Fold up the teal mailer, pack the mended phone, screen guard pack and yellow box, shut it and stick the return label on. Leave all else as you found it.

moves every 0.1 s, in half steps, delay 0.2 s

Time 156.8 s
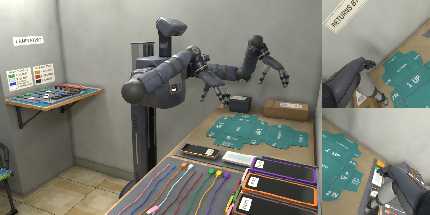C517 R555581528500600500581500442096t515488623i521606624m504606625r487607622l472604602e473562499 L635573579500600500419500558096t515512623i521394624m504394625r487393622l472396602e621576655

hold
R500496500 L500496500
R500488500e500488500 L500488500e500488500
R500476500e500474500 L500476500e500476500
R498466501e500464500 L498464501e500464500
R498456501e500458500 L498456501e500456500
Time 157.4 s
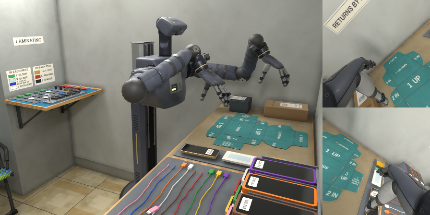C517 R555579528500600500581500442096t515488623i521606624m504606625r487607622l472604602e473561499 L635571579500600500419500558096t515512623i521394624m504394625r487393622l472396602e621575655

R500448500e503452501 L500448500e499450498
R500446500e503452501 L500446500e499452498
R500450500e503454501 L500450500e499452498
R500456500e500456500 L500456500e500456500
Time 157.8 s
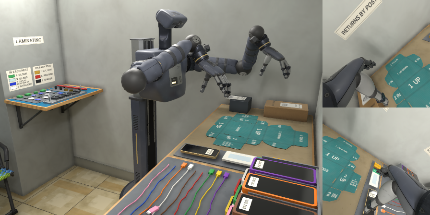C517 R555569528500600500581500442096t515488623i521606624m504606625r487607622l472604602e473552499 L635561579500600500419500558096t515512623i521394624m504394625r487393622l472396602e621566655

R501458502e500456500 L500458500e501458502
R500462500e500460500 L500462500e501462502
R500462500e500462500 L501462502e500462500
R500460500e500460500 L500460500e500462500
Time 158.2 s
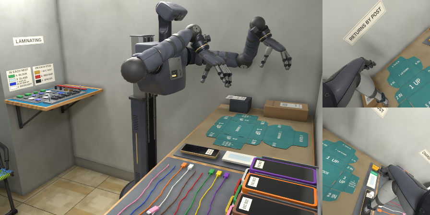C517 R555559528500600500581500442096t515488623i521606624m504606625r487607622l472604602e473542499 L635551579500600500419500558096t515512623i521394624m504394625r487393622l472396602e621555654

R498458501e500460500 L498460501e500460500
R498458501e500458500 L498458501e500458500
R500458500e500458500 L500458500e501458502
R500462500e500462500 L500462500e500462500
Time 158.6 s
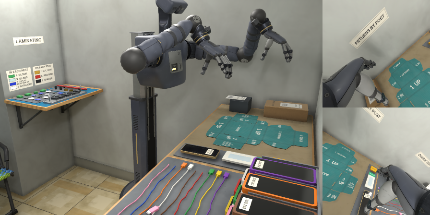C517 R555550528500600500581500442096t515488623i521606624m504606625r487607622l472604602e473533499 L635542579500600500419500558096t515512623i521394624m504394625r487393622l472396602e621547654

R500462500e500462500 L501462502e500462500
R500462500e500460500 L500460500e500462500
R500466500e498460501 L500466500e501464502
R500476500e496468500 L498478501e500472504
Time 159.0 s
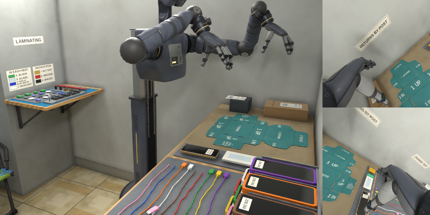C517 R555541528500600500581500442096t515488623i521606624m504606625r487607622l472604602e473524499 L635533579500600500419500558096t515512623i521394624m504394625r487393622l472396602e621538655

R500488500 L500488500
hold
L500500500
L500498500
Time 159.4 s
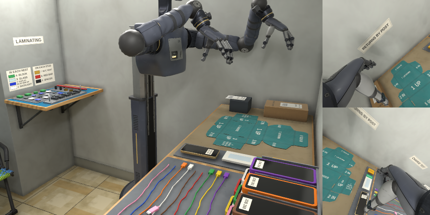C517 R555537528500600500581500442096t515488623i521606624m504606625r487607622l472604602e473518499 L635529579500600500419500558096t515512623i521394624m504394625r487393622l472396602e621532655

hold
hold
B500500498
B500500493
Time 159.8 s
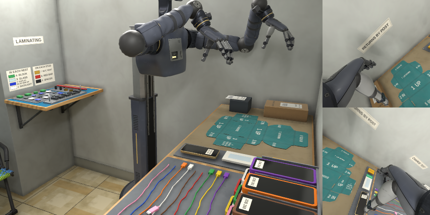C517 R555537528500600500581500442096t515488623i521606624m504606625r487607622l472604602e473518499 L635529579500600500419500558096t515512623i521394624m504394625r487393622l472396602e621532655

B500500486
B500500479
L497498497 B500500473
B500500467
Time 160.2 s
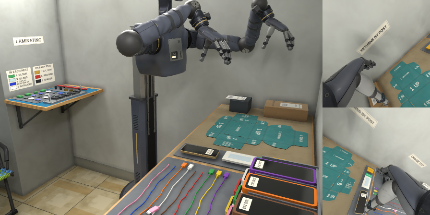C517 R551537526500600500579500439096t515488623i521606624m504606625r487607622l472604602e468518500 L633529574500600500421500561096t515512623i521394624m504394625r487393622l472396602e622532650

R497500499 B500500461
B500500456
B500500451
R498498501 B500500446
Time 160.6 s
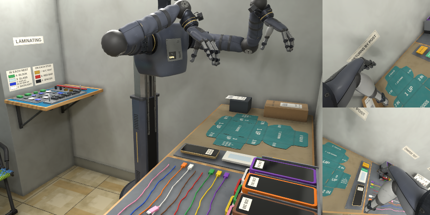C517 R539537521500600500572500431096t515488623i521606624m504606625r487607622l472604602e456518503 L626529560500600500427500569096t515512623i521394624m504394625r487393622l472396602e623532640

L497500499 B500500441
B500500436
R498500501 B500500432
B500500429
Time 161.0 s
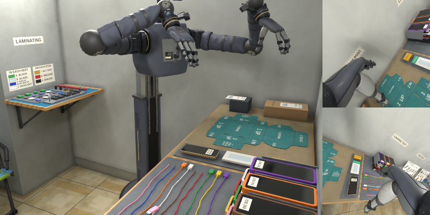C517 R519537515500600500560500420096t515488623i521606624m504606625r487607622l472604602e435518511 L611529539500600500440500580096t515512623i521394624m504394625r487393622l472396602e621532618

R498500501 B500500426
L500498500 B500500423
B500500420
L498498501 B500500419
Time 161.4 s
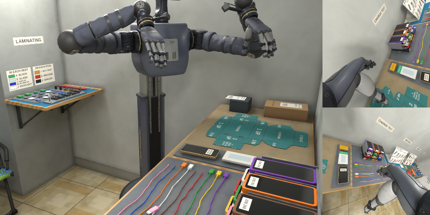C517 R491537513500600500540500408096t515488623i521606624m504606625r487607622l472604602e408518527 L586529515500600500460500591096t515512623i521394624m504394625r487393622l472396602e614532591

B500500418
B500500417
B500500416
B500500416
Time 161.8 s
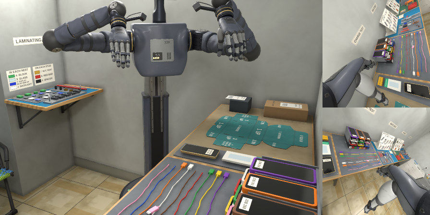C517 R456537518500600500513500401096t515488623i521606624m504606625r487607622l472604602e378518559 L548529494500600500487500599096t515512623i521394624m504394625r487393622l472396602e594532556

B500500417
B500500419
B500500420
B500500422
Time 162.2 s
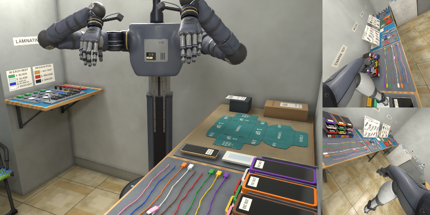C517 R430537530500600500491500400096t515488623i521606624m504606625r487607622l472604602e365518582 L514529486500600500509500600096t515512623i521394624m504394625r487393622l472396602e576532539

B500500425
B500500429
B500500433
B500500436
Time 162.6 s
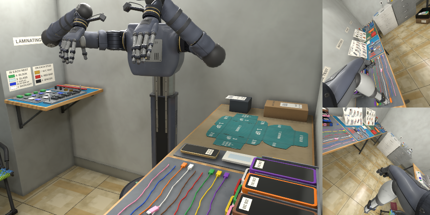C517 R407537548500600500467500405096t515488623i521606624m504606625r487607622l472604602e356518615 L478529486500600500532500595096t515512623i521394624m504394625r487393622l472396602e550532522

B500500440
B500500445
L502500499 B500500451
B500500456
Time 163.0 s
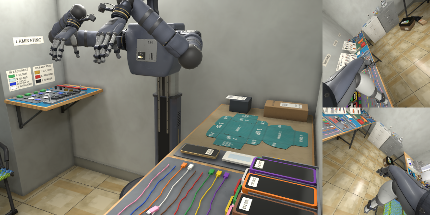C517 R391537567500600500450500414096t515488623i521606624m504606625r487607622l472604602e354518643 L449529491500600500550500587096t515512623i521394624m504394625r487393622l472396602e526532513

B500500462
B500500467
L502500499 B500500473
R501500497 B500500480
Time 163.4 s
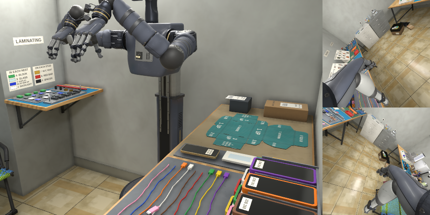C517 R383537581500600500439500421096t515488623i521606624m504606625r487607622l472604602e356518662 L431529498500600500561500579096t515512623i521394624m504394625r487393622l472396602e509532510

B500500486
R503500497 L504500498 B500500492
hold
hold
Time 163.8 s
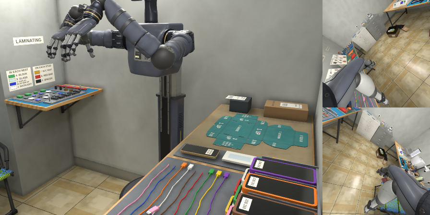C517 R380537587500600500435500424096t515488623i521606624m504606625r487607622l472604602e358518671 L423529502500600500565500576096t515512623i521394624m504394625r487393622l472396602e500532509

hold
hold
hold
B502500500
B509500500
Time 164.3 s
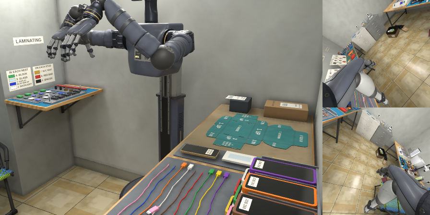C517 R380537587500600500434500425096t515488623i521606624m504606625r487607622l472604602e358518671 L423529502500600500565500576096t515512623i521394624m504394625r487393622l472396602e500532509

B519500500
B529500500
B539500500
B547500500
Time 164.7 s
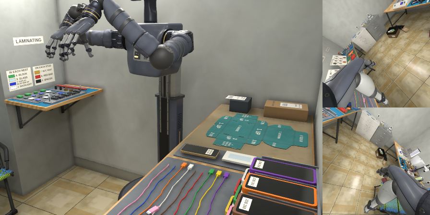C517 R378536585500600500434499425096t515488623i521606624m504606625r487607622l472604602e356518668 L421528500500600500565501576096t515512623i521394624m504394625r487393622l472396602e497532506

B554500500
B559500499
B563500499
B565500500
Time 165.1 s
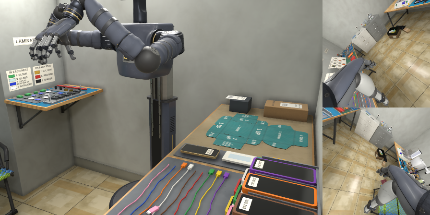C517 R362537567500600500434500425096t515488623i521606624m504606625r487607622l472604602e338518648 L405529482500600500565500576096t515512623i521394624m504394625r487393622l472396602e480532486

B565500500
B563500500
B560500500
B555500500
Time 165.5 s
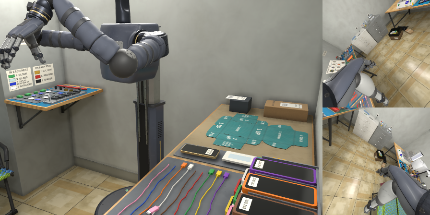C517 R345537547500600500434500425096t515488623i521606624m504606625r487607622l472604602e324518632 L388529463500600500566500576096t515512623i521394624m504394625r487393622l472396602e466532469

B549500500
B541500500
B532500500
B522500500
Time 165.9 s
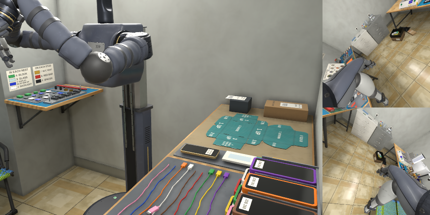C517 R329537528500600500434500425096t515488623i521606624m504606625r487607622l472604602e308518613 L372529444500600500566500576096t515512623i521394624m504394625r487393622l472396602e449532451

B511500500
B503500501
B500500504
B499500509
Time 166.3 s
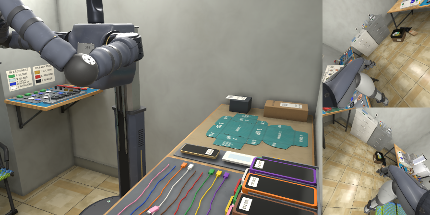C517 R322537520500600500434500425096t515488623i521606624m504606625r487607622l472604602e301518605 L365529435500600500566500576096t515512623i521394624m504394625r487393622l472396602e442532443

B499500515
B500500521
B501500525
L504500498 B500500530
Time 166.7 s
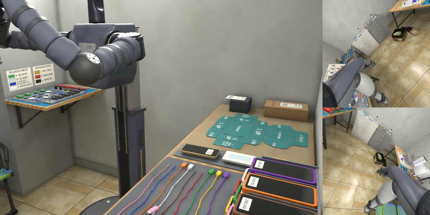C517 R324537519500600500436500423096t515488623i521606624m504606625r487607622l472604602e300518602 L369529435500600500564500577096t515512623i521394624m504394625r487393622l472396602e446532443

R502500499 B500500534
B500500539
B500500543
B500500547
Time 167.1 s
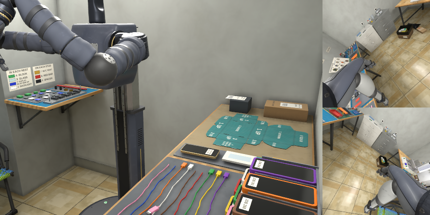C517 R329537508500600500443500418096t515488623i521606624m504606625r487607622l472604602e298518589 L382529429500600500556500583096t515512623i521394624m504394625r487393622l472396602e457532444

L502500499 B500500551
R502498499 B500500555
B500500559
B500500563
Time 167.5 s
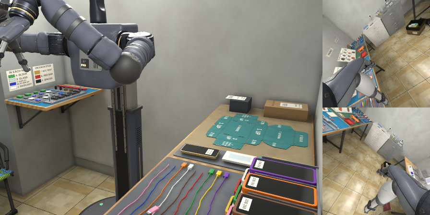C517 R339537493500600500456500410096t515488623i521606624m504606625r487607622l472604602e297518569 L403529422500600500544500590096t515512623i521394624m504394625r487393622l472396602e475532449

B500500566
B500500569
L503500501 B500500571
B500500574
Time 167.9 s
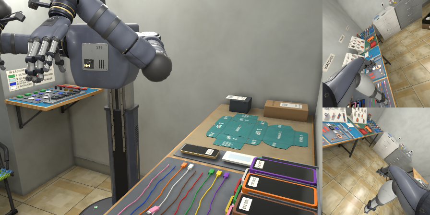C517 R356537476500600500474500404096t515488623i521606624m504606625r487607622l472604602e300518542 L432529419500600500526500597096t515512623i521394624m504394625r487393622l472396602e498532458

R503500501 B500500577
B500500579
B500500580
B500500582
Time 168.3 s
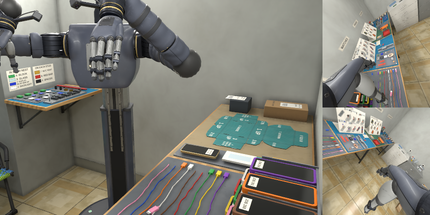C517 R383537458500600500499500400096t515488623i521606624m504606625r487607622l472604602e314518504 L471529423500600500500500600096t515512623i521394624m504394625r487393622l472396602e528532481

B500500584
L501498502 B500500585
B500500585
B500500585
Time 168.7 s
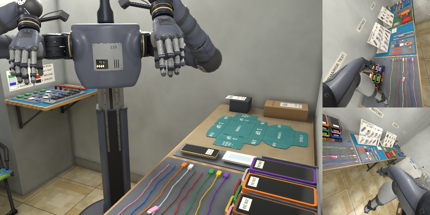C517 R410537449500600500521500402096t515488623i521606624m504606625r487607622l472604602e329518482 L503529434500600500478500598096t515512623i521394624m504394625r487393622l472396602e544532500

B500500585
B500500585
B500500585
B500500584
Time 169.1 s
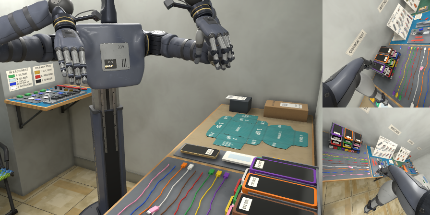C517 R442537446500600500546500411096t515488623i521606624m504606625r487607622l472604602e356518457 L537529456500600500454500589096t515512623i521394624m504394625r487393622l472396602e559532530

B500500583
B500500581
B500500580
B500500578
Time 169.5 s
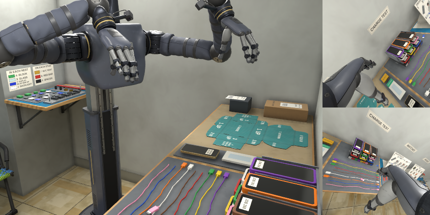C517 R474537452500600500567500426096t515488623i521606624m504606625r487607622l472604602e388518440 L563529485500600500433500574096t515512623i521394624m504394625r487393622l472396602e565532563

B500500575
B500500572
B500500569
B500500567
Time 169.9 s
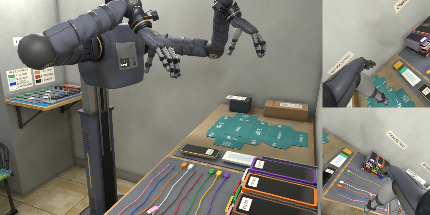C517 R502537464500600500583500444096t515488623i521606624m504606625r487607622l472604602e421518432 L580529518500600500417500556096t515512623i521394624m504394625r487393622l472396602e564532594

B500500564
L499500498 B500500560
B500500556
R497500499 B500500552
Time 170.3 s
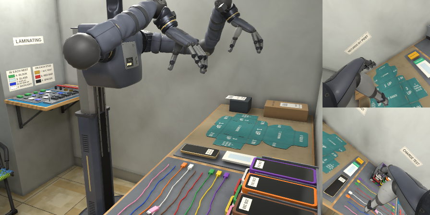C517 R522537480500600500593500463096t515488623i521606624m504606625r487607622l472604602e450518432 L588529549500600500407500537096t515512623i521394624m504394625r487393622l472396602e556532619

B500500548
B500500544
B500500540
R499500498 B500500535
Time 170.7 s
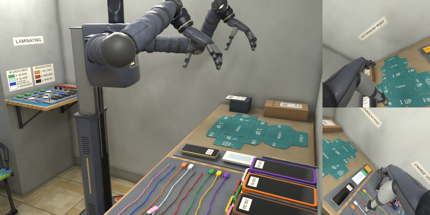C517 R536537495500600500598500478096t515488623i521606624m504606625r487607622l472604602e472518436 L590529574500600500402500522096t515512623i521394624m504394625r487393622l472396602e547532638

L499500498 B500500530
B500500525
B500500521
L499498498 B500500516
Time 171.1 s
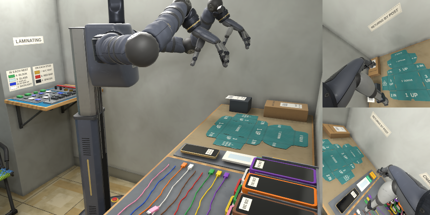C517 R544537507500600500599500489096t515488623i521606624m504606625r487607622l472604602e487518441 L589529591500600500401500511096t515512623i521394624m504394625r487393622l472396602e539532650

R499500498 L499498498 B500500511
B500500506
L499500498
hold
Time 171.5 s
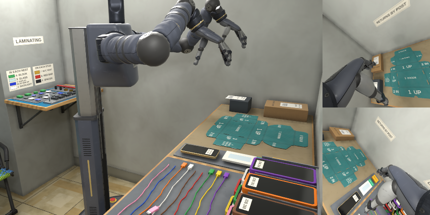C517 R547537512500600500600500494096t515488623i521606624m504606625r487607622l472604602e493518443 L587529598500600500400500505096t515512623i521394624m504394625r487393622l472396602e535532655

hold
hold
R511522504499502503500t500503501i500497501m500497500r500497500l500498501 L511524504503502501500e494500516
R522546506497506503500t500511501i500489501m500488500r500488500l500491504 L523552508505504502500e491504524
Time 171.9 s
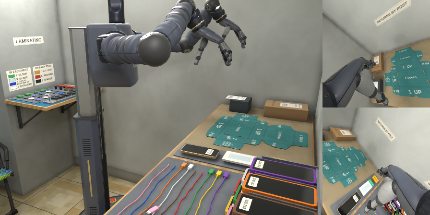C517 R547537512500600500600500495096t515488623i521606624m504606625r487607622l472604602e494518443 L587529599500600500400500505096t515512623i521394624m504394625r487393622l472396602e534532655

R537570510494510507500t500512501i500489501m500488500r500488500 L534580514508504503500
R547590512493512509500t500512500i500488500m500488500r500489500 L544602516510506502500
R555608516493514509500t500511500i500489500m500488500r500488500l501494503 L553620516511508504500
R557618517493516509500t500512500i500489500m500488500r500488500l501487503e544540537 L558632519512510503500
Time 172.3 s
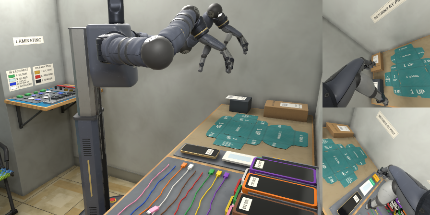C517 R551546513497600498599503490084t515497625i521596626m504597625r488597622l472597606e498522446 L591539600499600504400498507096t515512623i521394624m504394625r487393622l472396602e533534658

R559622516492516512500t500512500i500489500m500488500r500488500 L558636519514510503500
R560620513492514512500t500511500i500497500m500499500r500496500l500493501 L555636517514510503500
R556614515494514511500t500501500i500498500m500498500r500498500l500498500 L553628516512510502500
R551606513495514509500t500505500i500496500m500497500r500498500l500498500 L550618515512510502500
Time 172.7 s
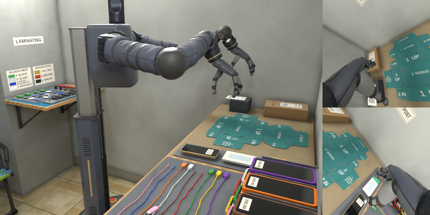C517 R563571516487599493597511479057t515511624i521583626m504583625r488583622l473585609e507531454 L604567604496599514401494514096t515512623i521394624m504394625r487393622l472396602e531545658

R549596512497512508500t501518497i500488499m500492499e529536546 L545606513512508502500
R546588511497510508500t500503500i500498500m500499500e528530549 L540598513511508500500
R543584510497510508500t500496500m500501500e527532552 L540594511511508500500
R539580509497510508500m500502500e525530552 L537588510509506501500
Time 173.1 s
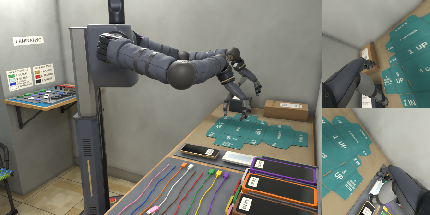C517 R575595519478597491593519469044t515519624i521577625m504579625r488580622l473582609e515541465 L615594608495597523403490520096t515512623i521394624m504394625r487393622l472396602e530553652

R534564507496508506500e517526545 L532572508506506499500
R524546505497506503500 L522552506506504498500
R510522502 L510526502504502498500
R503504501
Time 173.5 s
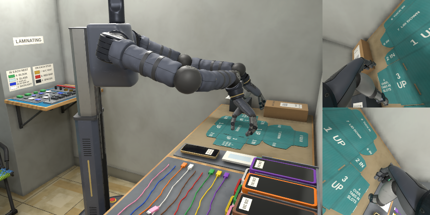C517 R583612521470595490589524462048t515516624i521578626m504579625r488579622l473581609e521547476 L623613611495595530404487525096t515512623i521394624m504394625r487393622l472396602e532556642

hold
R498500501 L502498499
hold
hold
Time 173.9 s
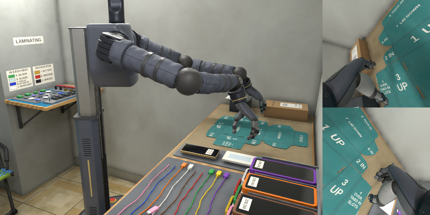C517 R585615521470595490589524460049t515515624i521579626m504579625r488579622l473581609e522549479 L624616611496595532404487525096t515512623i521394624m504394625r487393622l472396602e532556639

R500520500 L500520500
R499540503 L498540501
R499544503 L499544503
R500536500502500499500 L501534502
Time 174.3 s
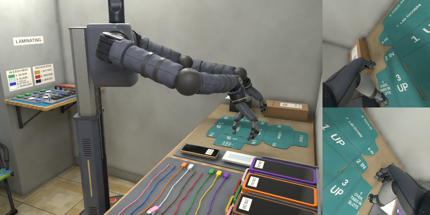C517 R585617522470595490589524461049t515515624i521579626m504579625r488579622l473581609e521550479 L624618611496595531404488525096t515512623i521394624m504394625r487393622l472396602e532557638

R500526500 L498526501
R500516500 L497518499
R498510501 L499510498
R498510501 L500510500498500501500
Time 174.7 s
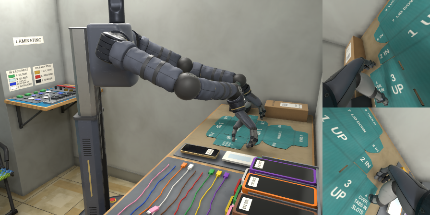C517 R585625522470595491589524461048t515515624i521578625m504579625r488579622l473581609e521553480 L624626612496595532404488525096t515512623i521394624m504394625r487393622l472396602e531559634

Ri501501500
Li502500500
R496508502i501502500 L499508503i503500500
R489506505 L492504506
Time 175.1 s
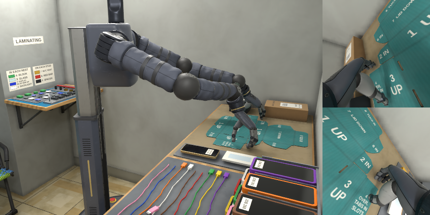C517 R585625522471595491589523461048t515515624i520577625m504579625r488579622l473581609e521554481 L624626611498595530404490526096t515512623i520395624m504394625r487393622l472396602e531560635

R478502510i501502500 L479502511i503500500
R451502523e494500487 L453502522
R429502533 L430502535
R425504534i501499501 L424502537i501504501
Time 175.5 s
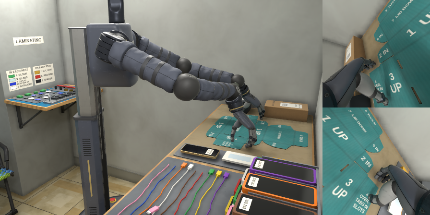C517 R583625523471595491589523461050t515515624i521580625m504579625r488579622l473581609e520554480 L622626612498595530404489526096t515512623i522392623m504394625r487393622l472396602e530561639

R431504532i501498501 L432502534i500504502
R437504530 L439502531
R439504524 L440504528i499504501
R437504525i500497500e495508498 L439502526i499504501e465498554
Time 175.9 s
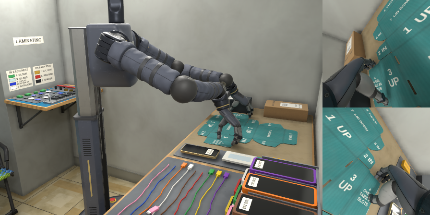C517 R569625530471595491589523461050t515515624i522581626m504579625r488579622l473581609e518556477 L608626619498595530404490526096t515512623i523393624m504394625r487393622l472396602e521566657

R436504528e496508502 L438502529
R437504530e496514506 L439504531i500503501
R438504527i499499500e496514506 L440504528i500503501
R447504523 L448504525i500505501
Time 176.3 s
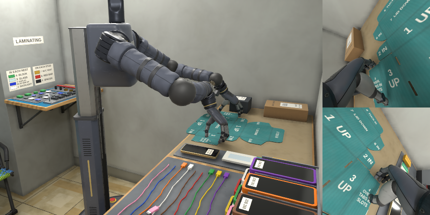C517 R556625535471595491589523461049t515515624i522579626m504579625r488579622l473581609e516558476 L595626625498595531404489526096t515512623i521395624m504394625r487393622l472396602e513567670

R456504519 L457504521
R465504515i500499500 L468504516i500507502
R476500510 L477500512
R497478499 L498478501i500508502
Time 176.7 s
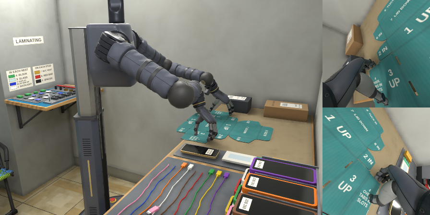C517 R545625541471595491589523461049t515515624i521579626m504579625r488579622l473581609e516560477 L584626630498595530404490526096t515512623i521396624m504394625r487393622l472396602e505566679

R516458491 L516460491i500507502
R516468491i500501500 L516466491i500498500
R504490494 Li500493499
Li500491498
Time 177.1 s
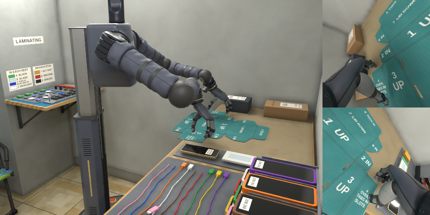C517 R544620541470595491589524461048t515515624i521578626m504579625r488579622l473581609e516559477 L583622631497595530404489526096t515512623i521403626m504394625r487393622l472396602e505564680

hold
hold
hold
R523486497505504502500 L487496484496498500500t500492501i500511501m500508500r500508500l500506503
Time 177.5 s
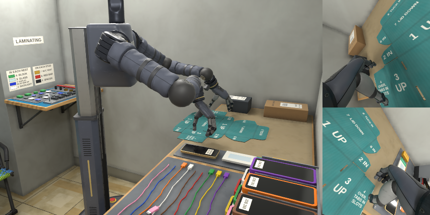C517 R544619540470595491589524461049t515515624i521579626m504579625r488579622l473581609e516558476 L584620631496595531404488525096t515512623i521395625m504394625r487393622l472396602e506564680

R544472492513508505500 L471492467491498499500t500488501i500514501m500512500r500512500l500509505
R564460488520512507500e503472481 L453490453484496498500t500492501i500507501m500512500r500512500
R579454486525516507500 L444488441480494498500t500494500i500504500m500505500r500505500l501506503
R589456484527516508500 L441488434480492498500t500498500i500501500m500499500r500504500
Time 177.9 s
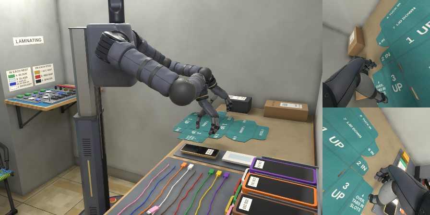C517 R549616540468595496587528459049t515515624i521579626m504579625r488579622l473581609e516557475 L581619627496596527404489525088t515506624i521404626m504400625r488400622l472400605e505565680

R589468484527514508500 L442492431481492497500t500489501i500507500m500501500r500502500e489520494
R592482486527510506500 L442506425481492497500t500498500i500501500m500503500e491528484
R595492492527506506500 L442518421481490497500t500490500i500503500e488540472
R595498494527502506500 L449524428486490497500t500503500i500498500e487542469
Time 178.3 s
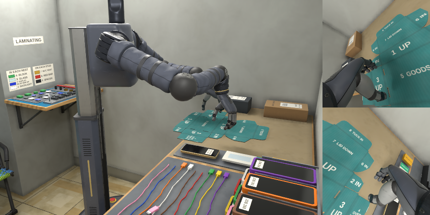C517 R567607537463591519580542457049t515515624i521579626m504579625r488579622l473581609e517552473 L568617612498599512402495521077t515499624i521408626m504405625r488407622l473406608e501569680

R596500496524500505500 L459524441489492496500t500503500e487538471
R582500497519500505500 L477516466493496499500
R558500499514500503500
R530502500507500501500 L501500502500500500500
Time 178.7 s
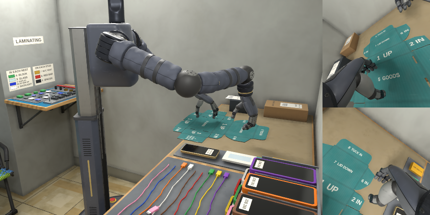C517 R589606536459583537576554464049t515515624i521579626m504579625r488579622l473581609e522551481 L557621596500600501401500514073t515496625i521409626m504408625r488407622l473407608e499577674

hold
hold
hold
R501500502 L498510501
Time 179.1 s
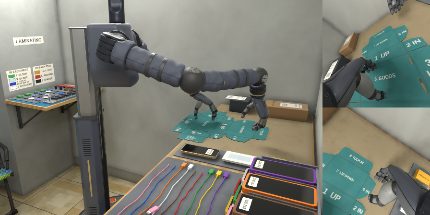C517 R597606536457579543575558469049t515515624i521579626m504579625r488579622l473581609e525550488 L556622595500600500401500514075t515498625i521408626m504408625r488407622l473407608e498578673

R502500506500498500500 L498522501500498500500
R502500506499496498500 L496528502
R502502506 L496528502499498498500
R500514504 L496518502498498494500
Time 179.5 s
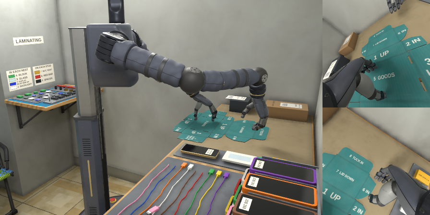C517 R597606537457580543576558469049t515515624i521579626m504579625r488579622l473581609e525550488 L556624595500600500401500513075t515498625i521408626m504408625r488407622l473407608e498579673

R498530501 L494514502497498493500
R500546500 L494514502493500490500
R501554502 L494512502493500488500m500499501
R499550503498500501500 L493512503494500487500t501499500
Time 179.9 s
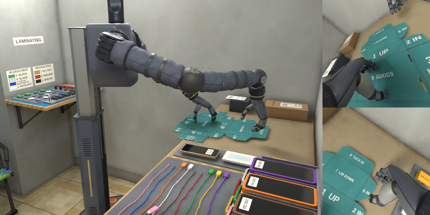C517 R597609537457580542577557469049t515515624i521579626m504579625r488579622l473581609e525551490 L556626595504600498401504512075t514499625i521408626m504409625r488407622l473407608e495580673

R496540502 L494512502495500489500
R488522507501500502500 Lt502499500
R479510511503500501500 L498514501499500498500
R473504514503502501500
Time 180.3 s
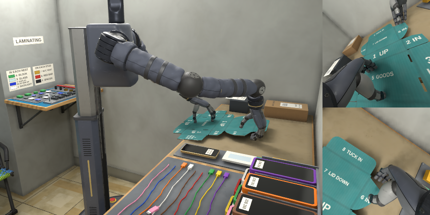C517 R596620538457580541576557469049t515515624i521579626m504579625r488579622l473581609e524556492 L555626596514599493402514511075t514498624i521408626m504408625r488407622l473407608e490581676

R473500514503502501500e489504474
R482492508503500503500 L502516499503500507500
R493482503506498504500 L504516498509500516500m500499500
R497470503506498504500 L504518498511500519500
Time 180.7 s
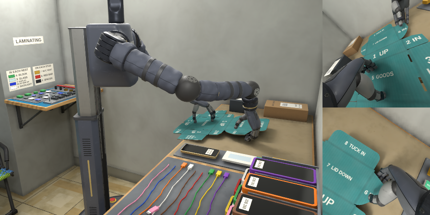C517 R590620541457579543576558470049t515515624i521579626m504579625r488579622l473581609e522557488 L555626596514599493402515511075t514498624i521408626m504408625r488407622l473407608e490581676

R493458505506498504500 L504518498510500518500
R482438510 L500516500506500513500m500498501
R468422516502498499500i501498499 L498516501t502499500
R453420522501496493500
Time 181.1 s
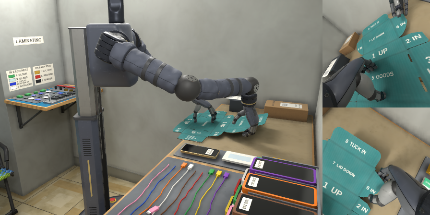C517 R588614542454576546574561473049t515515624i521580626m504579625r488579622l473581609e522556485 L556627595503600499401503512075t515499624i521409626m504409625r488407622l473407608e495580673

R444426526502494488500e485482454
R435438532498492486500i500496500e485484461
R428448535495494485500e487488469 Lt502498501m501498502
R422460540497496484500e486494473 Lm501497502
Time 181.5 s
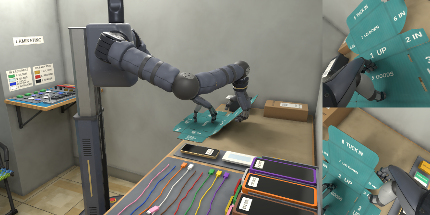C517 R578597546457578546578557475050t515515624i521581625m504579625r488579622l473581609e519552476 L556627595501600499401501512075t515499624i521409626m504409625r488407622l473407608e496580672

R416472543499496483500i500496500 Lt503498501i501499499
R415484541499494483500
R421494539497494484500i500496500 Lm500497501
R439502531497494488500 Li499500500
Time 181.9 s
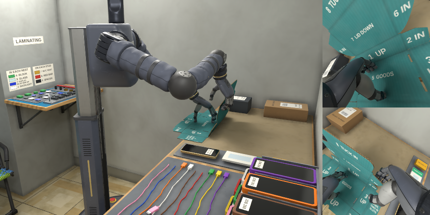C517 R561588554467585542586545476049t515515624i521579625m504579625r488579622l473581609e516551470 L556627595501600500401501512075t515498625i521408626m504409625r488407622l473407608e496580672

R459506522497496493500 Li499500501
R474506516498498496500 Lm500497501
hold
R529500487503500507500 Lm500496501
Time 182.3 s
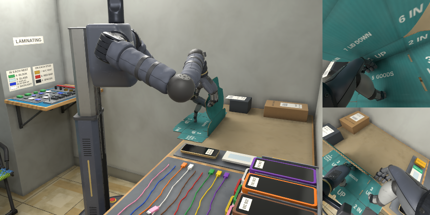C517 R548587561475589539591535478049t515515624i521578625m504579625r488579622l473581609e515553471 L556627595501600500401501512075t515498625i521408625m504409625r488407622l473407608e496580672

R573496466503504516500i499498500 Lt501499500i500499500m500498501
R604504453503506523500e507480497 Lt500495500i500502500m500501500
R615522448504504524500i499500500e513484510 Lt500491500i500504500m500503500
R612542447506504524500i500501500 Lt501488500i500506500
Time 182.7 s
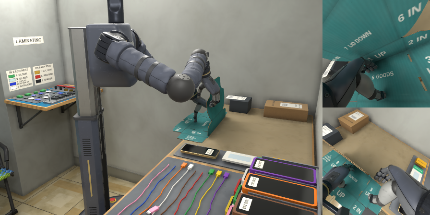C517 R553587558471587540589540477048t515515624i521577625m504579625r488579622l473581609e515552470 L556627595501600500401501512075t515498625i521408626m504408625r488407622l473407608e496580672

R603560451505506522500 Lt501490500i500503500
R582566463503506518500i501501500 Lt501493500m500502500
R557562471501506513500i501501500 Lt501497500i501500500m500501500
R528554459498504505500 Lt500499500i500499500
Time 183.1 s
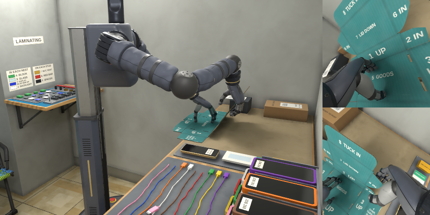C517 R578597546456578546578558476048t515515624i520578625m504579625r488579622l473581609e520552477 L556627595501600500401501512070t515495624i521411626m504408625r488407622l473407608e496580672

R507542447i500501500 Lt500500501
R500524461 Li500498500
R500510485498502501500 Lt500501501
Lm500500501
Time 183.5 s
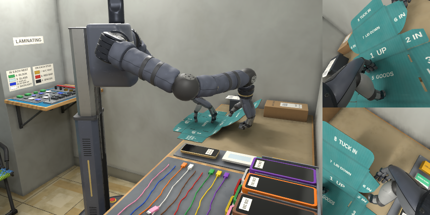C517 R583606538454576546575561475049t515515624i521578625m504579625r488579622l473581609e519554478 L556627595501600499401501512070t515495624i521412626m504409625r488407622l473407608e496580672

R502500504500500500500 Lt501502500
R494500502500500500500 Li500498500
R463504494498508501500
R430510493494514502500e462508447
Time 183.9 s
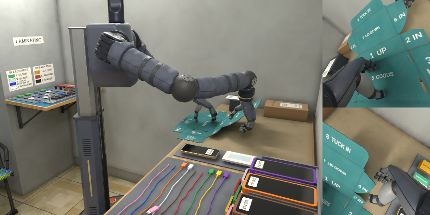C517 R583607536454576546575561474049t515515624i521579625m504579625r488579622l473581609e518554477 L556627595500600499401500512070t515495625i521410626m504409625r488407622l473407608e497580672

R424524511494514502500e467510460
R437538531494510502500e479520487
R448546542494508502500
R454548544494508501500
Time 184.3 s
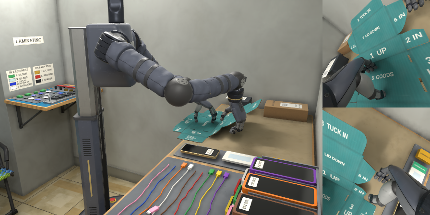C517 R571610537457577548572561466049t515515624i521579625m504579625r488579622l473581609e512556469 L556627595501600500401501512071t514495625i521409626m504409625r488407622l473407608e496580672

R461538541496508500500
R468524536495506498500
R472500527496506495500
R476480519498508494500
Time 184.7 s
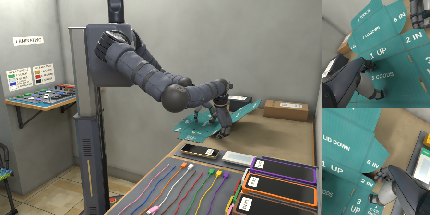C517 R559620546461579547569559459049t515515624i521579625m504579625r488579622l473581609e510563471 L556627595501600499401501512071t514495625i521409626m504410625r488407622l473407608e496580672

R481472517498508494500
R484472522498508494500
R489476529497508493500i500498500
R492478532498510490500i500497500
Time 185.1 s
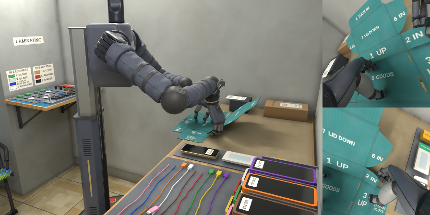C517 R555616551466582547569555454050t515515624i521580626m504579625r488579622l473581609e510563471 L556627595501600499401501512071t514496625i521409626m504410625r488407622l473407608e496580672

R497482534497510488500
R501486539494510487500
R507492541494508487500e521500534
R510496539497508488500i500497499e520500535
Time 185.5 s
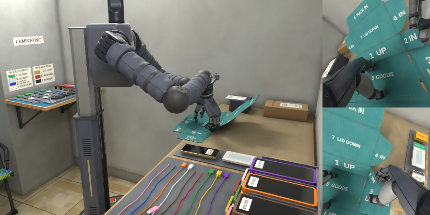C517 R553612557476585547569549447050t515515624i521580626m504579625r488579622l473581609e512563475 L556627595501600499401501512071t514496625i521409626m504410625r488407622l473407608e496580672

R516502537494506492500e519502540
R520508535492504492500e519502544
R523514534492504491500
R523518529492504491500
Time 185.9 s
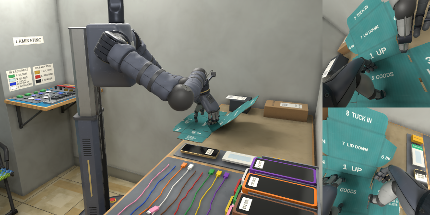C517 R555611565486588545570541441048t515515624i521577625m504579625r488579622l473581609e516564483 L556627595500600499401501512071t514495625i521409626m504410625r488407622l473407608e496580672

R523520523492504492500i501501501
R522518515493504494500
R517516508494502496500i501502501
R511510504
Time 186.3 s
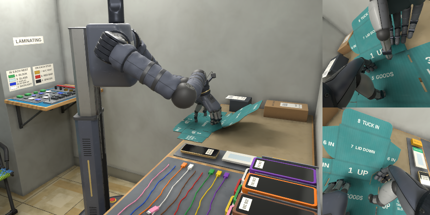C517 R560614571493592540570532437048t515515624i521577625m504579625r488579622l473581609e519565492 L556627595500600499401501512071t514495625i521409626m504409625r488407622l473407608e496580672

R496494495503498503500
R478478484509496507500
R466474462514496512500i499501500
R463480444515494515500
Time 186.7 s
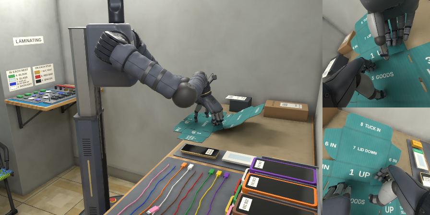C517 R562615572494592538571531436049t515515624i522578626m504579625r488579622l473581609e520565494 L556627595500600499401501512071t515496625i521409626m504410625r488407622l473407608e496580672

R473496433513488520500e470488419
R485504430510482522500e472480429 L494512502
R488482446505488515500 L493494509
R484462468 L493476514e503484516
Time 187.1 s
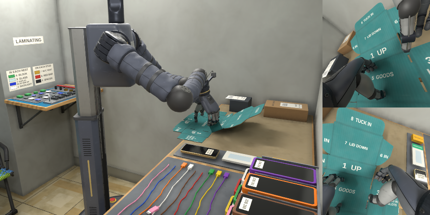C517 R554611561482587547570545444049t515515624i521579626m504579625r488579622l473581609e514564479 L556627595501600499401501512071t514495625i521409626m504409625r488407622l473407608e496580672

R487468486 L496474511t500502500i500499500
hold
hold
Lm500499500
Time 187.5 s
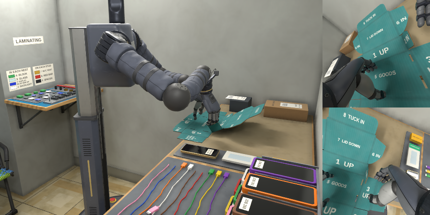C517 R551606553474584547569550449049t515515624i521579626m504579625r488579622l473581609e511560470 L555623597500600500401500512073t515497625i521409626m504409626r488407622l473407608e497578675

hold
hold
R504494509492484492500 L491498508498498490500t500494500i500507500m500509500r500508500l500508502
R511488519485466485500 L482496519496498480500t500491500i500511500m500512500r500512500l500511502
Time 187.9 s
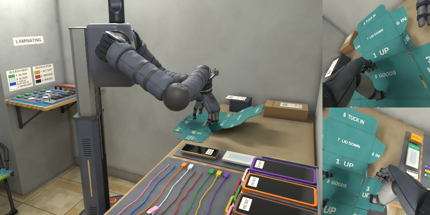C517 R551606553474584547569550448049t515515624i521579626m504579625r488579622l473581609e511560470 L555623597500600500401500512075t515498625i521409626m504408626r488407622l473407608e497578675

R513482531479450476500 L471494530495496469500t500491500i500511500m500512500r500512500l500507501
R517480539475440472500 L463492536493496459500t500492500i500504500m500505500r500505500l500504500
R516482541478436470500e532468528 L452492540490496452500t500498500i500503500m500503500r500503500l500502500
R514486538484436472500 L447494545490496447500t500498500
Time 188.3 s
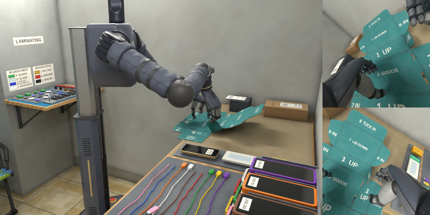C517 R553604556474591532585538462049t515515624i521579626m504579625r488579622l473581609e515557474 L552622601514599498402514510057t515490625i521418626m504419626r488418622l473416610e489578680

R511500536490436476500 L445494543491496445500t500501500i500501500e413482540
R508516538495434483500 L445496543494496446500t500493499i500504499m500502499
R505528541496432486500 L449500539494498450500t500498500i500501500m500500499
R502536545497430488500e505500511 L454502535494498457500t500495499i500503499m500501499
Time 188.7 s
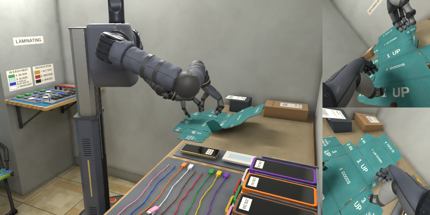C517 R557602564484598508599516505049t515515624i521579626m504579625r488579622l473581609e521552479 L543619610550586492414551505051t515487625i521421626m504421626r488421622l473418610e470575690

R498542546499430487500e505500511 L464504527496498465500t500501500i500499500m500499500
R497546545502432488500e504504514 L474506520497498473500t500501500
R498548540504438489500e505506515 L489518509500500485500
R496548537505446491500 L500532500
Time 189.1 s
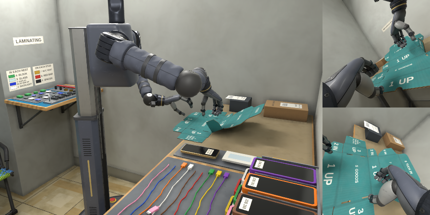C517 R557610575494600498580506560049t515515624i521579626m504579625r488579622l473581609e522552483 L533619618577563490437577501046t515483624i521423625m504422625r488421622l473418610e458573693

R497544528504458494500 L506538498
R498540520503470497500 L506534498
R499534509502484499500 L504520498
R498530501500494500500
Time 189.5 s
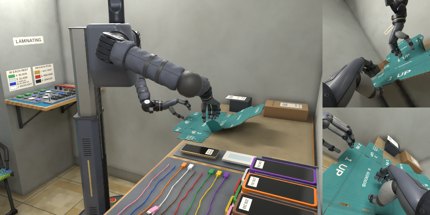C517 R557619581499600499555501584049t515515624i521579626m504579625r488579622l473581609e523553486 L533624619580559490440580501048t515485625i521422625m504422625r488421622l473418610e458576690

R500526500
R500524500
R500522500
R498524496
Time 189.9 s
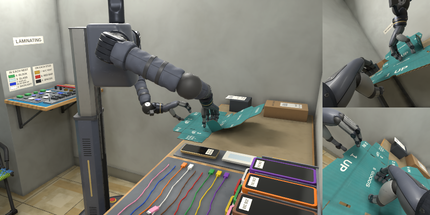C517 R557626583500600500548500588049t515515624i521579626m504579625r488579622l473581609e523555488 L533627618580560490440580501048t515485625i521422625m504422625r488421622l473418610e458577689

hold
Ri501502500
Ri501503500
hold
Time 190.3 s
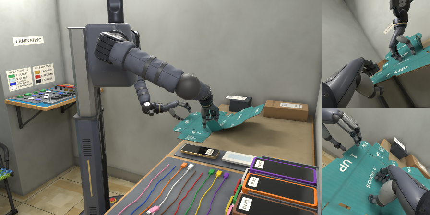C517 R557627583501600500548499588049t515514624i520577625m504579625r488579622l473581609e523556489 L533626618580559490440580501048t515485625i521422625m504422625r488421622l473418610e458577689

hold
Rt500502501i501504501
Rm500500501
L505502502
Ri501505501
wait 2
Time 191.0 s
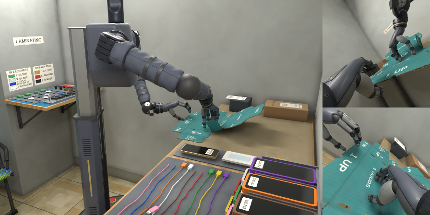C517 R557626583500600500548500588049t515515625i521578625m504579625r488579622l473581609e523556489 L533627618580559490440580501048t515485625i521422625m504422625r488421622l473418610e458577689

Ri501505500 L513500494
Rt500502500 L526500489
R498526496i501505500 L531502487
L528500490499498503500
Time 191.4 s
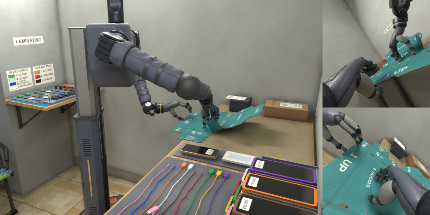C517 R557626583501600500548500588049t515515625i521579626m504579625r488579622l473581609e523556489 L535626618580559490440580501048t515485625i521422625m504422625r488421622l473418610e458578689

Ri500503500 L519488494499498507500
L510476498501498513500
L511468500501498517500
Rt500503500i499503500 L517466499499498522500
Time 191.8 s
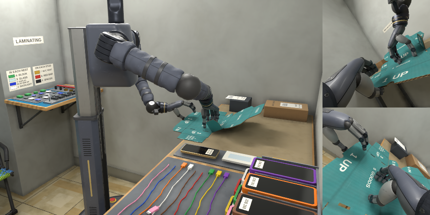C517 R557626583501600500548500588050t515514625i522580625m504579625r488579622l473581609e523556489 L539625616578562491437578500049t514486625i521422625m504422625r488421622l473418610e460579687

L526464495500500526500e525478518
Ri499502500 L533462490501502528500t501494499e534478514
L540466487499502529500e540484507
Ri500501501 L545472483497502529500t502491499
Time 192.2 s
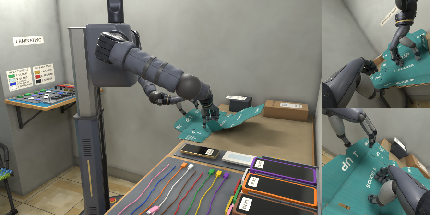C517 R557627583501600500548500588051t515514624i521581625m504579625r488579622l473581609e523556489 L542618615566575491425566500054t514490625i521422625m504422625r488421622l473418610e463575691

Rt500504500 L550480479497504528500t502489499
Ri500500501 L553490477495506524500t503488500
L554502479492506523500t504488500
L554512479494506522500t505488500
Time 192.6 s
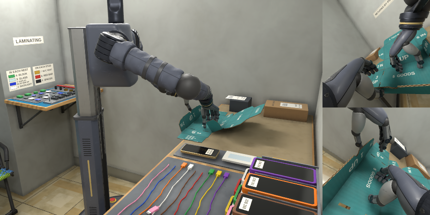C517 R558626583501600500548499588050t515514624i521580626m504579625r488579622l473581609e523556489 L551613611549587489413549502053t512490624i521422625m504422625r488421622l473418610e472573691

Ri501499500 L545516483497506519500t505488499
L536518487497504514500
Rt501505500m500501500 L527518491498502510500t505489499
L518516497498500505500
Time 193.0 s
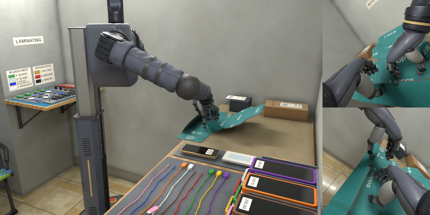C517 R557626583501600500548499588050t515514624i521580626m504579625r488579622l473581609e523556489 L560615606533593484406535505048t514485624i521422625m504422625r488421622l473418610e483573687

Ri501498500 L494500507500496496500t504493500
L470488517502492484500e468498516
L454488524505492476500
Ri501497500 L446494532506492473500t501498500
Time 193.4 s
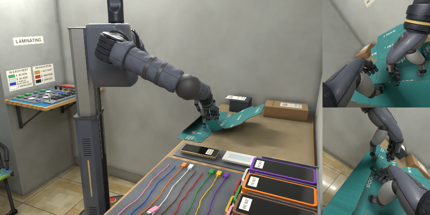C517 R558626583501600500548499588050t515514624i521580626m504579625r488579622l473581609e523556489 L559615606534592484407536505044t517480624i521422625m504422625r488421622l473418610e484573687

L456508554504492474500t500501500
L471520574503496481500t499503500
Rt501505500i501496500 L498524571498510505500t498505500
L522522556491522530500t497506500
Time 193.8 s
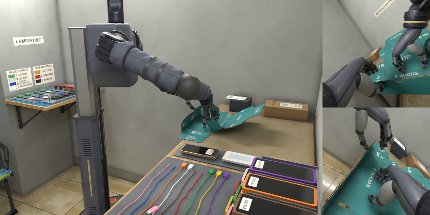C517 R558626583501600500548499588050t515514624i521580626m504579625r488579622l473581609e523556489 L550613616552585489415552501041t518478624i521422625m504422625r488421622l473418610e472571693

Rt501506500i500496499 L532518549487528540500
Ri500496499 L531516546487528540500
Ri500495499 L523512534487522532500
Ri500499500 L516508521491514525500
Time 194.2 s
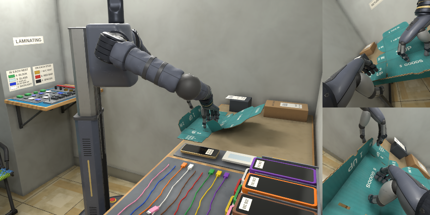C517 R558627583500600500548500588050t515514624i521579625m504579625r488579622l473581609e523556489 L553618628530592476407534514047t516484624i521422625m504422625r488421622l473418610e471554702

Ri500502501 L513508516494512522500
L514508513496512521500
Ri500503501m501499500 L514510512496512521500
Ri500504500 L512510512496512521500e540466496
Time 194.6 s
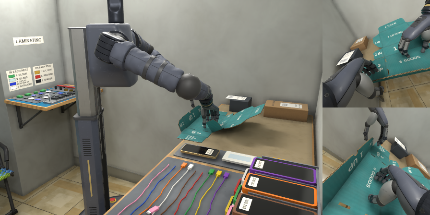C517 R557627583501600500548500588048t515515624i521576625m504580625r488579622l473581609e523556489 L555620632509594468404517523048t515484624i521422625m504422625r488421622l473418610e476544704

L513508514495510519500e537468495
Ri500505500 L515506515497510519500
Ri500505501m500499501 L510506509497508514500
L505502502497504508500
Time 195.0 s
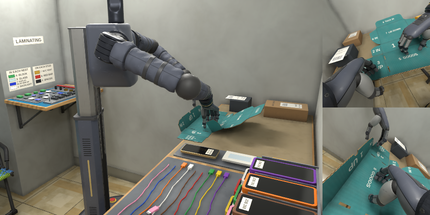C517 R557627583500600500548500588048t515515624i521577625m505579625r488579622l473581609e523556489 L557621635493594466405504531048t515484624i521422625m504422625r488421622l473418610e484538704

Rm499499501
Ri500506501
hold
hold
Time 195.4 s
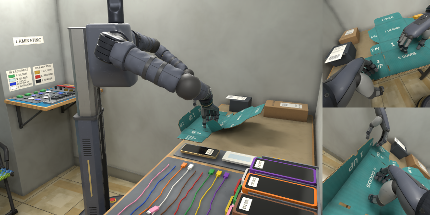C517 R557626583501600500548500588048t514515624i521577625m504579625r488579622l473581609e523556489 L557621636487593465406500534048t515484624i521422625m504422625r488421622l473418610e486537703

Rt502505500i500506500 L504504500500500500500
hold
Ri500507500
L503504503
Ri500503500
hold
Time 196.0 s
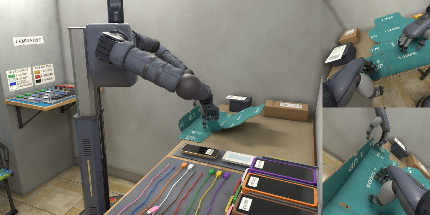C517 R557626583501600500548500588050t514515624i521581625m504579625r488579622l473581609e523556489 L557621636487593465406500534048t515484624i521422625m504422625r488421622l473418610e487537703

Ri500501500 L506502499
Rt503505500i500500501 L521496493500502500500
Ri500499501m500501500 L536488487
L540488483501502502500
Ri501498500 L539490483502504506500
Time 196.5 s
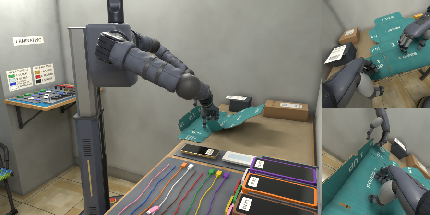C517 R557626583501600500548500588051t514515624i521582625m504578625r488579622l473581609e523556489 L559621635487593465406500534048t515484624i521422625m504422625r488421622l473418610e488537702

L533490479502504506500
Ri500497500 L528490475502502506500
L523490468502502506500
Ri500496500 L519492463501504506500
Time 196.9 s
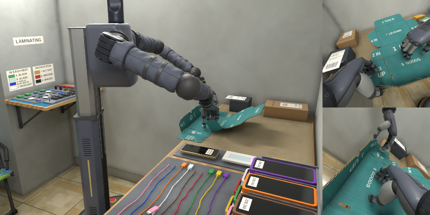C517 R557626583501600500548499588051t515514624i521582626m504579625r488579622l473581609e523556489 L566618631484593466407497536049t515486624i521422625m504422625r488421622l473418610e494538699

Rt503506500 L510494463502502506500
Ri500495500 L501496462505502507500t501498501
L493498464505502507500t502498501
Rt503507500 L486498467502502506500e516494491
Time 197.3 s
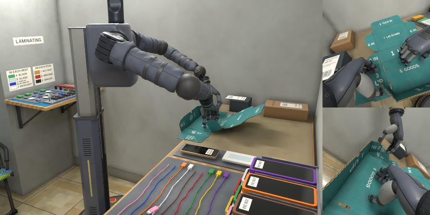C517 R558626583501600500548499588051t515514624i521581626m504579625r488579622l473581609e523556489 L569616624479593468408493538049t514486624i521422625m504422625r488421622l473418610e500539695

Ri499494499 L481502471502502506500
L476506474504502505500t503499500
Ri499493499 L471510478504502505500
Rm500499500 L469512483504502505500
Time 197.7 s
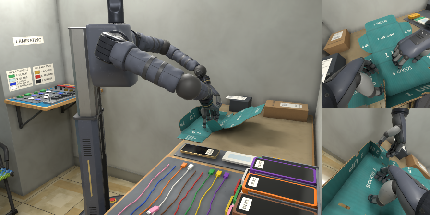C517 R558626583501600500548499588051t515514625i521581626m504579625r488579622l473581609e523556489 L566615616475592471409488539048t514484625i521422625m504422625r488421622l473418610e504538693

Ri500498500 L465516489t502501499
Ri500499500 L468514496503502503500
Rt503507499i501500500 L496502506501500502500t501502500
Ri501501501 L526488515497498497500t500503500
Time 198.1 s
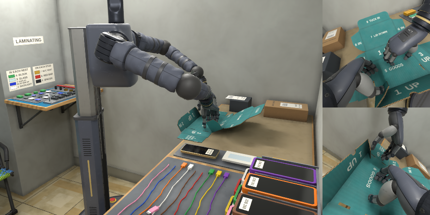C517 R558627583500600500548500588048t515514625i520576625m504580625r488579622l473581609e523556489 L557618613472593475410484540046t516483624i521422625m504422625r488421622l473418610e503539694

Rm500498501 L542482532493496494500
Ri500502501 L545486548492496492500t499502500
L533498562492496492500t499501500
Rt501507500i500503500 L522504571492496492500t499500500
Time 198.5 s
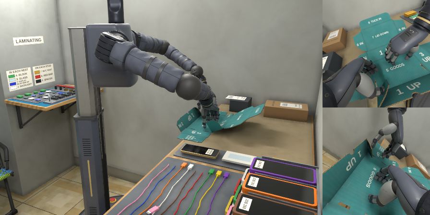C517 R558627583501600500548500588048t516514624i521576625m504580625r488579622l473581609e523556489 L561616616474593472409486539048t517485624i521422625m504422625r488421622l473418610e502538695

Rt501506500i500504500 L519484575495496493500t499499500
Rt501505500i501505500 L523464568500498496500e473476518
Rt500504500 L542472532514500503500
Rt500503501i501504501 L566492496530500513500
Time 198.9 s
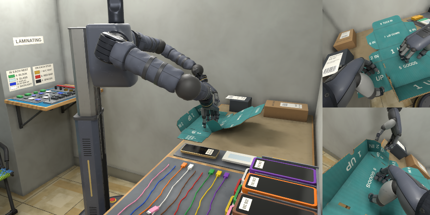C517 R558627583501600501548499588046t516517624i521576625m504579625r488579622l473581609e523556488 L567614630480592467407494537049t516486624i521422625m504422625r488421622l473418610e495537699

L593506473544502522500
L612510467552506525500
Rt500502500i500502500 L608512467550508524500
Rt500501500 L591518469540506522500e604500362
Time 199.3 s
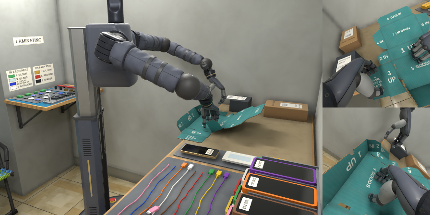C517 R558626583501600500548499588047t516517625i522579626m504579626r488579622l473581609e523556489 L582610633470595491410475535048t515485624i521422625m504422625r488421622l473418610e516534684

Ri499502500 L559530475522502516500
Rt499501500m501499500 L534540477507500510500
Rt499500501i499502500 L515548478499498507500
L507542475496496506500
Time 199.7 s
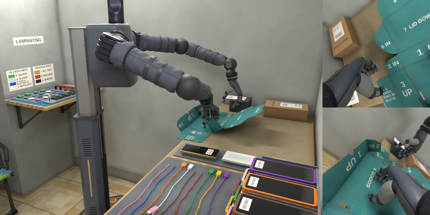C517 R558626583501600500548499588047t516517624i522579626m504579626r488579622l473581609e523556489 L597614628457589513416455530048t515485624i521422625m504422625r488421622l473418610e530536664

Rt499499501m500499500 L494528472496496506500
Rt499499500 L485514470496496506500
Rt499498500 L480506474496494506500
L479502481494494507500
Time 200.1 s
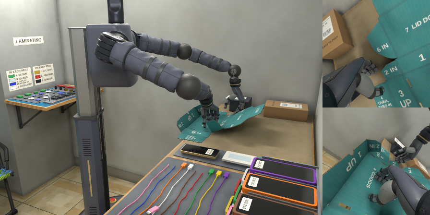C517 R557626584500600500548500588046t515517625i521579625m505578625r488579622l473581609e523556489 L598621622452587510418451529048t515485624i521422625m504422625r488421622l473418610e533542655

Rm499500500 L481492495492492506500
Rt499497500i501502500m500501500 L485480505491490504500
L483474507491490499500
Rm500501500 L481474502491492495500e479476548
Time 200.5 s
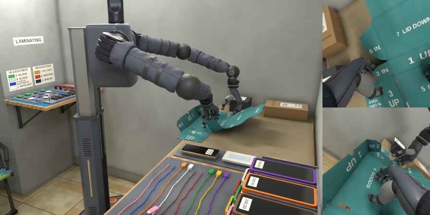C517 R557626584500600500548500588047t515517624i520579625m504578625r488579622l473581609e523556489 L592620618447585503418449526049t515485624i521421625m504422625r488421622l473418610e531541660

Rt499497500 L476474495490496491500
Rm500502500 L474476490491498489500i501501500
Rt499496500 L472480481492500486500
Rt499496501 L474486474494504485500
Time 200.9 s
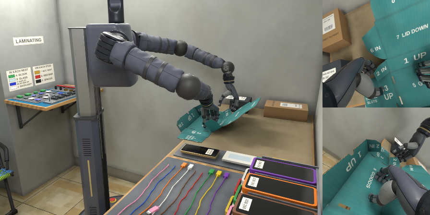C517 R558627584500600500548500588047t515516624i521579625m504578625r488579622l473581609e523556489 L588615618451587495415453526049t515485624i520421625m504422625r488421622l473418610e527537668

L477494471494506485500
Ri501502501m499501501 L479500467495506485500
Rt499495501m500500501 L480506465497508484500i500501500
L484512463497510482500
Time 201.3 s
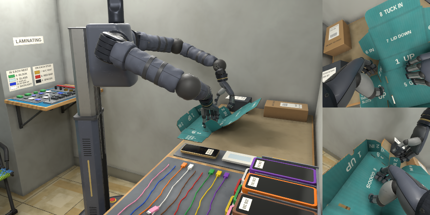C517 R557627584500600500548500588048t515516624i521579625m504579625r488579622l473581609e523556489 L582612613461592492411465529049t515485624i521421625m504422625r488421622l473418610e522535676

L489520465497512484500
L495524467500514485500
L501526471502514484500e508508488
Rt498495500 L505524481502510488500
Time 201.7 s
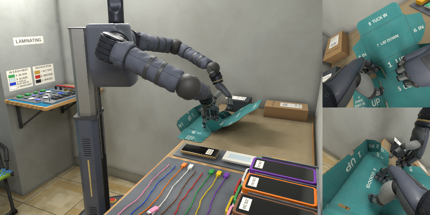C517 R558626584501600500548499588048t515516624i521578626m504579625r488579622l473581609e523556489 L578614605473596492410478536049t515485624i521422625m504422625r488421622l473418610e521537677

Rt498494500 L503504503500500500500
L505482526499488513500
Rt498494501i501503500 L514470546500480526500
Rm499501500 L525476557501480532500
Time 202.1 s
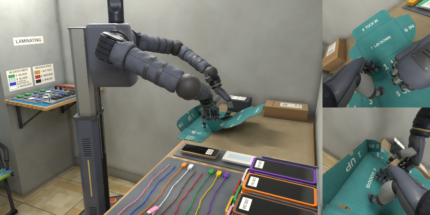C517 R558626584501600501548499588048t516516624i521578626m504579625r488579622l473581609e523556489 L578617602480598494411484542048t515485624i521422625m504422625r488421622l473418610e522538676

L540494557505484533500i500499500
Rt498493501i500502500 L547504554508490529500
Rm500501500 L542482558507496521500
L530458563507498510500
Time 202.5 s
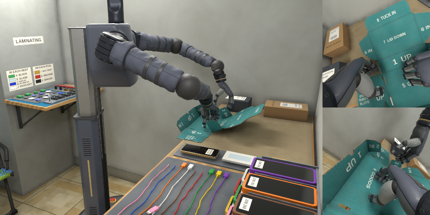C517 R557626584501600500548500588048t515516625i522580625m504579625r488579622l473581609e523556489 L582612613460591492411464529048t515485624i521422625m504422625r488421622l473418610e523535675

Rt498493500i499501500 L510470563505496491500e478474536
L492496558502494473500
Ri499500500 L477514567503490455500
Rt499492500m501500500 L469518574503486446500
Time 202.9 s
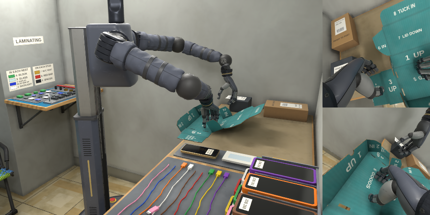C517 R557626584500600500548500588049t515516625i522580625m503579625r488579622l473581609e523556489 L588607627455589494413457524049t515485624i521421625m504422625r488421622l473418610e523532676

L467516560502486454500
L473514538501490462500
Rt500493500 L478514529501492467500
L479514527502490469500
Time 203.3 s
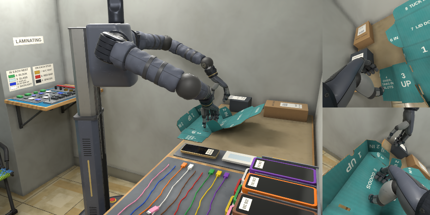C517 R557626584500600500548500588049t514515624i521579625m504579625r488579622l473581609e523556489 L582610642492599493401493514049t515485624i521421625m504422625r488421622l473418610e501532696

L472520521501488467500
Ri500500501 L468526512499490463500e441544519
L466528508500490461500e443548514
Rt500493501 L467528505501488462500
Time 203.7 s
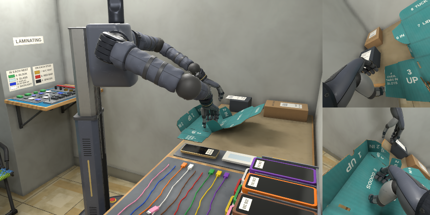C517 R557627584500600500548500588049t514515624i521579625m504579625r488579622l473581609e523556489 L578613647515599494401515507049t515485624i521421625m504422625r488421622l473418610e492536701

L472526501500490465500
Rt501493501 L474524500500492470500
L476524500501492471500
Ri500500499 L480522498502492475500
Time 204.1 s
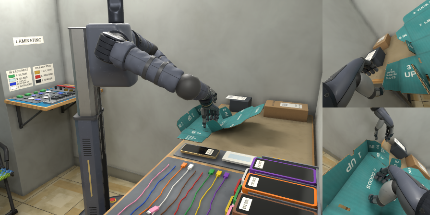C517 R557626584501600501548499588049t514515624i521579626m504579625r488579622l473581609e523556489 L571618648542591496409542500049t515485624i521421625m504422625r488421622l473418610e482545702

L488514498502496484500
hold
hold
hold
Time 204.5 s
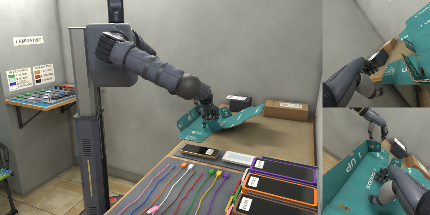C517 R557626584500600500548500588049t515515625i521579625m504579625r488579622l473581609e523556489 L566622648557582499418557496049t515485624i521421625m504422625r488421622l473418610e480551701

Ri500499500m499500500
L502500499
Ri500499501
Rm500500501 L502500499
hold
Rt501493500
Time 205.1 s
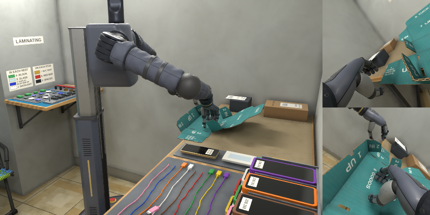C517 R558626584500600500548500588049t515515625i521579625m504579625r488579622l473581609e523556489 L566622648558582499418557496049t515485624i521421625m504422625r488421622l473418610e480551701

Ri499500500
L504504498
L503514497
Rm501500500 L505526496
L509532496
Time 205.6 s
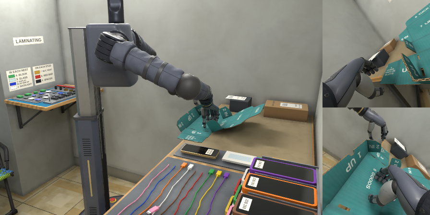C517 R558626584501600501548499588049t515514624i521578626m504579626r488579622l473581609e523556489 L566622648558582499418558496049t515485624i521421625m504422625r488421622l473418610e480551701

L513530494
L522518490
L532506484
L534500483
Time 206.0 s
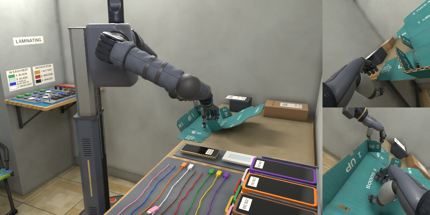C517 R558626584501600501548499588049t515514624i521579626m504579625r488579622l473581609e523556489 L568627648558582499418558496049t515485624i521421625m504422625r488421622l473418610e481555699

Rm500500499 L530498483
Ri500500499 L519490489
Rm499500500 L509476496500502500500
L501462497498504501500
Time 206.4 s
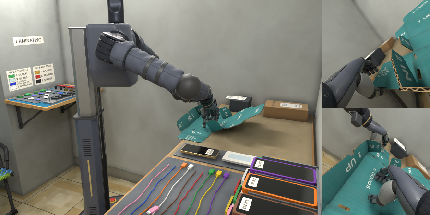C517 R558626584501600501548499588049t515515624i521579626m505579625r488579622l473581609e523556489 L574628644557582499418557496049t515485624i521421625m504422625r488421622l473418610e485558696

L498450494498506501500
Rt500501500 L494442485498506501500e495464518
Rt501507499i500497500m500499500 L491436473498508501500t501497500e496464515
Rt501511499i500495500m500498500 L485438461497512499500e493470514
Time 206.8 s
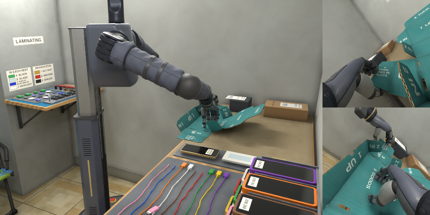C517 R558627584500600500548500588049t515514624i521579625m504579625r488579622l473581609e523556489 L574619643557582496418557499051t515487624i521421625m504422625r488421622l473418610e484552700

L479446452497516499500t502494500i500502500r500506500l500506500
Rt501509500 L476456445496518500500t503488500i499505500m500502500
Rt501506500i500496500 L475466441494518501500t505481498i499509499m500504499
Rt500504500i500497500 L476480445496514502500t507477497i499511499m500505499
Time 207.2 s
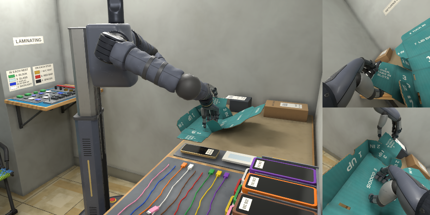C517 R557627584501600500548500588047t515516624i520579625m504578625r488579622l473581609e523556489 L570607635558581491419558505054t512489624i522420625m504422625r488422622l473419610e482547702

R498524494t500502500i501498500m500501500 L480492454497512503500t506482498i499510499m500502500
Rt500501500i501499500 L485498461497508503500t507489499i499506499m500499500
L493502473497504503500t508493500i499505500m500497501
Rt500500501 L507506510500496504500
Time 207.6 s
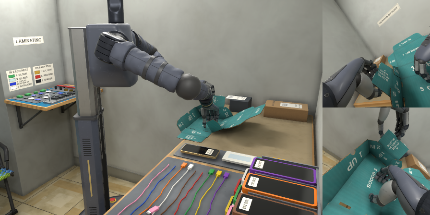C517 R557627584501600500548500588046t515517624i520578625m504577625r488579622l473581609e523556489 L564601623557580481421560514048t507486624i522420625m504426624r488427622l473424610e482548702

R497524493 L519512549502486506500t509494500i499504500
Ri500500501 L517526575502480506500t508496500i499504500
L505538587502480504500t503498500m500499500r500494500l500495500
Rt500499500 L477538582503486503500t501504501i500498500m500498500
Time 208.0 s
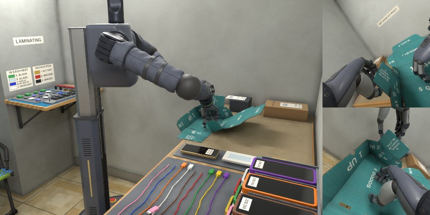C517 R557627583500600500548500588046t515517624i521578625m504578625r488579622l473581609e523556489 L565602627557580483420559512046t512483624i522422625m504423625r488427622l473424610e481547702

L454530570503492501500
L465518541501496502500
R498524494 L488508514501498502500
R499524494 L502504499
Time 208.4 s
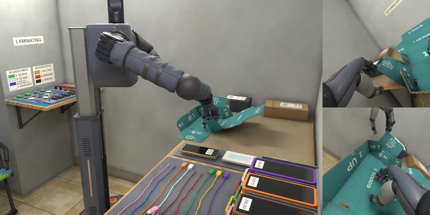C517 R557627584501600500548499588046t514517624i521577625m504578625r488579622l473581609e523556489 L560609644558581491419558504047t515484624i521422625m504422625r488421622l473420610e474541706

Rt501499501m500501501
hold
hold
Lt500516500i500487500m500510501r499511500l502495499
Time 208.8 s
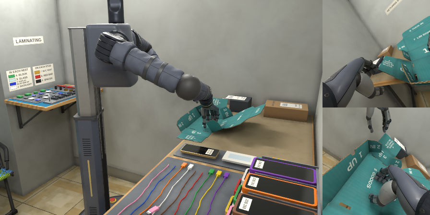C517 R557627584501600501548499588046t514516624i521577625m504578625r488579622l473581609e523556489 L558610646557582491418558504048t515485625i521421625m504421625r488421622l473419610e472540706

Lt501518501m500513498r499515497
Lt501517500i500488500m501516495r499516496l501495500
Lt500511499i500493500m501515494r501515495l500497500
Lm501515493r501514494l500497500
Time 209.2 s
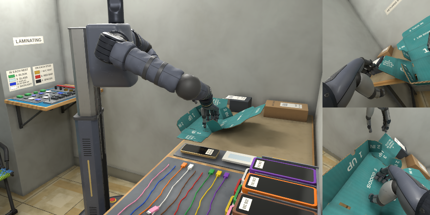C517 R557626584501600500548499588046t514517624i521577625m504578625r488579622l473581609e523556489 L558610646557582491418558504061t515496625i521412626m504429626r487429621l474416609e472540706

Lm500514492r502514493l500494499
Lm500513491r501513492
Lm500512491r502512491l500494498
Lm501511490r501512491l500495498
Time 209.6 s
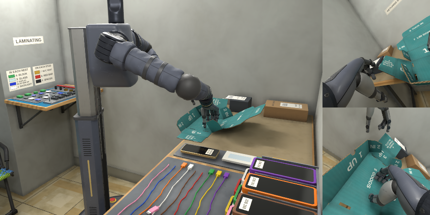C517 R557626584501600500548499588046t514517624i521577625m504578625r488579622l473581609e523556489 L558610646557582491418558504066t515507624i521405626m505447617r488447614l473411609e472540706

Lm501510489r502511490
Lm500510489r503509489
Lm500509488r501509489
Lm500508488r501508488e506494499
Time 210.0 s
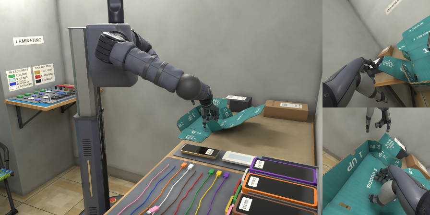C517 R557626584501600500548499588046t514517624i521577625m504578625r488579622l473581609e523556489 L558610646557582491418558504059t515507624i521405626m505462604r490463603l471404607e472540706

Lm500506489r500507488
Lm500503491r500506489e511492500
Lm500501493r500503491e513488501
Lm500499495r500501493
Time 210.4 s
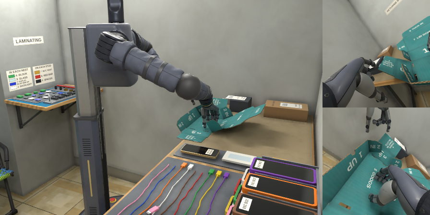C517 R557626584501600500548499588046t514517624i521577625m504578625r488579622l473581609e523556489 L558609646557582491418558504054t515507624i521405626m505472590r492473588l472404606e473540706

L504502500m500499495r500499495e513490499
Lm500498496r500498495e517486499
Lm500498496r500498496
Lm500498496r500498496e516488497
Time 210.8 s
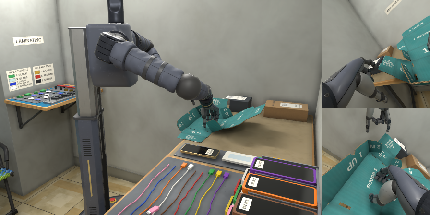C517 R557626584501600500548499588046t514517624i521577625m504578625r488579622l473581609e523556489 L558610646557582491418557504053t515507624i521405626m505472582r492476578l472404606e476538706

Lm500498496r500498496
Lm500498496r500498496
Lm500498496r500498496
Lm500498496r500498496
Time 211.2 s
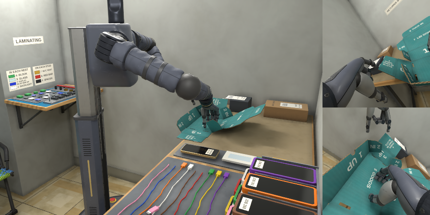C517 R557626584501600500548499588046t514517624i521577625m504578625r488579622l473581609e523556489 L559609646557581491418558504055t515507624i521405626m505470576r492473572l472404606e479535705

Lm500497496r499498496
Lm500497496r499497496
L501502497m500497496r499497497
L489500485502510504500m500497497r500497497
L472500466503522507500m500497497r500497497
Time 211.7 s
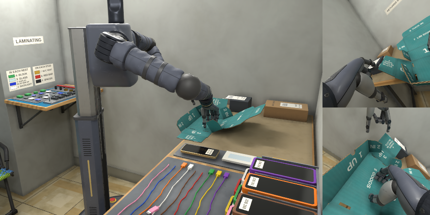C517 R557626584501600500548499588046t514517624i521577625m504578625r488579622l473581609e523556489 L558610646557582492418558504057t515507624i521405626m505465569r491469565l472404606e479535705

L461500449507526510500m500497497r500497497e494490502
L457502436507524512500m500497497r500497497e506496499
L471512417507514512500r499497497e549516483
L487526403510500513500e592544460
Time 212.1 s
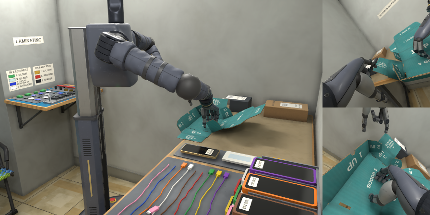C517 R557626584501600500548500588046t514517624i521577625m504578625r488579622l473581609e523556489 L552609639552584487417553516059t515507624i521405626m505462566r491466562l472404606e478534706

L506532402511492515500e610556442
L518534411510494518500e603546436
L534522437513504529500e584502448
L545508459514514542500
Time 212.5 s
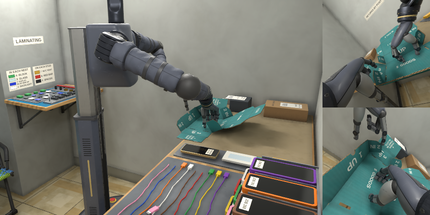C517 R557626584501600500548499588046t514517624i521577625m504578625r488579622l473581609e523556489 L548614619543590491413544522060t515507624i521405626m505460564r490463559l472404606e494541698

L543506473514518548500
L532514478516520552500t501499500
L523518488515526544500t502498501
L517514499512530534500t502497501
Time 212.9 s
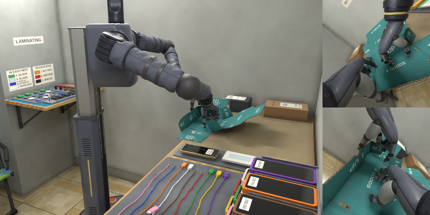C517 R557626584501600500548499588046t514517624i521577625m504578625r488579622l473581609e523556489 L554617609516599499407516532061t514508624i521405626m505460564r490463559l472404606e510537688

L512514508511532530500t502495502e524464479
L513514510510534528500t499494502e518482481
L510518513510536522500t497494501e512502486
R497522493 L506522515506538515500t494495500e507510491
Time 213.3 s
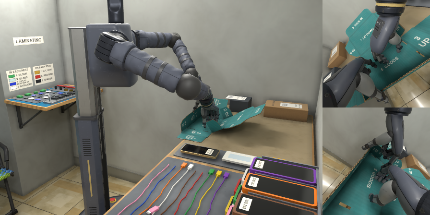C517 R557626584501600500548499588046t514517624i521577625m504578625r488579622l473581609e523556489 L557620608489599510416486552060t517508624i521405626m505460564r490463559l472404606e519527681

R497500493 L502526514505534511500t491500498
R497470493500502500500 L504526514503526507500t489500498e504514494
R483436486507514497500t500498500i501500500 L498520510502514506500t492500498
R461420475512528493500 Lt496499500i499498500
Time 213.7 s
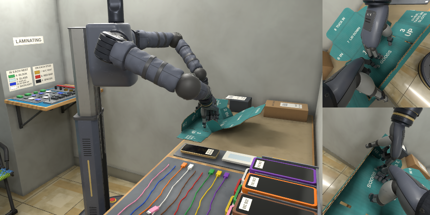C517 R557626583500600500548500588047t515517624i520579626m504579626r488579622l473581609e523556488 L558623611481596519435473571057t514505625i521405626m505460564r490463559l472404606e521526679

R442420462517538488500 Lt502498500i499497499
R427424453520546485500 Lt507500501
R414458448517550484500e432554444 Lt511500501
R405496447514550487500e425568463 L495518509t513501500i500497500
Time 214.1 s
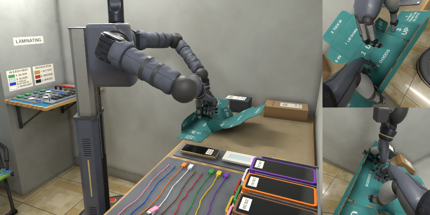C517 R549610578507599507563490577049t515515625i521578626m504579626r488579622l473581609e517556476 L558624611482597519440474575059t509507623i521406625m505460564r490463559l472404606e521527679

R410520454512544493500e422570475 L495518509506500504500t511500500i500499501
R421530464510534493500e427562488
R452538490505520496500
R487542514
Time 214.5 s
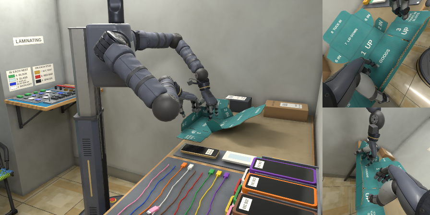C517 R530606567521597514584475548049t515515625i521578626m504579626r488579622l473581609e501570467 L558624611482597519440474576061t523508623i521405625m505460564r490463559l472404606e521528679

R507538532
R515532535
R523518523
R532504508
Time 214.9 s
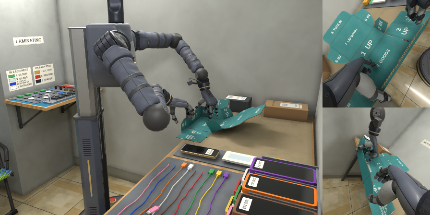C517 R524614569524596515587472540049t515515625i521578626m504579626r488579622l473581609e495578470 L559624611482597519440474576061t526509623i521406626m505460564r490463559l472404606e521528679

R537500495502498504500e518478492
R536500489501494506500
R539500490499490507500
R541500495499490509500
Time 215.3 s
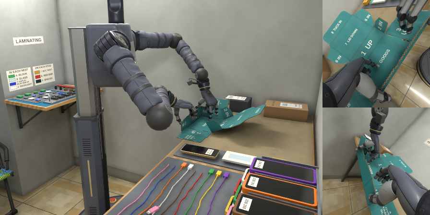C517 R530616571523596515587473541049t515515625i521578626m504579626r488579622l473581609e498578472 L559624611483597519440474576061t526509623i521406626m505460564r490463559l472404606e521528679

R542500501499490509500
R543500510499490509500
R540500518499490509500t499502500
R536500524499492507500
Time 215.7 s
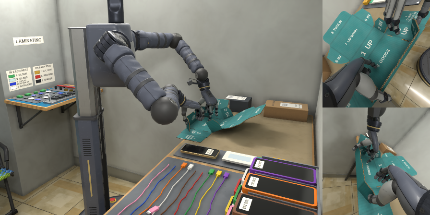C517 R538616570516597516585479547050t516514625i521578626m504579626r488579622l473581609e502571470 L559624611483597519440474576061t526509623i521406626m505460564r490463559l472404606e521528679

R530502529499490509500
R525504533501490513500t499503500e534478524
R520504535502490514500
R516504537503490516500t499503499
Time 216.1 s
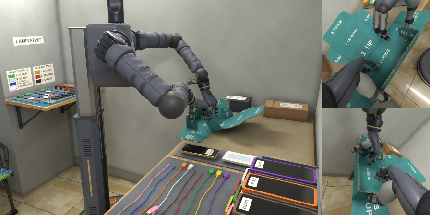C517 R545616575508598516583485554050t515513625i521578626m504579626r488579622l473581609e509567474 L559624611483597519440474576061t526509623i521406626m505460564r490463559l472404606e521528679

R508506538503488516500t500503499
R501506539502490514500t500503499
R494506535502490514500
R491504530502492514500t501502500
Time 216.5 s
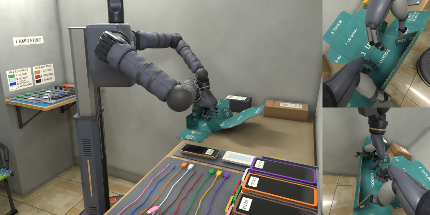C517 R547617583495598518580493560049t514515624i521578626m504579626r488579622l473581609e515563480 L559624611483597519440474576061t526509623i521406626m505460564r490463559l472404606e521528679

R500500504501500502500
R510498472499508487500
R505496446497514477500t502500501
R492496431497520473500
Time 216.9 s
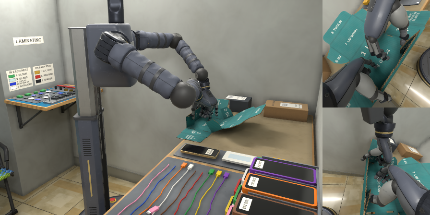C517 R546618588487598518577498564047t514517624i521578626m504579626r488579622l473581609e518563484 L559624611483597519440474576061t526509623i521406626m505460564r490463559l472404606e521528679

R474496435498520475500t501498501e449524448
R457496447498518479500t500498500e450522454
R457488455499514487500e459512461
R464476463499508494500
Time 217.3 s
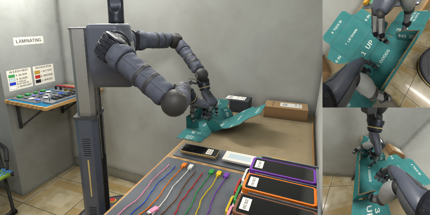C517 R544616574508598517583484553047t515516625i521578626m504579626r488579622l473581609e509567473 L559624611483597519440474576061t526509623i521406626m505460564r490463559l472404606e521528679

R474470470501504497500
R482470477499502498500
R492480486
hold
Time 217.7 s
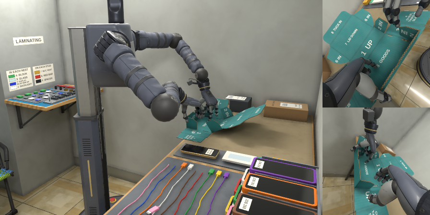C517 R536611566516597516585478547049t515515624i521578626m504579626r488579622l473581609e501568465 L559624611483597519440474576061t526509623i521406626m505460564r490463559l472404606e521528679

hold
hold
hold
R503502501
R505502502
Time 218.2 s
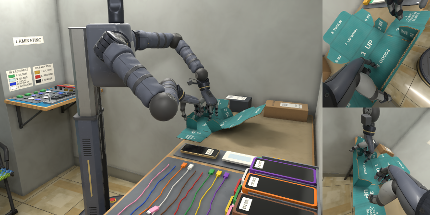C517 R535609564517597515586478547049t515515624i521578626m504579626r488579622l473581609e501566464 L559624611483597519440474576061t526509623i521406626m505460564r490463559l472404606e521528679

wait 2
R503502501
hold
R504502498501500502500t500497500i500503500m500503500r500503500l500503500
R507498480505500507500t500489500i500512500m500511500r500511500l500511499
R511494454508500514500t500481500i500519500m500519500r500519500l499517496
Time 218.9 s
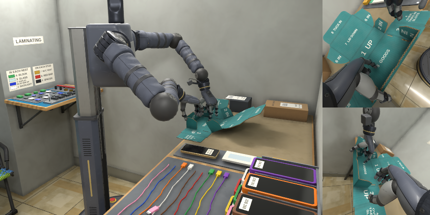C517 R535609564516597515585478547049t515515624i521579626m504579626r488579622l473581609e501566464 L559624611483597519440474576061t526509623i521406626m505460564r490463559l472404606e521528679

R515490428511500521500t500476499i500524499m500524500r500523500l499519493
R519486407516502528500l500510495e452416418
R525484398518502531500r500510499l500507496
R531482400521502533500l500503498
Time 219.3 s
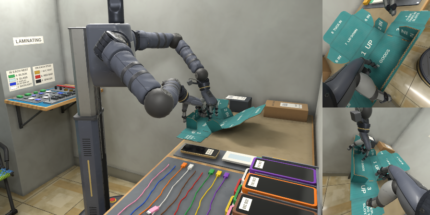C517 R536607555507598521587484546085t515497625i522597626m504597626r488597622l472597606e496559454 L559624611483597519440474576061t526509623i521406626m505460564r490463559l472404606e521528679

R531484421518504527500l500502499e464430461
R529490446515504520500e483452481
R525496463512502517500
R526498465511502515500
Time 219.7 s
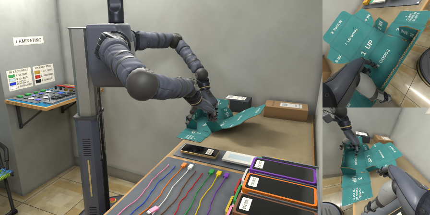C517 R542603534485592536590498543096t515488623i522606624m504606626r487607621l472604602e484539440 L559624611482597519440474576061t526509623i521406626m505460564r490463559l472404606e521528679

R542508462512500519500e503504501
R563524460517498523500
R578538458519498524500
R583548455519496524500
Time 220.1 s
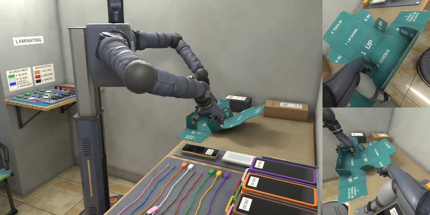C517 R547603526476587543591504542096t515488623i522606624m504606626r487607621l472604602e484538440 L558624611483597519440474576061t526509623i521406626m505460564r490463559l472404606e521528679

R573548462518496521500
R557540471514496513500
R548524499508494508500
R544510536502492504500
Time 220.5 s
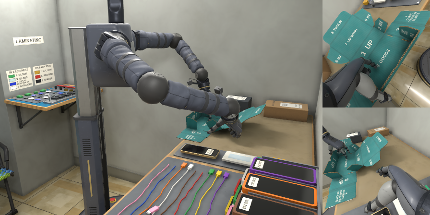C517 R563612517460574554588514546096t515488623i522606624m504606626r487607621l472604602e494548448 L559624611483597519440474576061t526509623i521406626m505460564r490463559l472404606e521528679

R544502562498490501500
R545500570497488499500e558504560
R521474563499484498500e542488536
R484438555500480496500e515470500
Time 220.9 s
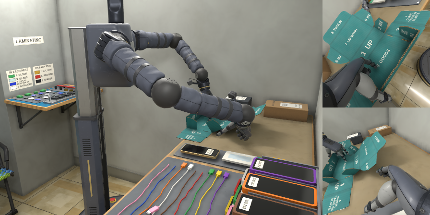C517 R573614525453571553583516553096t515488623i522606624m504606626r487607621l472604602e508553462 L559624611483597519440474576061t526509623i521406626m505460564r490463559l472404606e521528679

R461438552500480489500
R455462558500480485500
R459496568502482484500
R468522577505484482500
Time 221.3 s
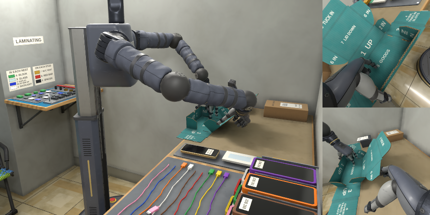C517 R571605536450573547577512563096t515488623i521606624m504606626r487607621l472604602e509549461 L559624611483597519440474576061t526509623i521406626m505460564r490463559l472404606e521528679

R479546583507490482500
R492564588507496482500e514542542
R500570581507502482500
R506568565507504482500
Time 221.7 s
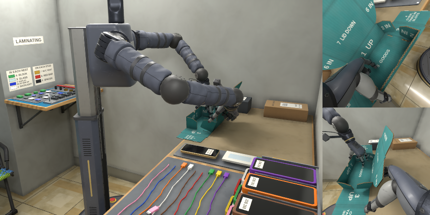C517 R563608552455578544570500571096t515488623i521606624m504606626r487607621l472604602e510553464 L559624611482597519440474576061t526509623i521406626m505460564r490463559l472404606e521528679

R507552541506504484500
R503530518507504486500i500499500
R500520504512502486500i500498500
R498522501513502486500i500497501
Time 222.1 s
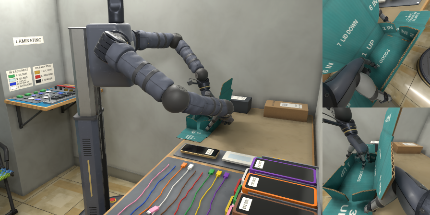C517 R564621566467581548570487570096t515488623i521606624m504606626r487607621l472604602e511563472 L559624611483597519440474576061t526509623i521406626m505460564r490463559l472404606e521528679

R498522501511502484500i500495502
R498520501510502487500i500493502
R494524502508502492500i501497501
Ri501498500
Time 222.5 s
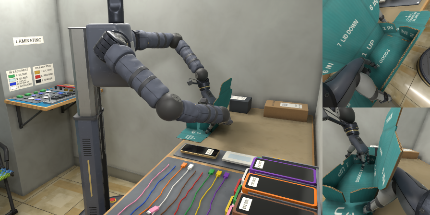C517 R565623567476580556569473567096t518486622i521603625m504606626r487607621l472604602e505570472 L559624611483597519440474576061t526509623i521406626m505460564r490463559l472404606e521528679

Rt494505500i501499500
Rt492506501
Rt491507501
Rt490508502i500497501
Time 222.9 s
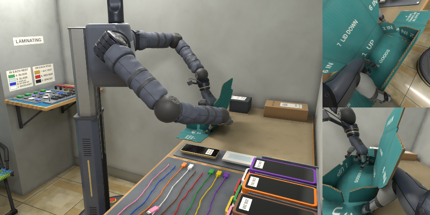C517 R565623567478579557569471567096t520485622i521600625m504606626r487607621l472604602e504571472 L558624611483597519440474576061t526509623i521406626m505460564r490463559l472404606e521528679

Rt490509502
Rt489509501i500496501
Rt488509501i500495502
Rt487508500i500495501
Rt486507500
R494524507504500494500t485507500i501497500
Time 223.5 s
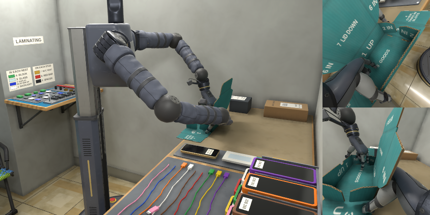C517 R565623566477579557569472567096t520486622i520599626m504606626r487607621l472604602e505571472 L558624611483597519440474576061t526509623i521406626m505460564r490463559l472404606e521528679

Rt485508501
Rt484509501i501497501
hold
Rt483508500i502497501
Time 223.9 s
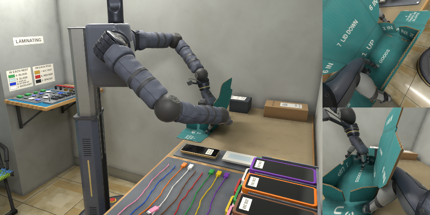C517 R565623567477579557569472567096t519486622i520597626m504606626r487607621l472604602e505571472 L558624611483597519440474576061t526509623i521406626m505460564r490463559l472404606e521528679

R495526504i502499500
Rt483508500
Ri502500500
Ri502499501
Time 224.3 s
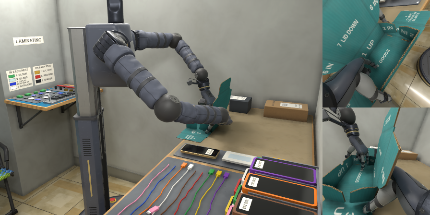C517 R565623567478579557569472566096t518486622i520596626m504606626r487607621l472604602e505571472 L558624611483597519440474576061t526509623i521405626m505460564r490463559l472404606e521528679

Rt484508500
Rt485508500i502500500 L497514508502500499500
Rt486507499i502501499 L502504506495500485500
Rt487507500i501503499 L508490503490500472500i500501500
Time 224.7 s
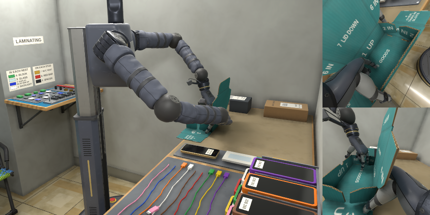C517 R565623567478579557570472566096t518487623i521596627m504606626r487607621l472604602e505571472 L558624611483597519440474576061t526509623i521405626m505460564r490463559l472404606e521528679

Rt488507500i501504499 L513478499486502467500
Rt489507501i500502500 L511476500483498466500i500501500
Rt490507500i500502499 L505482507480488465500
Rt493506501 L502486510476480465500
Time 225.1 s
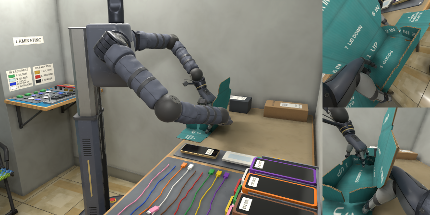C517 R565624567478579557569472566096t519486622i522598626m504606626r487607621l472604602e504571472 L560621611501599512437492578061t526509623i521406626m505460564r490463559l472404606e514530686

L502488514473476464500
Rt493506501i500503500 L501490517472474466500t499499500
Ri500505500 L499492518473466468500t498499500
Ri500505499 L500492520474460470500
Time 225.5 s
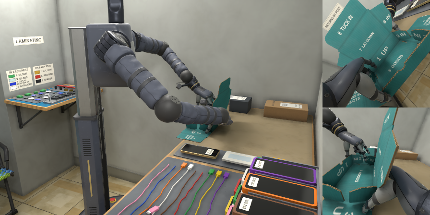C517 R565624567478579557569472567096t521486622i521600625m504606626r487607621l472604602e504571472 L562617612528596497430523568061t526509623i521406626m505460564r490463559l472404606e499543696

L500492520472458471500e458548499
L497494523471452467500e467552490
L491494525465438459500e471576473
L484494529461426456500e477598451
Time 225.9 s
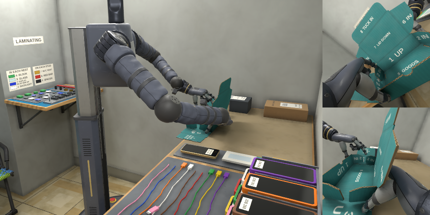C517 R565624567478579557569472567096t521486622i522606624m504606626r487607621l472604602e504571472 L562614616551586489423550539061t524509623i521406626m505460564r490463559l472404606e486554698

L482498525464420463500e484606433
L484504524464420478500e492600421
L487510525459422496500e495584424
L491516525450428511500e497564432
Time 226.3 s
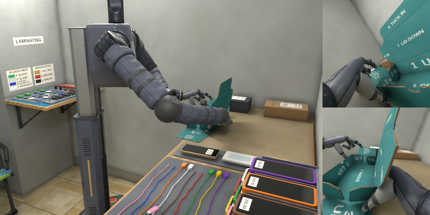C517 R565624567478579557569471567096t522487622i521606624m504606626r487607621l472604602e504571472 L560611622576565502436575484061t522509623i521406626m505460564r490463559l472404606e480572689

L495524528439438524500e493542453
Rt491505501i500499501 L497530528430452530500e485522480
L500534524426472530500e477498512
L506534519432494523500
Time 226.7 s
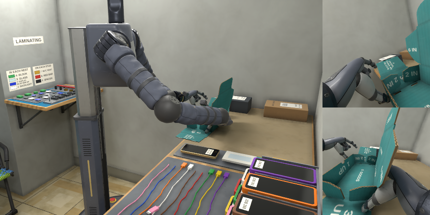C517 R565624567478579557569471566096t523487622i521607624m504606626r487607621l472604602e504571472 L557614629567573515456555429061t522509623i521406626m505460564r490463559l472404606e479586676

Ri501498501 L513528514444516511500
Rt491506501 L518520505458534499500
L524508496477554486500
Ri502498501 L525498492499556477500
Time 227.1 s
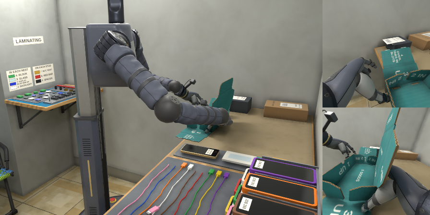C517 R565624567478579557569471567096t523486622i520606624m504606626r487607621l472604602e504571472 L557621632553582479455506411060t522508623i521406626m505460564r490463559l472404606e472582683

L509488492520534470500
Rt492506501 L496484491531512465500
Rt492506501 L493482488534502462500e482530479
Rt493505501 L498482490534512462500i501499499
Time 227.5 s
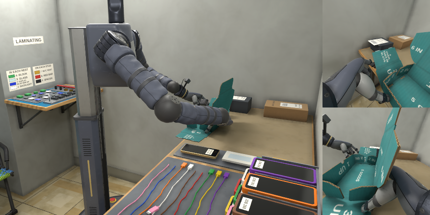C517 R565624567478579557569472567096t523486622i521606624m504606626r487607621l472604602e504571472 L561621630553574458429512431060t523508623i521406626m505460564r490463559l472404606e467572692

Rt494505500 L509484485530542468500
Rt492505500i502497501 L514488481528562475500i502498499
Rt490505500 L513490479531562480500
R492518508t488504501 L508492477531552487500
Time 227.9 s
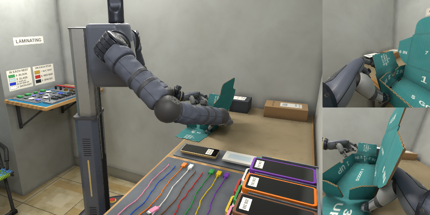C517 R565624566478579557569471567096t524487622i521607624m504606626r487607621l472604602e504571472 L561616627567566466428547449060t523508623i521405625m505460564r490463559l472404606e464573692

R491518508505494496500 L506494478528544490500i500501501e520470515
R489518509505486496500t487505501i502496501 L505496481527536493500i498503502e520476511
R487518510503484497500t486505501 L505498482526526495500e518484507
R489518509502488495500 L505498482526518500500
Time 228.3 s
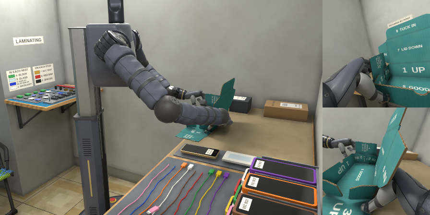C517 R565624567477579557568471567096t525488622i521607624m504606626r487607621l472604602e504572473 L562614622558568455422563494061t523508623i522404625m505460564r490463559l472404606e468565697

R490518507502492495500t485505501 L505500482528514503500i501500499
L507502482527514506500i504496498
Rt484505501i504496502 L507504482524512509500i506493497
Ri505494502 L506504484519510509500i508496498
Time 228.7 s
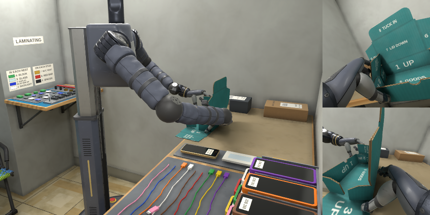C517 R564624568473579555563471572096t525488622i519606623m504606626r487607621l472604602e505572475 L563614619552576461424562519061t524509623i519406626m505460564r490463559l472404606e472561699

Rt483505500i505493502 L504504489511506506500i508500500
Ri505492502 Li506506502
Ri505491503
Rt484505500i505490503
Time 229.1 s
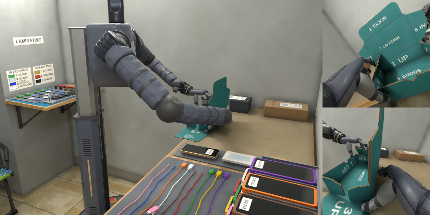C517 R564624568473579555563471572096t524488622i519606624m504606626r487607621l472604602e505572475 L564615617546583469423555533064t524509623i524401623m505460564r490463559l472404606e478557699

Rt484505500i505488503
Ri505487503
Ri505486503
hold
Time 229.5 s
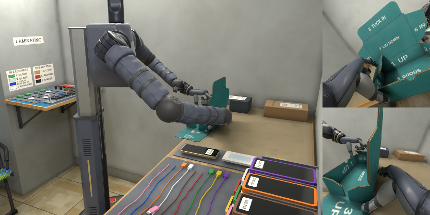C517 R564624568473579555563471572096t524488622i520605624m504606626r487607621l472604602e505572475 L563614617546583469423555533063t524509623i526404625m505460564r490463559l472404606e478557699

Rt483506501i505486504
hold
Rt482506500i505487503
Rt482507501
R490520502502494495500t482507500
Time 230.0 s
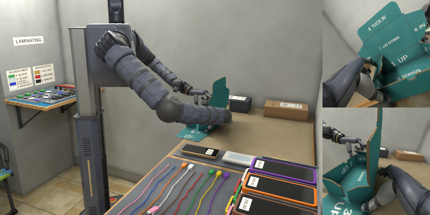C517 R564624568473579556564471571096t524487622i521603625m504606626r487607621l472604602e505572475 L563614617546583469423554533063t524510623i526404625m505460564r490463559l472404606e478557699

Rt483507501
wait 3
Rt483507500
hold
Rt484507500
L501504497501500502500
Rt485506500 L506506493508502509500
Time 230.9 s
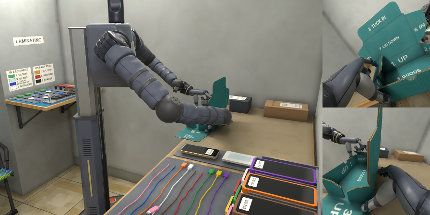C517 R564624568473578556564471571096t524487622i521603625m504606626r487607621l472604602e505572475 L563614617546583469423554533063t524510623i526404625m505460564r490463559l472404606e478557699

L509510490519504520500
L508512488526506526500
L506514489526506526500
R490520502502498495500t486506501 L505514491526506524500
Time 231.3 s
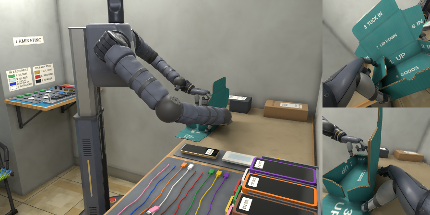C517 R564624568473579556564471571096t524487622i521603625m504606626r487607621l472604602e505572475 L564615616537590476419544539062t524509623i527405625m505460564r490463559l472404606e483554699

R490520502502502495500t487505501 L503516492524506525500i493500500
R492520501502506495500t488506501 L501516491528500529500i492502501
R492522501502510495500t487506501 L498512490532490534500i492504502
R491522499502510495500t486507500i501491502 L490512491537482534500t499499500i492506502e571488457
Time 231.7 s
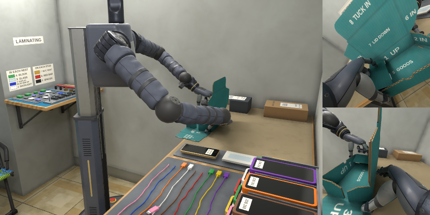C517 R564624568475579556566471569096t523487622i523600626m504606626r487607621l472604602e505572474 L564617614521597491416523549062t524508623i525404625m505460564r490463559l472404606e495547696

R492522501505508496500t486506500i501495501 L481516497539478531500i493509501e568494451
R493522503505506496500 L477518503540480522500i496508500e558504449
Rt488504501i500496501 L482518508542484510500t499500500i501501499e548512451
Rt487503500i500499500 L488518512542492501500i507494498l500501500e542514451
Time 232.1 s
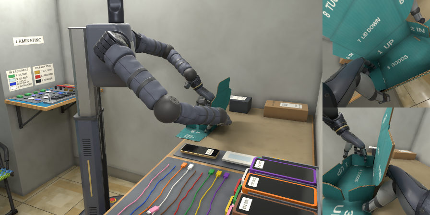C517 R564624567479579558571471564095t522490622i524593627m504606626r487607621l472604602e504571472 L560619613499598519408491539058t523507623i516408626m505460564r490463559l472404606e509545688

Ri499500500 L494518516543502494500i508493498l501503501e535514454
Ri499501500 L500516515544506490500i509492497l502505502e531514456
Rt487503500i499502500 L504516514541506489500i506492498l502505502e530514454
R496522502i498502500 L507514510539506490500i499494500l503505502
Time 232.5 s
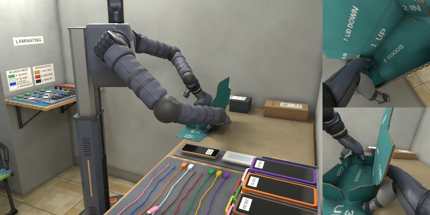C517 R564624568480579558571471564094t522491623i524593627m504606626r487607621l472604602e504571471 L557622616500588548407482532060t522508623i524405625m505460564r490463559l471404606e518547677

R497522503i498508498 L507512510537506490500i492503502l505505502
Rt486501499i498510497 L506512508535504489500i491506503l506504501
Ri499509497 L505512507533504490500i491506502l507502500
R498522501 L503508501524504494500i492507502l506498499
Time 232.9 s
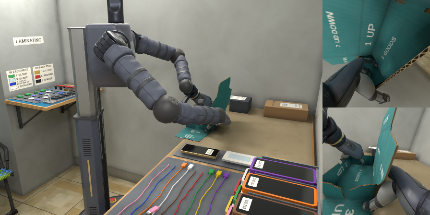C517 R564624568480579558571471564096t521492623i522598626m504606626r487607621l472604602e503571471 L558622618510571570407482533061t522508623i527402625m505460564r490463559l471408608e524550668

R497522499 Li492509501l505494497
Ri500501500 Li492510501l505491496
L503508503i492509500l505489495
Li492506499l505488494
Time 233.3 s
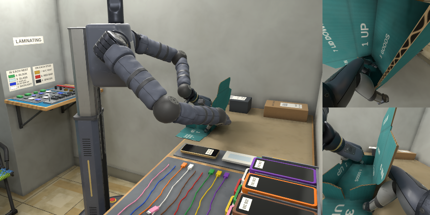C517 R564624568480579558571471564096t521491623i521605624m504606626r487607621l472604602e503571471 L558622618514562577407481533060t519507623i523405626m505460564r490463559l470409608e526552662

Rt486502500 Li492502499l505487493
L504506505502498499500
L504502505485494505500
L506498504464490511500i502501500l504505502
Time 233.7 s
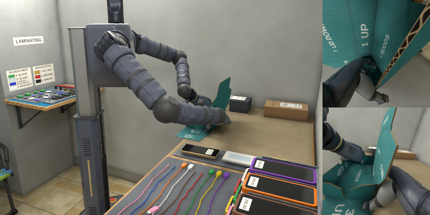C517 R564624568480579558571471564096t521492623i521606624m504606626r487607621l472604602e503571471 L558622618514562577408481533060t519507623i520406625m505460564r490463559l468401605e526552662

L505492502452490514500i506502500l504508504e469476564
L504488498446492517500i508502500e461470571
L509484496442496516500i503500500e451472573
L516482497441502515500i499499500l501501500e444474572
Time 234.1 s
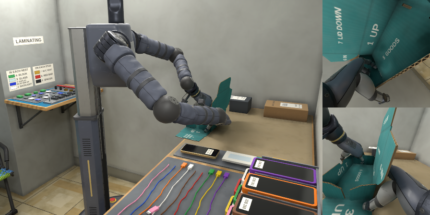C517 R564624568480579558571471564096t521492623i521606624m504606626r487607621l472604602e503571471 L558622618504582557407482533059t522508623i522406625m505460564r490463559l472405607e522549671

L521488493440506513500i497499500e444478563
L524496490439506511500e451488547
L519508494459502507500e470498526
Rt485502499 L510516498484500503500
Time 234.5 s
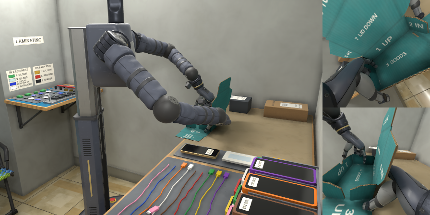C517 R564624568480579558571471564096t521492623i521606624m504606626r487607621l472604602e503571471 L560619615494598516410488541060t522508623i522406625m505460564r490463559l473407608e511544686

L504522498
L502528499r501499500
L501532502r501498501
L501536502r501497503
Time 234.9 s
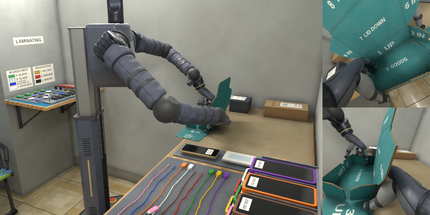C517 R564623568480579558571471564096t520492623i521606624m504606626r487607621l472604602e503571471 L562621614493600504410493543060t522508623i521406625m505460564r490463558l473407607e507544689

L499538503r500497505
L500536504499500507500
Lr498499506
hold
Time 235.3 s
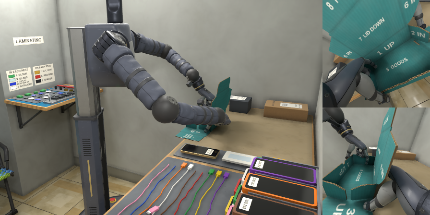C517 R563623568480579558571470564096t519493623i521606624m504606626r487607621l472604602e503571471 L562621613496600504410495543060t522508623i521406625m505460564r491462556l473407607e507545689

Rt488500500 L499534503
L499534503
L499532503
L499514503
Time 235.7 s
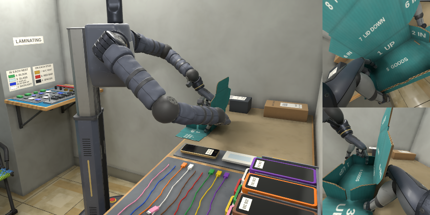C517 R563623568480579558571470564096t520493623i521606624m504606626r487607621l472604602e503571471 L562621614497600504410495543060t522508623i521406625m505460564r490463558l473407607e507545689

Rt487501499 L499492503
L501474502r501500499
Rt486501499 L499462503
R503512501493500505500t487502499e517482504 L495456504
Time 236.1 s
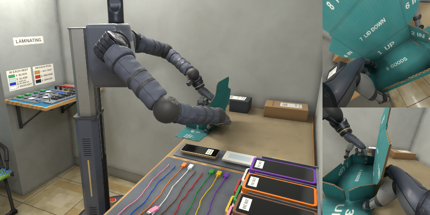C517 R564624568480579558571471564096t522492624i521606624m504606626r487607621l472604602e503571471 L562619614494600504410493543060t522508623i521406625m505460564r489461562l473407607e506544690

R511500500481502517500t487501499e545446504 L495452504r500500499
R517486484480506515500t489500499e538438492 L501458502
R510478467486508508500t498498500e518444477 L503464501
R496472450485512506500t504495500e508434462 L501472491498504494500
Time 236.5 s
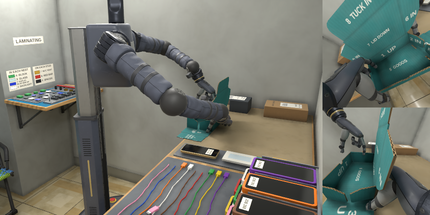C517 R565623568473582551574484565096t511493623i521606624m504606626r487607621l472604602e509565472 L561609615493600503410492543060t522508623i521406625m505460564r490462558l473407607e505539692

R486470443481516506500t505495500e505420456 L498484481494508487500
R481476451481516506500 L499494483494508487500
R477486466483516505500t502499500 L502498488494506492500
R473490472485516505500 L503498492494504492500
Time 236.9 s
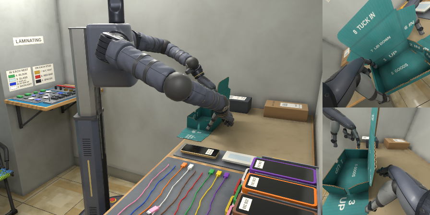C517 R564618557473586543581496559096t513488623i521606624m504606626r487607621l472604602e512550464 L561604612498600501412498547060t522508623i521406625m505460564r490462558l473407607e504537693

R469490474485518506500t501500500 L503498492494504492500
R456490469481524506500 L501498493
R448490466476530506500
R445488474474538500500 L499500498
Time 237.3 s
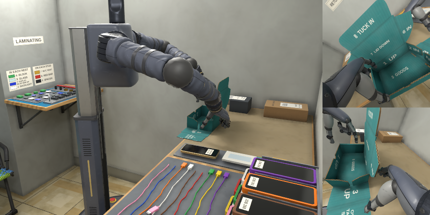C517 R556615549475591534589508545096t515488623i521606624m504606626r487607621l472604602e510537457 L562604610504600497413505550060t522508623i521406625m505460564r490462558l473407607e503539694

R443486490472544490500
R449482502473544483500
R456484510476540484500e525528533
R469490509483528490500e528518536
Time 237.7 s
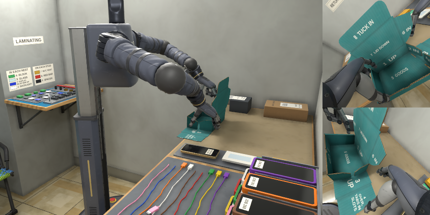C517 R545613545487596523598509517096t515488623i521606624m504606626r487607621l472604602e505541454 L562603610504600497413505550060t522508623i521406625m505460564r490462558l473407607e503539694

R487498506491512495500
hold
hold
hold
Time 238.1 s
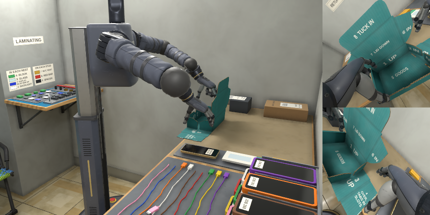C517 R540610546497599514600503500096t515488623i521606624m504606626r487607621l472604602e509545460 L562604610504600497413505550060t522508623i521406625m505460564r490462558l473407607e503538694

R498500501
hold
L498500501
L498500501
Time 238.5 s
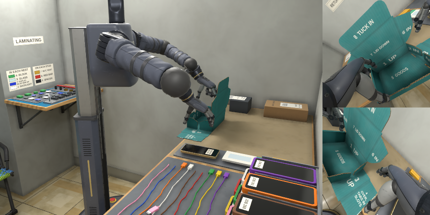C517 R540611546497599514600503500096t515488623i521606624m504606626r487607621l472604602e510545460 L562603610504600497413505550060t522508623i521406625m505460564r490462558l473407607e503538694

hold
hold
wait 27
Re495510498
Re482532495
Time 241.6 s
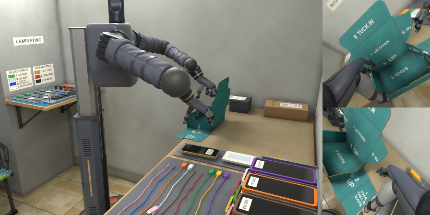C517 R540611546497599514600503500096t515488623i521606624m504606626r487607621l472604602e510545460 L562604610504600497413505550060t522508623i521406625m505460564r490462558l473407607e503538694

Re472550495
Re468556496
Re467556499
Re465556504
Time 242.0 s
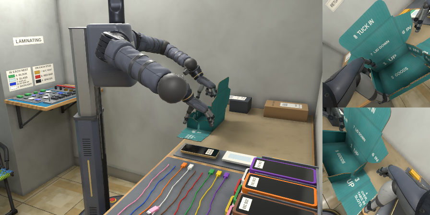C517 R540611546497599514600503500096t515488623i521606624m504606626r487607621l472604602e506551459 L562604610504600497413505550060t522508623i521406625m505460564r490462558l473407607e503539694

Re464554507
Re465554511
Re464554513
Re463552516
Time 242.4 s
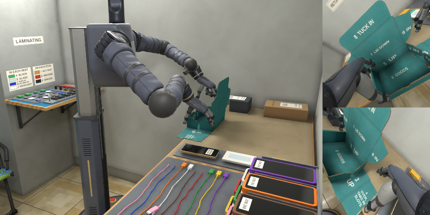C517 R540611546496599514600504500096t515488623i521606624m504606626r487607621l472604602e499564460 L562603610504600497413505550060t522508623i521406625m505460564r490462558l473407607e503538694

Re473536514
hold
hold
hold
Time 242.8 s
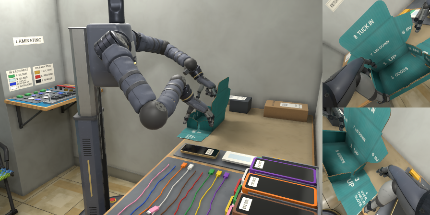C517 R540611546497599514600503500096t515488623i521606624m504606626r487607621l472604602e491574462 L562603610504600497413505550060t522508623i521406625m505460564r490462558l473407607e503539694

hold
R498500501t500502501i500497501r500498500 Lt497498501i500501500m500501503r500501503l500504501
R487502510494502492500t500514501i500488501m500491499r500490500l500494503 L499502494t493485501i500510500m500493540r499496539l499510502
R474504520488504483500t500516501i500486501m500488499r500487500l500492504 L498504486499500503500t494483501i500513500m499461561r497458563
R461504530485508476500t500513501i500488500m500489500r500487500 L499508477499498507500t496485500i500512500l500507501
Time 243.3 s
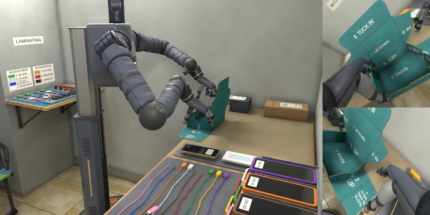C517 R540611546498599513600502500096t515489623i521604625m504606626r487606621l472604602e491574463 L562604610504600497413505550058t520507623i521406625m505461566r490463560l473409608e503539694

R456504534483510470500i500490499m500487500r500487500l500495502 L499510472499498507500t499489500i500505500l500504500e526502480
R459504531484510474500t500504499i500488500m500487500r500487500l500491503 L498512470499500507500t499495500i500504500l500502500
R468506522488508477500t500500498i500490500m500488500r500488500l500487503 L497516473498500505500t500495500
R473510514493500479500t500506499m500495500r500495500l500489502 L497524477t500496500i500504500m500501500
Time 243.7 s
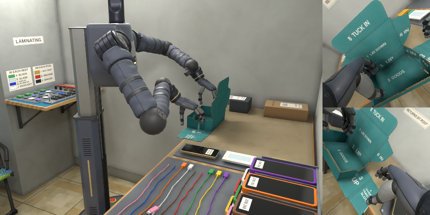C517 R532612552517599502598483494069t515505626i521587625m504590625r488589621l472595607e491582472 L561606605500600496413502549053t515489624i521419625m505423625r487422622l472418609e506540691

R475514507499494477500t500509499m500495500r500497500l501492501 L497532482t500498500i500501500m500499500
R468520501504490468500t500508500i500495500m500498500 L497540482
R461526500506486458500t500501500i500499500m500497500e465502469 L497546484m500499500
R455528502507482456500t500504500i500498500r500499500 L496546486
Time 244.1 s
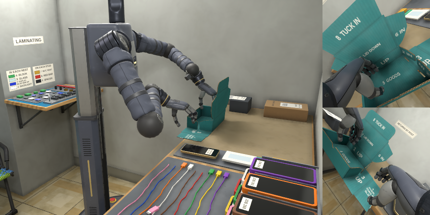C517 R527614555535594498594465496054t515511624i521579625m504581625r488581621l472582609e488587476 L561612600498600495413500549048t515485624i521422625m504422625r487421622l472419609e510543687

R455528502508482457500t501518497i500493499m500495499 L498546490
R461524501506486465500t500502500i500501500m500499500 L498544494
R472518501504488474500i500503500m500501500 L497542499
R487510501503494486500 L497534499
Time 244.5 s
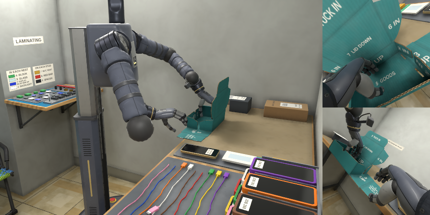C517 R518620555562578509578437504039t516521624i521574625m504577625r488580621l473581609e480588471 L560622597498600495413500549049t515485624i521422625m504421625r487421622l472419609e511549684

L499526498
Rt500499500 L497520499
R502500499 L496520502
Lm500498501
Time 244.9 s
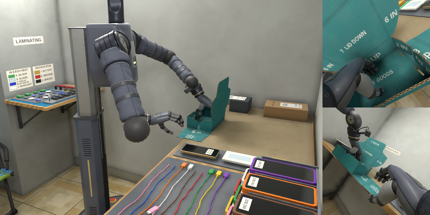C517 R515621556569572512571430506049t515515624i521579625m504579625r488579621l473581609e477588470 L560627597499600495413501549049t514486624i521422625m504422625r487421622l472419609e511553682

hold
Lt501498501
Lm500497502
Lt502498501
R504498498
hold
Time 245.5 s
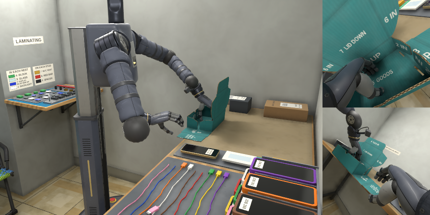C517 R515621556569572512572430506049t515515624i521579625m504579625r488579621l473581609e477588470 L560627597498600495413501549049t514486624i521422625m504422625r487421622l472419609e511553682

Lt502498500m500496501
Lm500496502
Lt503497500
R504508500 Lm501496502
R506520499500498500500e507500501 Lm501495502
R509528501e508500503 Le501502497
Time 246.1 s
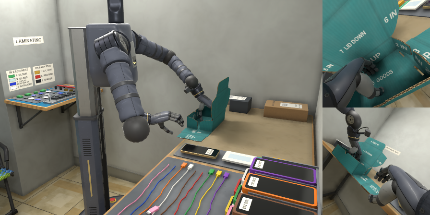C517 R515621555569572512572430506049t515515624i521579625m504579625r488579621l473581609e477588469 L560626597499600495413501549049t514486624i521422625m504422625r487421622l472419609e511553682

R513530499
R517522495501500502500 Lm500495502
R528510490
R538504486 Lm500494502
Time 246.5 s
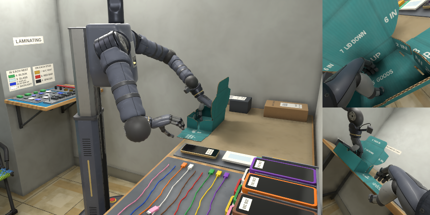C517 R517626555569571513571430506049t515515624i521579625m504579625r488579621l473581609e478588470 L560626597499600495413501549049t515486624i521422625m504422625r487421622l472419609e511552682

R538502486
R528492490
R515478494501498502500 Lt503497501
R506464499502498504500e512484486
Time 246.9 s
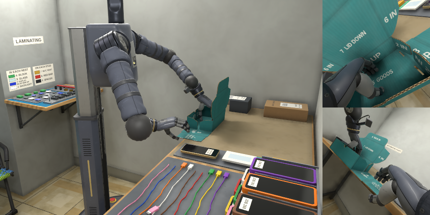C517 R523627553569572513572430506049t515515624i521579625m504579625r488579621l473581609e480586468 L560626597499600495413501549049t515486624i521422625m504422625r487421622l472419609e511552682

R506454504502498504500e515484489 Lm500493502
R508446509502496504500e517486493
R514438518502496506500e519488498
R520436526502496506500e525492509 Lt503498500
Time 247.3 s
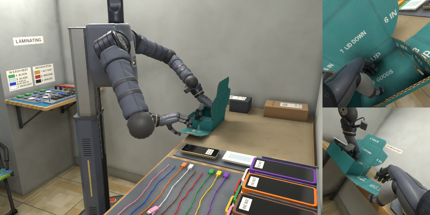C517 R525620553567573515573432507049t515514624i521579625m504579625r488579621l473581609e482583465 L560626597499600496413501549048t515485625i521422625m504422625r487421622l472419609e511552682

R527436536502496506500e533496521
R531440547502496506500t500502500e541502535
R535448555502496506500t500503500e546504546
R539460560502496506500 Lt504498500
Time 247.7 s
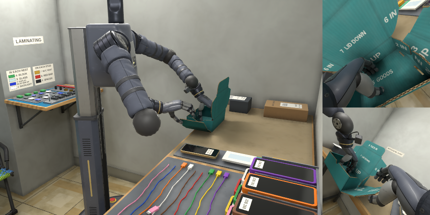C517 R529604560563575518575435508051t515513624i521579625m504579625r488579621l473581609e490581469 L560626597499600496413501549048t515485625i521422625m504422625r487421622l472419609e511552682

R540472561502496506500 Lt504498499
Lm500493502
R496504486500500500500t501503499
R475520448499502498500e471492454 Lm499492502
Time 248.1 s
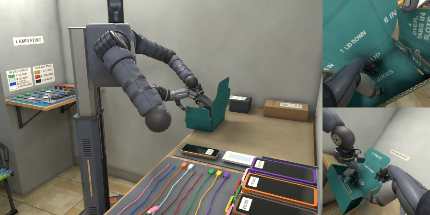C517 R536597571560577521578438509050t514514625i521579625m504579625r488579621l473581609e497582478 L560626597499600496413501549048t515485624i521422625m504422625r487421622l472419609e511552682

R465532430498504494500t501502500e458488438
R471538417488518498500e454496454
R485540404475542508500 Lt503498501
R504536409472550525500t500499500e459530507
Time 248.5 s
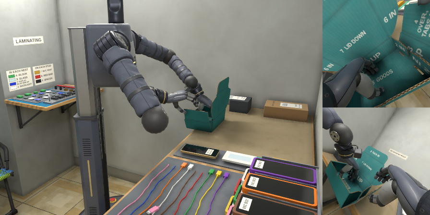C517 R530601560562577517577436508048t515516624i521579625m504579625r488579621l473581609e489581468 L560627597499600495413502549048t516485624i521422625m504422625r487421622l472419609e511552682

R518532427481542543500t500498500e475520507 Lm500492502
R526528443493532555500e501502502 Lt502499501
R528522453503524562500e516490497 Lt501500501m500492502
R516514467516510563500
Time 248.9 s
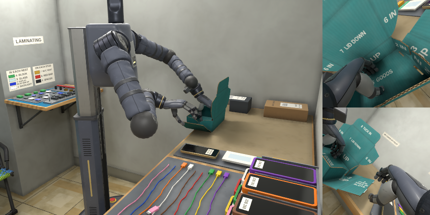C517 R530608543548587489587451493048t515516624i521579625m504579625r488579621l473581609e484584469 L560627597499600495413501549047t516484624i521422625m504421625r487421622l472419609e511552682

R495506483535492561500
R480502493548484556500 Lm501494502
R476502500551484548500 Lm501495502
R478504505552484534500 Lt500499500m501496502
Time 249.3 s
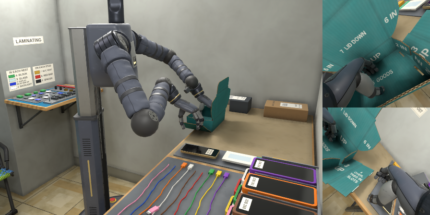C517 R529612536498600504599503486049t515515624i521579625m504579625r488579621l473581609e482577459 L560626596499600495413501549050t516485625i521422625m503419625r487421622l472419609e511552682

R481508511552482519500 Lt499500500m501497502
R482512514553478512500 Lm501497502
R483514516555478511500 Lm501497502
R490512511543484510500 Lm501498502
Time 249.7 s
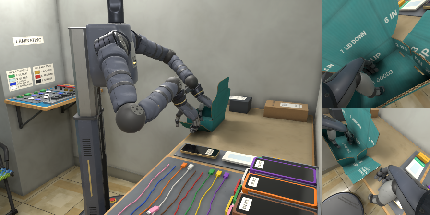C517 R523612539473589538596526506049t515515624i521579625m504579625r488579621l473581609e470568447 L560626596499600495413501549050t517485625i521422625m504419626r487421622l472419609e511552682

R498508505
Lt498500499m501498501
Lm501498501
hold
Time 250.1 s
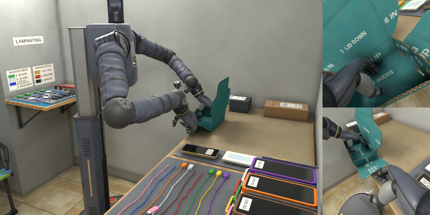C517 R521613541465576555594527522049t515515624i521579625m504579625r488579621l473581609e467565444 L560626596499600495413502549050t516486625i521422625m504420626r487421622l472419609e511552682

Lt497499500m501499502
hold
R501502502
Lt497498500m501500501
R503502501 Lt496498500
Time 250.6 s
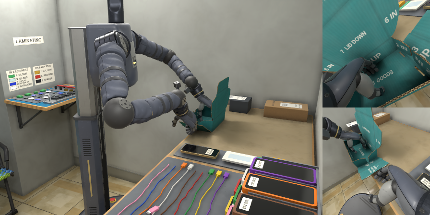C517 R521613541465576555594528522049t515515624i521579625m504579625r488579621l473581609e467565444 L560626596500600495413502549050t516486624i521422625m504420626r487421622l472419609e511553682

hold
Lt496497500
R503502501502500499500 Lm501501501
R507502506504496500500
R511502510508494499500 Lt495497500
R515492520509498496500 Lm501502501
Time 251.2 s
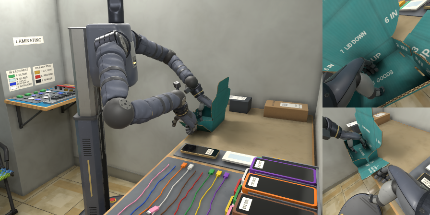C517 R521613541465576555594527522049t515515624i521579625m504579625r488579621l473581609e466565444 L560626596500600495413502548050t516486624i521422625m504420625r487421622l472419609e511553682

R518482527510502493500
R522470536509504492500
R523464544509504490500e521520519
R528464549503500486500 Lt496497500
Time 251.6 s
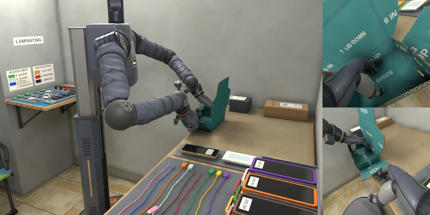C517 R523611545466573560594523525049t515515624i521579625m504579625r488579621l473581609e468567446 L560626596499600495413502549050t515486624i521422625m504420625r487421622l472419609e511553682

R529468553497496482500 Lt496496500m501502501
R533474557490488478500
R538484562485480476500
R545496570477472471500 Lt496496500
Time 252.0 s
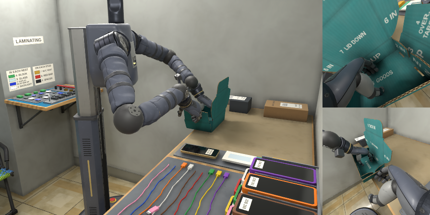C517 R529604556474574562596512526049t515515624i521579625m504579625r488579621l473581609e474573452 L560626596499600495413502549050t515486624i521422625m504420625r487421622l472419609e511553682

R549510573469464468500
R545524563465456465500 Lm501503501
R538536547465450465500
R528540529469446463500i501503501
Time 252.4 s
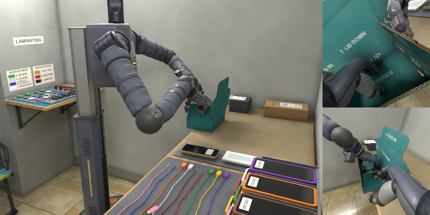C517 R538603570481588543589498545048t515515624i521578625m504579625r488579621l473581609e491578467 L560626596499600495413502549049t515486625i521422625m504420626r487421622l472419609e511553682

R522542516472446464500 Lm500502500
R517542510476454474500m500503501
R515538504480464485500i500499500m500504502 Lm500503500
R510524502490480491500
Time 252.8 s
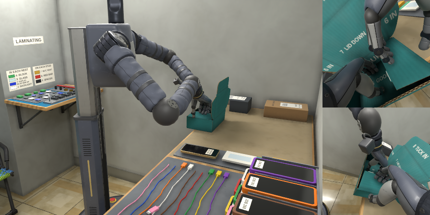C517 R545611576496599514563491577048t515515624i521580626m504576624r488579621l473581609e504574475 L560626596499600495413502549049t515486625i521422625m504421626r487421622l472419609e511553682

R504510500497494497500 Lt497496499
hold
Lm500503500
Rt500504500i500495500m500495500r500496500l500497500
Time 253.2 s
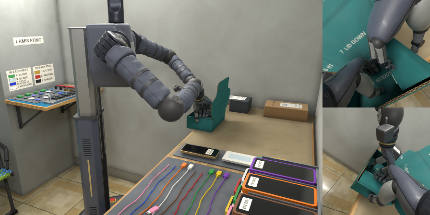C517 R547616576503600505548494588049t515515624i522579626m504580626r488579621l473581609e507572477 L560626596499600495413501549049t515485625i521422625m504421625r487421622l472419609e511552682

R504506500495500504500t500512500i500487499m500487499r500488500l500489500
R504512500490498507500
R504520500t500499500i499493500m500488499r500495500l500490500 Lt498495500
R502526499t500501500i499500500m500499500r500496500
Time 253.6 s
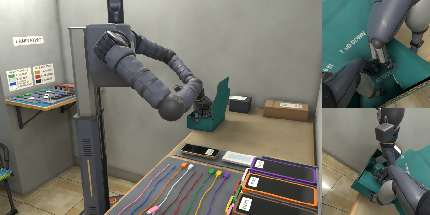C517 R546616576501600503548497588040t515519625i522572626m504575626r488572621l473575610e508572478 L560626596499600495413502549049t514486624i521422625m504421625r487421622l472419609e511553682

R500526496t501513497i499496499m500500499
R499522494t500509498i500498499
R500518496t500508499i500496499m500498499r500497500l500498500e498498496 Lm500504501
R501516497i500495499
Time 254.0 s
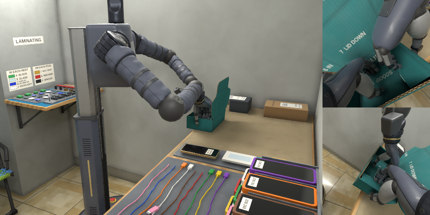C517 R546620575500600501547499588032t515522624i521568625m504570625r488566621l473568610e508573479 L560626596499600495413501549049t514485624i521422625m504420625r487421622l472419609e511552682

R503512497t500506500m500497500
R500508496t501508499i500495500m500497500r500498500l500498500
R500506496t501509498i500495499r500498500 Lm500504500
Rt501510498i500493499m500497500r500497500l500497500 Lt499495500
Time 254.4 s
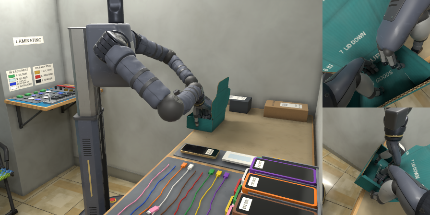C517 R546622574500600501547499588025t515526624i521564624m504568625r488564621l473566610e507572478 L560626596499600495413502549049t514485624i521422625m504421625r487421622l472419609e511552682

Rt500510497i500493498m500496499r500497500
Rt500510497i500492498r500498499l500498500
Rt501512497i499491498m500497499r500497499l500498500
Rt501513497i499490498
Rt501515496i499490497m500497499
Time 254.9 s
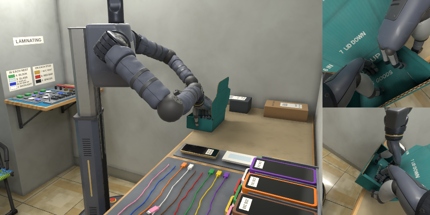C517 R545622574500600501547499588019t515529623i521563625m504564624r487562622l473563610e507572477 L560626596499600495413501549049t514485624i521422625m504421625r487421622l472419609e511552682

R501504497t501517496i500489497l500499500
R500504496t502518495i500488496m500496499l500499500
Rt502519494i500487496r501497499
R500506496t502519494i499485495m501494499l500498500
R499508494t502520493r500496499 Lt500495499
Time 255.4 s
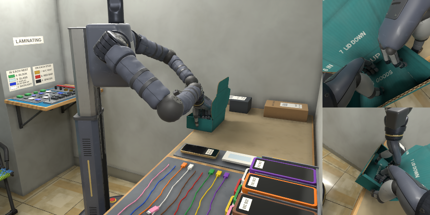C517 R545622573500600501547499588017t515530624i521562625m504563624r487562621l472561610e507572477 L560626596499600495413501549048t515485624i521422625m504422625r487421622l472419609e511552682

R499508494t502521493i499484494
R499510492
R498510490t502523492i499482494m500493497r501495498 Lm500503501
Lm500502501
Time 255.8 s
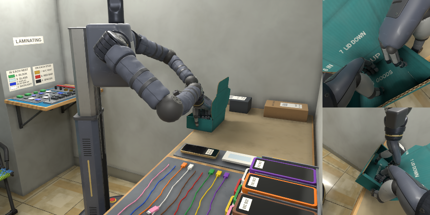C517 R545622573501600501547499588017t515531623i521563625m504563625r487562622l472559610e506572476 L560627596499600495413501549049t515485624i521422625m504422625r487421622l472419609e511552682

Rt502524491i499481493m500492497r501494498 Lt499495500
Ri500480492
Rt503525490i500479492m500491497
Rt503526489m500490496 Lt499495501
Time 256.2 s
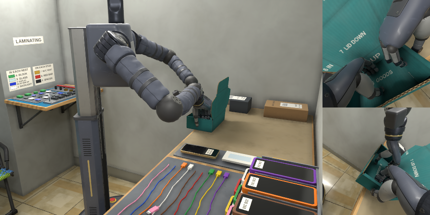C517 R545622573501600502547498588016t515532624i520563626m504563625r488562622l472559610e506572476 L560627596499600495413502549049t515485624i521422625m504422625r487421622l472419609e511552682

hold
Rt503528488i499478491m501490496
hold
Rt503529487i499477491m501489496r501493497
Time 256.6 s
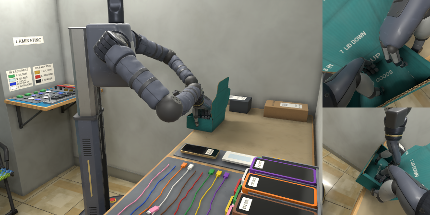C517 R545622573501600502547498588016t515532623i521563625m503563625r488562622l472559610e506572476 L560626596499600495413502549048t515485625i521422625m504421625r487421622l472419609e511552682

R499508494t504530486i500476490
R500506496 Lt499496499m499502500
R499506494t504532485i498475489m500488495 Lm499501500
R496506495i493479491m500492496r500496499
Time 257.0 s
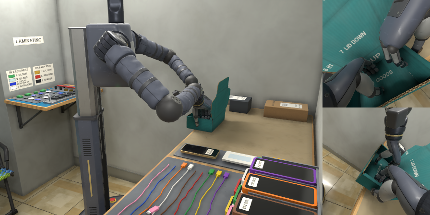C517 R545622572501600501547499588012t517533623i527560625m504560624r488560620l472559610e506572476 L560626596498600495413501549048t515485625i521422625m504422625r487421622l472419609e512552682

Rt501530486i492482492m500494498r499500501l500497500 L497522508
Ri491481492
Rt503529486i496479490m501492497r500498499 Lt500496500m500501501
Rt505529486i501478490m501490496r501495498l501497499
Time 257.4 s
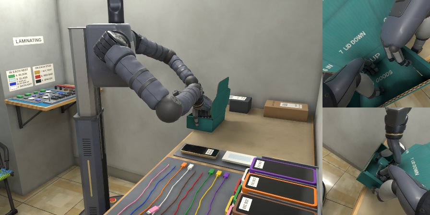C517 R544623572500600501548499588004t515538622i520556624m504557623r488558620l472558610e506572475 L560627596499600495413501549048t514485624i521422625m504421625r487421622l472419609e512552682

hold
hold
R503498501t502519493i498487495m500495498r500498499l500499500 Lm500501501
R503492501t500504499i499498499m500499500r500501500l500501500 Lt500497500
R503480501t500499500i500501500m500502500r500502500l500502500
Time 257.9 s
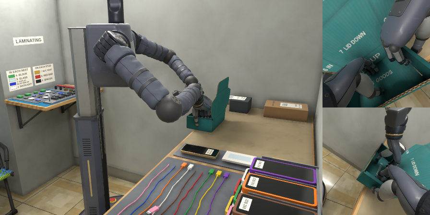C517 R544623572500600501547499588003t515537622i522556624m504556623r488556620l473556609e506572475 L560627596499600495413501549048t515485624i521422625m504421625r487421622l472419609e511552682

R504466500t500498499i501503499m500503499r500503500l500503500
R504456500t500497499i500503499m500503499r500504500l500504500
R503456501i500503500m500503500l500504500
R503464501t500498500l500503500
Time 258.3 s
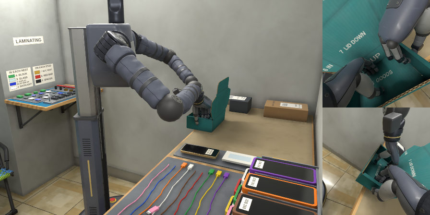C517 R544619572500600501547500588008t515535623i522558625m504559624r488558620l473558609e507571475 L560627596499600495413501549048t515485624i521422625m504421625r487421622l472419609e511552682

R502474499t500497501i500503501m500502501r500502501l500507500
R495486489t500497501i500503500m500503501r500503501
R488496481t500497501i500503500 L498522505
R492510486t500498501m500502501 Lm500500502
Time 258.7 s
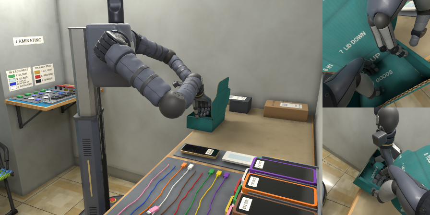C517 R544610572500600500547499588014t515533622i521561625m504561624r488562620l473563609e508568474 L560627596499600495413501549048t515485624i521422625m504421625r487421622l472419609e511552682

R500522496t500498501r499501500 Lt500497501
R503528501
R502532499i499502501
R501538497m500503501 Lm500500501
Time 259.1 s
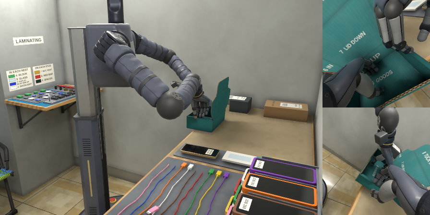C517 R542611569501600501547499588019t515530624i521563624m504563625r488564621l473567609e506568471 L560626596499600495413502549048t515485624i521422625m504422625r487421622l472419609e511552682

R500540496i499505502m500504502
R501540493i500507503m500506502
Ri500508504m500507503 Lt501499499
Ri500509504 Lm500501500
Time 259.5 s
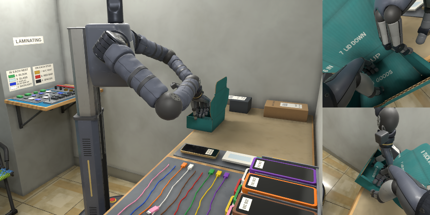C517 R543612570502600503547496588017t515529624i521560623m504561623r487565621l473567609e506569471 L560626596499600495413502549048t515484625i521422625m504421626r487421622l472419609e511552682

Ri501510504m500507503
R501536491i501512504m500500501 Lt501499500
R499508487i501514504m500498499
R498480481494504507500i501514504m500497499 L498520501502498504500
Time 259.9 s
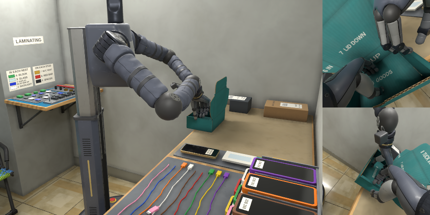C517 R543611570502600504547496588019t515529624i520559623m504568626r487565621l473567609e506569471 L560626596499600495413502549048t515484624i521422625m504421625r487421622l472419609e511553682

R501466456506518513500i501511503 L482508479502490504500
R501462421518536521500i500497499 L470498456499482503500
R499466392529550527500i499492498 L480494454498486501500t501500500
R505468380536556528500e403456400 L505496465t500501500
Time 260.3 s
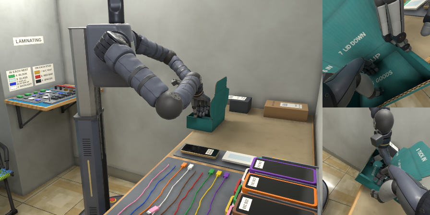C517 R542607565497600504553498585026t515529624i522573628m504566625r487565621l473567609e504567467 L559626595499600496411501546048t515484624i521422625m504422625r487421622l472419609e512554681

R520480395536550524500 L528498473m500499500
R535494420535542520500 L539500474
R548502436533538516500 L545502478501498502500m500499499
R562504443533538512500 L544500477
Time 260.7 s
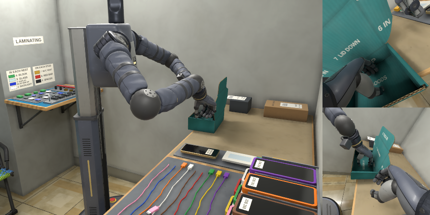C517 R543600542485593533581493558022t515529624i521566626m504565625r487565621l473567609e485559447 L559626586499600495409501541048t515484624i521422625m504422626r487421622l472419609e515558675

R586504452534538509500 L534500479
R602506469533538505500 L525500487499502498500e514492483
R579506507522528501500 L526500519499508498500
R543506540511516500500 L523500549500514500500
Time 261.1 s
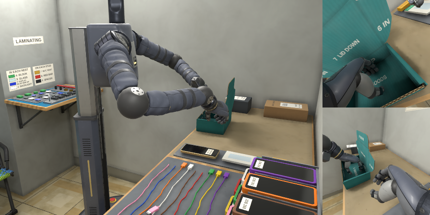C517 R561600529491577563596490525022t515529624i521565626m504565625r487565621l473567609e479559445 L568626581498600496408500540048t515484624i521422625m504421625r487421622l472419609e521557667

R524502551504508498500 L515506546
R516502543501504497500 L508512523
R508504523501502497500 L504518509
L502518506m500500501
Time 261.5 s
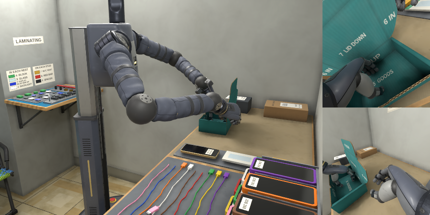C517 R570601536498572570598489514021t515529624i521565626m504565625r487565621l473567609e484564450 L573626588498600495411500546048t515484624i521422625m504421625r487421622l472419609e520554671

L501520506t499500500
hold
Lm500498501
L498520505t498498500
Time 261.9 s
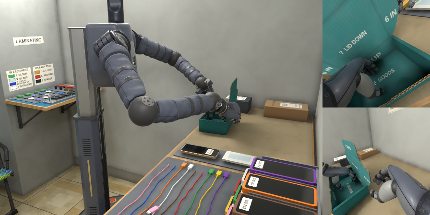C517 R571601538500571570598487513021t515529624i521565626m504565625r487565621l473567609e485566452 L574627588498600495411501546049t516486624i521422625m504422624r487421622l472419609e519554672

R503500503 Lm499497502
R503500507501496502500 L499520507t498498501
R502500514501494502500 L499520507t498498501
R498500516500492500500 Lm500496502
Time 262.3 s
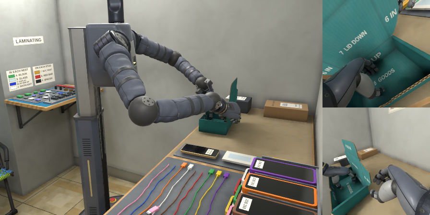C517 R571601539500571570598488513021t515529624i521565626m504565625r487565621l473567609e485566452 L574627588498600495411501546049t516486624i521422625m504423624r487421622l472419609e519554672

R490502517499494498500 L499520507501500502500t497498500
R477504518499498492500
R464508522499502483500
R460510528500506480500i501499500 Lm499495502
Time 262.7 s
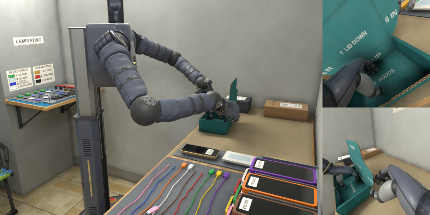C517 R570600542497571570598487518021t515529624i521565626m504565625r487565621l473567609e486566453 L574626588498600495412501547049t516486625i521422625m504422625r487421622l472419609e519554672

R464510537500510480500
R473508544497512477500
R484506548495516474500i501497499 Lt497498499m500495501
R495504550493522473500i500497499
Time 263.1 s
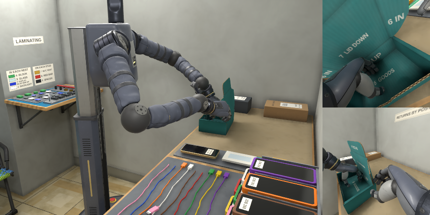C517 R562602547510571569596474513022t515529624i521567626m504565625r487565621l473567609e477574455 L573626588499600495412501547048t516485625i521422625m504422625r487421622l472419609e519554672

R507502551488528472500i500497499 Lt496498499m500494501
R520498550482536473500 L501520506t496498500
R528496545478544475500e446574673
R532496534479542483500i500502500e469546644 Lm500495502
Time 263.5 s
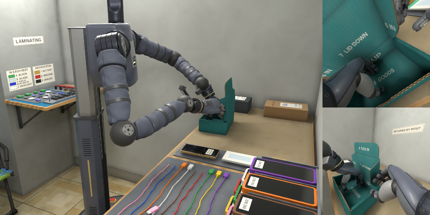C517 R561602557535571561589455501020t515529624i521563625m504565625r487565621l473567609e464594474 L573627588499600495412501547049t516485624i521422625m504422625r487421622l472419609e519554672

R531498526483532490500e495520600
R529500516487524495500i501504501e507508562 Lm500495502
R520500511e516502526
R497502499506486504500e521492447
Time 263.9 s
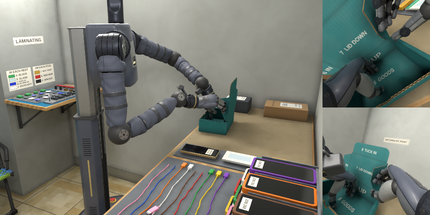C517 R567601563559572537580442484020t515529624i521562624m504565625r487565621l473567609e457605503 L573627589499600495412501547048t515484624i521422625m504421625r487421622l472419609e519554672

R475504487518462512500i500503501 Lm500497502
R462502477516456517500i500503501 Lt499501500m500498502
R457502477511460519500 L496518500t499502501m500499502
R462502482507468521500 L490502498501494502500
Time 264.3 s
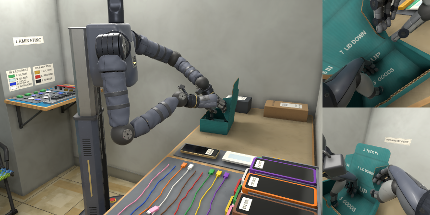C517 R566601563554572544583445489021t515529624i522564625m504565625r487565621l473567609e461603494 L574626589499600495412502547048t513483624i521422625m504418625r487421622l472419609e519554672

R470502485503476518500i499500500 L486486493499488503500t500502500m501499501
R481500491500486511500i499499500 L490484491499490503500t502501500m501501500
Lm500503499
Ri500499500 Lt502500500m500503499
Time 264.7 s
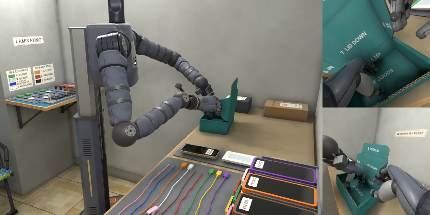C517 R557602560531575559590457507022t515529624i521567626m504565625r487565621l473567609e467592471 L573625588499600495409501543050t512485625i521422625m504417627r487421622l472419609e519555672

hold
Lm500501499
hold
Rt500497500i500502499m500503500r500503500l500503500 L500498500t500498500i500502500m500503500r500503500l500502500
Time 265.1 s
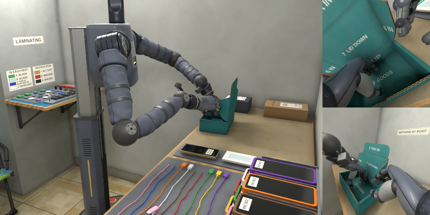C517 R556601559529575559591458509021t515529624i521566626m504565625r487565621l473567609e467591469 L572624588498600495409501541049t515485625i521422625m504421626r487421622l472419609e519555672

R491496508493492503500t500489500i500510499m500511500r500512500l500511500 L500476500t500495500i500505500m500505500r500505500l500505500
R477492518480484509500t500486500i500513500m500514500l500513500 L500448500m500505500r500505500e507470510
R472490525468478512500m500511500r500511500 L499436513494500502500t500495500i500505500m500505500r500505500l500505500e498460525
R474490531462472512500 L500436530488500503500t500495500i500505500m500505500r500505500l500505500e481460543
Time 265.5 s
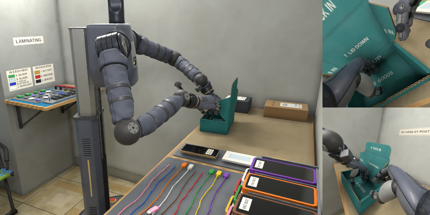C517 R553601561523580555591462517038t515521624i521573625m504574625r487574621l473577610e472588467 L572618588499600495409501541041t515482625i521426625m504425625r487425622l472423609e520552673

R491496534459466511500 L503438547486500502500t500499500i500501500m500501500
R510504537457464507500 L508444560484500503500t501488497i499506499m500503499
R523510542455460502500 L528456575486496502500t500497500i500502500m500501500
R530514548455458497500 L549466588489490500500t501488498i500506499m500504499
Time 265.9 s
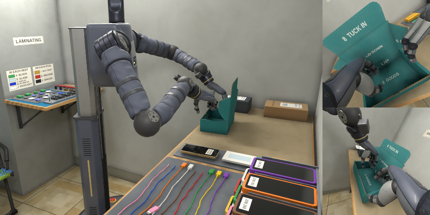C517 R550600566508593535587476543049t515515624i521578626m504579625r487579621l473581609e486582468 L572606595497599487409503541034t515478625i521429625m504429625r487429622l472427609e516545680

R532518549461462495500 L556474589494488501500t500504501i500498500m500500501
R531524546466468493500 L555482583496486500500
R526538535475476491500 L575490572495486498500i500497501
R526552524483484490500 L599496564493488499500e521492484
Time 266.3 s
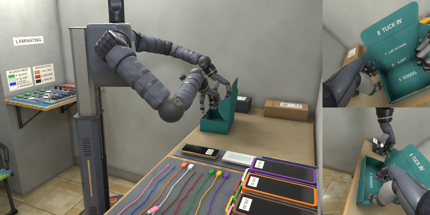C517 R556604575504600505569494572049t515514624i521578626m504579625r487579621l473581609e507574480 L583599613498598479406505534025t516471624i521432625m504431625r487430622l472428609e508539690

R526562515490490491500 L593504519493488499500
R524568509493492494500 L570508465494490501500
R517562504 L528508444496492502500
R508552499 L495502448497494499500
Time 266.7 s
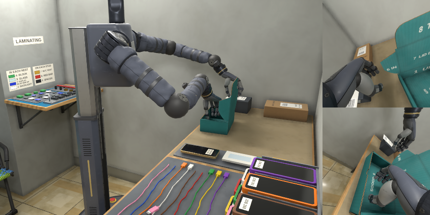C517 R562616580510599493560500580049t515514624i521578626m504579625r487579621l473581609e512573489 L602599621501596474403507524031t515476624i521430626m504430626r487430622l472428609e512538687

R503542497499500498500 L485498470497496499500
R502532499 L491498489
R502522499 L498500501
R500522496i501503500 L502504499
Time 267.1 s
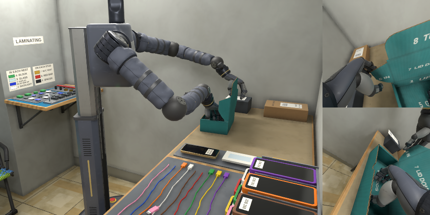C517 R565626580511599492559499581048t515514624i521577625m504579625r487579621l473581609e511577492 L602599612501596472402507521031t515476624i521430626m504430626r487430622l472428609e517540681

Ri501504501
Ri501505501
Rt501501501i501506501
hold
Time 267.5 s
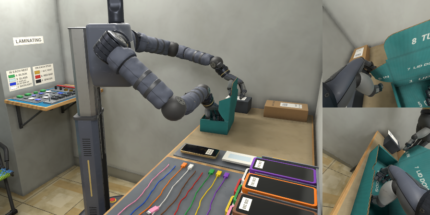C517 R565626581512599493559499581048t515514624i521576625m504579625r487579621l473581609e510577492 L602599612501596472402507521031t515476624i521430626m504430626r487430622l472428609e517540681

Rt501502501i501507501
Ri501507501 L507504501
Ri501508501
hold
Ri501508501
Ri501509501
L497502503
Ri501510501 L480502509499496498500
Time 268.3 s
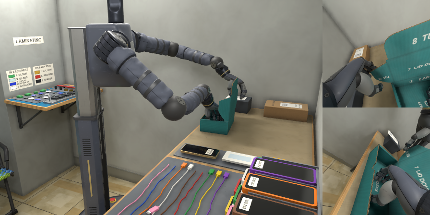C517 R565626580512599492559499581048t515515625i521577625m504579625r487579621l473581609e511577492 L602599612501596472402507521031t515476624i521430626m504430626r487430622l472428609e517540681

L464504518498492496500
R499522498 L459508520497490493500
Rt500500499i501511501 L459512516493488490500
L457516507491488489500
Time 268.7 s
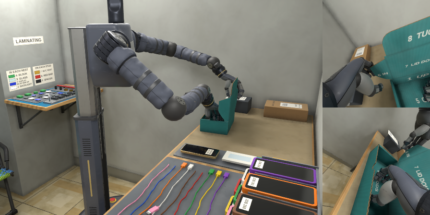C517 R565626580512599493559499581047t515515625i521577625m504579625r487579621l473581609e511577492 L598599614504596471402509518031t515476624i521430626m504430626r487430622l472428609e513541685

Rt500499499 L459516500490488487500
Ri501512500 L458514490489490485500i500504499
Ri501513500 L463510479489494485500i500505499e468528512
L471506469488496483500i500506498e476532504
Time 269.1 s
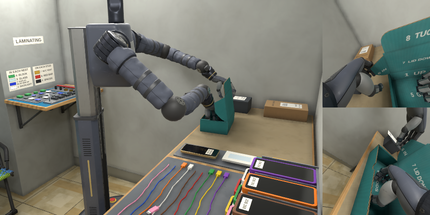C517 R565626580512599493559498581048t515515624i521576625m504579625r487579621l473581609e510577492 L588601616516593467402520508033t515476624i521427626m504430626r487430622l472428609e503545692

Rt501500501i502514501 L480504459486496482500i500506499e483542492
L491500449488496483500
Ri502514501 L502496449491496484500i500505499
Ri501513500 L509498455492498486500
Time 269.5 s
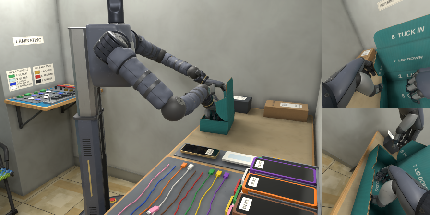C517 R565626580512599493559498581048t515515624i521577625m504579625r487579621l473581609e510577492 L582602610530587460405533501032t515476624i521429625m504430626r487430622l472428609e497553693

L515502465492500491500
L515504474493502494500i501500500
R500522496i501509500 L507504491497502499500i501499501
R500522496t501505500i499500500m500499500 L491504519504502509500i501497501
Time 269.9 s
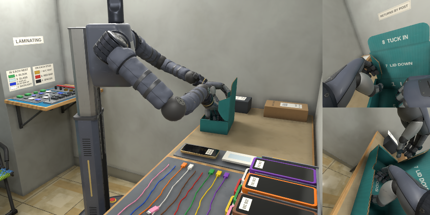C517 R565626580512599493559498581051t515515624i521583625m504579625r487579621l473581609e510577492 L583601600539580455409542496029t515476624i521434624m504430626r487430622l472428609e498562688

Rt501509499i500496500m500497500 L476496550512504519500i500497501
Rt501513498i499493499 L468480577520508526500i500497501
Ri500493500 L473458573524510526500i500498501
Rt501507500 L493430534524508520500i500499500
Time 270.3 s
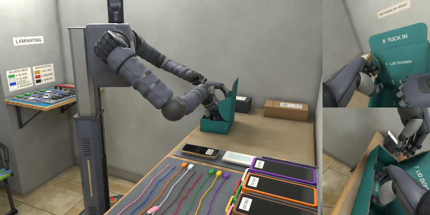C517 R565626580512599493559499581050t514515624i521583625m504578625r487579621l473581609e510577492 L580600604534584457407537499030t515476624i521432625m504430626r487430622l472428609e497557691

Rt501499501m500501500 L511406495526510515500e541438493
Rt500494501 L523386477530514515500e563436475
Rt500493501 L533384466532518514500e575440461
Rt500492501i500497500m500501500 L549402453531524511500e586448441
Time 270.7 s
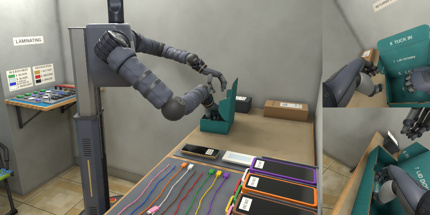C517 R565626581513599494559498581037t515526623i521580625m504576625r487579621l473581609e510577492 L577586613518594472403522511031t515476624i521430625m504430626r487430622l472428609e499540696

Rt500492501m500501500 L563424440525528509500
Rt500492501 L571442432520526507500
L569464433515520504500
Rt500493501i500498500 L554494444507510501500
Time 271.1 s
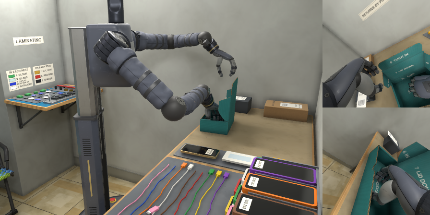C517 R565626581513599494559498581039t515524623i521580625m504578625r487579621l473581609e510577492 L586564604507599492405509531031t515476624i521430625m504430626r487430622l472428609e517528684

Rt500493501 L535514461
L518514481
Rm500501500
hold
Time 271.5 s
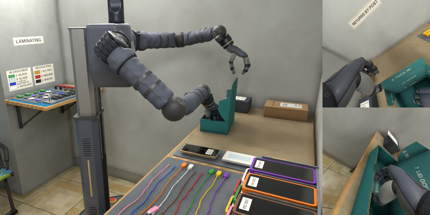C517 R565626581512599494559498581042t515522623i521581625m504578625r487579621l473581609e510577492 L597561592504600498408504540031t515476624i521430625m504430626r487430622l472428609e528526669

hold
L496520502t500495500i500505500m500506499r500505500l500505500
L492536506500498500500
L488542507m500506499r500506500l500505500
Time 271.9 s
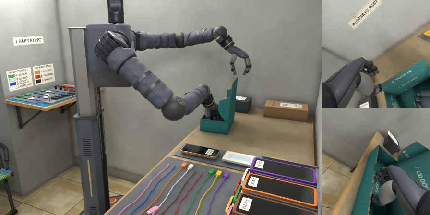C517 R565626581512599493559498581046t515519624i521581625m504579625r487579621l473581609e510577492 L598561592505600498408505540031t515476624i521430625m504430626r487430622l472428609e528526669

L490538507t500496500i500505500m500505500r500506500l501506500
L494526502t500496500i500505500m500504500r500506500l501506500
Li500505500m500504500r500506500l500506500
L502502499t499496500i500505500m500505500r500506500l500505500
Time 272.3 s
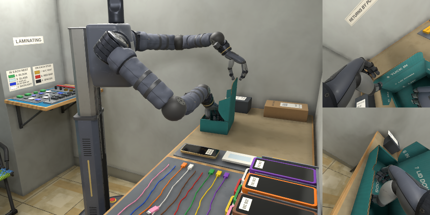C517 R565626581512599493559499581048t514517624i521581625m504579625r487579621l473581609e511577492 L595569593505600498408505539020t515471624i521436625m504437625r487436622l472434609e526530671

Lt499496500i500505500r500506500l500505500
Lt500496500i500505500m500504500r500506500l500506500
Lt500495500i500505500m500505500r500506500l500506500
Lt500495500i500505500m500505500
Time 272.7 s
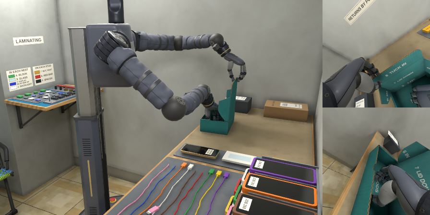C517 R565626581512599493559499581048t514517624i521581625m504579625r487579621l473581609e511577492 L594570593505600498408505539009t515467624i521442626m504442625r487444622l472441609e526531672

L503502501498500496500t500495500i500505500m500505500
L495504504491500480500t500496499i500502499m500500499r501502499l500503500e481508526
L484506509486498462500t501488495i499505497m500501498r501504498
L473510514481498451500t502481491i499509495m500503497
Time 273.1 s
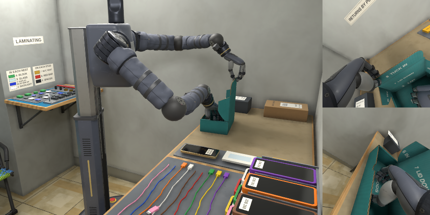C517 R565626581512599493559499581048t514517624i521581625m504579625r487579621l473581609e511577493 L594570593506600497408507539001t515463625i521447626m504447626r487448622l472446609e526531672

L470514515476500445500t502480491i499510495
L471518515477502447500m500505498r501505498l500501500
L473524514479500452500t502482493i499511496
L474530511479500457500r501506497
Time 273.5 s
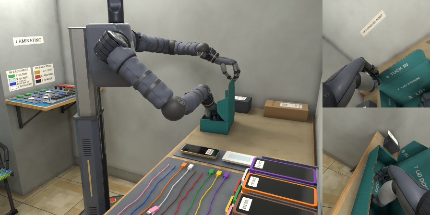C517 R565626581512599493559499581048t514517624i521581625m504579625r487579621l473581609e510577493 L590571595540590484417543535000t515460623i521447625m504447624r487448622l472449609e515540684

L476534510480500459500t501484494m501506497
L482542510483500460500e436582499
L488550507483500461500e442580488
L493558505483500466500t502483493r501505498
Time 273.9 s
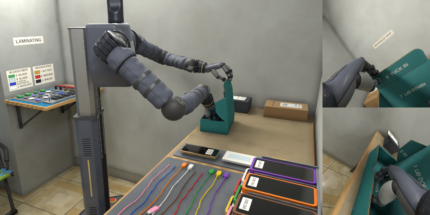C517 R565626581512599493559499581048t514518624i520581625m504579625r487579621l473581609e510577493 L585572598568567472438574526000t515459623i522446626m504446625r487447622l472450609e500556689

L497562503483500466500
L503562501483498466500e473566462
L508562499485500465500i498512495m500505498r501504498e497550458
L511554495487502469500
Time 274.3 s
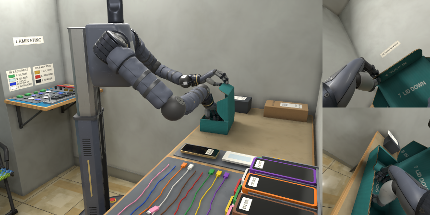C517 R565626581512599493559498581047t514518624i520582625m504579625r487579621l473581609e510577493 L582578599584540465463591516000t516459623i522446626m505446625r487447622l472450609e488572686

L513544494489500479500
L508516499501500508500t501481492r501502499
L502484504515498539500
L503468501518500547500e476476536
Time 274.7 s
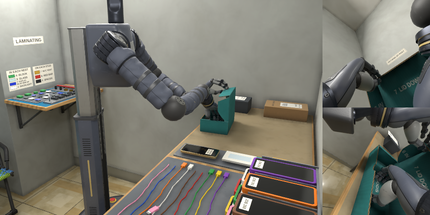C517 R565626581512599493559499581047t514518624i520582625m504579625r487579621l473581609e510577493 L583585598591514462487599506000t516460624i521445626m504444625r487447622l472450609e489580678

L510466498516502541500e500472526
L519468494516502537500
L521468493515500535500
L513480494510500524500t501486494i499508497m500503499r500502499e531462511
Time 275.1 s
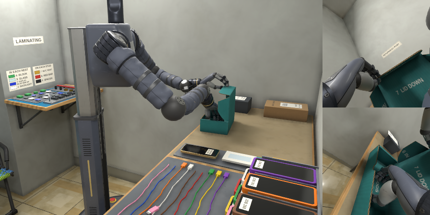C517 R565626581512599493559499581048t514518624i520581625m504579625r487579621l473581609e510577493 L583580598584542465461591516000t516460624i521446626m504446625r488446622l472450609e487575684

Lt501487495
Lt501486494i499509496
L504504498499500503500t502484494i499510496m500504498
Lt502483493m500505498
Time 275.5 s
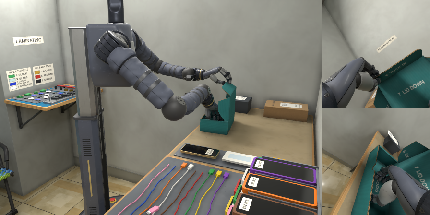C517 R565626581512599493559499581048t514517624i521581625m504579625r487579621l473581609e510577493 L585576598575558469447581523000t515459623i521446626m504446625r487446622l472450609e493567687

Lt502482492i499511496
Lt502484493i499510496
Rt501494502i500502502m500505501r500505501l499505499 Lt501493498i500504499m500502499r500501500
Rt501482502i500511502m500516501r500513501l499514497 Lt500501500i500499500m500499500r500499500
Rt501477501i500521500m500524500r500524501l500519495 Lt500502500i500498500m500498500r500498500l500498500
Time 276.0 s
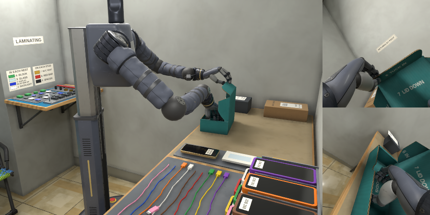C517 R565626581512599493559499581048t514517624i521581625m504580626r487580621l473582609e510577493 L585576597575559469446581523000t515459623i521446626m504445625r487446622l472450609e493567687

Rt501471498i501526498m500522499r501519499l500518494 Lt500503500i500497500m500497500r500497500l500496500
Rt503472495r501512499 L504502500t500504500i500496500m500496500r500496500l500495500
Rt504479493r500506499 Lt500511501i500488500m500490500r501492499l500483500
Rt503486495i500503499m500506500 Lt500519501i500482500m500486500r500481499l499479500
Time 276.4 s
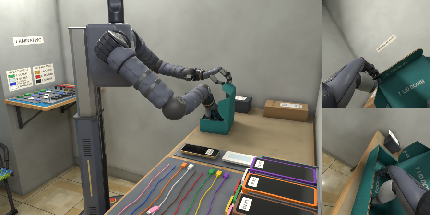C517 R565627581512599492559499581096t514492624i521604625m504602625r488603622l472603603e510577492 L585576597575559469446581523005t515462623i521442626m504442625r487443622l472446609e493567687

Lt500520501i500481499m500482500r500483500l500476500
R500514500t500499500m500505501 L503502503r500488500
Rt500502501i500499501m500506501 Lm500492500r500493500l501492499
Rt499504501m500508500 L503502501t500503500
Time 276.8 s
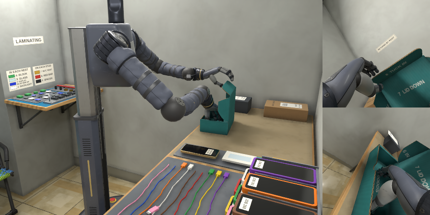C517 R565627580513599493559498581096t516481621i521607624m504602625r487606622l472604603e510577492 L585576597575559469446581523040t515480625i521424626m504426625r487426622l471424610e493567687

Rt499504502
Rt499505502m500509500
Rt499505502
Rt499506502
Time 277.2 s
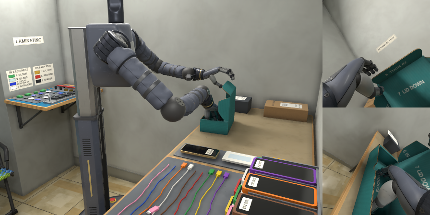C517 R565627580513599494559498581096t516483621i521605625m504608625r487606622l472604603e510578492 L585576597575559469446581523049t515485625i521421625m504421625r487421622l472419609e493567687

R500510496t499506502m501499501
R502482499497498503500t500507502m501497501 L502502499
R503444503497496503500m501495501
R496418506502502506500t500502501m500496500e525468492
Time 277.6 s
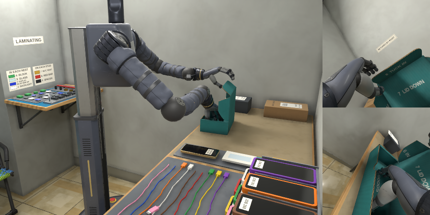C517 R565627580512599493559499581096t515486622i521605624m504612625r487606622l472604603e510577492 L585576598575559469446581523049t515485625i521421625m504421625r487421622l472419609e493567687

R482416503510510509500t500498500m500497500
R473428498514516512500t500497499 L490488502
R469442494514520513500 L479478507501500502500
R459460470512520512500 L471472513502500504500
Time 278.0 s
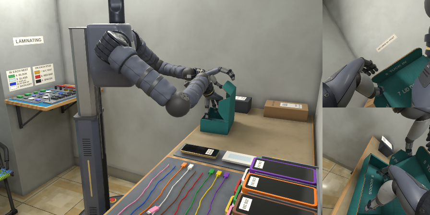C517 R562611581507600497562498578096t515489624i521604625m504607626r487606622l472604603e514573490 L585576598574559469446581523049t515485625i521421625m504421625r487421622l472419609e493567687

R450478439507520512500 L465472515502500506500
R450488424505520511500 L467486529507502521500
R453492422502516510500 L473504549511504536500
R468496435500506504500 L483512557513504540500
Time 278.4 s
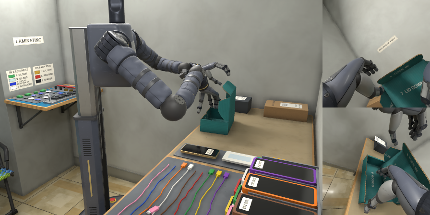C517 R553603573498600505574498568096t515488623i521604625m504606626r487606622l472604603e509573482 L578570601572563469442578524049t515485625i521421625m504421625r487421622l472419609e491562691

R484500453498496501500 L490514552512504538500
R493502459496490500500 L495514548510502539500
R495502459495488498500 L496514547510502539500
R488502431496482495500 L496514547510502539500
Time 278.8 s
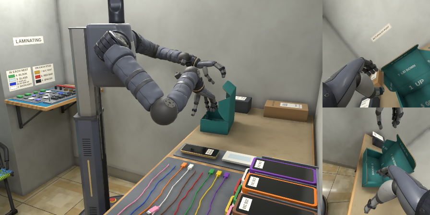C517 R546602559496600505575500566096t515488623i521604625m504606626r487606622l472604603e501572469 L574574613549583475423555533049t515485625i521421625m504421625r487421622l472419609e488545700

R480506398495474493500e439446409 L495516550511502541500
R476510384496472495500 L495510533508502529500
R477514386500474500500 L498502510503502512500
R478520389501476502500
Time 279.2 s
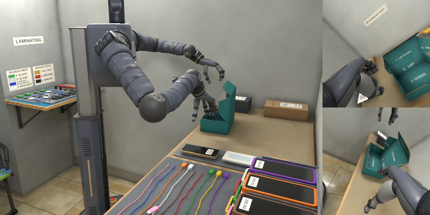C517 R543603542500600500564500577096t515488623i521604625m504606626r487606622l472604603e492565455 L573577624523596482412528537049t515485625i521421625m504421625r487421622l472419609e487535703

R479524391500476500500
R480528404500478500500
R485532419500484500500
R494538441
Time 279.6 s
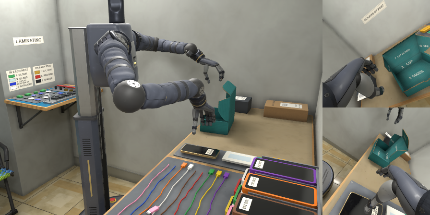C517 R538608517500600500549500587096t515488623i521604625m504606626r487606622l472604603e475551440 L572577624520596482411526538049t515485625i521421625m504421625r487421622l472419609e488534703

R502546464498496501500
R504546479
R503540486
R501526491 L498500501
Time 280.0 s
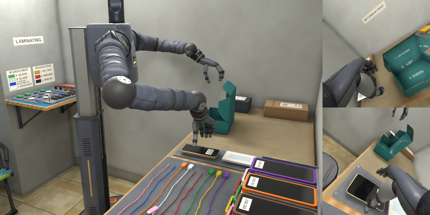C517 R537617506500600500544500590096t515488623i521604625m504606626r487606622l472604603e469547437 L572577624521596482411526538049t515485625i521421625m504421625r487421622l472419609e488534703

hold
hold
hold
hold
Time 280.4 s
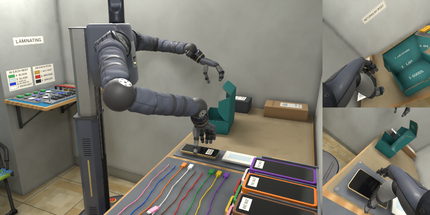C517 R538621504499600500544500590096t515488623i521604625m504606626r487606622l472604603e469549438 L572577624521596482411526538049t515485625i521421625m504421625r487421622l472419609e488534703

hold
hold
R497498499 L497498499
hold
R500498500
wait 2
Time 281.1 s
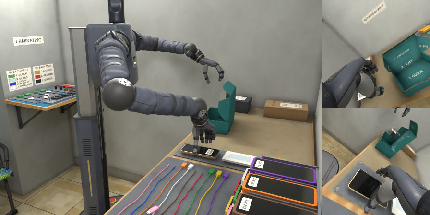C517 R537621504499600500544500590096t515488623i521604625m504606626r487606622l472604603e468549437 L572577624521596482411526538049t515485625i521421625m504421625r487421622l472419609e487534703

R502516499500498500500t500508502i500495501m500495500r500495500l500497502
R502530499i500495501
R500524500500498500500t500507501i500497500r500495500l500497502
R500508500i500502499m500496500r500495500l500497502
Ri500504498m500496500r500495500l500497502
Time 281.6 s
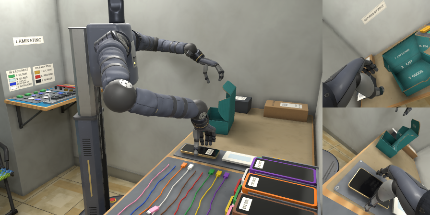C517 R538624504499600500543500590092t515493624i521597627m504603626r487602622l472602604e469551438 L572577624521596482411526538049t515485625i521421625m504421625r487421622l472419609e487534703

Ri500504498m500496500r500495500l500496502
Rt500495500i500509498m500496500r500495500
Rm500496500r500495500l500495502
Rm500496500r500495500
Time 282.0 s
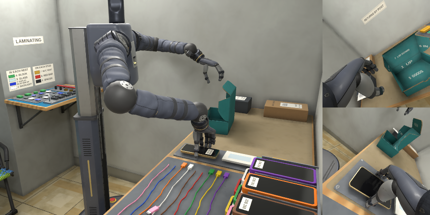C517 R538625504500600500542500591084t515497625i521595627m504598626r487596622l472597606e469551438 L572577624521596482411526538049t515485625i521421625m504421625r487421622l472419609e487534703

Rm500496500r500495500
Rm500495500r500495500l500495502
Rm500495500r500495500l500491501
Rm500495500r500495500l500492501
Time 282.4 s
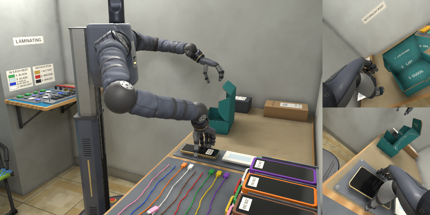C517 R538625504500600500542500591091t515492624i521602625m504594626r487591622l472593608e469551438 L572577624521596482411526538049t515485625i521421625m504421625r487421622l472419609e487534703

Rm500495500r501500500
Rm500495500r500501500l500496500
Rm500495500l500495500
Rt500501500m500500499r500503500l500497500
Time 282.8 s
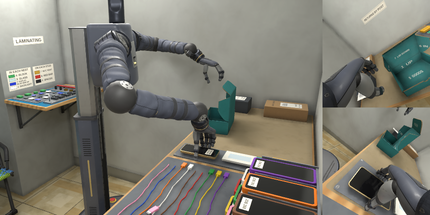C517 R538625504500600500542500591088t515492624i521602625m504588626r487586622l473584609e469551438 L572577624521596482411526538049t515485625i521421625m504421625r487421622l472419609e487534703

Rt500505501i500499500m500500499l500510499
Rt500512502i500496501m500498499r500501500
Rt500518503i500493502m500496500r500498500
Rt500499500i501504499m500499501r500499500l500500501
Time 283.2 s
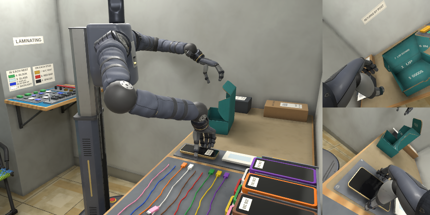C517 R538625504500600500542500591085t515493624i521601626m504585625r488589622l473582609e469551438 L572577624521596482411526538049t515485625i521421625m504421625r487421622l472419609e487534703

Rt500494498i501504498r500495500l500492501
Rt500492498m500499500r500495500l500493501
Ri500498499l500496500
Ri500496500r500495500l500498499
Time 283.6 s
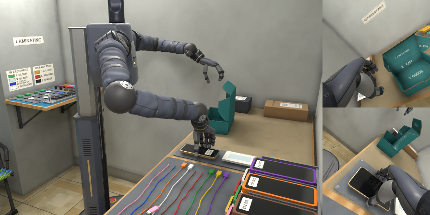C517 R538625504500600500542500591079t515498626i521599626m504585626r488588622l473589609e469551438 L572577624521596482411526538049t515485625i521421625m504421625r487421622l472419609e487534703

Ri500495500m500501500r500495500l500497500
Ri500495500r500495500l500496500
Ri500496500r500501500l500495500
Ri500496500r500502500
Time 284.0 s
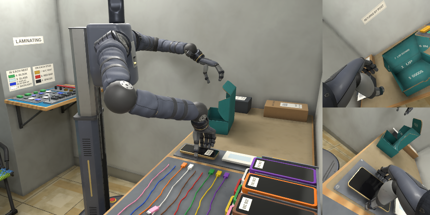C517 R538625504500600500542500591082t515493624i521595626m504584625r488581622l473582609e469551438 L572577624521596482411526538049t515485625i521421625m504421625r487421622l472419609e487534703

Ri500495500l500496500
Rl499495500
Ri500496500
Ri500495500l500495500
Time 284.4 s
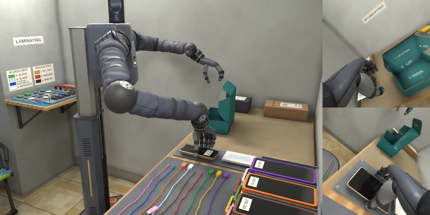C517 R538625504500600500542500591079t515493624i521590625m504585625r488582622l473577609e469551438 L572577624521596482411526538049t515485625i521421625m504421625r487421622l472419609e487534703

Ri500495500l500495500
Ri500495500l500495500
Ri500495500l500495500
Ri500495500l500495500
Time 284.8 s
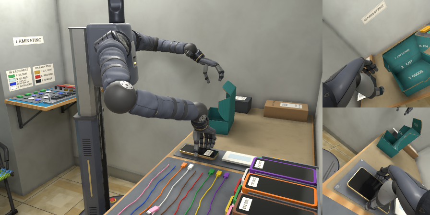C517 R538625504500600500542500591076t515493624i521584625m504585625r488582622l473571609e469551438 L572577624521596482411526538049t515485625i521421625m504421625r487421622l472419609e487534703

Rt500503501i500499500m500499500l500506500
Rt500510502i500497500m500498500r500499500l500513500
Rt500517502i500494499m500496499r500498500
Rt500519502i500492499m500496499
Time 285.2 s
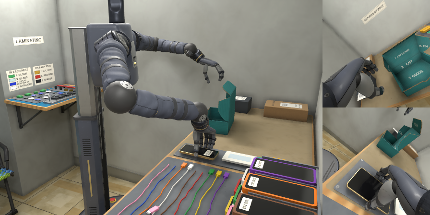C517 R538625504500600500542500591074t515494624i521580626m504585625r488582622l472569609e469551438 L572577624521596482411526538049t515485625i521421625m504421625r487421622l472419609e487534703

Rt500516502i499490499r500498500
Rt501515501i499487499m500497500r500497500
hold
hold
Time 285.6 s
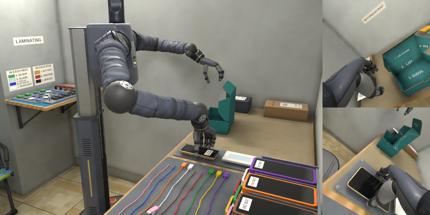C517 R538625504500600500542500591068t515499626i521582625m504582625r488581622l472579609e469551438 L572577624521596482411526538049t515485625i521421625m504421625r487421622l472419609e487534703

Rr500497499
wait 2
R500480500
R500450500
R494436507500504500500
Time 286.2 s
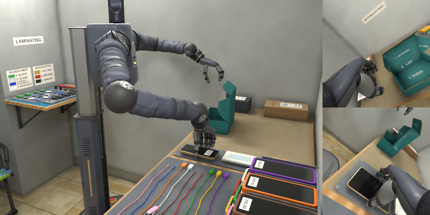C517 R538625504500600500542500591068t515498625i521581626m504581625r487579621l472579609e469551438 L572577624521596482411526538049t515485625i521421625m504421625r487421622l472419609e487534703

R482438519500510500500
R479444531500518500500
R477452538500522500500
R489466544501526502500
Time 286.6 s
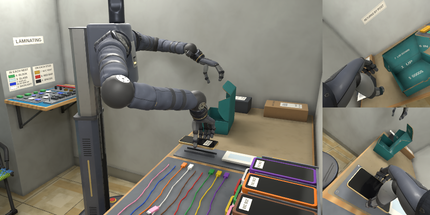C517 R536613506500600500545500589068t515498625i521581626m504581625r487579621l472579609e467546436 L572577624520596482411526538049t515485625i521421625m504421625r487421622l472419609e487534703

R506480550501530502500
R516486552503532503500
R519488553503532503500
R525488572503542503500e557560541
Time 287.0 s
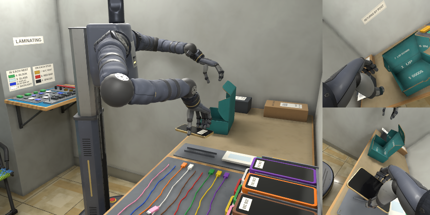C517 R534606516499600500562501579068t515498625i521581626m504581625r487579621l473579609e468547437 L572577624521596482411526538049t515485625i521421625m504421625r487421622l472419609e487534703

R533488601504558505500e586588574
R530490611506558504500
R522496602505546502500
R511502591504536500500
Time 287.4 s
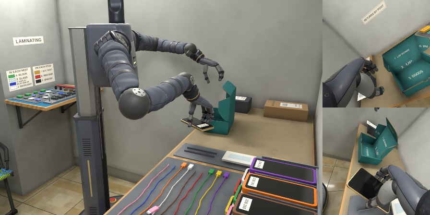C517 R540603535497600505587501549068t515498625i521581626m504581625r487579621l472580609e486566452 L572577624521596482411526538049t515485625i521421625m504421625r487421622l472419609e487534703

R504504585504532500500
R507506582504530500500 L497498499
R513506581503530501500
R529504583500536500500e546526611
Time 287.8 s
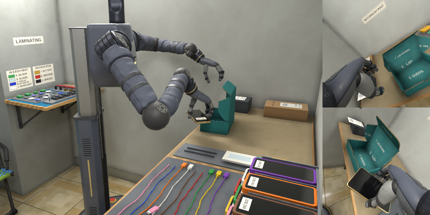C517 R543604555498600509597500523068t515498625i521581626m504581625r487579621l473580609e497579474 L572577624521596482411526538049t515485625i521421625m504421625r487421622l472419609e487534703

R546502587498540501500t499515501r500498500e549514623
R557502582496542500500e544504627
R562502573496542500500e540492622
R564504557494536501500
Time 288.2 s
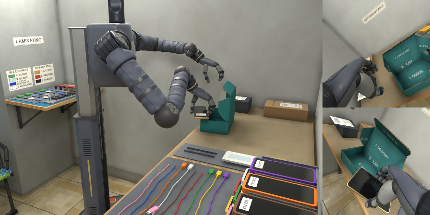C517 R550605571499600510600501499068t515498625i521581626m504581625r487579621l473580609e504583493 L572577624521596482411526538049t515485625i521421625m504421625r487421622l472419609e487534703

R563508540490530502500e531470582
R557510526490524502500e534458559
R548508516492520501500e533456540
R530504509496512500500e521470524
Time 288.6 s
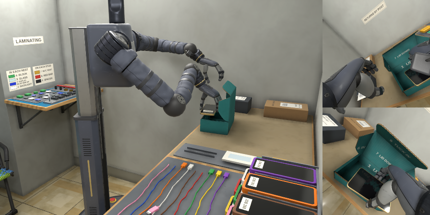C517 R564606584500600504596501470068t514498625i521580626m504581625r487580621l473580609e512579516 L572577624521596482411526538049t515485625i521421625m504421625r487421622l472419609e487534703

R512500502
hold
R499498498
Rt501515502i500489499
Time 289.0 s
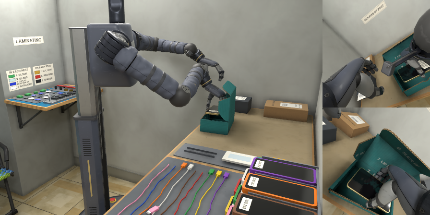C517 R571608587500600500592500461068t514498625i521580626m504581625r487580621l473580609e517573522 L572577624520596482411526538049t515485625i521421625m504421625r487421622l472419609e487534703

R504510498e505496496
R508524494e509490490
R511534491e510488487
R509540492e510490487
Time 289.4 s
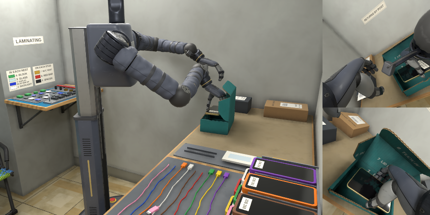C517 R571609587500600500592500462068t515498625i521580626m504581625r487579621l473580609e517573522 L572577624520596482411526538049t515485625i521421625m504421625r487421622l472419609e487534703

R507540495e509490492
R504538498e508488494
R500536500e507488497
R499532498e508488499
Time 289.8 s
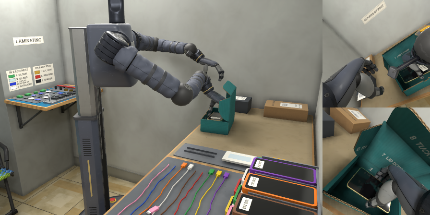C517 R573617585500600500592500461068t515498625i521581626m504581625r487579621l473580609e519570519 L572577624520596482411526538049t515485625i521421625m504421625r487421622l472419609e487534703

R499526498e504494500
R500520500e499502503
R498512501
hold
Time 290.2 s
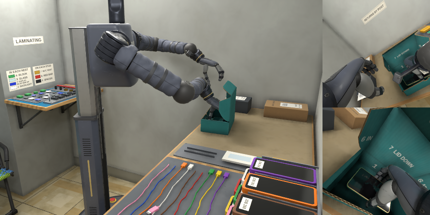C517 R573625585500600500592500461068t515498625i521581626m504581625r487579621l473580609e521568519 L572577624521596482411526538049t515485625i521421625m504421625r487421622l472419609e487534703

hold
hold
R500500500t501513501i500490499m500499500r500498500
Rt501506501i500495500r500499500
Rt500499500i500501500m500501500r500501500
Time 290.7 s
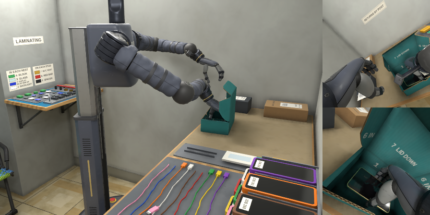C517 R573626585500600500592500462068t515498625i521581626m504581625r487579621l473580609e520569519 L572577624521596482411526538049t515485625i521421625m504421625r487421622l472419609e487534703

Rt500498500i500502500m500502500r500502500l500502500
Rt499498500i500503500m500503500r500504500l500504500
Rt500499500m500503500r500503500l500503500
Ri500502500
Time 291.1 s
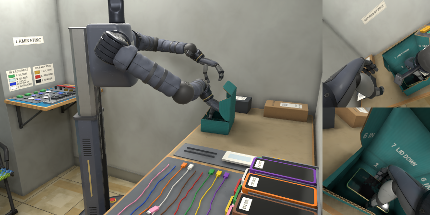C517 R573626585500600500592500462072t515495625i521582626m504582625r487581621l473581609e520569519 L572577624521596482411526538049t515485625i521421625m504421625r487421622l472419609e487534703

Rt500502500
Rt500504500
Rt500506500
R496500502t500505500
R494500502t500505500
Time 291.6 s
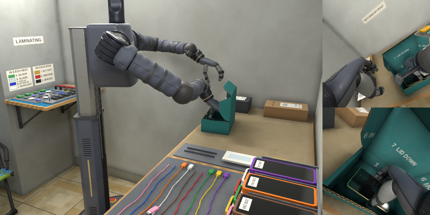C517 R573626585500600500592500462073t515497625i521584626m504584625r487583621l473583609e520569519 L572577624521596482411526538049t515485625i521421625m504421625r487421622l472419609e487534703

R494500501t500504500
R494482501
R496456502t500503500i500498500m500499500e520468491
R498436501e528452490
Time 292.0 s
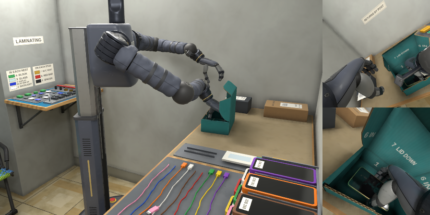C517 R572626585500600500592500461070t515501625i521586626m504585625r487583621l473583609e520569519 L572577624520596482411526538049t515485625i521421625m504421625r487421622l472419609e487534703

R497428499t500500499i500508500m500508500r500508500l500506500e522460490
R485434500503494501500t500498500i500510500m500509500r500511500l500510498
R468448496506488499500t500497500l500509498
R452462490510482498500t500497500l500505498
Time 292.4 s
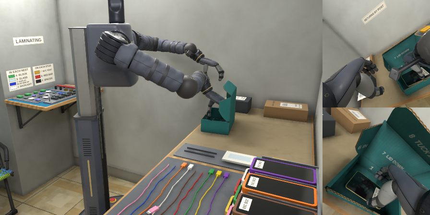C517 R572614586500600500592500462067t515503625i521585626m504586625r487584622l472584609e525562517 L572577624521596482411526538049t515485625i521421625m504421625r487421622l472419609e487534703

R442470486512474497500
R436480462512468497500e490500411
R432488433510464498500m500501500e475504382
R435494421509464501500e460508376
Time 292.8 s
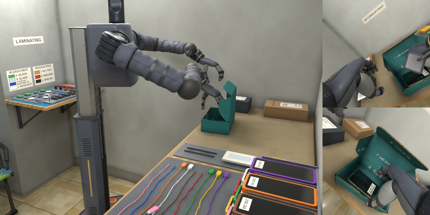C517 R562605584501600507597500475078t515500625i521594626m504593625r487594621l472593607e525561507 L572577624520596482411526538049t515485625i521421625m504421625r487421622l472419609e487534703

R443496422507468501500
R460498448503480501500
R483498481
hold
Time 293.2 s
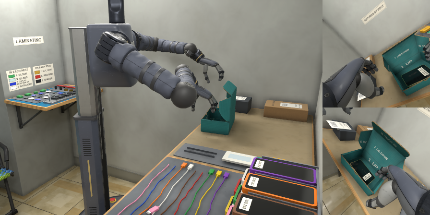C517 R548603569500599514600500501079t515500625i521594626m504594625r487594621l472594607e517562481 L572577624521596482411526538049t515485625i521421625m504421625r487421622l472419609e487534703

hold
hold
R501500497
R498500486498492501500t500493500i500506500m500506500r500507500l500505498
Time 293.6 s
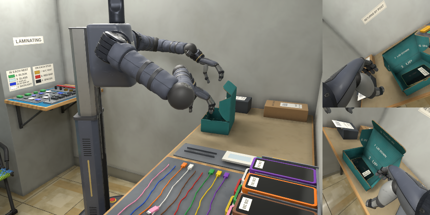C517 R546602567499599514600500504079t515500625i521594626m504594625r487594621l472594607e515561478 L572577624520596482411526538049t515485625i521421625m504421625r487421622l472419609e487534703

R495500452491472499500t500488498i500511498m500512500r500510500l500509496
R490500415486454497500
R489500383484440494500t500494499i500506499r500506500l500505497e429430376
R495502367487434495500l500503498e408416372
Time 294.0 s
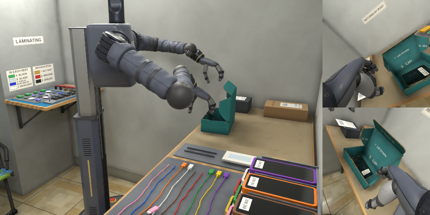C517 R545603562498599511599501513091t515494624i521600626m504599625r487600622l472598605e513559472 L572577624520596482411526538049t515485625i521421625m504421625r487421622l472419609e487534703

R520506369492442497500r500502500e408422398
R545508383497452499500l500500501
R554508407500464500500
R553508427500474500500l500500501
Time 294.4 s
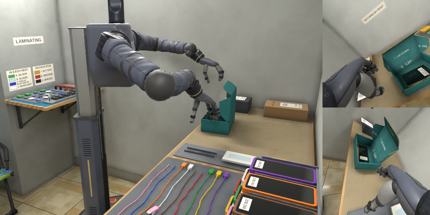C517 R546603535499600500583500556096t515488623i521606624m504606625r487606622l472604602e495543447 L572577624521596482411526538049t515485625i521421625m504421625r487421622l472419609e487534703

R549508433500476500500
R548508434500478500500l499502499
R547510436500480500500
R546512441500480500500
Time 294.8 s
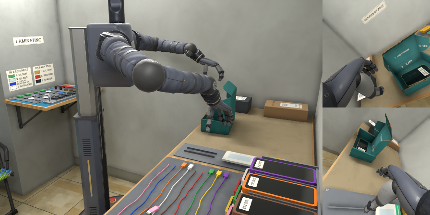C517 R557605517499600500568500573096t515488623i521606624m504606625r487606622l473603603e489536442 L572577624520596482411526538049t515485625i521421625m504421625r487421622l472419609e487534703

R545512442500480500500
R548514440500480500500
R551520432499482498500
R545526433499484498500
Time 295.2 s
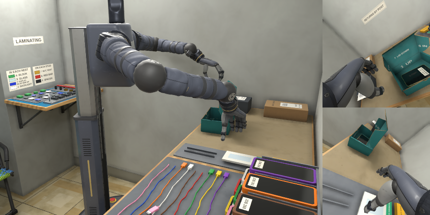C517 R569608501499600500555500583096t515488623i521606624m504606625r487606622l472604602e492538444 L572577624521596482411526538049t515485625i521421625m504421625r487421622l472419609e487534703

R528538449500490500500
R513546468
R502544480e506514508
R501534487
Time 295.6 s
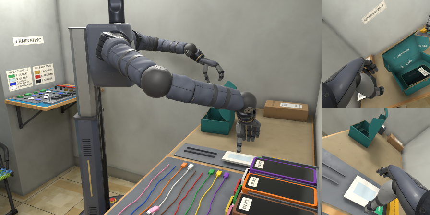C517 R577614489499600501547500588096t515488623i521606624m504606625r487606622l472604602e496543447 L572577624521596482411526538049t515485625i521421625m504421625r487421622l472419609e487534703

R502518495
hold
hold
hold
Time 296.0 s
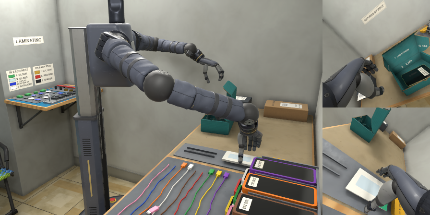C517 R577621486499600501547500588096t515488623i521606624m504606625r487606622l472604602e497546449 L572577624521596482411526538049t515485625i521421625m504421625r487421622l472419609e487534703

R498514496t500509501i500496501m500494500r500495500l500497502
R499530494
R498524496t500508501i500494501r500495500l500497502
Rt500506500i500494500m500494500r500495500l500497502
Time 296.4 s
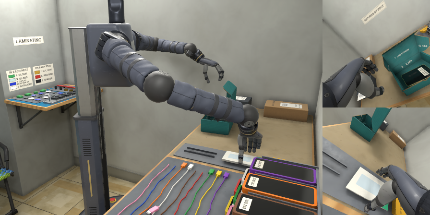C517 R577623486499600500547500588096t515492624i521603625m504603625r487603622l472603603e497546449 L572577624521596482411526538049t515485625i521421625m504421625r487421622l472419609e487534703

Rt500506500m500495500r500495500l500496502
Ri500496500m500494500r500495500l500496502
Rt500506500i500495500m500495500r500495500
Rt500507500i500495500m500495500r500495500l500497501
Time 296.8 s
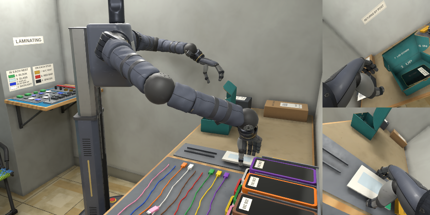C517 R577625485499600500547500588080t515501624i521596625m504596625r487597622l472598606e497548450 L572577624521596482411526538049t515485625i521421625m504421625r487421622l472419609e487534703

Rt500502500i500495500m500499500r500495500l501496502
Rt500505500i500499500r500495500l501494502
Rt500510500i500498500m500498500r500499500
Rt500515500i500496501m500497500r500499500l500497501
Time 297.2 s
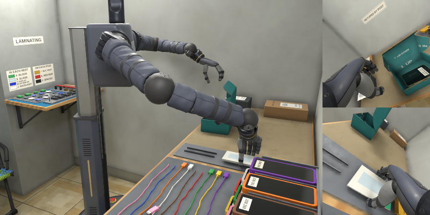C517 R577625485499600500547500588075t516503624i521592625m504593625r487592621l472594607e497548450 L572577624521596482411526538049t515485625i521421625m504421625r487421622l472419609e487534703

Ri500495501
Rt499514500i500492501m500495500l500499501
hold
hold
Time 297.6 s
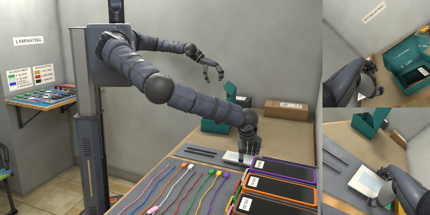C517 R577625485499600500547500588073t516505624i521593626m504593625r487593621l473590609e497548450 L572577624521596482411526538049t515485625i521421625m504421625r487421622l472419609e487534703

R500470500
R500442500
R493434509499506498500
R485438522500514500500
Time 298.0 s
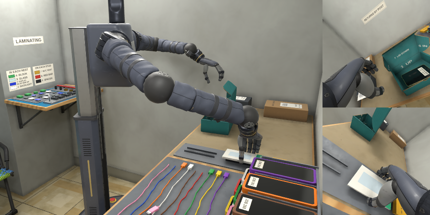C517 R577621485499600500547500588073t515505624i521593626m504593625r487593621l473588610e497547449 L572577624520596482411526538049t515485625i521421625m504421625r487421622l472419609e487534703

R479446531500518500500e476462475
R471458543500522500500e475466478
R457470558501526502500e474472481
R445480569503526501500e475476482
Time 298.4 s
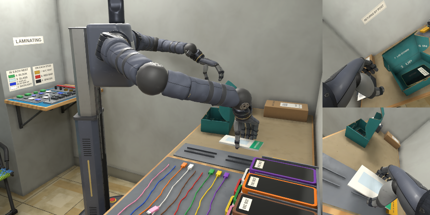C517 R574608491500600500556500583073t515505624i521593626m504593625r487593621l473588610e492539444 L572577624520596482411526538049t515485625i521421625m504421625r487421622l472419609e487534703

R444488568503522501500
R451492558503518503500
R457494551503516503500
R457496551502516504500
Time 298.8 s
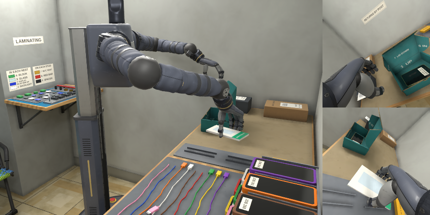C517 R562604505499600501570500572073t515505624i521593626m504593625r487593621l473588610e487534440 L572577624521596482411526538049t515485625i521421625m504421625r487421622l472419609e487534703

R458496553501516502500
R458496555503516501500
R459496557503518501500
R458496559501518502500
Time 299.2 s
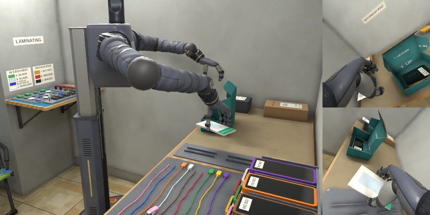C517 R553603516498600502578500563073t515505624i521593626m504593625r487593621l473588610e486534440 L572577624521596482411526538049t515485625i521421625m504421625r487421622l472419609e487534703

R457498573502524504500
R459498587503530503500
R476498591505532502500e567540554
R494500587505530502500
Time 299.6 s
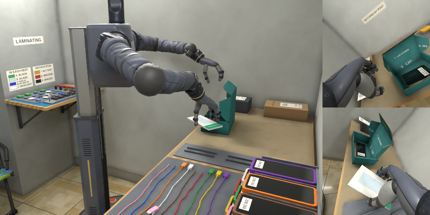C517 R543603531497600504587501549073t515505624i521593626m504593625r487593621l473588610e490539443 L572577624521596482411526538049t515485625i521421625m504421625r487421622l472419609e487534703

R504504585505530502500
R508508584505530502500
R514506583503530501500
R521504585503532501500e559538605
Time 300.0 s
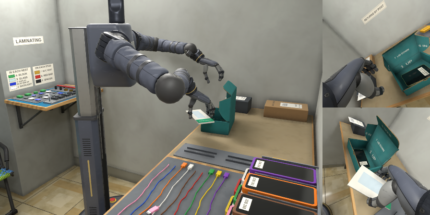C517 R543604553497600509597500524073t515505624i521593626m504593625r487593621l473588610e509552462 L572577624520596482411526538049t515485625i521421625m504421625r487421622l472419609e487534703

R537504586500538500500e557528617
R552504586497542499500
R559502581496540500500
R561504572494538501500
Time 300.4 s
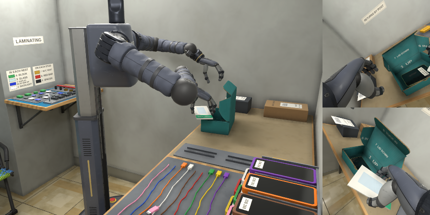C517 R551605572500600510600501496073t515505624i521593626m504593625r487593621l473588610e521559487 L572577624521596482411526538049t515485625i521421625m504421625r487421622l472419609e487534703

R562506552492536501500
R559510536492530501500e515490585
R552510524492522501500
R541508515492518501500
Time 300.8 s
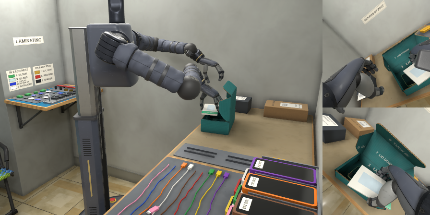C517 R563606584500600505596501472073t515505624i521593626m504593625r487593621l473588610e525561506 L572577624521596482411526538049t515485625i521421625m504421625r487421622l472419609e487534703

R523504508
hold
hold
hold
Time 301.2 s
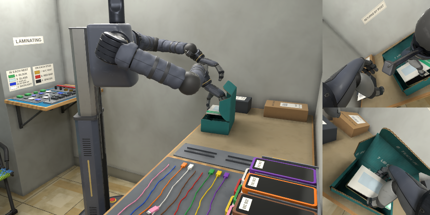C517 R570608587499600500592501462073t515505624i521593626m504593625r487593621l473588610e526559518 L572577624520596482411526538049t515485625i521421625m504421625r487421622l472419609e487534703

R504512498
R507524497
R509532496
R509534496
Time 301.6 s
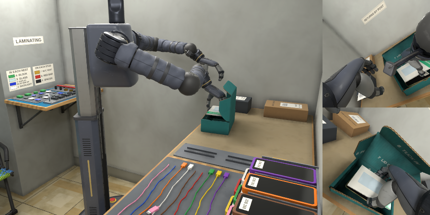C517 R570609586499600500592501462073t515505624i521593626m504593625r487593621l473588610e526559517 L572577624521596482411526538049t515485625i521421625m504421625r487421622l472419609e487534703

R506536498
R500536500
R498536501
R498534501
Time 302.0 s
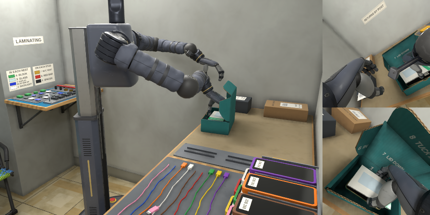C517 R572618586499600500592501462073t515505624i521593626m504593625r487593621l473588610e524563518 L572577624521596482411526538049t515485625i521421625m504421625r487421622l472419609e487534703

R500526500e497504503
R499518498
R499510498
hold
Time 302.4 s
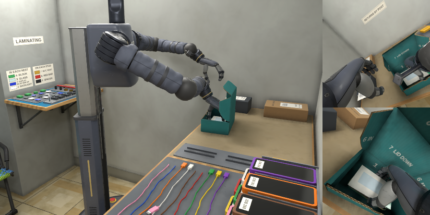C517 R572624586499600500592501462073t515505624i521593626m504593625r487593621l473588610e523565519 L572577624521596482411526538049t515485625i521421625m504421625r487421622l472419609e487534703

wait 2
Rt500507500i500497500m500498500r500499500l500501500
Rt500501500i500499500m500499500r500500501l500501500
Rt500498500i500502500m500502500r500502500
Rt500497500i500503500m500503500r500503500l500502499
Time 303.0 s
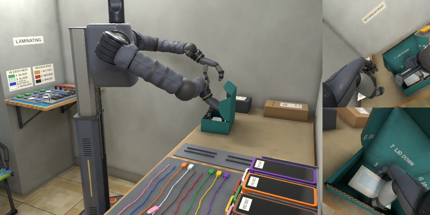C517 R572625586499600500592501462073t515505624i521593625m504593625r487593621l473588609e523565519 L572577624521596482411526538049t515485625i521421625m504421625r487421622l472419609e487534703

Rt500497500i500504500m500504500r500504499l500504499
Rt500493500i500505500m500505500r500504500l499508497
Rt500494500i500502500m500502500r500502500l499507497
Rt500496500i500499500m500499500l499507497
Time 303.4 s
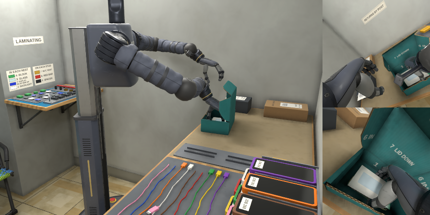C517 R572625586499600500592501462080t515501624i521597625m504597625r487597621l474589609e523565519 L572577624521596482411526538049t515485625i521421625m504421625r487421622l472419609e487534703

R500500500m500498500l499505498
Rm500499500
R500488500
R500466500
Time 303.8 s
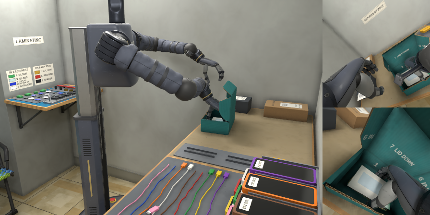C517 R572625586499600500592501462085t515497624i521597625m504597625r487598621l473595607e523565519 L572577624521596482411526538049t515485625i521421625m504421625r487421622l472419609e487534703

R500446500
R498436501
R488438498502496499500
R472450497506488498500e510482467
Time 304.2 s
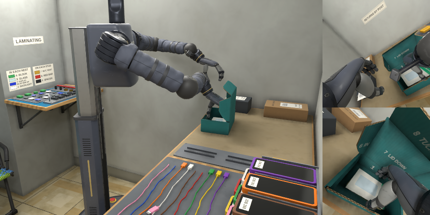C517 R572614586499600501593501462085t515496624i521597625m504597625r487598621l472598606e525562517 L572577624521596482411526538049t515485625i521421625m504421625r487421622l472419609e487534703

R457460490509482496500
R445468484512476497500
R440478467513470499500
R434488439509466501500
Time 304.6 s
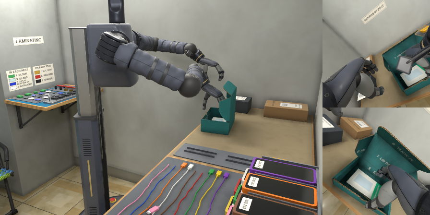C517 R565606585502600506596500472085t515496624i521597625m504597625r487598621l472598606e526559511 L572577624520596482411526538049t515485625i521421625m504421625r487421622l472419609e487534703

R434494422506464499500e468494376
R439496420506466499500e461486380
R457496440505476502500e466486412
R480498474
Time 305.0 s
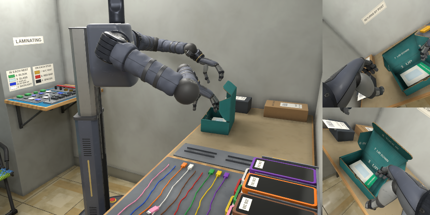C517 R551603572501599513600500497086t515496624i521597625m504597625r487598621l472598606e521560488 L572577624521596482411526538049t515485625i521421625m504421625r487421622l472419609e487534703

hold
R503502503
hold
R497500477496506500500t500504501i500498500m500499500r500496500l500498501
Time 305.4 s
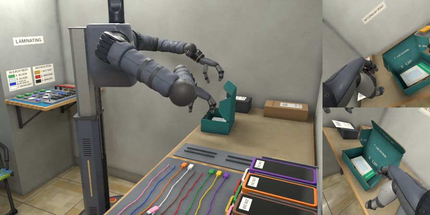C517 R547602566499599514600501505086t515496624i521597625m504597625r487598621l472598606e516558477 L572577624521596482411526538049t515485625i521421625m504421625r487421622l472419609e487534703

R490500437488518498500t500513501i500494501m500496500
R488500401483526501500t500505500i500498500m500499500e477486451
R490500380481532502500t500513501i499493501m500496500e468482440
R508500377486532502500t500495499i500501499m500499500e461476434
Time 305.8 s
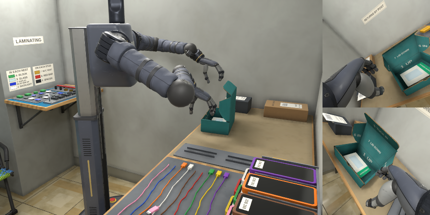C517 R545603554500600507600501493074t515505625i521593626m504595625r487595621l472596607e513557471 L572577624521596482411526538049t515485625i521421625m504421625r487421622l472419609e487534703

R534502387492524501500e456472434
R563504394498518501500e457470440
R585508394500518500500e462472451
R602508388500518500500e472474464
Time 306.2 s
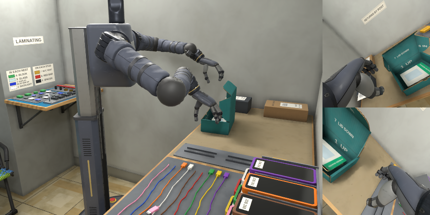C517 R550603531500600500597500476076t515502624i521593625m504593625r487594621l472596607e506553460 L572577624521596482411526538049t515485625i521421625m504421625r487421622l472419609e487534703

R613508388500516500500e484476479
R618508390500514500500e499484494
R619512392499512498500e511492506
R614514401499512498500e522496516
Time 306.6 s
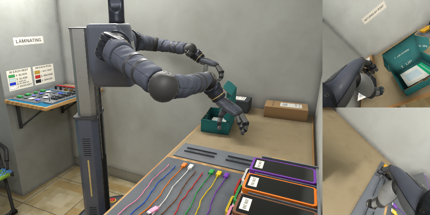C517 R573605506499600501593501463078t515500624i521594625m504593625r487594621l472596607e500547452 L572577624521596482411526538049t515485625i521421625m504421625r487421622l472419609e487534703

R605512409499510498500
R590514420499508498500
R569516433499506498500
R546524450499504498500
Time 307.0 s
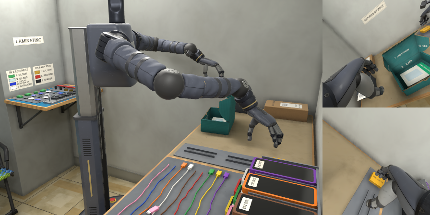C517 R597608484499600501590501456078t515500624i521594625m504593625r487594621l472596607e504545455 L572577624521596482411526538049t515485625i521421625m504421625r487421622l472419609e487534703

R523536466
R508544479
R502544484
R501534491
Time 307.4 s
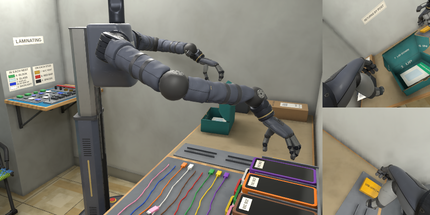C517 R605614474499600501588501453078t515500624i521594625m504593625r487594621l472596607e508548459 L572577624521596482411526538049t515485625i521421625m504421625r487421622l472419609e487534703

R501514497
hold
hold
R498520501t500505500i500494500m500496500r500495500l500496501
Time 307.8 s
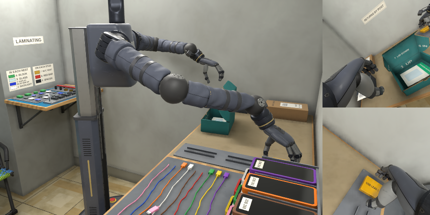C517 R605620472499600501589501453078t515500624i521594625m504593625r487594621l472596607e508551461 L572577624521596482411526538049t515485625i521421625m504421625r487421622l472419609e487534703

R498536501t500506500i500493500m500495500r500494500l500496502
R500528500t500506500i500493500m500495500
Rt500506500i500494500m500495500r500495500l500493501
Rt500505500i500494500m500495500r500495500l500492501
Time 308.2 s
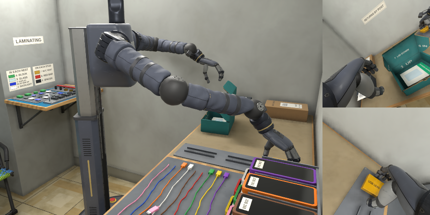C517 R605624472499600501588501453069t515504624i521588625m504590625r487590621l472592608e509552462 L572577624521596482411526538049t515485625i521421625m504421625r487421622l472419609e487534703

Rt500505500i500494500m500495500r500495500
Rt500505500i500494500m500495500r500495500l500495500
Rt500505500i500495500m500495500r500495500l500495500
Rt500504500i500495500m500495500r500495500l500495500
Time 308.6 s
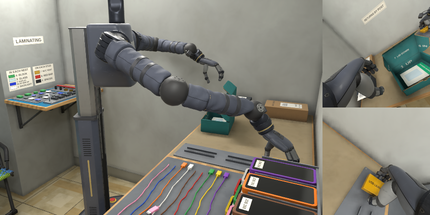C517 R605625472500600501588501453057t515510624i521581625m504584625r487584621l473584609e509553463 L572577624521596482411526538049t515485625i521421625m504421625r487421622l472419609e487534703

Rt500504500i500495500m500495500r500495500l500495500
Rt500504500m500495500r500495500l500495500
Rt500499500i500501500m500495500r500495500l500495500
Rm500495500r500495500l500495500
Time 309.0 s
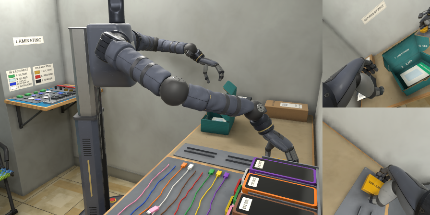C517 R605625472500600501588501453048t515514624i521576625m504578625r487578621l473578609e509553462 L572577624521596482411526538049t515485625i521421625m504421625r487421622l472419609e487534703

Rt500504500i500499500m499500500r500495500l500498500
Rt500510500i500496500m500501500r501500500
Rt500516498i500493499m500500499r501500500
Rt500513498m500498499r500498500
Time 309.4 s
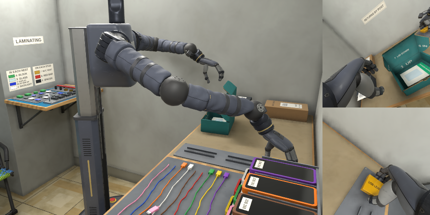C517 R605625472499600501588501453047t516513624i521576625m504576626r487574622l473573609e509553462 L572577624521596482411526538049t515485625i521421625m504421625r487421622l472419609e487534703

Rt500512498i499492499m500495499r500497499l500498500
R500496500e504490498
R498472501r500496499
R499444503i500493499r500498500
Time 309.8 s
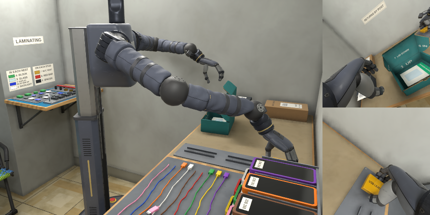C517 R605624472499600500589501453045t516515624i521575625m504575625r487575621l473572609e509552462 L572577624521596482411526538049t515485625i521421625m504421625r487421622l472419609e487534703

R494436511
R485440522
R479450531
R470460541500498500500
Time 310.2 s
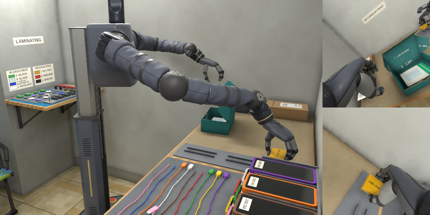C517 R604612475500600501588500453045t516515624i521575625m504575625r487575622l473572609e507547458 L572577624520596482411526538049t515485625i521421625m504421625r487421622l472419609e487534703

R455474552500496500500
R439484561500492500500
R421490569501490502500e474492474
R407492577503488501500
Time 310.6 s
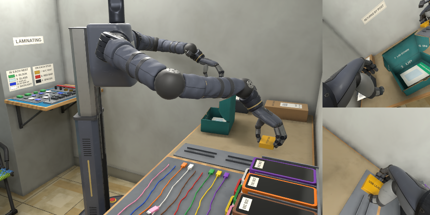C517 R596606484500600500589500455045t516515624i521575625m504575625r487575622l473572609e505545455 L572577624520596482411526538049t515485625i521421625m504421625r487421622l472419609e487534703

R395494585503486501500
R388494590503486501500
R388494594503484501500e489506494
R391496595503484501500e499510503
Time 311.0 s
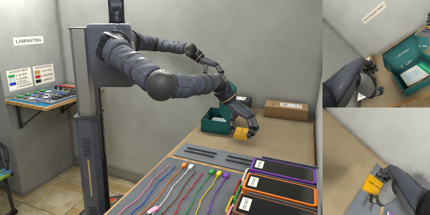C517 R575604502501600501593500464045t516515624i521575625m504575625r487575622l473572609e498545450 L572577624520596482411526538049t515485625i521421625m504421625r487421622l472419609e487534703

R399496594504484500500e508518514
R410498593504484500500e519526524
R427500588503484501500e529528533
R446500582503484501500e533528542
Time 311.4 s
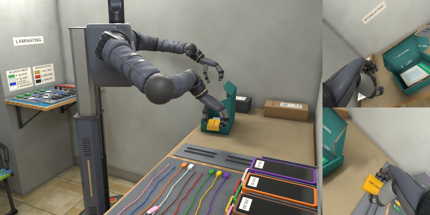C517 R552603522501600504597500475045t516515624i521575625m504575625r487575622l473572609e497548450 L572577624521596482411526538049t515485625i521421625m504421625r487421622l472419609e487534703

R469500581504486500500t498512498m500497499r501497500e538526549
R489504581505488502500e542522552
R505504583505488502500
R510504585506488499500
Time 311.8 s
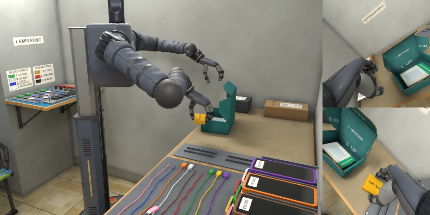C517 R542603541501600506599500486045t516515624i521575625m504575625r487574622l473572609e505554459 L572577624521596482411526538049t515485625i521421625m504421625r487421622l472419609e487534703

R514506588506490499500
R522506586e540514577
R537504586500504500500t500513499e543508590
R552502586497512499500e542508602
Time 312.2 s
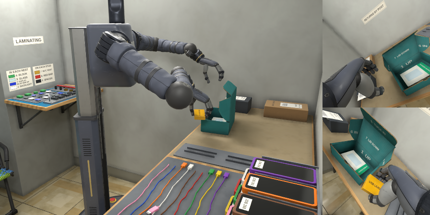C517 R545604560500599510600501494045t515515624i521575625m504575625r488575622l473572609e514559473 L572577624521596482411526538049t515485625i521421625m504421625r487421622l472419609e487534703

R561502580496520500500e535506607
R563504571496524500500e527498604
R562506554494526501500
R559508536492526501500
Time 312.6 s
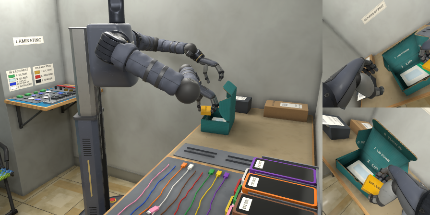C517 R557605578500600508599501483045t515515624i521575625m504575625r488575622l473572609e523561495 L572577624520596482411526538049t515485625i521421625m504421625r487421622l472419609e487534703

R551510522492524501500
R541510515492520501500
R523506508
hold
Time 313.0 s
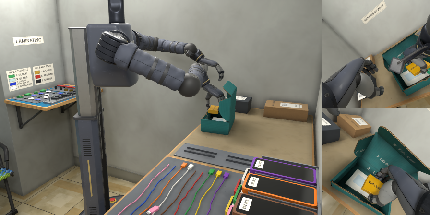C517 R569607586499600501594501465045t515515624i521575625m504575625r488574622l473572609e526560513 L572577624521596482411526538049t515485625i521421625m504421625r487421622l472419609e487534703

hold
hold
R509518496
R515534494
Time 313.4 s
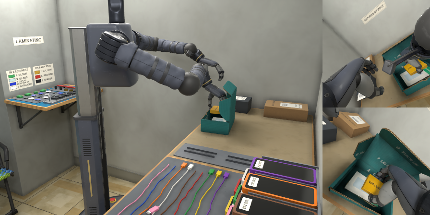C517 R571607586499600500593501462045t515515624i521575625m504575625r488574622l473572609e526559517 L572577624521596482411526538049t515485625i521421625m504421625r487421622l472419609e487534703

R511540495
R503538497t501513498r500497499
R497534499e495510504
R498532501e495508504
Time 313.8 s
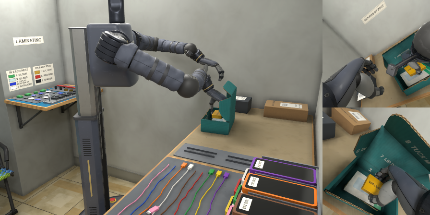C517 R573615585499600500593501462045t515515624i521575625m504575625r488574622l473572609e525561517 L572577624520596482411526538049t515485625i521421625m504421625r487421622l472419609e487534703

R500526500e495508504
R500520500e497508503
R500510500
hold
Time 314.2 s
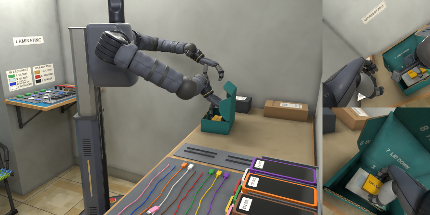C517 R573621585499600500593501462045t516515624i521575625m504575625r487574622l473571609e523564518 L572577624521596482411526538049t515485625i521421625m504421625r487421622l472419609e487534703

hold
hold
Rt500506500i500497500m500499500r500499500
Rt500499500i500499500m500499500r500499500
Rt500498500i500501500m500502500r500502500l500502500
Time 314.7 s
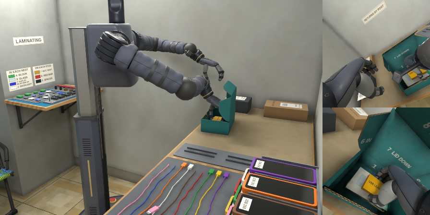C517 R573622585499600500593501462045t516515624i521575625m504575625r487574622l473571609e523564518 L572577624521596482411526538049t515485625i521421625m504421625r487421622l472419609e487534703

Rt500498500i500503500m500503500r500503500l500503500
Rt500497500i500504500m500505500r500505500l500505500
Rt500497500i500504500m500504500r500504500l500505500
Rt500498500i500504500m500504500r500506500l500507500
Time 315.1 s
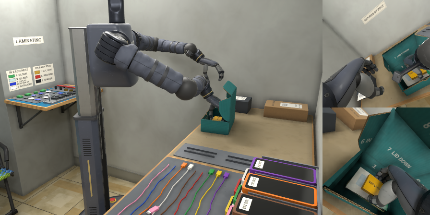C517 R573622585499600500593501462050t516512625i521577625m504577625r487576622l473573609e523564518 L572577624521596482411526538049t515485625i521421625m504421625r487421622l472419609e487534703

Rt499500500r500504500l500508500
Rt499501500l500507500
R498500501
R496490502
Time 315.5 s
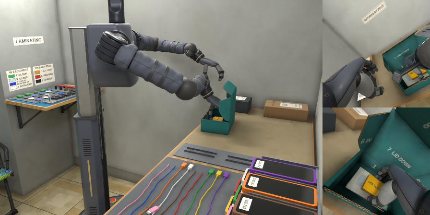C517 R573622585499600500593501462056t516510625i521581625m504582625r487582622l473582609e523564518 L572577624521596482411526538049t515485625i521421625m504421625r487421622l472419609e487534703

R496474502t500501500
R498458501
R498448501
R487448499502496499500
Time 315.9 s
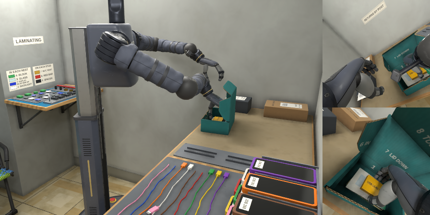C517 R572618586499600500593501462056t515511624i521581625m504582625r487582622l473585609e524564518 L572577624521596482411526538049t515485625i521421625m504421625r487421622l472419609e487534703

R472454495506490498500
R457462490509482496500e503492451
R445468484512476497500e499494437
R437476466511470500500
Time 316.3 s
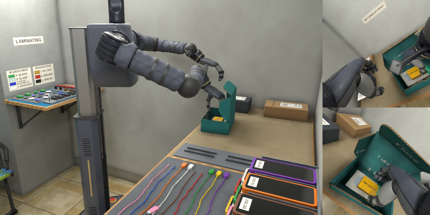C517 R568607585501600503595500468055t516511624i521582625m504582625r487582622l473585609e525561514 L572577624520596482411526538049t515485625i521421625m504421625r487421622l472419609e487534703

R433488440509466501500
R434494422509464501500
R440496421507466501500e461488380
R458496442504476500500e469484413
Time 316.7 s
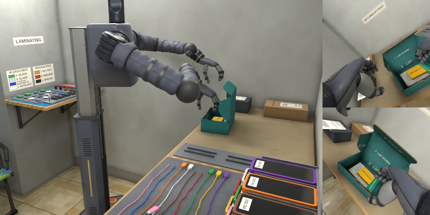C517 R554603576501599511600500491055t516511624i521582625m504582625r487582622l473585609e523561495 L572577624520596482411526538049t515485625i521421625m504421625r487421622l472419609e487534703

R482498473
hold
hold
hold
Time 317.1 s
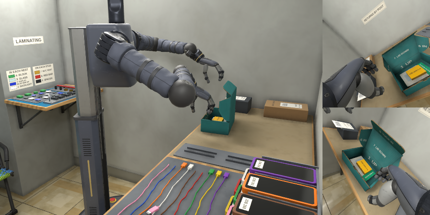C517 R546602566499599514600500505055t515511624i521582625m504582625r487582622l473585609e516559477 L572577624521596482411526538049t515485625i521421625m504421625r487421622l472419609e487534703

hold
hold
R499500498
hold
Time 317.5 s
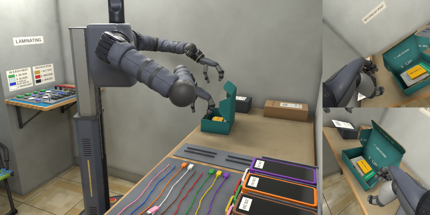C517 R547602566499599514600500505055t515511624i521582625m504582625r487582622l473585609e516559477 L572577624521596482411526538049t515485625i521421625m504421625r487421622l472419609e487534703

hold
hold
hold
R500500500e486528502
Re469558509
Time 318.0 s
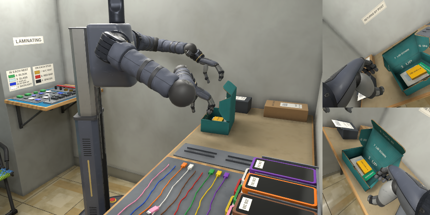C517 R547602566499599514600500505055t515511624i521582625m504582625r487582622l473585609e516559477 L572577624521596482411526538049t515485625i521421625m504421625r487421622l472419609e487534703

Re462566512
Re461564517
Re459564522
Re456562525
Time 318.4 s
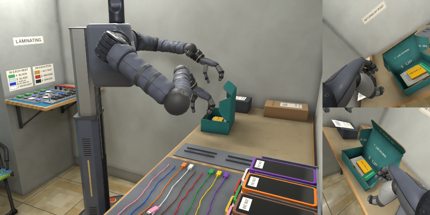C517 R547602566499599514600501505055t515511624i521582625m504582625r487582622l473585609e509572479 L572577624521596482411526538049t515485625i521421625m504421625r487421622l472419609e487534703

Re456558530
Re454556535
Re463544531
hold
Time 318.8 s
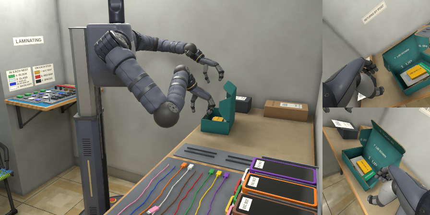C517 R547602566499599514600501505055t515511624i521582625m504582625r487582622l473585609e502582484 L572577624521596482411526538049t515485625i521421625m504421625r487421622l472419609e487534703

hold
R498498496t500499500i500501500m500501500r500501500 L506502499498498501500
R490494472500496496500t500492500i500508500m500508500r500508500l500505500 L532514497491492504500
R483486444501490493500 L563526495482484510500
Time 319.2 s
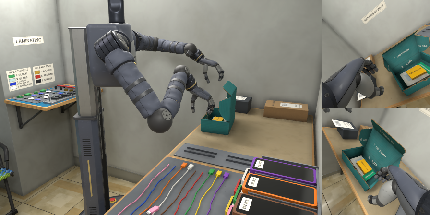C517 R547602566499599514600501505055t515511624i521582625m504582625r487582622l473585609e497587488 L572577624521596482411526538049t515485625i521421625m504421625r487421622l472419609e487534703

R480480424502486488500 L594538490475474513500e561530465
R486476412502482484500l500503499 L610546487471468513500e568534455
R525472406504478479500 L600542490472472510500
R573468412507476475500 L575534492478478505500
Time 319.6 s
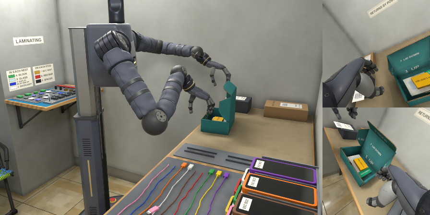C517 R544599555504599514599495511070t515504625i521589625m504589625r487590622l473590609e491585475 L585583623517595473406524524049t515485625i521421625m504421625r487421622l472419609e496539698

R613462445505480481500 L536518489487486501500
R632458482503488488500 L505506481
R604470523503494492500 L492500477
R559488551 L492502475
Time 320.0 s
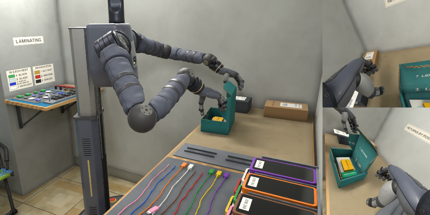C517 R558593538516597519594479527071t515503624i521589625m504590625r487590622l473592608e485573457 L601589619517590460402520504049t515485625i521421625m504421625r487421622l472419609e505545690

R528498560 L493500483
R512498554
R506498543e528504534
R503502533
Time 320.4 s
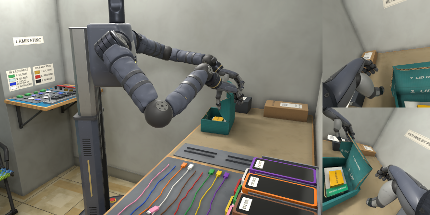C517 R574589546519596521593476529071t515503624i521589625m504590625r487590622l473592608e497573467 L599590615518590460402521504049t515485625i521421625m504421625r487421622l472419609e506547689

R503500518
R501500506500500500500
hold
hold
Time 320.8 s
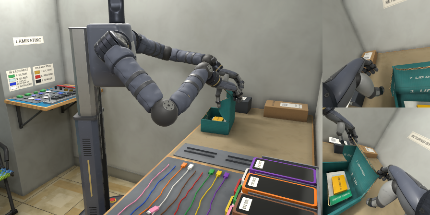C517 R575588554519596521593475529071t515503624i521589625m504590625r487590622l473592608e501574472 L599590615518590460402521504049t515485625i521421625m504421625r487421622l472419609e506547689

hold
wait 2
R498500501
hold
hold
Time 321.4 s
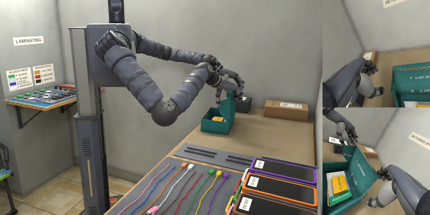C517 R575589553519596521593475529071t515503624i521589625m504590625r487590622l473592608e501574472 L599590615518590460402521504049t515485625i521421625m504421625r487421622l472419609e506547689

hold
R505498511500496500500 L496500491
R510498522500494500500 L491500480
R512500532500492500500 L489500470
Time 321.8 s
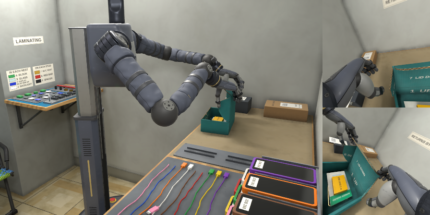C517 R575589554519596521592475529071t515503624i521589625m504590625r487590622l473592608e501574472 L599590615518590460402521504049t515485625i521421625m504421625r487421622l472419609e506547689

R513500536500488500500 L488500466
R512500534500486500500t500501500 L489500470
R506500528500486500500 L488502477
R486506523503486492500 L479510492
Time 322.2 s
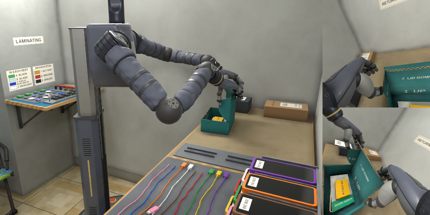C517 R578589561517596522590476536072t515503624i521589625m504590625r487590622l473592608e505574477 L597590608518590460402521504049t515485625i521421625m504421625r487421622l472419609e508549687

R467516519505484487500t500502500 L467518505499500498500
R459522516506484484500 L464524513500500496500t501501500
R461524515508486483500 L466528512500500496500
R464530513509486485500 L470532511500500496500
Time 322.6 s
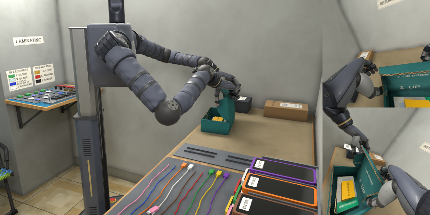C517 R573591566522594527582467547072t515503624i521591625m504590625r487590622l473592608e502577476 L591593608519590460403522504049t515485624i521421625m504421625r487421622l472419609e504551689

R468536512507486486500 L474536511500500496500
R470538511507484486500 L478540510498500496500e481512506
R473540509509482485500 L482542508498500496500
R479544507510482487500i501497500 L485542506
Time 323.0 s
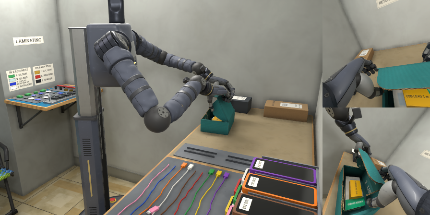C517 R567597569529589534574457552072t515504624i521592625m504590625r487590622l473592608e495580473 L585600610522589460403525504049t515485624i521421625m504421625r487421622l472419609e499554691

R483544505507482491500 L491540504501500497500
R490530502i501496500 L496526502
Rt501501500i500496501
L500500500
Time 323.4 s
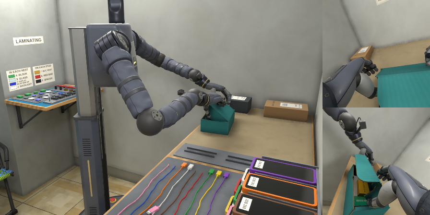C517 R563604571532584543562447558072t514504624i521592625m504590625r487590622l473592608e489582469 L583608611524589460404527504049t515485624i521421625m504421625r487421622l472419609e496558691

R502504499500500500500i500495501
hold
hold
R498504494499500503500 L505490515
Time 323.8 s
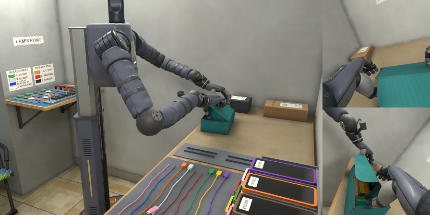C517 R563605571532584544561446558072t515503624i521591625m504590625r487590622l473592608e488582469 L582609611524589460404528504049t515485624i521421625m504421625r487421622l472419609e495558691

R493504490 L506474530
Rt501502500i499495500 L500446526503502501500
Ri499494500 L488422514506504504500t499500500
Rt501502501 L482416510509506505500
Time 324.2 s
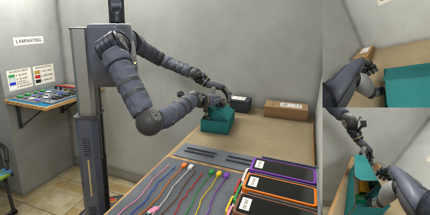C517 R562605570531584544562447558072t515504624i521591625m504590625r487590622l473592608e488581467 L583603615523589461404527504050t516486625i521421625m504421625r487421622l472419609e494553694

Ri500494501 L476426504511508504500
Ri500494501 L465456480520514502500
Rt501501500 L457484455529520501500e527484491
Rt501500500i500497500r500498500l500497501 L451498436528522499500e538500477
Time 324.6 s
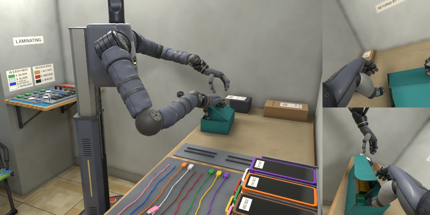C517 R562605569531584544562447558071t515504625i521591625m504590625r487590622l473592608e488581467 L579588617520592466404525511050t515486625i521421625m504421625r487421622l472419609e494545697

Rt500505500i500497500m500498500r500495500l500495501 L452502429525518498500e540514472
Rt500506500 L460508437515512500500
Rl500497500 L470514452
Ri500494500m500498500r500497500l500498500 L479520466500500500500
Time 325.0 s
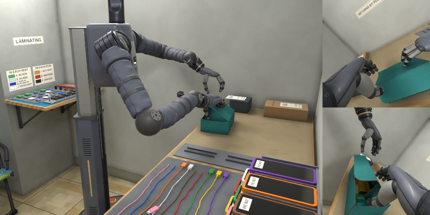C517 R562605569531584544562447558069t515506625i521591625m504588625r487586622l473588609e488581467 L567588602517597483407521530050t515486625i521421625m504421625r487421622l472419609e503546692

R499498498t500504500m500497500 L486522473
R500484480t500503500r500497500l500498500 L493520483499500498500
R506470465498498501500t500502500 L499518494
R533472471487494506500t500499500i500499500m500502500r500502500 L501512497499500498500
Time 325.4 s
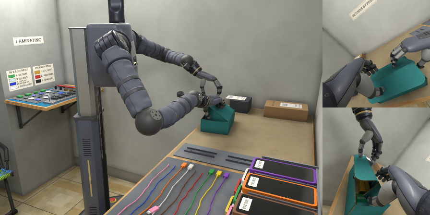C517 R562605569531584544562447558064t515509625i521589625m504586625r487584622l473586609e488581467 L564592596517597483407521530050t515486625i521421625m504421625r487421622l472419609e505550689

R563484484474488511500t500494500i500504500m500505500r500508500l499507499 L502510499498500496500
R584496492465482515500l499508499 Lt501499500
R591504498461478517500 L503506503
R589512514468476516500
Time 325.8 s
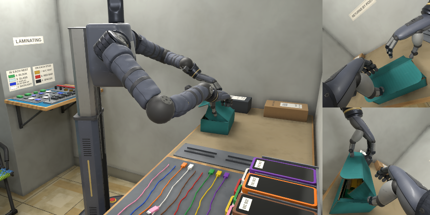C517 R571600563524591534560459568066t515507625i521588625m504588625r487587622l472588609e498568463 L564595595519597483408523530050t515486624i521421625m504421625r487421622l472419609e505552688

R582522534477474518500
R571534548484476518500
R562544554485480515500
R537564551483488512500
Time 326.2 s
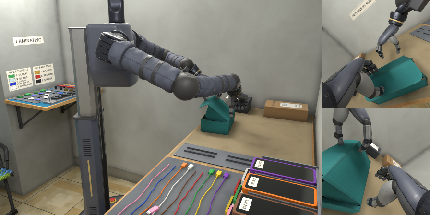C517 R589605567506599516549484585071t515504625i521590625m504590625r487590622l472592608e519553478 L564595596519597483408523530049t515485624i521421625m504421625r487421622l472419609e504552688

R510584544481496511500 Lt499499500
R490568528
R480534515496502500500
R486510504
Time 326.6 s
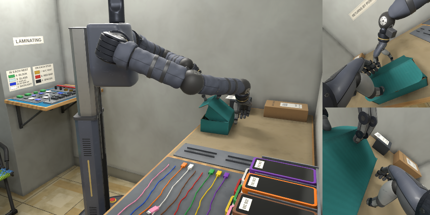C517 R594620577495600503543499590071t515504625i521590625m504590625r487590622l472592608e527555504 L564595596519597483407523530049t516485625i521421625m504421625r487421622l472419609e504552688

hold
R500502500
R498502501
Lt500500499
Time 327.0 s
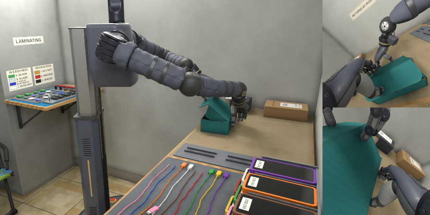C517 R592622578495600503544500590071t515504625i521590625m504590625r487590622l472592608e526557505 L564595596519597483408523530049t514485624i521421625m504421625r487421622l472419609e504552688

hold
hold
L504512498499500492500
L508524499495500485500t499501501
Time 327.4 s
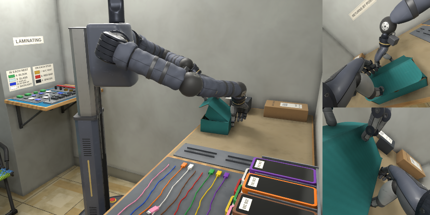C517 R592622578496600503544500590071t515504625i521590625m504590625r487590622l472592608e526557505 L564595596519597483408523530049t515485624i521421625m504421625r487421622l472419609e504552688

L509526496494500481500
L511520495494500481500t499499501
L513514494495500485500
L515510494494500487500
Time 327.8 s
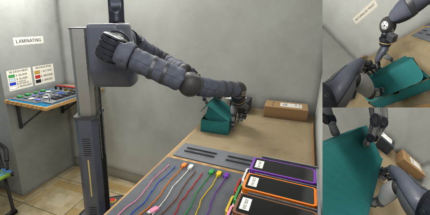C517 R592622578496600503544500590071t515504625i521590625m504590625r487590622l472592608e526557505 L566599595529593480411534529051t514487624i521421625m504421625r487421622l472419609e502556688

L513508494496500491500t501496500
L511508495497500493500t501495500
Ri501500500 L506516498
Rt500499499 L500528500t501494500e495510498
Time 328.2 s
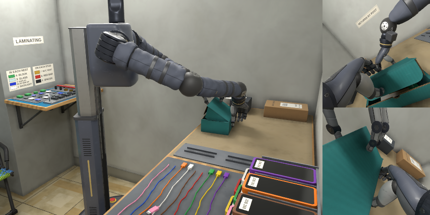C517 R592622578495600503544500590071t515504625i520590625m504590625r487590622l472592608e526557505 L569600594537590477414542528052t514488625i521421625m504421625r487421622l472419609e500560687

L496532502e493510499
Rt501499499 L493530503t502494499e489512500
L480526504t501494499
R500500500 L467518505
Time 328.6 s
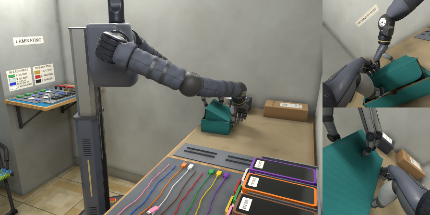C517 R592622578495600503544500590071t515504624i521590625m504590625r487590622l472592608e526557505 L568606594537590476414543528050t514486625i521421625m504421625r487421622l472419609e498562687

Ri501501500 L458522503504498498500t501496500
Rt500500501 L452532501506498498500t501499500i500501500m501505499
L460538498504498500500t501504501
Ri499500500 L478540499t501511502m501507499
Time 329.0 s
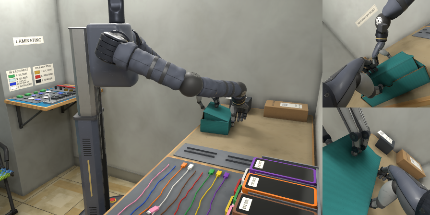C517 R592622578495600503544500590072t515503624i522590625m504590625r487590622l472592608e526557505 L562609595540589478415545528043t515476623i521420625m504417626r487420622l472419609e494564688

L493524499t500507501
L496514500m500506499
L497508499
L497506499
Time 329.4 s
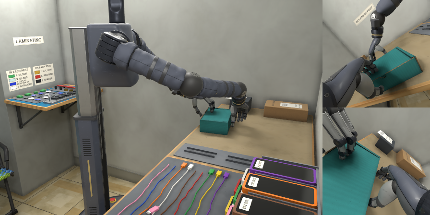C517 R592622578495600503544500590072t515503625i521590625m504590625r487590622l472592608e526557505 L557615595540590480415544528048t515484624i521421625m505420625r487420622l472419609e491568688

hold
Lm500506500
R502500499 Lt500498500i500502500m500505500r500503500l500504500
R511484495 L494490507t500495500i500510500m500511500r500510500l500507500
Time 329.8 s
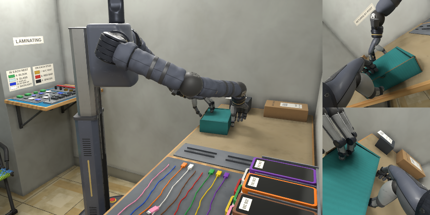C517 R592622578495600503544500590072t515503625i521590625m504590625r487590622l472592608e526557505 L557615595540589480415545528049t515484624i521421625m504420625r487420622l472419609e491568687

R523464492 L490470513m500511500r500505500e502472519
R516440482506500498500 L490454517t500496500i500504500m500505500r500505500l500506500
R502424469511500495500e500474435 L491452519t500496500i500502500m500502500r500503500
R492424460515500494500e491478419 L502458530500506500500
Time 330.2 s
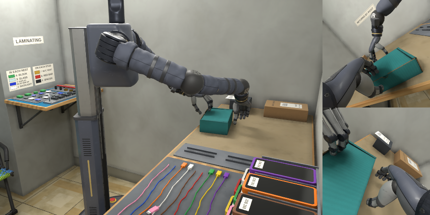C517 R595615576496600504544498590072t515503625i521590625m504590625r487590622l472592608e527554503 L556610598539590480414544528035t515480624i521430625m504430625r487427622l472426609e491564691

R487432460517500493500e485486424 L516466543503514501500t500496500
R473452457511512495500 L530470563503520501500t500495499i500503500m500502500
R456472454504526498500 L537466582503524501500t499499500i500501500m500501500
R445484454503532501500 L533470577503520501500t500494499i500503500m500501500
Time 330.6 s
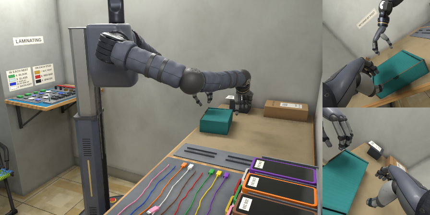C517 R593601569501599514545487588072t515503625i521590625m504590625r487590622l472592608e526551490 L558603605537590478417543534031t516477624i521431625m504431625r487430622l472428609e488556696

R444484457503532503500 L525478559502512499500t500501500i500499500m500499500
R444486457502532504500 L522486547502508499500
R446486456502532504500 L522488547502508499500
R434486452502542504500 L532494560501504497500
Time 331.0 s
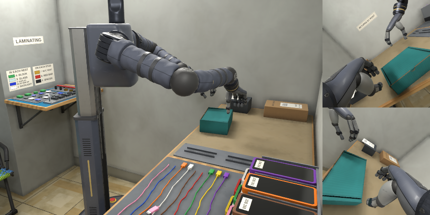C517 R580597557505599515567486573072t515503625i521590625m504590625r487590622l472592608e516547468 L565597621534591475422542546028t515474624i521432625m504431625r487430622l472428609e481539704

R417482449502556504500 L542502573499498494500
R413484466501564506500 L549508579498494490500
R423488488500566511500 L553512577497492488500
R439494500501560513500 L551516572496492486500
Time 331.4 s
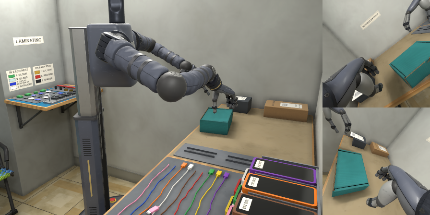C517 R566594548508599514587487547072t515503625i521590625m504590625r487590622l472592608e506548458 L573596634537589475424545547029t515475624i521431625m504431625r487430622l472428609e479536705

R451496504501550513500 L547518564494490487500
R468498503501532508500 L533516547494488487500
R487500501500512504500 L518510527494486485500
L510510518494486485500
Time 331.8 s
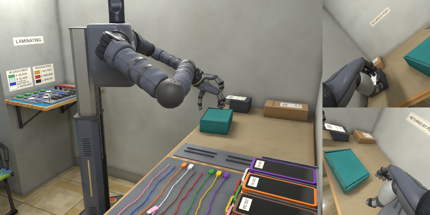C517 R553592548506599513599493508072t515503625i521590625m504590625r487590622l472592608e505554460 L584600649547584474426554540029t515475624i521431625m504431625r487430622l472428609e477542705

L508512518494484487500
L512516519494478481500
L514522522493470473500
L512528528492466471500
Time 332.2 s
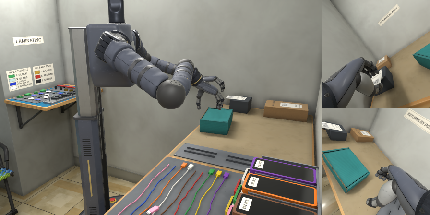C517 R552592547505599513600494505072t515503625i521590625m504590625r487590622l472592608e506555461 L586602654559577476428563529030t515475624i521431625m504431625r487430622l472428609e471557701

L512528528494470472500
R500500500 L514530522496480476500
L521532517497490484500
L520524511499498492500
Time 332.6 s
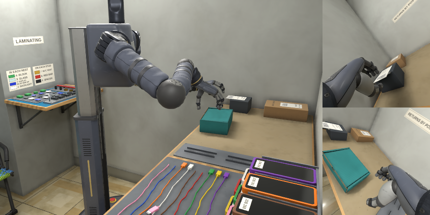C517 R552592548505599512600494505072t515503625i521590625m504590625r487590622l472592608e506555461 L590607660577562488439578510030t515475624i521431625m504431625r487430622l472428609e460586681

R500500500
L501500502
hold
hold
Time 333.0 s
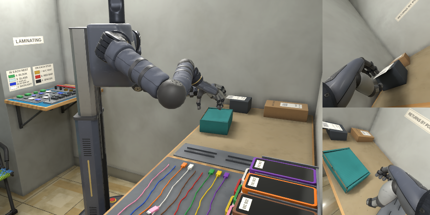C517 R552592548505599512600495505072t515503625i521590625m504590625r487590622l472592608e507555461 L593612662581558489443582508030t515475624i521431625m504431625r487430622l472428609e462593672

hold
L502500499
L502500499499500498500
hold
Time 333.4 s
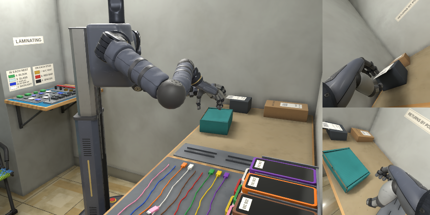C517 R552592548505599512600495505072t515503625i521590625m504590625r487590622l472592608e506555461 L593611662581558489443582508030t515475624i521431625m504431625r487430622l472428609e462593672

hold
L509500496t500497500i500503500m500504500r500504500l500505500
L522500495i500504500r500505500
L530500494t500497500i500504500m500505500r500505500l500505500
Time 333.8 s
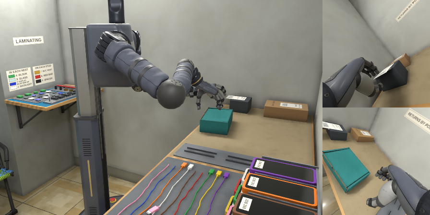C517 R552592548505599512600495505072t515503625i521590625m504590625r487590622l472592608e506555461 L593611662581557489443582508029t515475624i521431625m504431625r487430622l472428609e463593671

L534500494t500497500i500504500m500505500r500505500l501505500
L530500494i500504500m500505500r500505500l501505500
L522498495t499497500i500504500m500505500r500505500l500505500
L512498497t499497500i500504500m500505500r500505500l500504500
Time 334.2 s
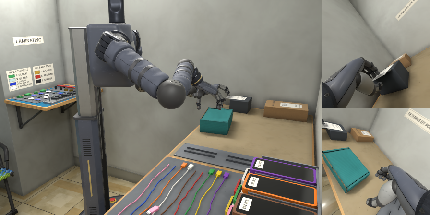C517 R552592548505599512600495505072t515503625i521590625m504590625r487590622l472592608e506555461 L600612661581557488443582508020t516472624i521436625m504437625r487437622l472435609e469593670

L504496500t500497500i500504500m500505500r500505500l500504500
L500496500t500497500i500505500m500505500r500506500l500504500
L500494500t500497500i500505500m500505500r500506500l500504500
L498496501t500496500i500505500m500505500r500505500l500504500
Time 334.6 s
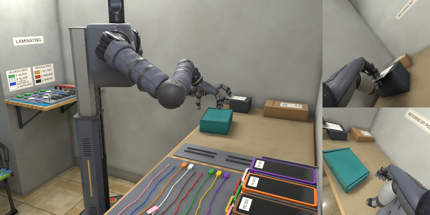C517 R552592548505599512600495505072t515503625i521590625m504590625r487590622l472592608e506555461 L602611660581557489443582508012t515469624i521441625m504443625r487443622l472440609e472593669

L498496501i500505500m500505500l500504500
Lt500496500i500505500l500504500
L500500500t500495500m500500499
Lt500497500
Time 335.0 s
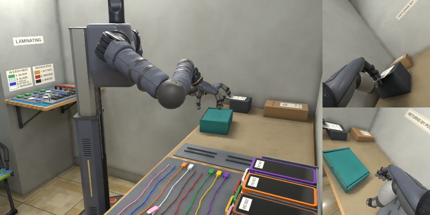C517 R552592548505599512600495505072t515503625i521590625m504590625r487590622l472592608e506555461 L602610660581557488443582508004t515466624i521447626m504447626r487449622l472446609e472592670

Lt501492497i500504498m500504498r500504500l500504500
Rt500503500i500496500m500496500r500496500l500494501 L502500499t502485494i499509496m500507497
Rt500511500i500488500m500488500r500488500l500486501 L500494500t502479491i499512494m500508497r501504498
Rr500488500l500486501 L498488501i499510496r501505498
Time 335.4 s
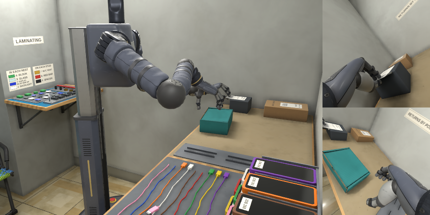C517 R552592548505599512600495505072t515503625i521590625m504590625r487590622l472592608e506555461 L602610660581557489444582508002t515465624i521449626m504447625r487450622l472449609e471592670

Rt500510500i500488500m500488500r500488500l500489500 L496482502t502481493r502506497
Rt500510500i500488500m500488500r500488500l500489500 L494470502501500502500i499508497r501505498
Rt500509500i500488500m500488500r500488500l500489500 L497448503502500504500i499509496r501505498
Rt500510500i500488500m500488500r500488500l500489500 L504426500501500508500t502482493i499512495m501505498r500502499
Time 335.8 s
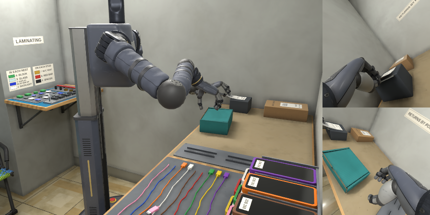C517 R552592547505599512600495505047t515515625i521576625m504577625r487577622l472576609e506555461 L602607660581557489443582508000t515461623i521450625m504450625r487452622l472451609e471592671

Rt500511500m500490500r500494500l500495500 L515412495500500511500
Rt500512500i500494500m500495500r500494500l500495500 L519414488501504513500
Rt500504499i500497499r500496500 L496444456501520508500
Rt501515495i500489497m501495498 L467476423501536502500
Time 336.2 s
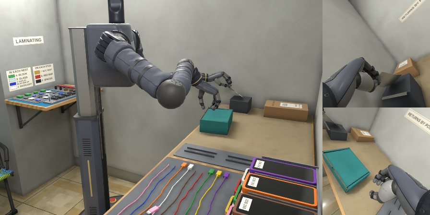C517 R552592548505599512600495505021t515527625i521563626m504562626r487564622l472565609e506555461 L604590660578562489438578509000t515460623i520450625m504450625r488454620l472451609e473582682

Rt500504499i500498500m500498500 L449492396500552500500t501484494
Rt501515495i500493498m500496498 L446494386500562500500
Rt502520492i500491497m500495498 L453498401499564498500e534440524
Rt499497501i500501500m500500501 L460500422497560499500
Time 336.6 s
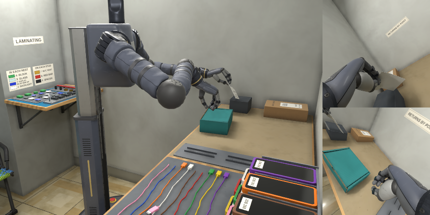C517 R552592548505599512600495505005t516538622i521557624m504559625r487561622l472562609e506555461 L596585641569564467442577528000t515460623i520450625m504450625r488454620l472451609e476568694

Rt499493503i500502501m500501501 L463502433497560499500
R500500504t499488505i500505502m500504502 L466502441497560497500
R503506527500500504500t500493502i500504501 L470502441495558498500
R509510551501498506500t500496501e535506546 L473502442495554498500
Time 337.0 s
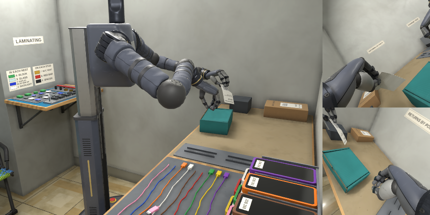C517 R552592548505599512600495505005t515538623i521557625m504558625r487561622l472562609e507555462 L585585621545562436464578551000t515460623i520450625m504450625r488454620l472451609e487557696

R514512562499496507500 L475504443495550498500
R512510558499496507500 L477506442495544498500
R504506535 L482508438493536499500
R500500511 L485510435491530499500
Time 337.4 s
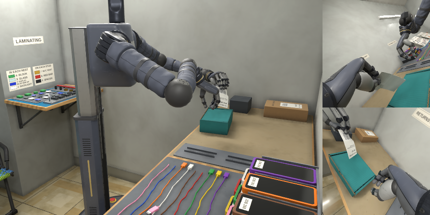C517 R554594558500599512600499507011t515534624i521560625m504560625r487561622l472562609e513557470 L579586609522559423484580557000t515460623i520450625m504450625r488454620l472451609e496559691

L486512432490528498500
L488516438490524498500
L494516450491518499500
L495512463494512501500
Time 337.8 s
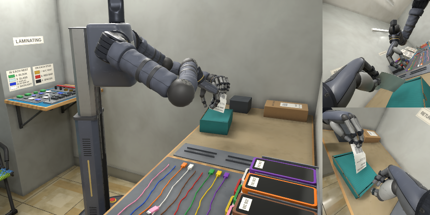C517 R554594561499599512600500508011t515534624i521560625m504560625r487561622l472562609e515558474 L575588595504554416498584554000t515460623i520450625m504450625r488454620l472451609e506564680

L496506480496506502500
L498500494498502501500
hold
hold
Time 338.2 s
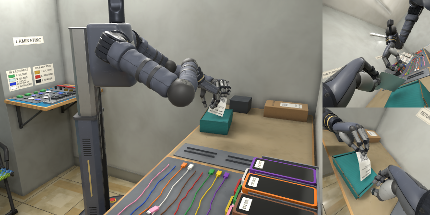C517 R555594561499599512600500508011t515534624i521560625m504560625r487561622l472562609e515558474 L574590588497550413502587550000t515460623i520450625m504450625r488454620l472451609e511567672

L501510502
L501520502
L499526503t500484493i500513494
L501530506502502499500
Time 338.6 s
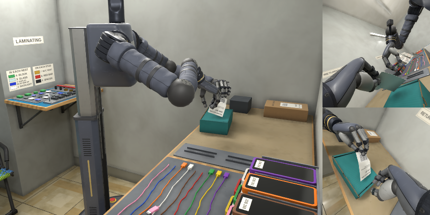C517 R554594561499599512600500508011t515534624i521560625m504560625r487561622l472562609e515558474 L574592588497550413502587550000t515460623i520450625m504450625r488454620l472451609e511567672

L500530511504502498500
R501502502 L502528514506500499500i496509496m500507497
R512508517 L500528515509500501500
R523516534 L499528518511500500500
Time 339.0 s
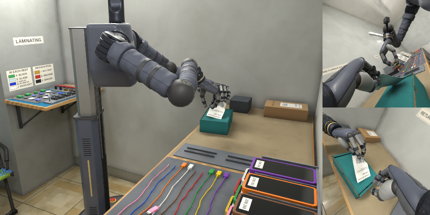C517 R555594561499599512600500508011t515534624i521560625m504560625r487561622l472562609e515558474 L574598590496551414503586551000t515461623i525452624m504449626r488454620l472451609e511569669

R534526553 L501530517514500498500i498511495
R540532563 L500530515517500499500
R539534560e521510559 L499528513517500499500
R532536549 L499530507515500500500
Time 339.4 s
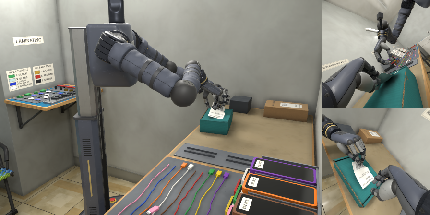C517 R560599570498599512600501508011t515534624i521560625m504560625r487561622l472562609e518560481 L574604594497559419503581559000t514460623i521451625m503449626r488454620l472451609e511569670

R522540532 L502518499t503480493i498510496
R510542518 Lm501505497r501502499
R502538510 Lt503480492
R501530506 Li499512495
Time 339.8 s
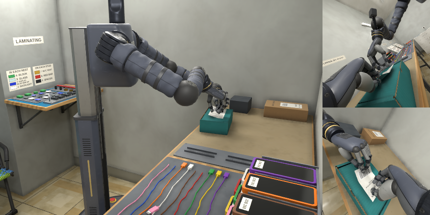C517 R566608579498599512600501508011t515534624i521560625m504560625r487561622l472562609e521563492 L574609596497565424503576565000t515462624i521450625m503451625r487452621l472451609e511568671

R500520504 L500500500
Rm500503502 L502500499501500502500
R498516501 L503502501t502478491i500509496m500504498r500502499
Rm500504502
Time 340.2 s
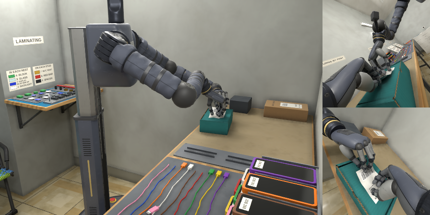C517 R567611581500599512600499508010t515533624i521559625m504557624r487561622l472562609e520565494 L574609596497565424504576565000t515463624i520452625m504451625r488452621l472451609e511568671

Ri501502501m500505503
Rt500501500m500506503 Li499507497
hold
Ri500502501m500507503 L504502500
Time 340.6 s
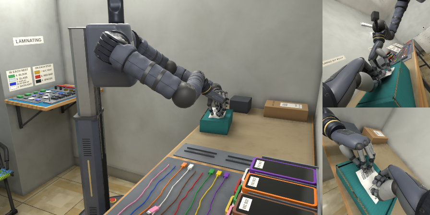C517 R567611581500599512600499508010t515533624i521559625m504557624r487560622l472562609e520565495 L574609596497565424504576565000t515463624i521453624m503451625r487452621l472451609e511568671

Rm500507504
Rm499508504
Ri500502501 L504502498
Rm499509504
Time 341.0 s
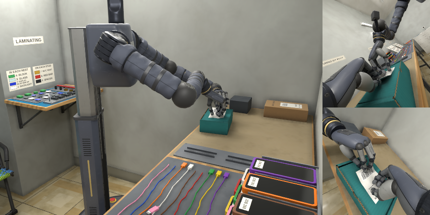C517 R567611581500599512600499508009t515534624i521559625m504558624r487560622l472562609e520565495 L574609596497565424504576565000t515463624i520453624m503451625r487452621l472451609e512568670

Lt501488496i500503498m501502499r500501500
Ri501503501 L504500498t500499500i500499500m500501500r500501500
Rm500510505 L504498498t500501500i500498500m500498500r500499500l500498500
L502498499t500502500i500497501m499497500r500497500l500497500
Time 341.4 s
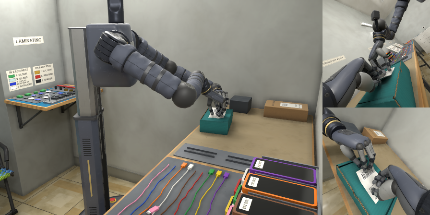C517 R567611581500599512600499508009t515534624i521559625m504558624r487560622l472562609e520565495 L574609596497565424504576565000t515463624i521453624m503451625r487452621l472451609e512568670

Rm500510505 L503498501t500502499i500495500m500495500r500495500l499495500
Rm500511505 L503496501t500506499i500488501m500488500r498485502l500488500
L503494501t501515499i500483501m501488500r500484500l500484500
L503492503t501515499i500484501m501487500r501488500
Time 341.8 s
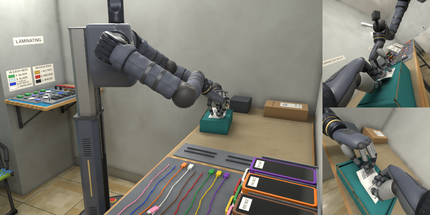C517 R567611581500599512600499508010t515534624i521560626m504558624r487560622l472562609e520565495 L574608595497566425503576565004t514467625i521449624m503447625r487448621l472447609e512567671

Rm499512505 L503492507t501513499m501491500r501492500l500491500
Ri499501500 L502494510t501509499l501494500
Ri499500500m499512506 L504494514t501506500
L506494519502498499500t502505500r500499500
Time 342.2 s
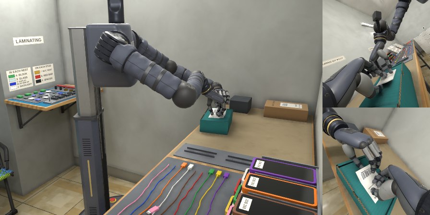C517 R567611581500599513600499508011t515534624i522561626m504559624r487560622l472562609e520565495 L574607594496565424503576565033t514480624i521432625m504432625r487433622l472432609e512567671

Ri500499499 L507494527t502503500
Ri500499499m499511505 L511494535t501501500
L511496535503500501500t499495501
L511496530t499491501
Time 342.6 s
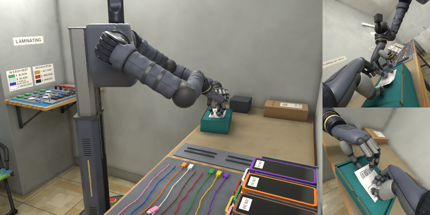C517 R567611582500599512600499508011t515534624i521561625m504560626r487560622l472562609e520565495 L575606599498566425503575566038t516485623i521431625m504431625r487431622l473429609e511566672

R501508497 L506488534504498500500
R503490503 L500476539506490499500
R510480518m499510504e514484518 L492464547509482501500
R514480538m499505501 L484456555509476501500t500499500
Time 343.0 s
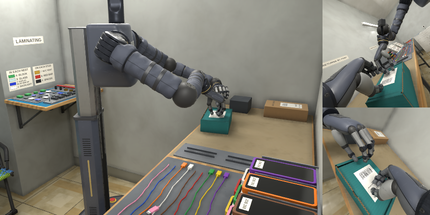C517 R567610582499599512600500508012t515534624i521560625m504562627r487560622l472562609e520565495 L576603606499568426502574568031t515477624i521431625m504431625r487431622l473429609e511564675

R516486547m500493496 L477446567512466502500
R516490547m501490495 L468436581517456504500
R511500536 L467434584518454505500
R507516521 L469442574515458504500
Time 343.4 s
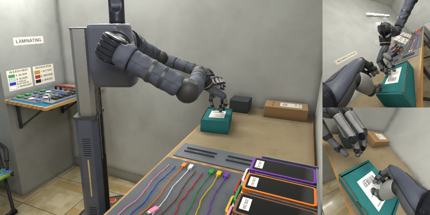C517 R570607590498599512600501508014t515534624i521560625m503566628r487560622l472562609e523563502 L573593620514574434485567573029t515476624i521431625m504431625r487431622l473429609e498555692

R504528509 L478460551511470504500
R504530505m500499500 L492482521503486503500
R504522505
R501514502 L502502499500500500500
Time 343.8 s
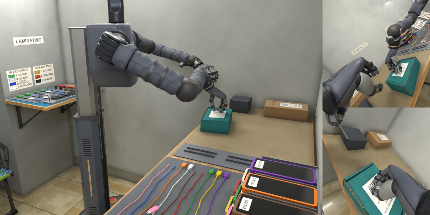C517 R571611594499599512600501508011t515534624i521560625m504560625r487560622l472562609e524564508 L567582635527581448463559572029t515476624i521431625m504431625r487431622l473429609e478538705

R496502502m500503502 L501502502
R495482498r500502501e506488493
R498462494m500503502
R499448492m500501500 L500500500
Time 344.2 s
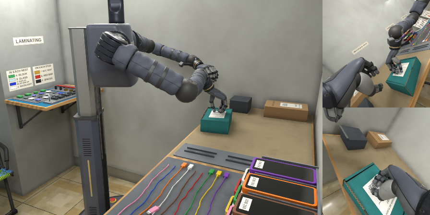C517 R572611595499599512600500508010t515534624i521560625m504559625r487560622l472562609e523564509 L568582635528581448463559572029t515476624i521431625m504431625r487431622l473429609e478537706

R492454482501498497500
R484466463500498496500m500499499 L499500498
R473468438501498493500m500499500
R463460414502496490500e485486404
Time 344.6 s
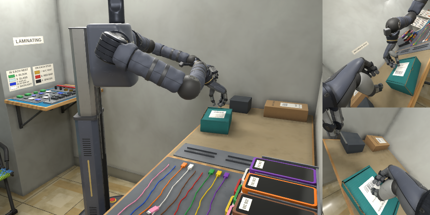C517 R571601592500599512600499509011t515534624i521560625m504561625r487560622l472562609e525560506 L568582635528581448463559572029t515476624i521431625m504431625r487431622l473429609e477537706

R454452398502494488500
R449448387501494487500
R449448387501494487500
R451450392501494487500e441466384
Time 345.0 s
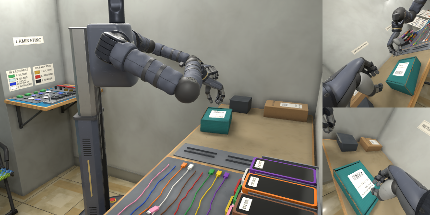C517 R562592572508599514599490512011t515534624i521560625m504560625r487560622l472562609e521558486 L568583635527581448463559572029t515476624i521431625m504431625r487431622l473429609e478537706

R459458409500494489500
R467468429501496493500
R479480457500498496500
R492492482499498498500
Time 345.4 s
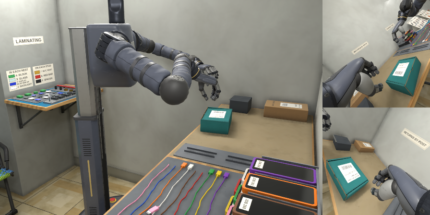C517 R553581551517597515597480515011t515534624i521560625m504560625r487560622l472562609e509552462 L568582635528581448463559572029t515476624i521431625m504431625r487431622l473429609e478537706

R499498498
hold
hold
hold
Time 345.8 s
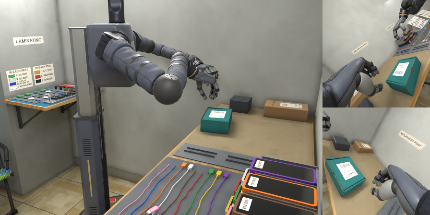C517 R551580547519597515596479516011t515534624i521560625m504560625r487560622l472562609e504550456 L568583635528581448463559572029t515476624i521431625m504431625r487431622l473429609e478537706

hold
L497498499
hold
L498498501
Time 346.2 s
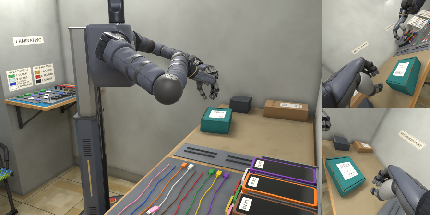C517 R551580547518597515596479516011t515534624i521560625m504560625r487560622l472562609e504550456 L568582635528581448463559572029t515476624i521431625m504431625r487431622l473429609e478537706

hold
hold
R494494496t500495500i500504500m500505500r500505500l500505500 L496496502t500504500i500495500m500496500r500495500l500496500
R488490492t500486500i500513500m500513500r500509500l499512500 L493490503t500512500i500487500m500487500r500488500l500487500
R484484487t500479500i500521500m500521500r500515500l500520500 L488484503t500520500i500479500m500480500r500479500l500480499
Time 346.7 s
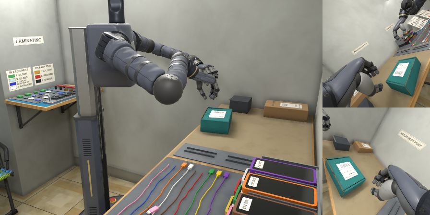C517 R550579546518597515596479516012t515534624i521561625m504560625r487561622l472563610e503550456 L567582635527581448463559572031t515476624i521431625m504430625r487430622l473428609e477536706

R481480486t500476500i500524500m500524500r500520500l499521500 L486480502t500523500i500477500m500477500r500481501l500479497
R482482488l501514500 L486482504r500484500
R487488490t500490500r500513499 L491486504l500494498
R493494494l501503499 Lr500496499
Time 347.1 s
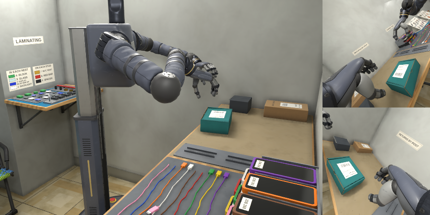C517 R547576544519597515596479516056t515512625i521583625m504583625r487579622l471585610e502548453 L565578635528581448463559572073t515497625i521408626m504409626r487410623l473406607e475534707

Rr500504500l500503499
L500500500
hold
hold
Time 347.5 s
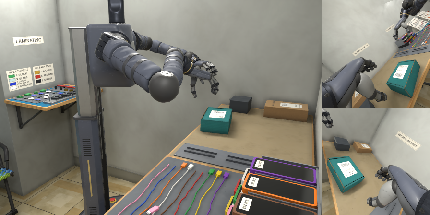C517 R546575543518597515596479516068t515505624i521588625m504588625r487588621l473588609e501547452 L564577636528581448463559572083t515502625i521404626m504404625r487404622l473403606e474533707

R500498500
hold
hold
hold
hold
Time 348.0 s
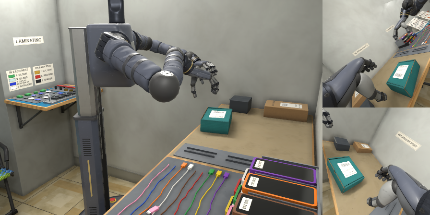C517 R546575543518597515596479516068t515505624i521588625m504588625r487588622l472590609e501547452 L564577636528581448463559572083t515502625i521404626m504404625r487404622l473403606e473533707

hold
hold
hold
hold
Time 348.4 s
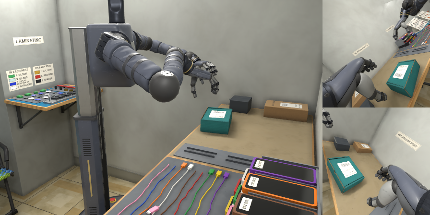C517 R546575543518597515596479516068t515505624i521588625m504588625r487588622l472590609e501547452 L564577636528581448463559572083t515502625i521404626m504404625r487404622l473403606e473533707

hold
hold
hold
hold
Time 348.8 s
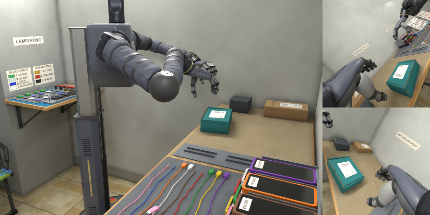C517 R546575543518597515596479516068t515505624i521588625m504588625r487588622l472590609e501547452 L564577636528581448463559572083t515502625i521404626m504404625r487404622l473403606e473533707

done
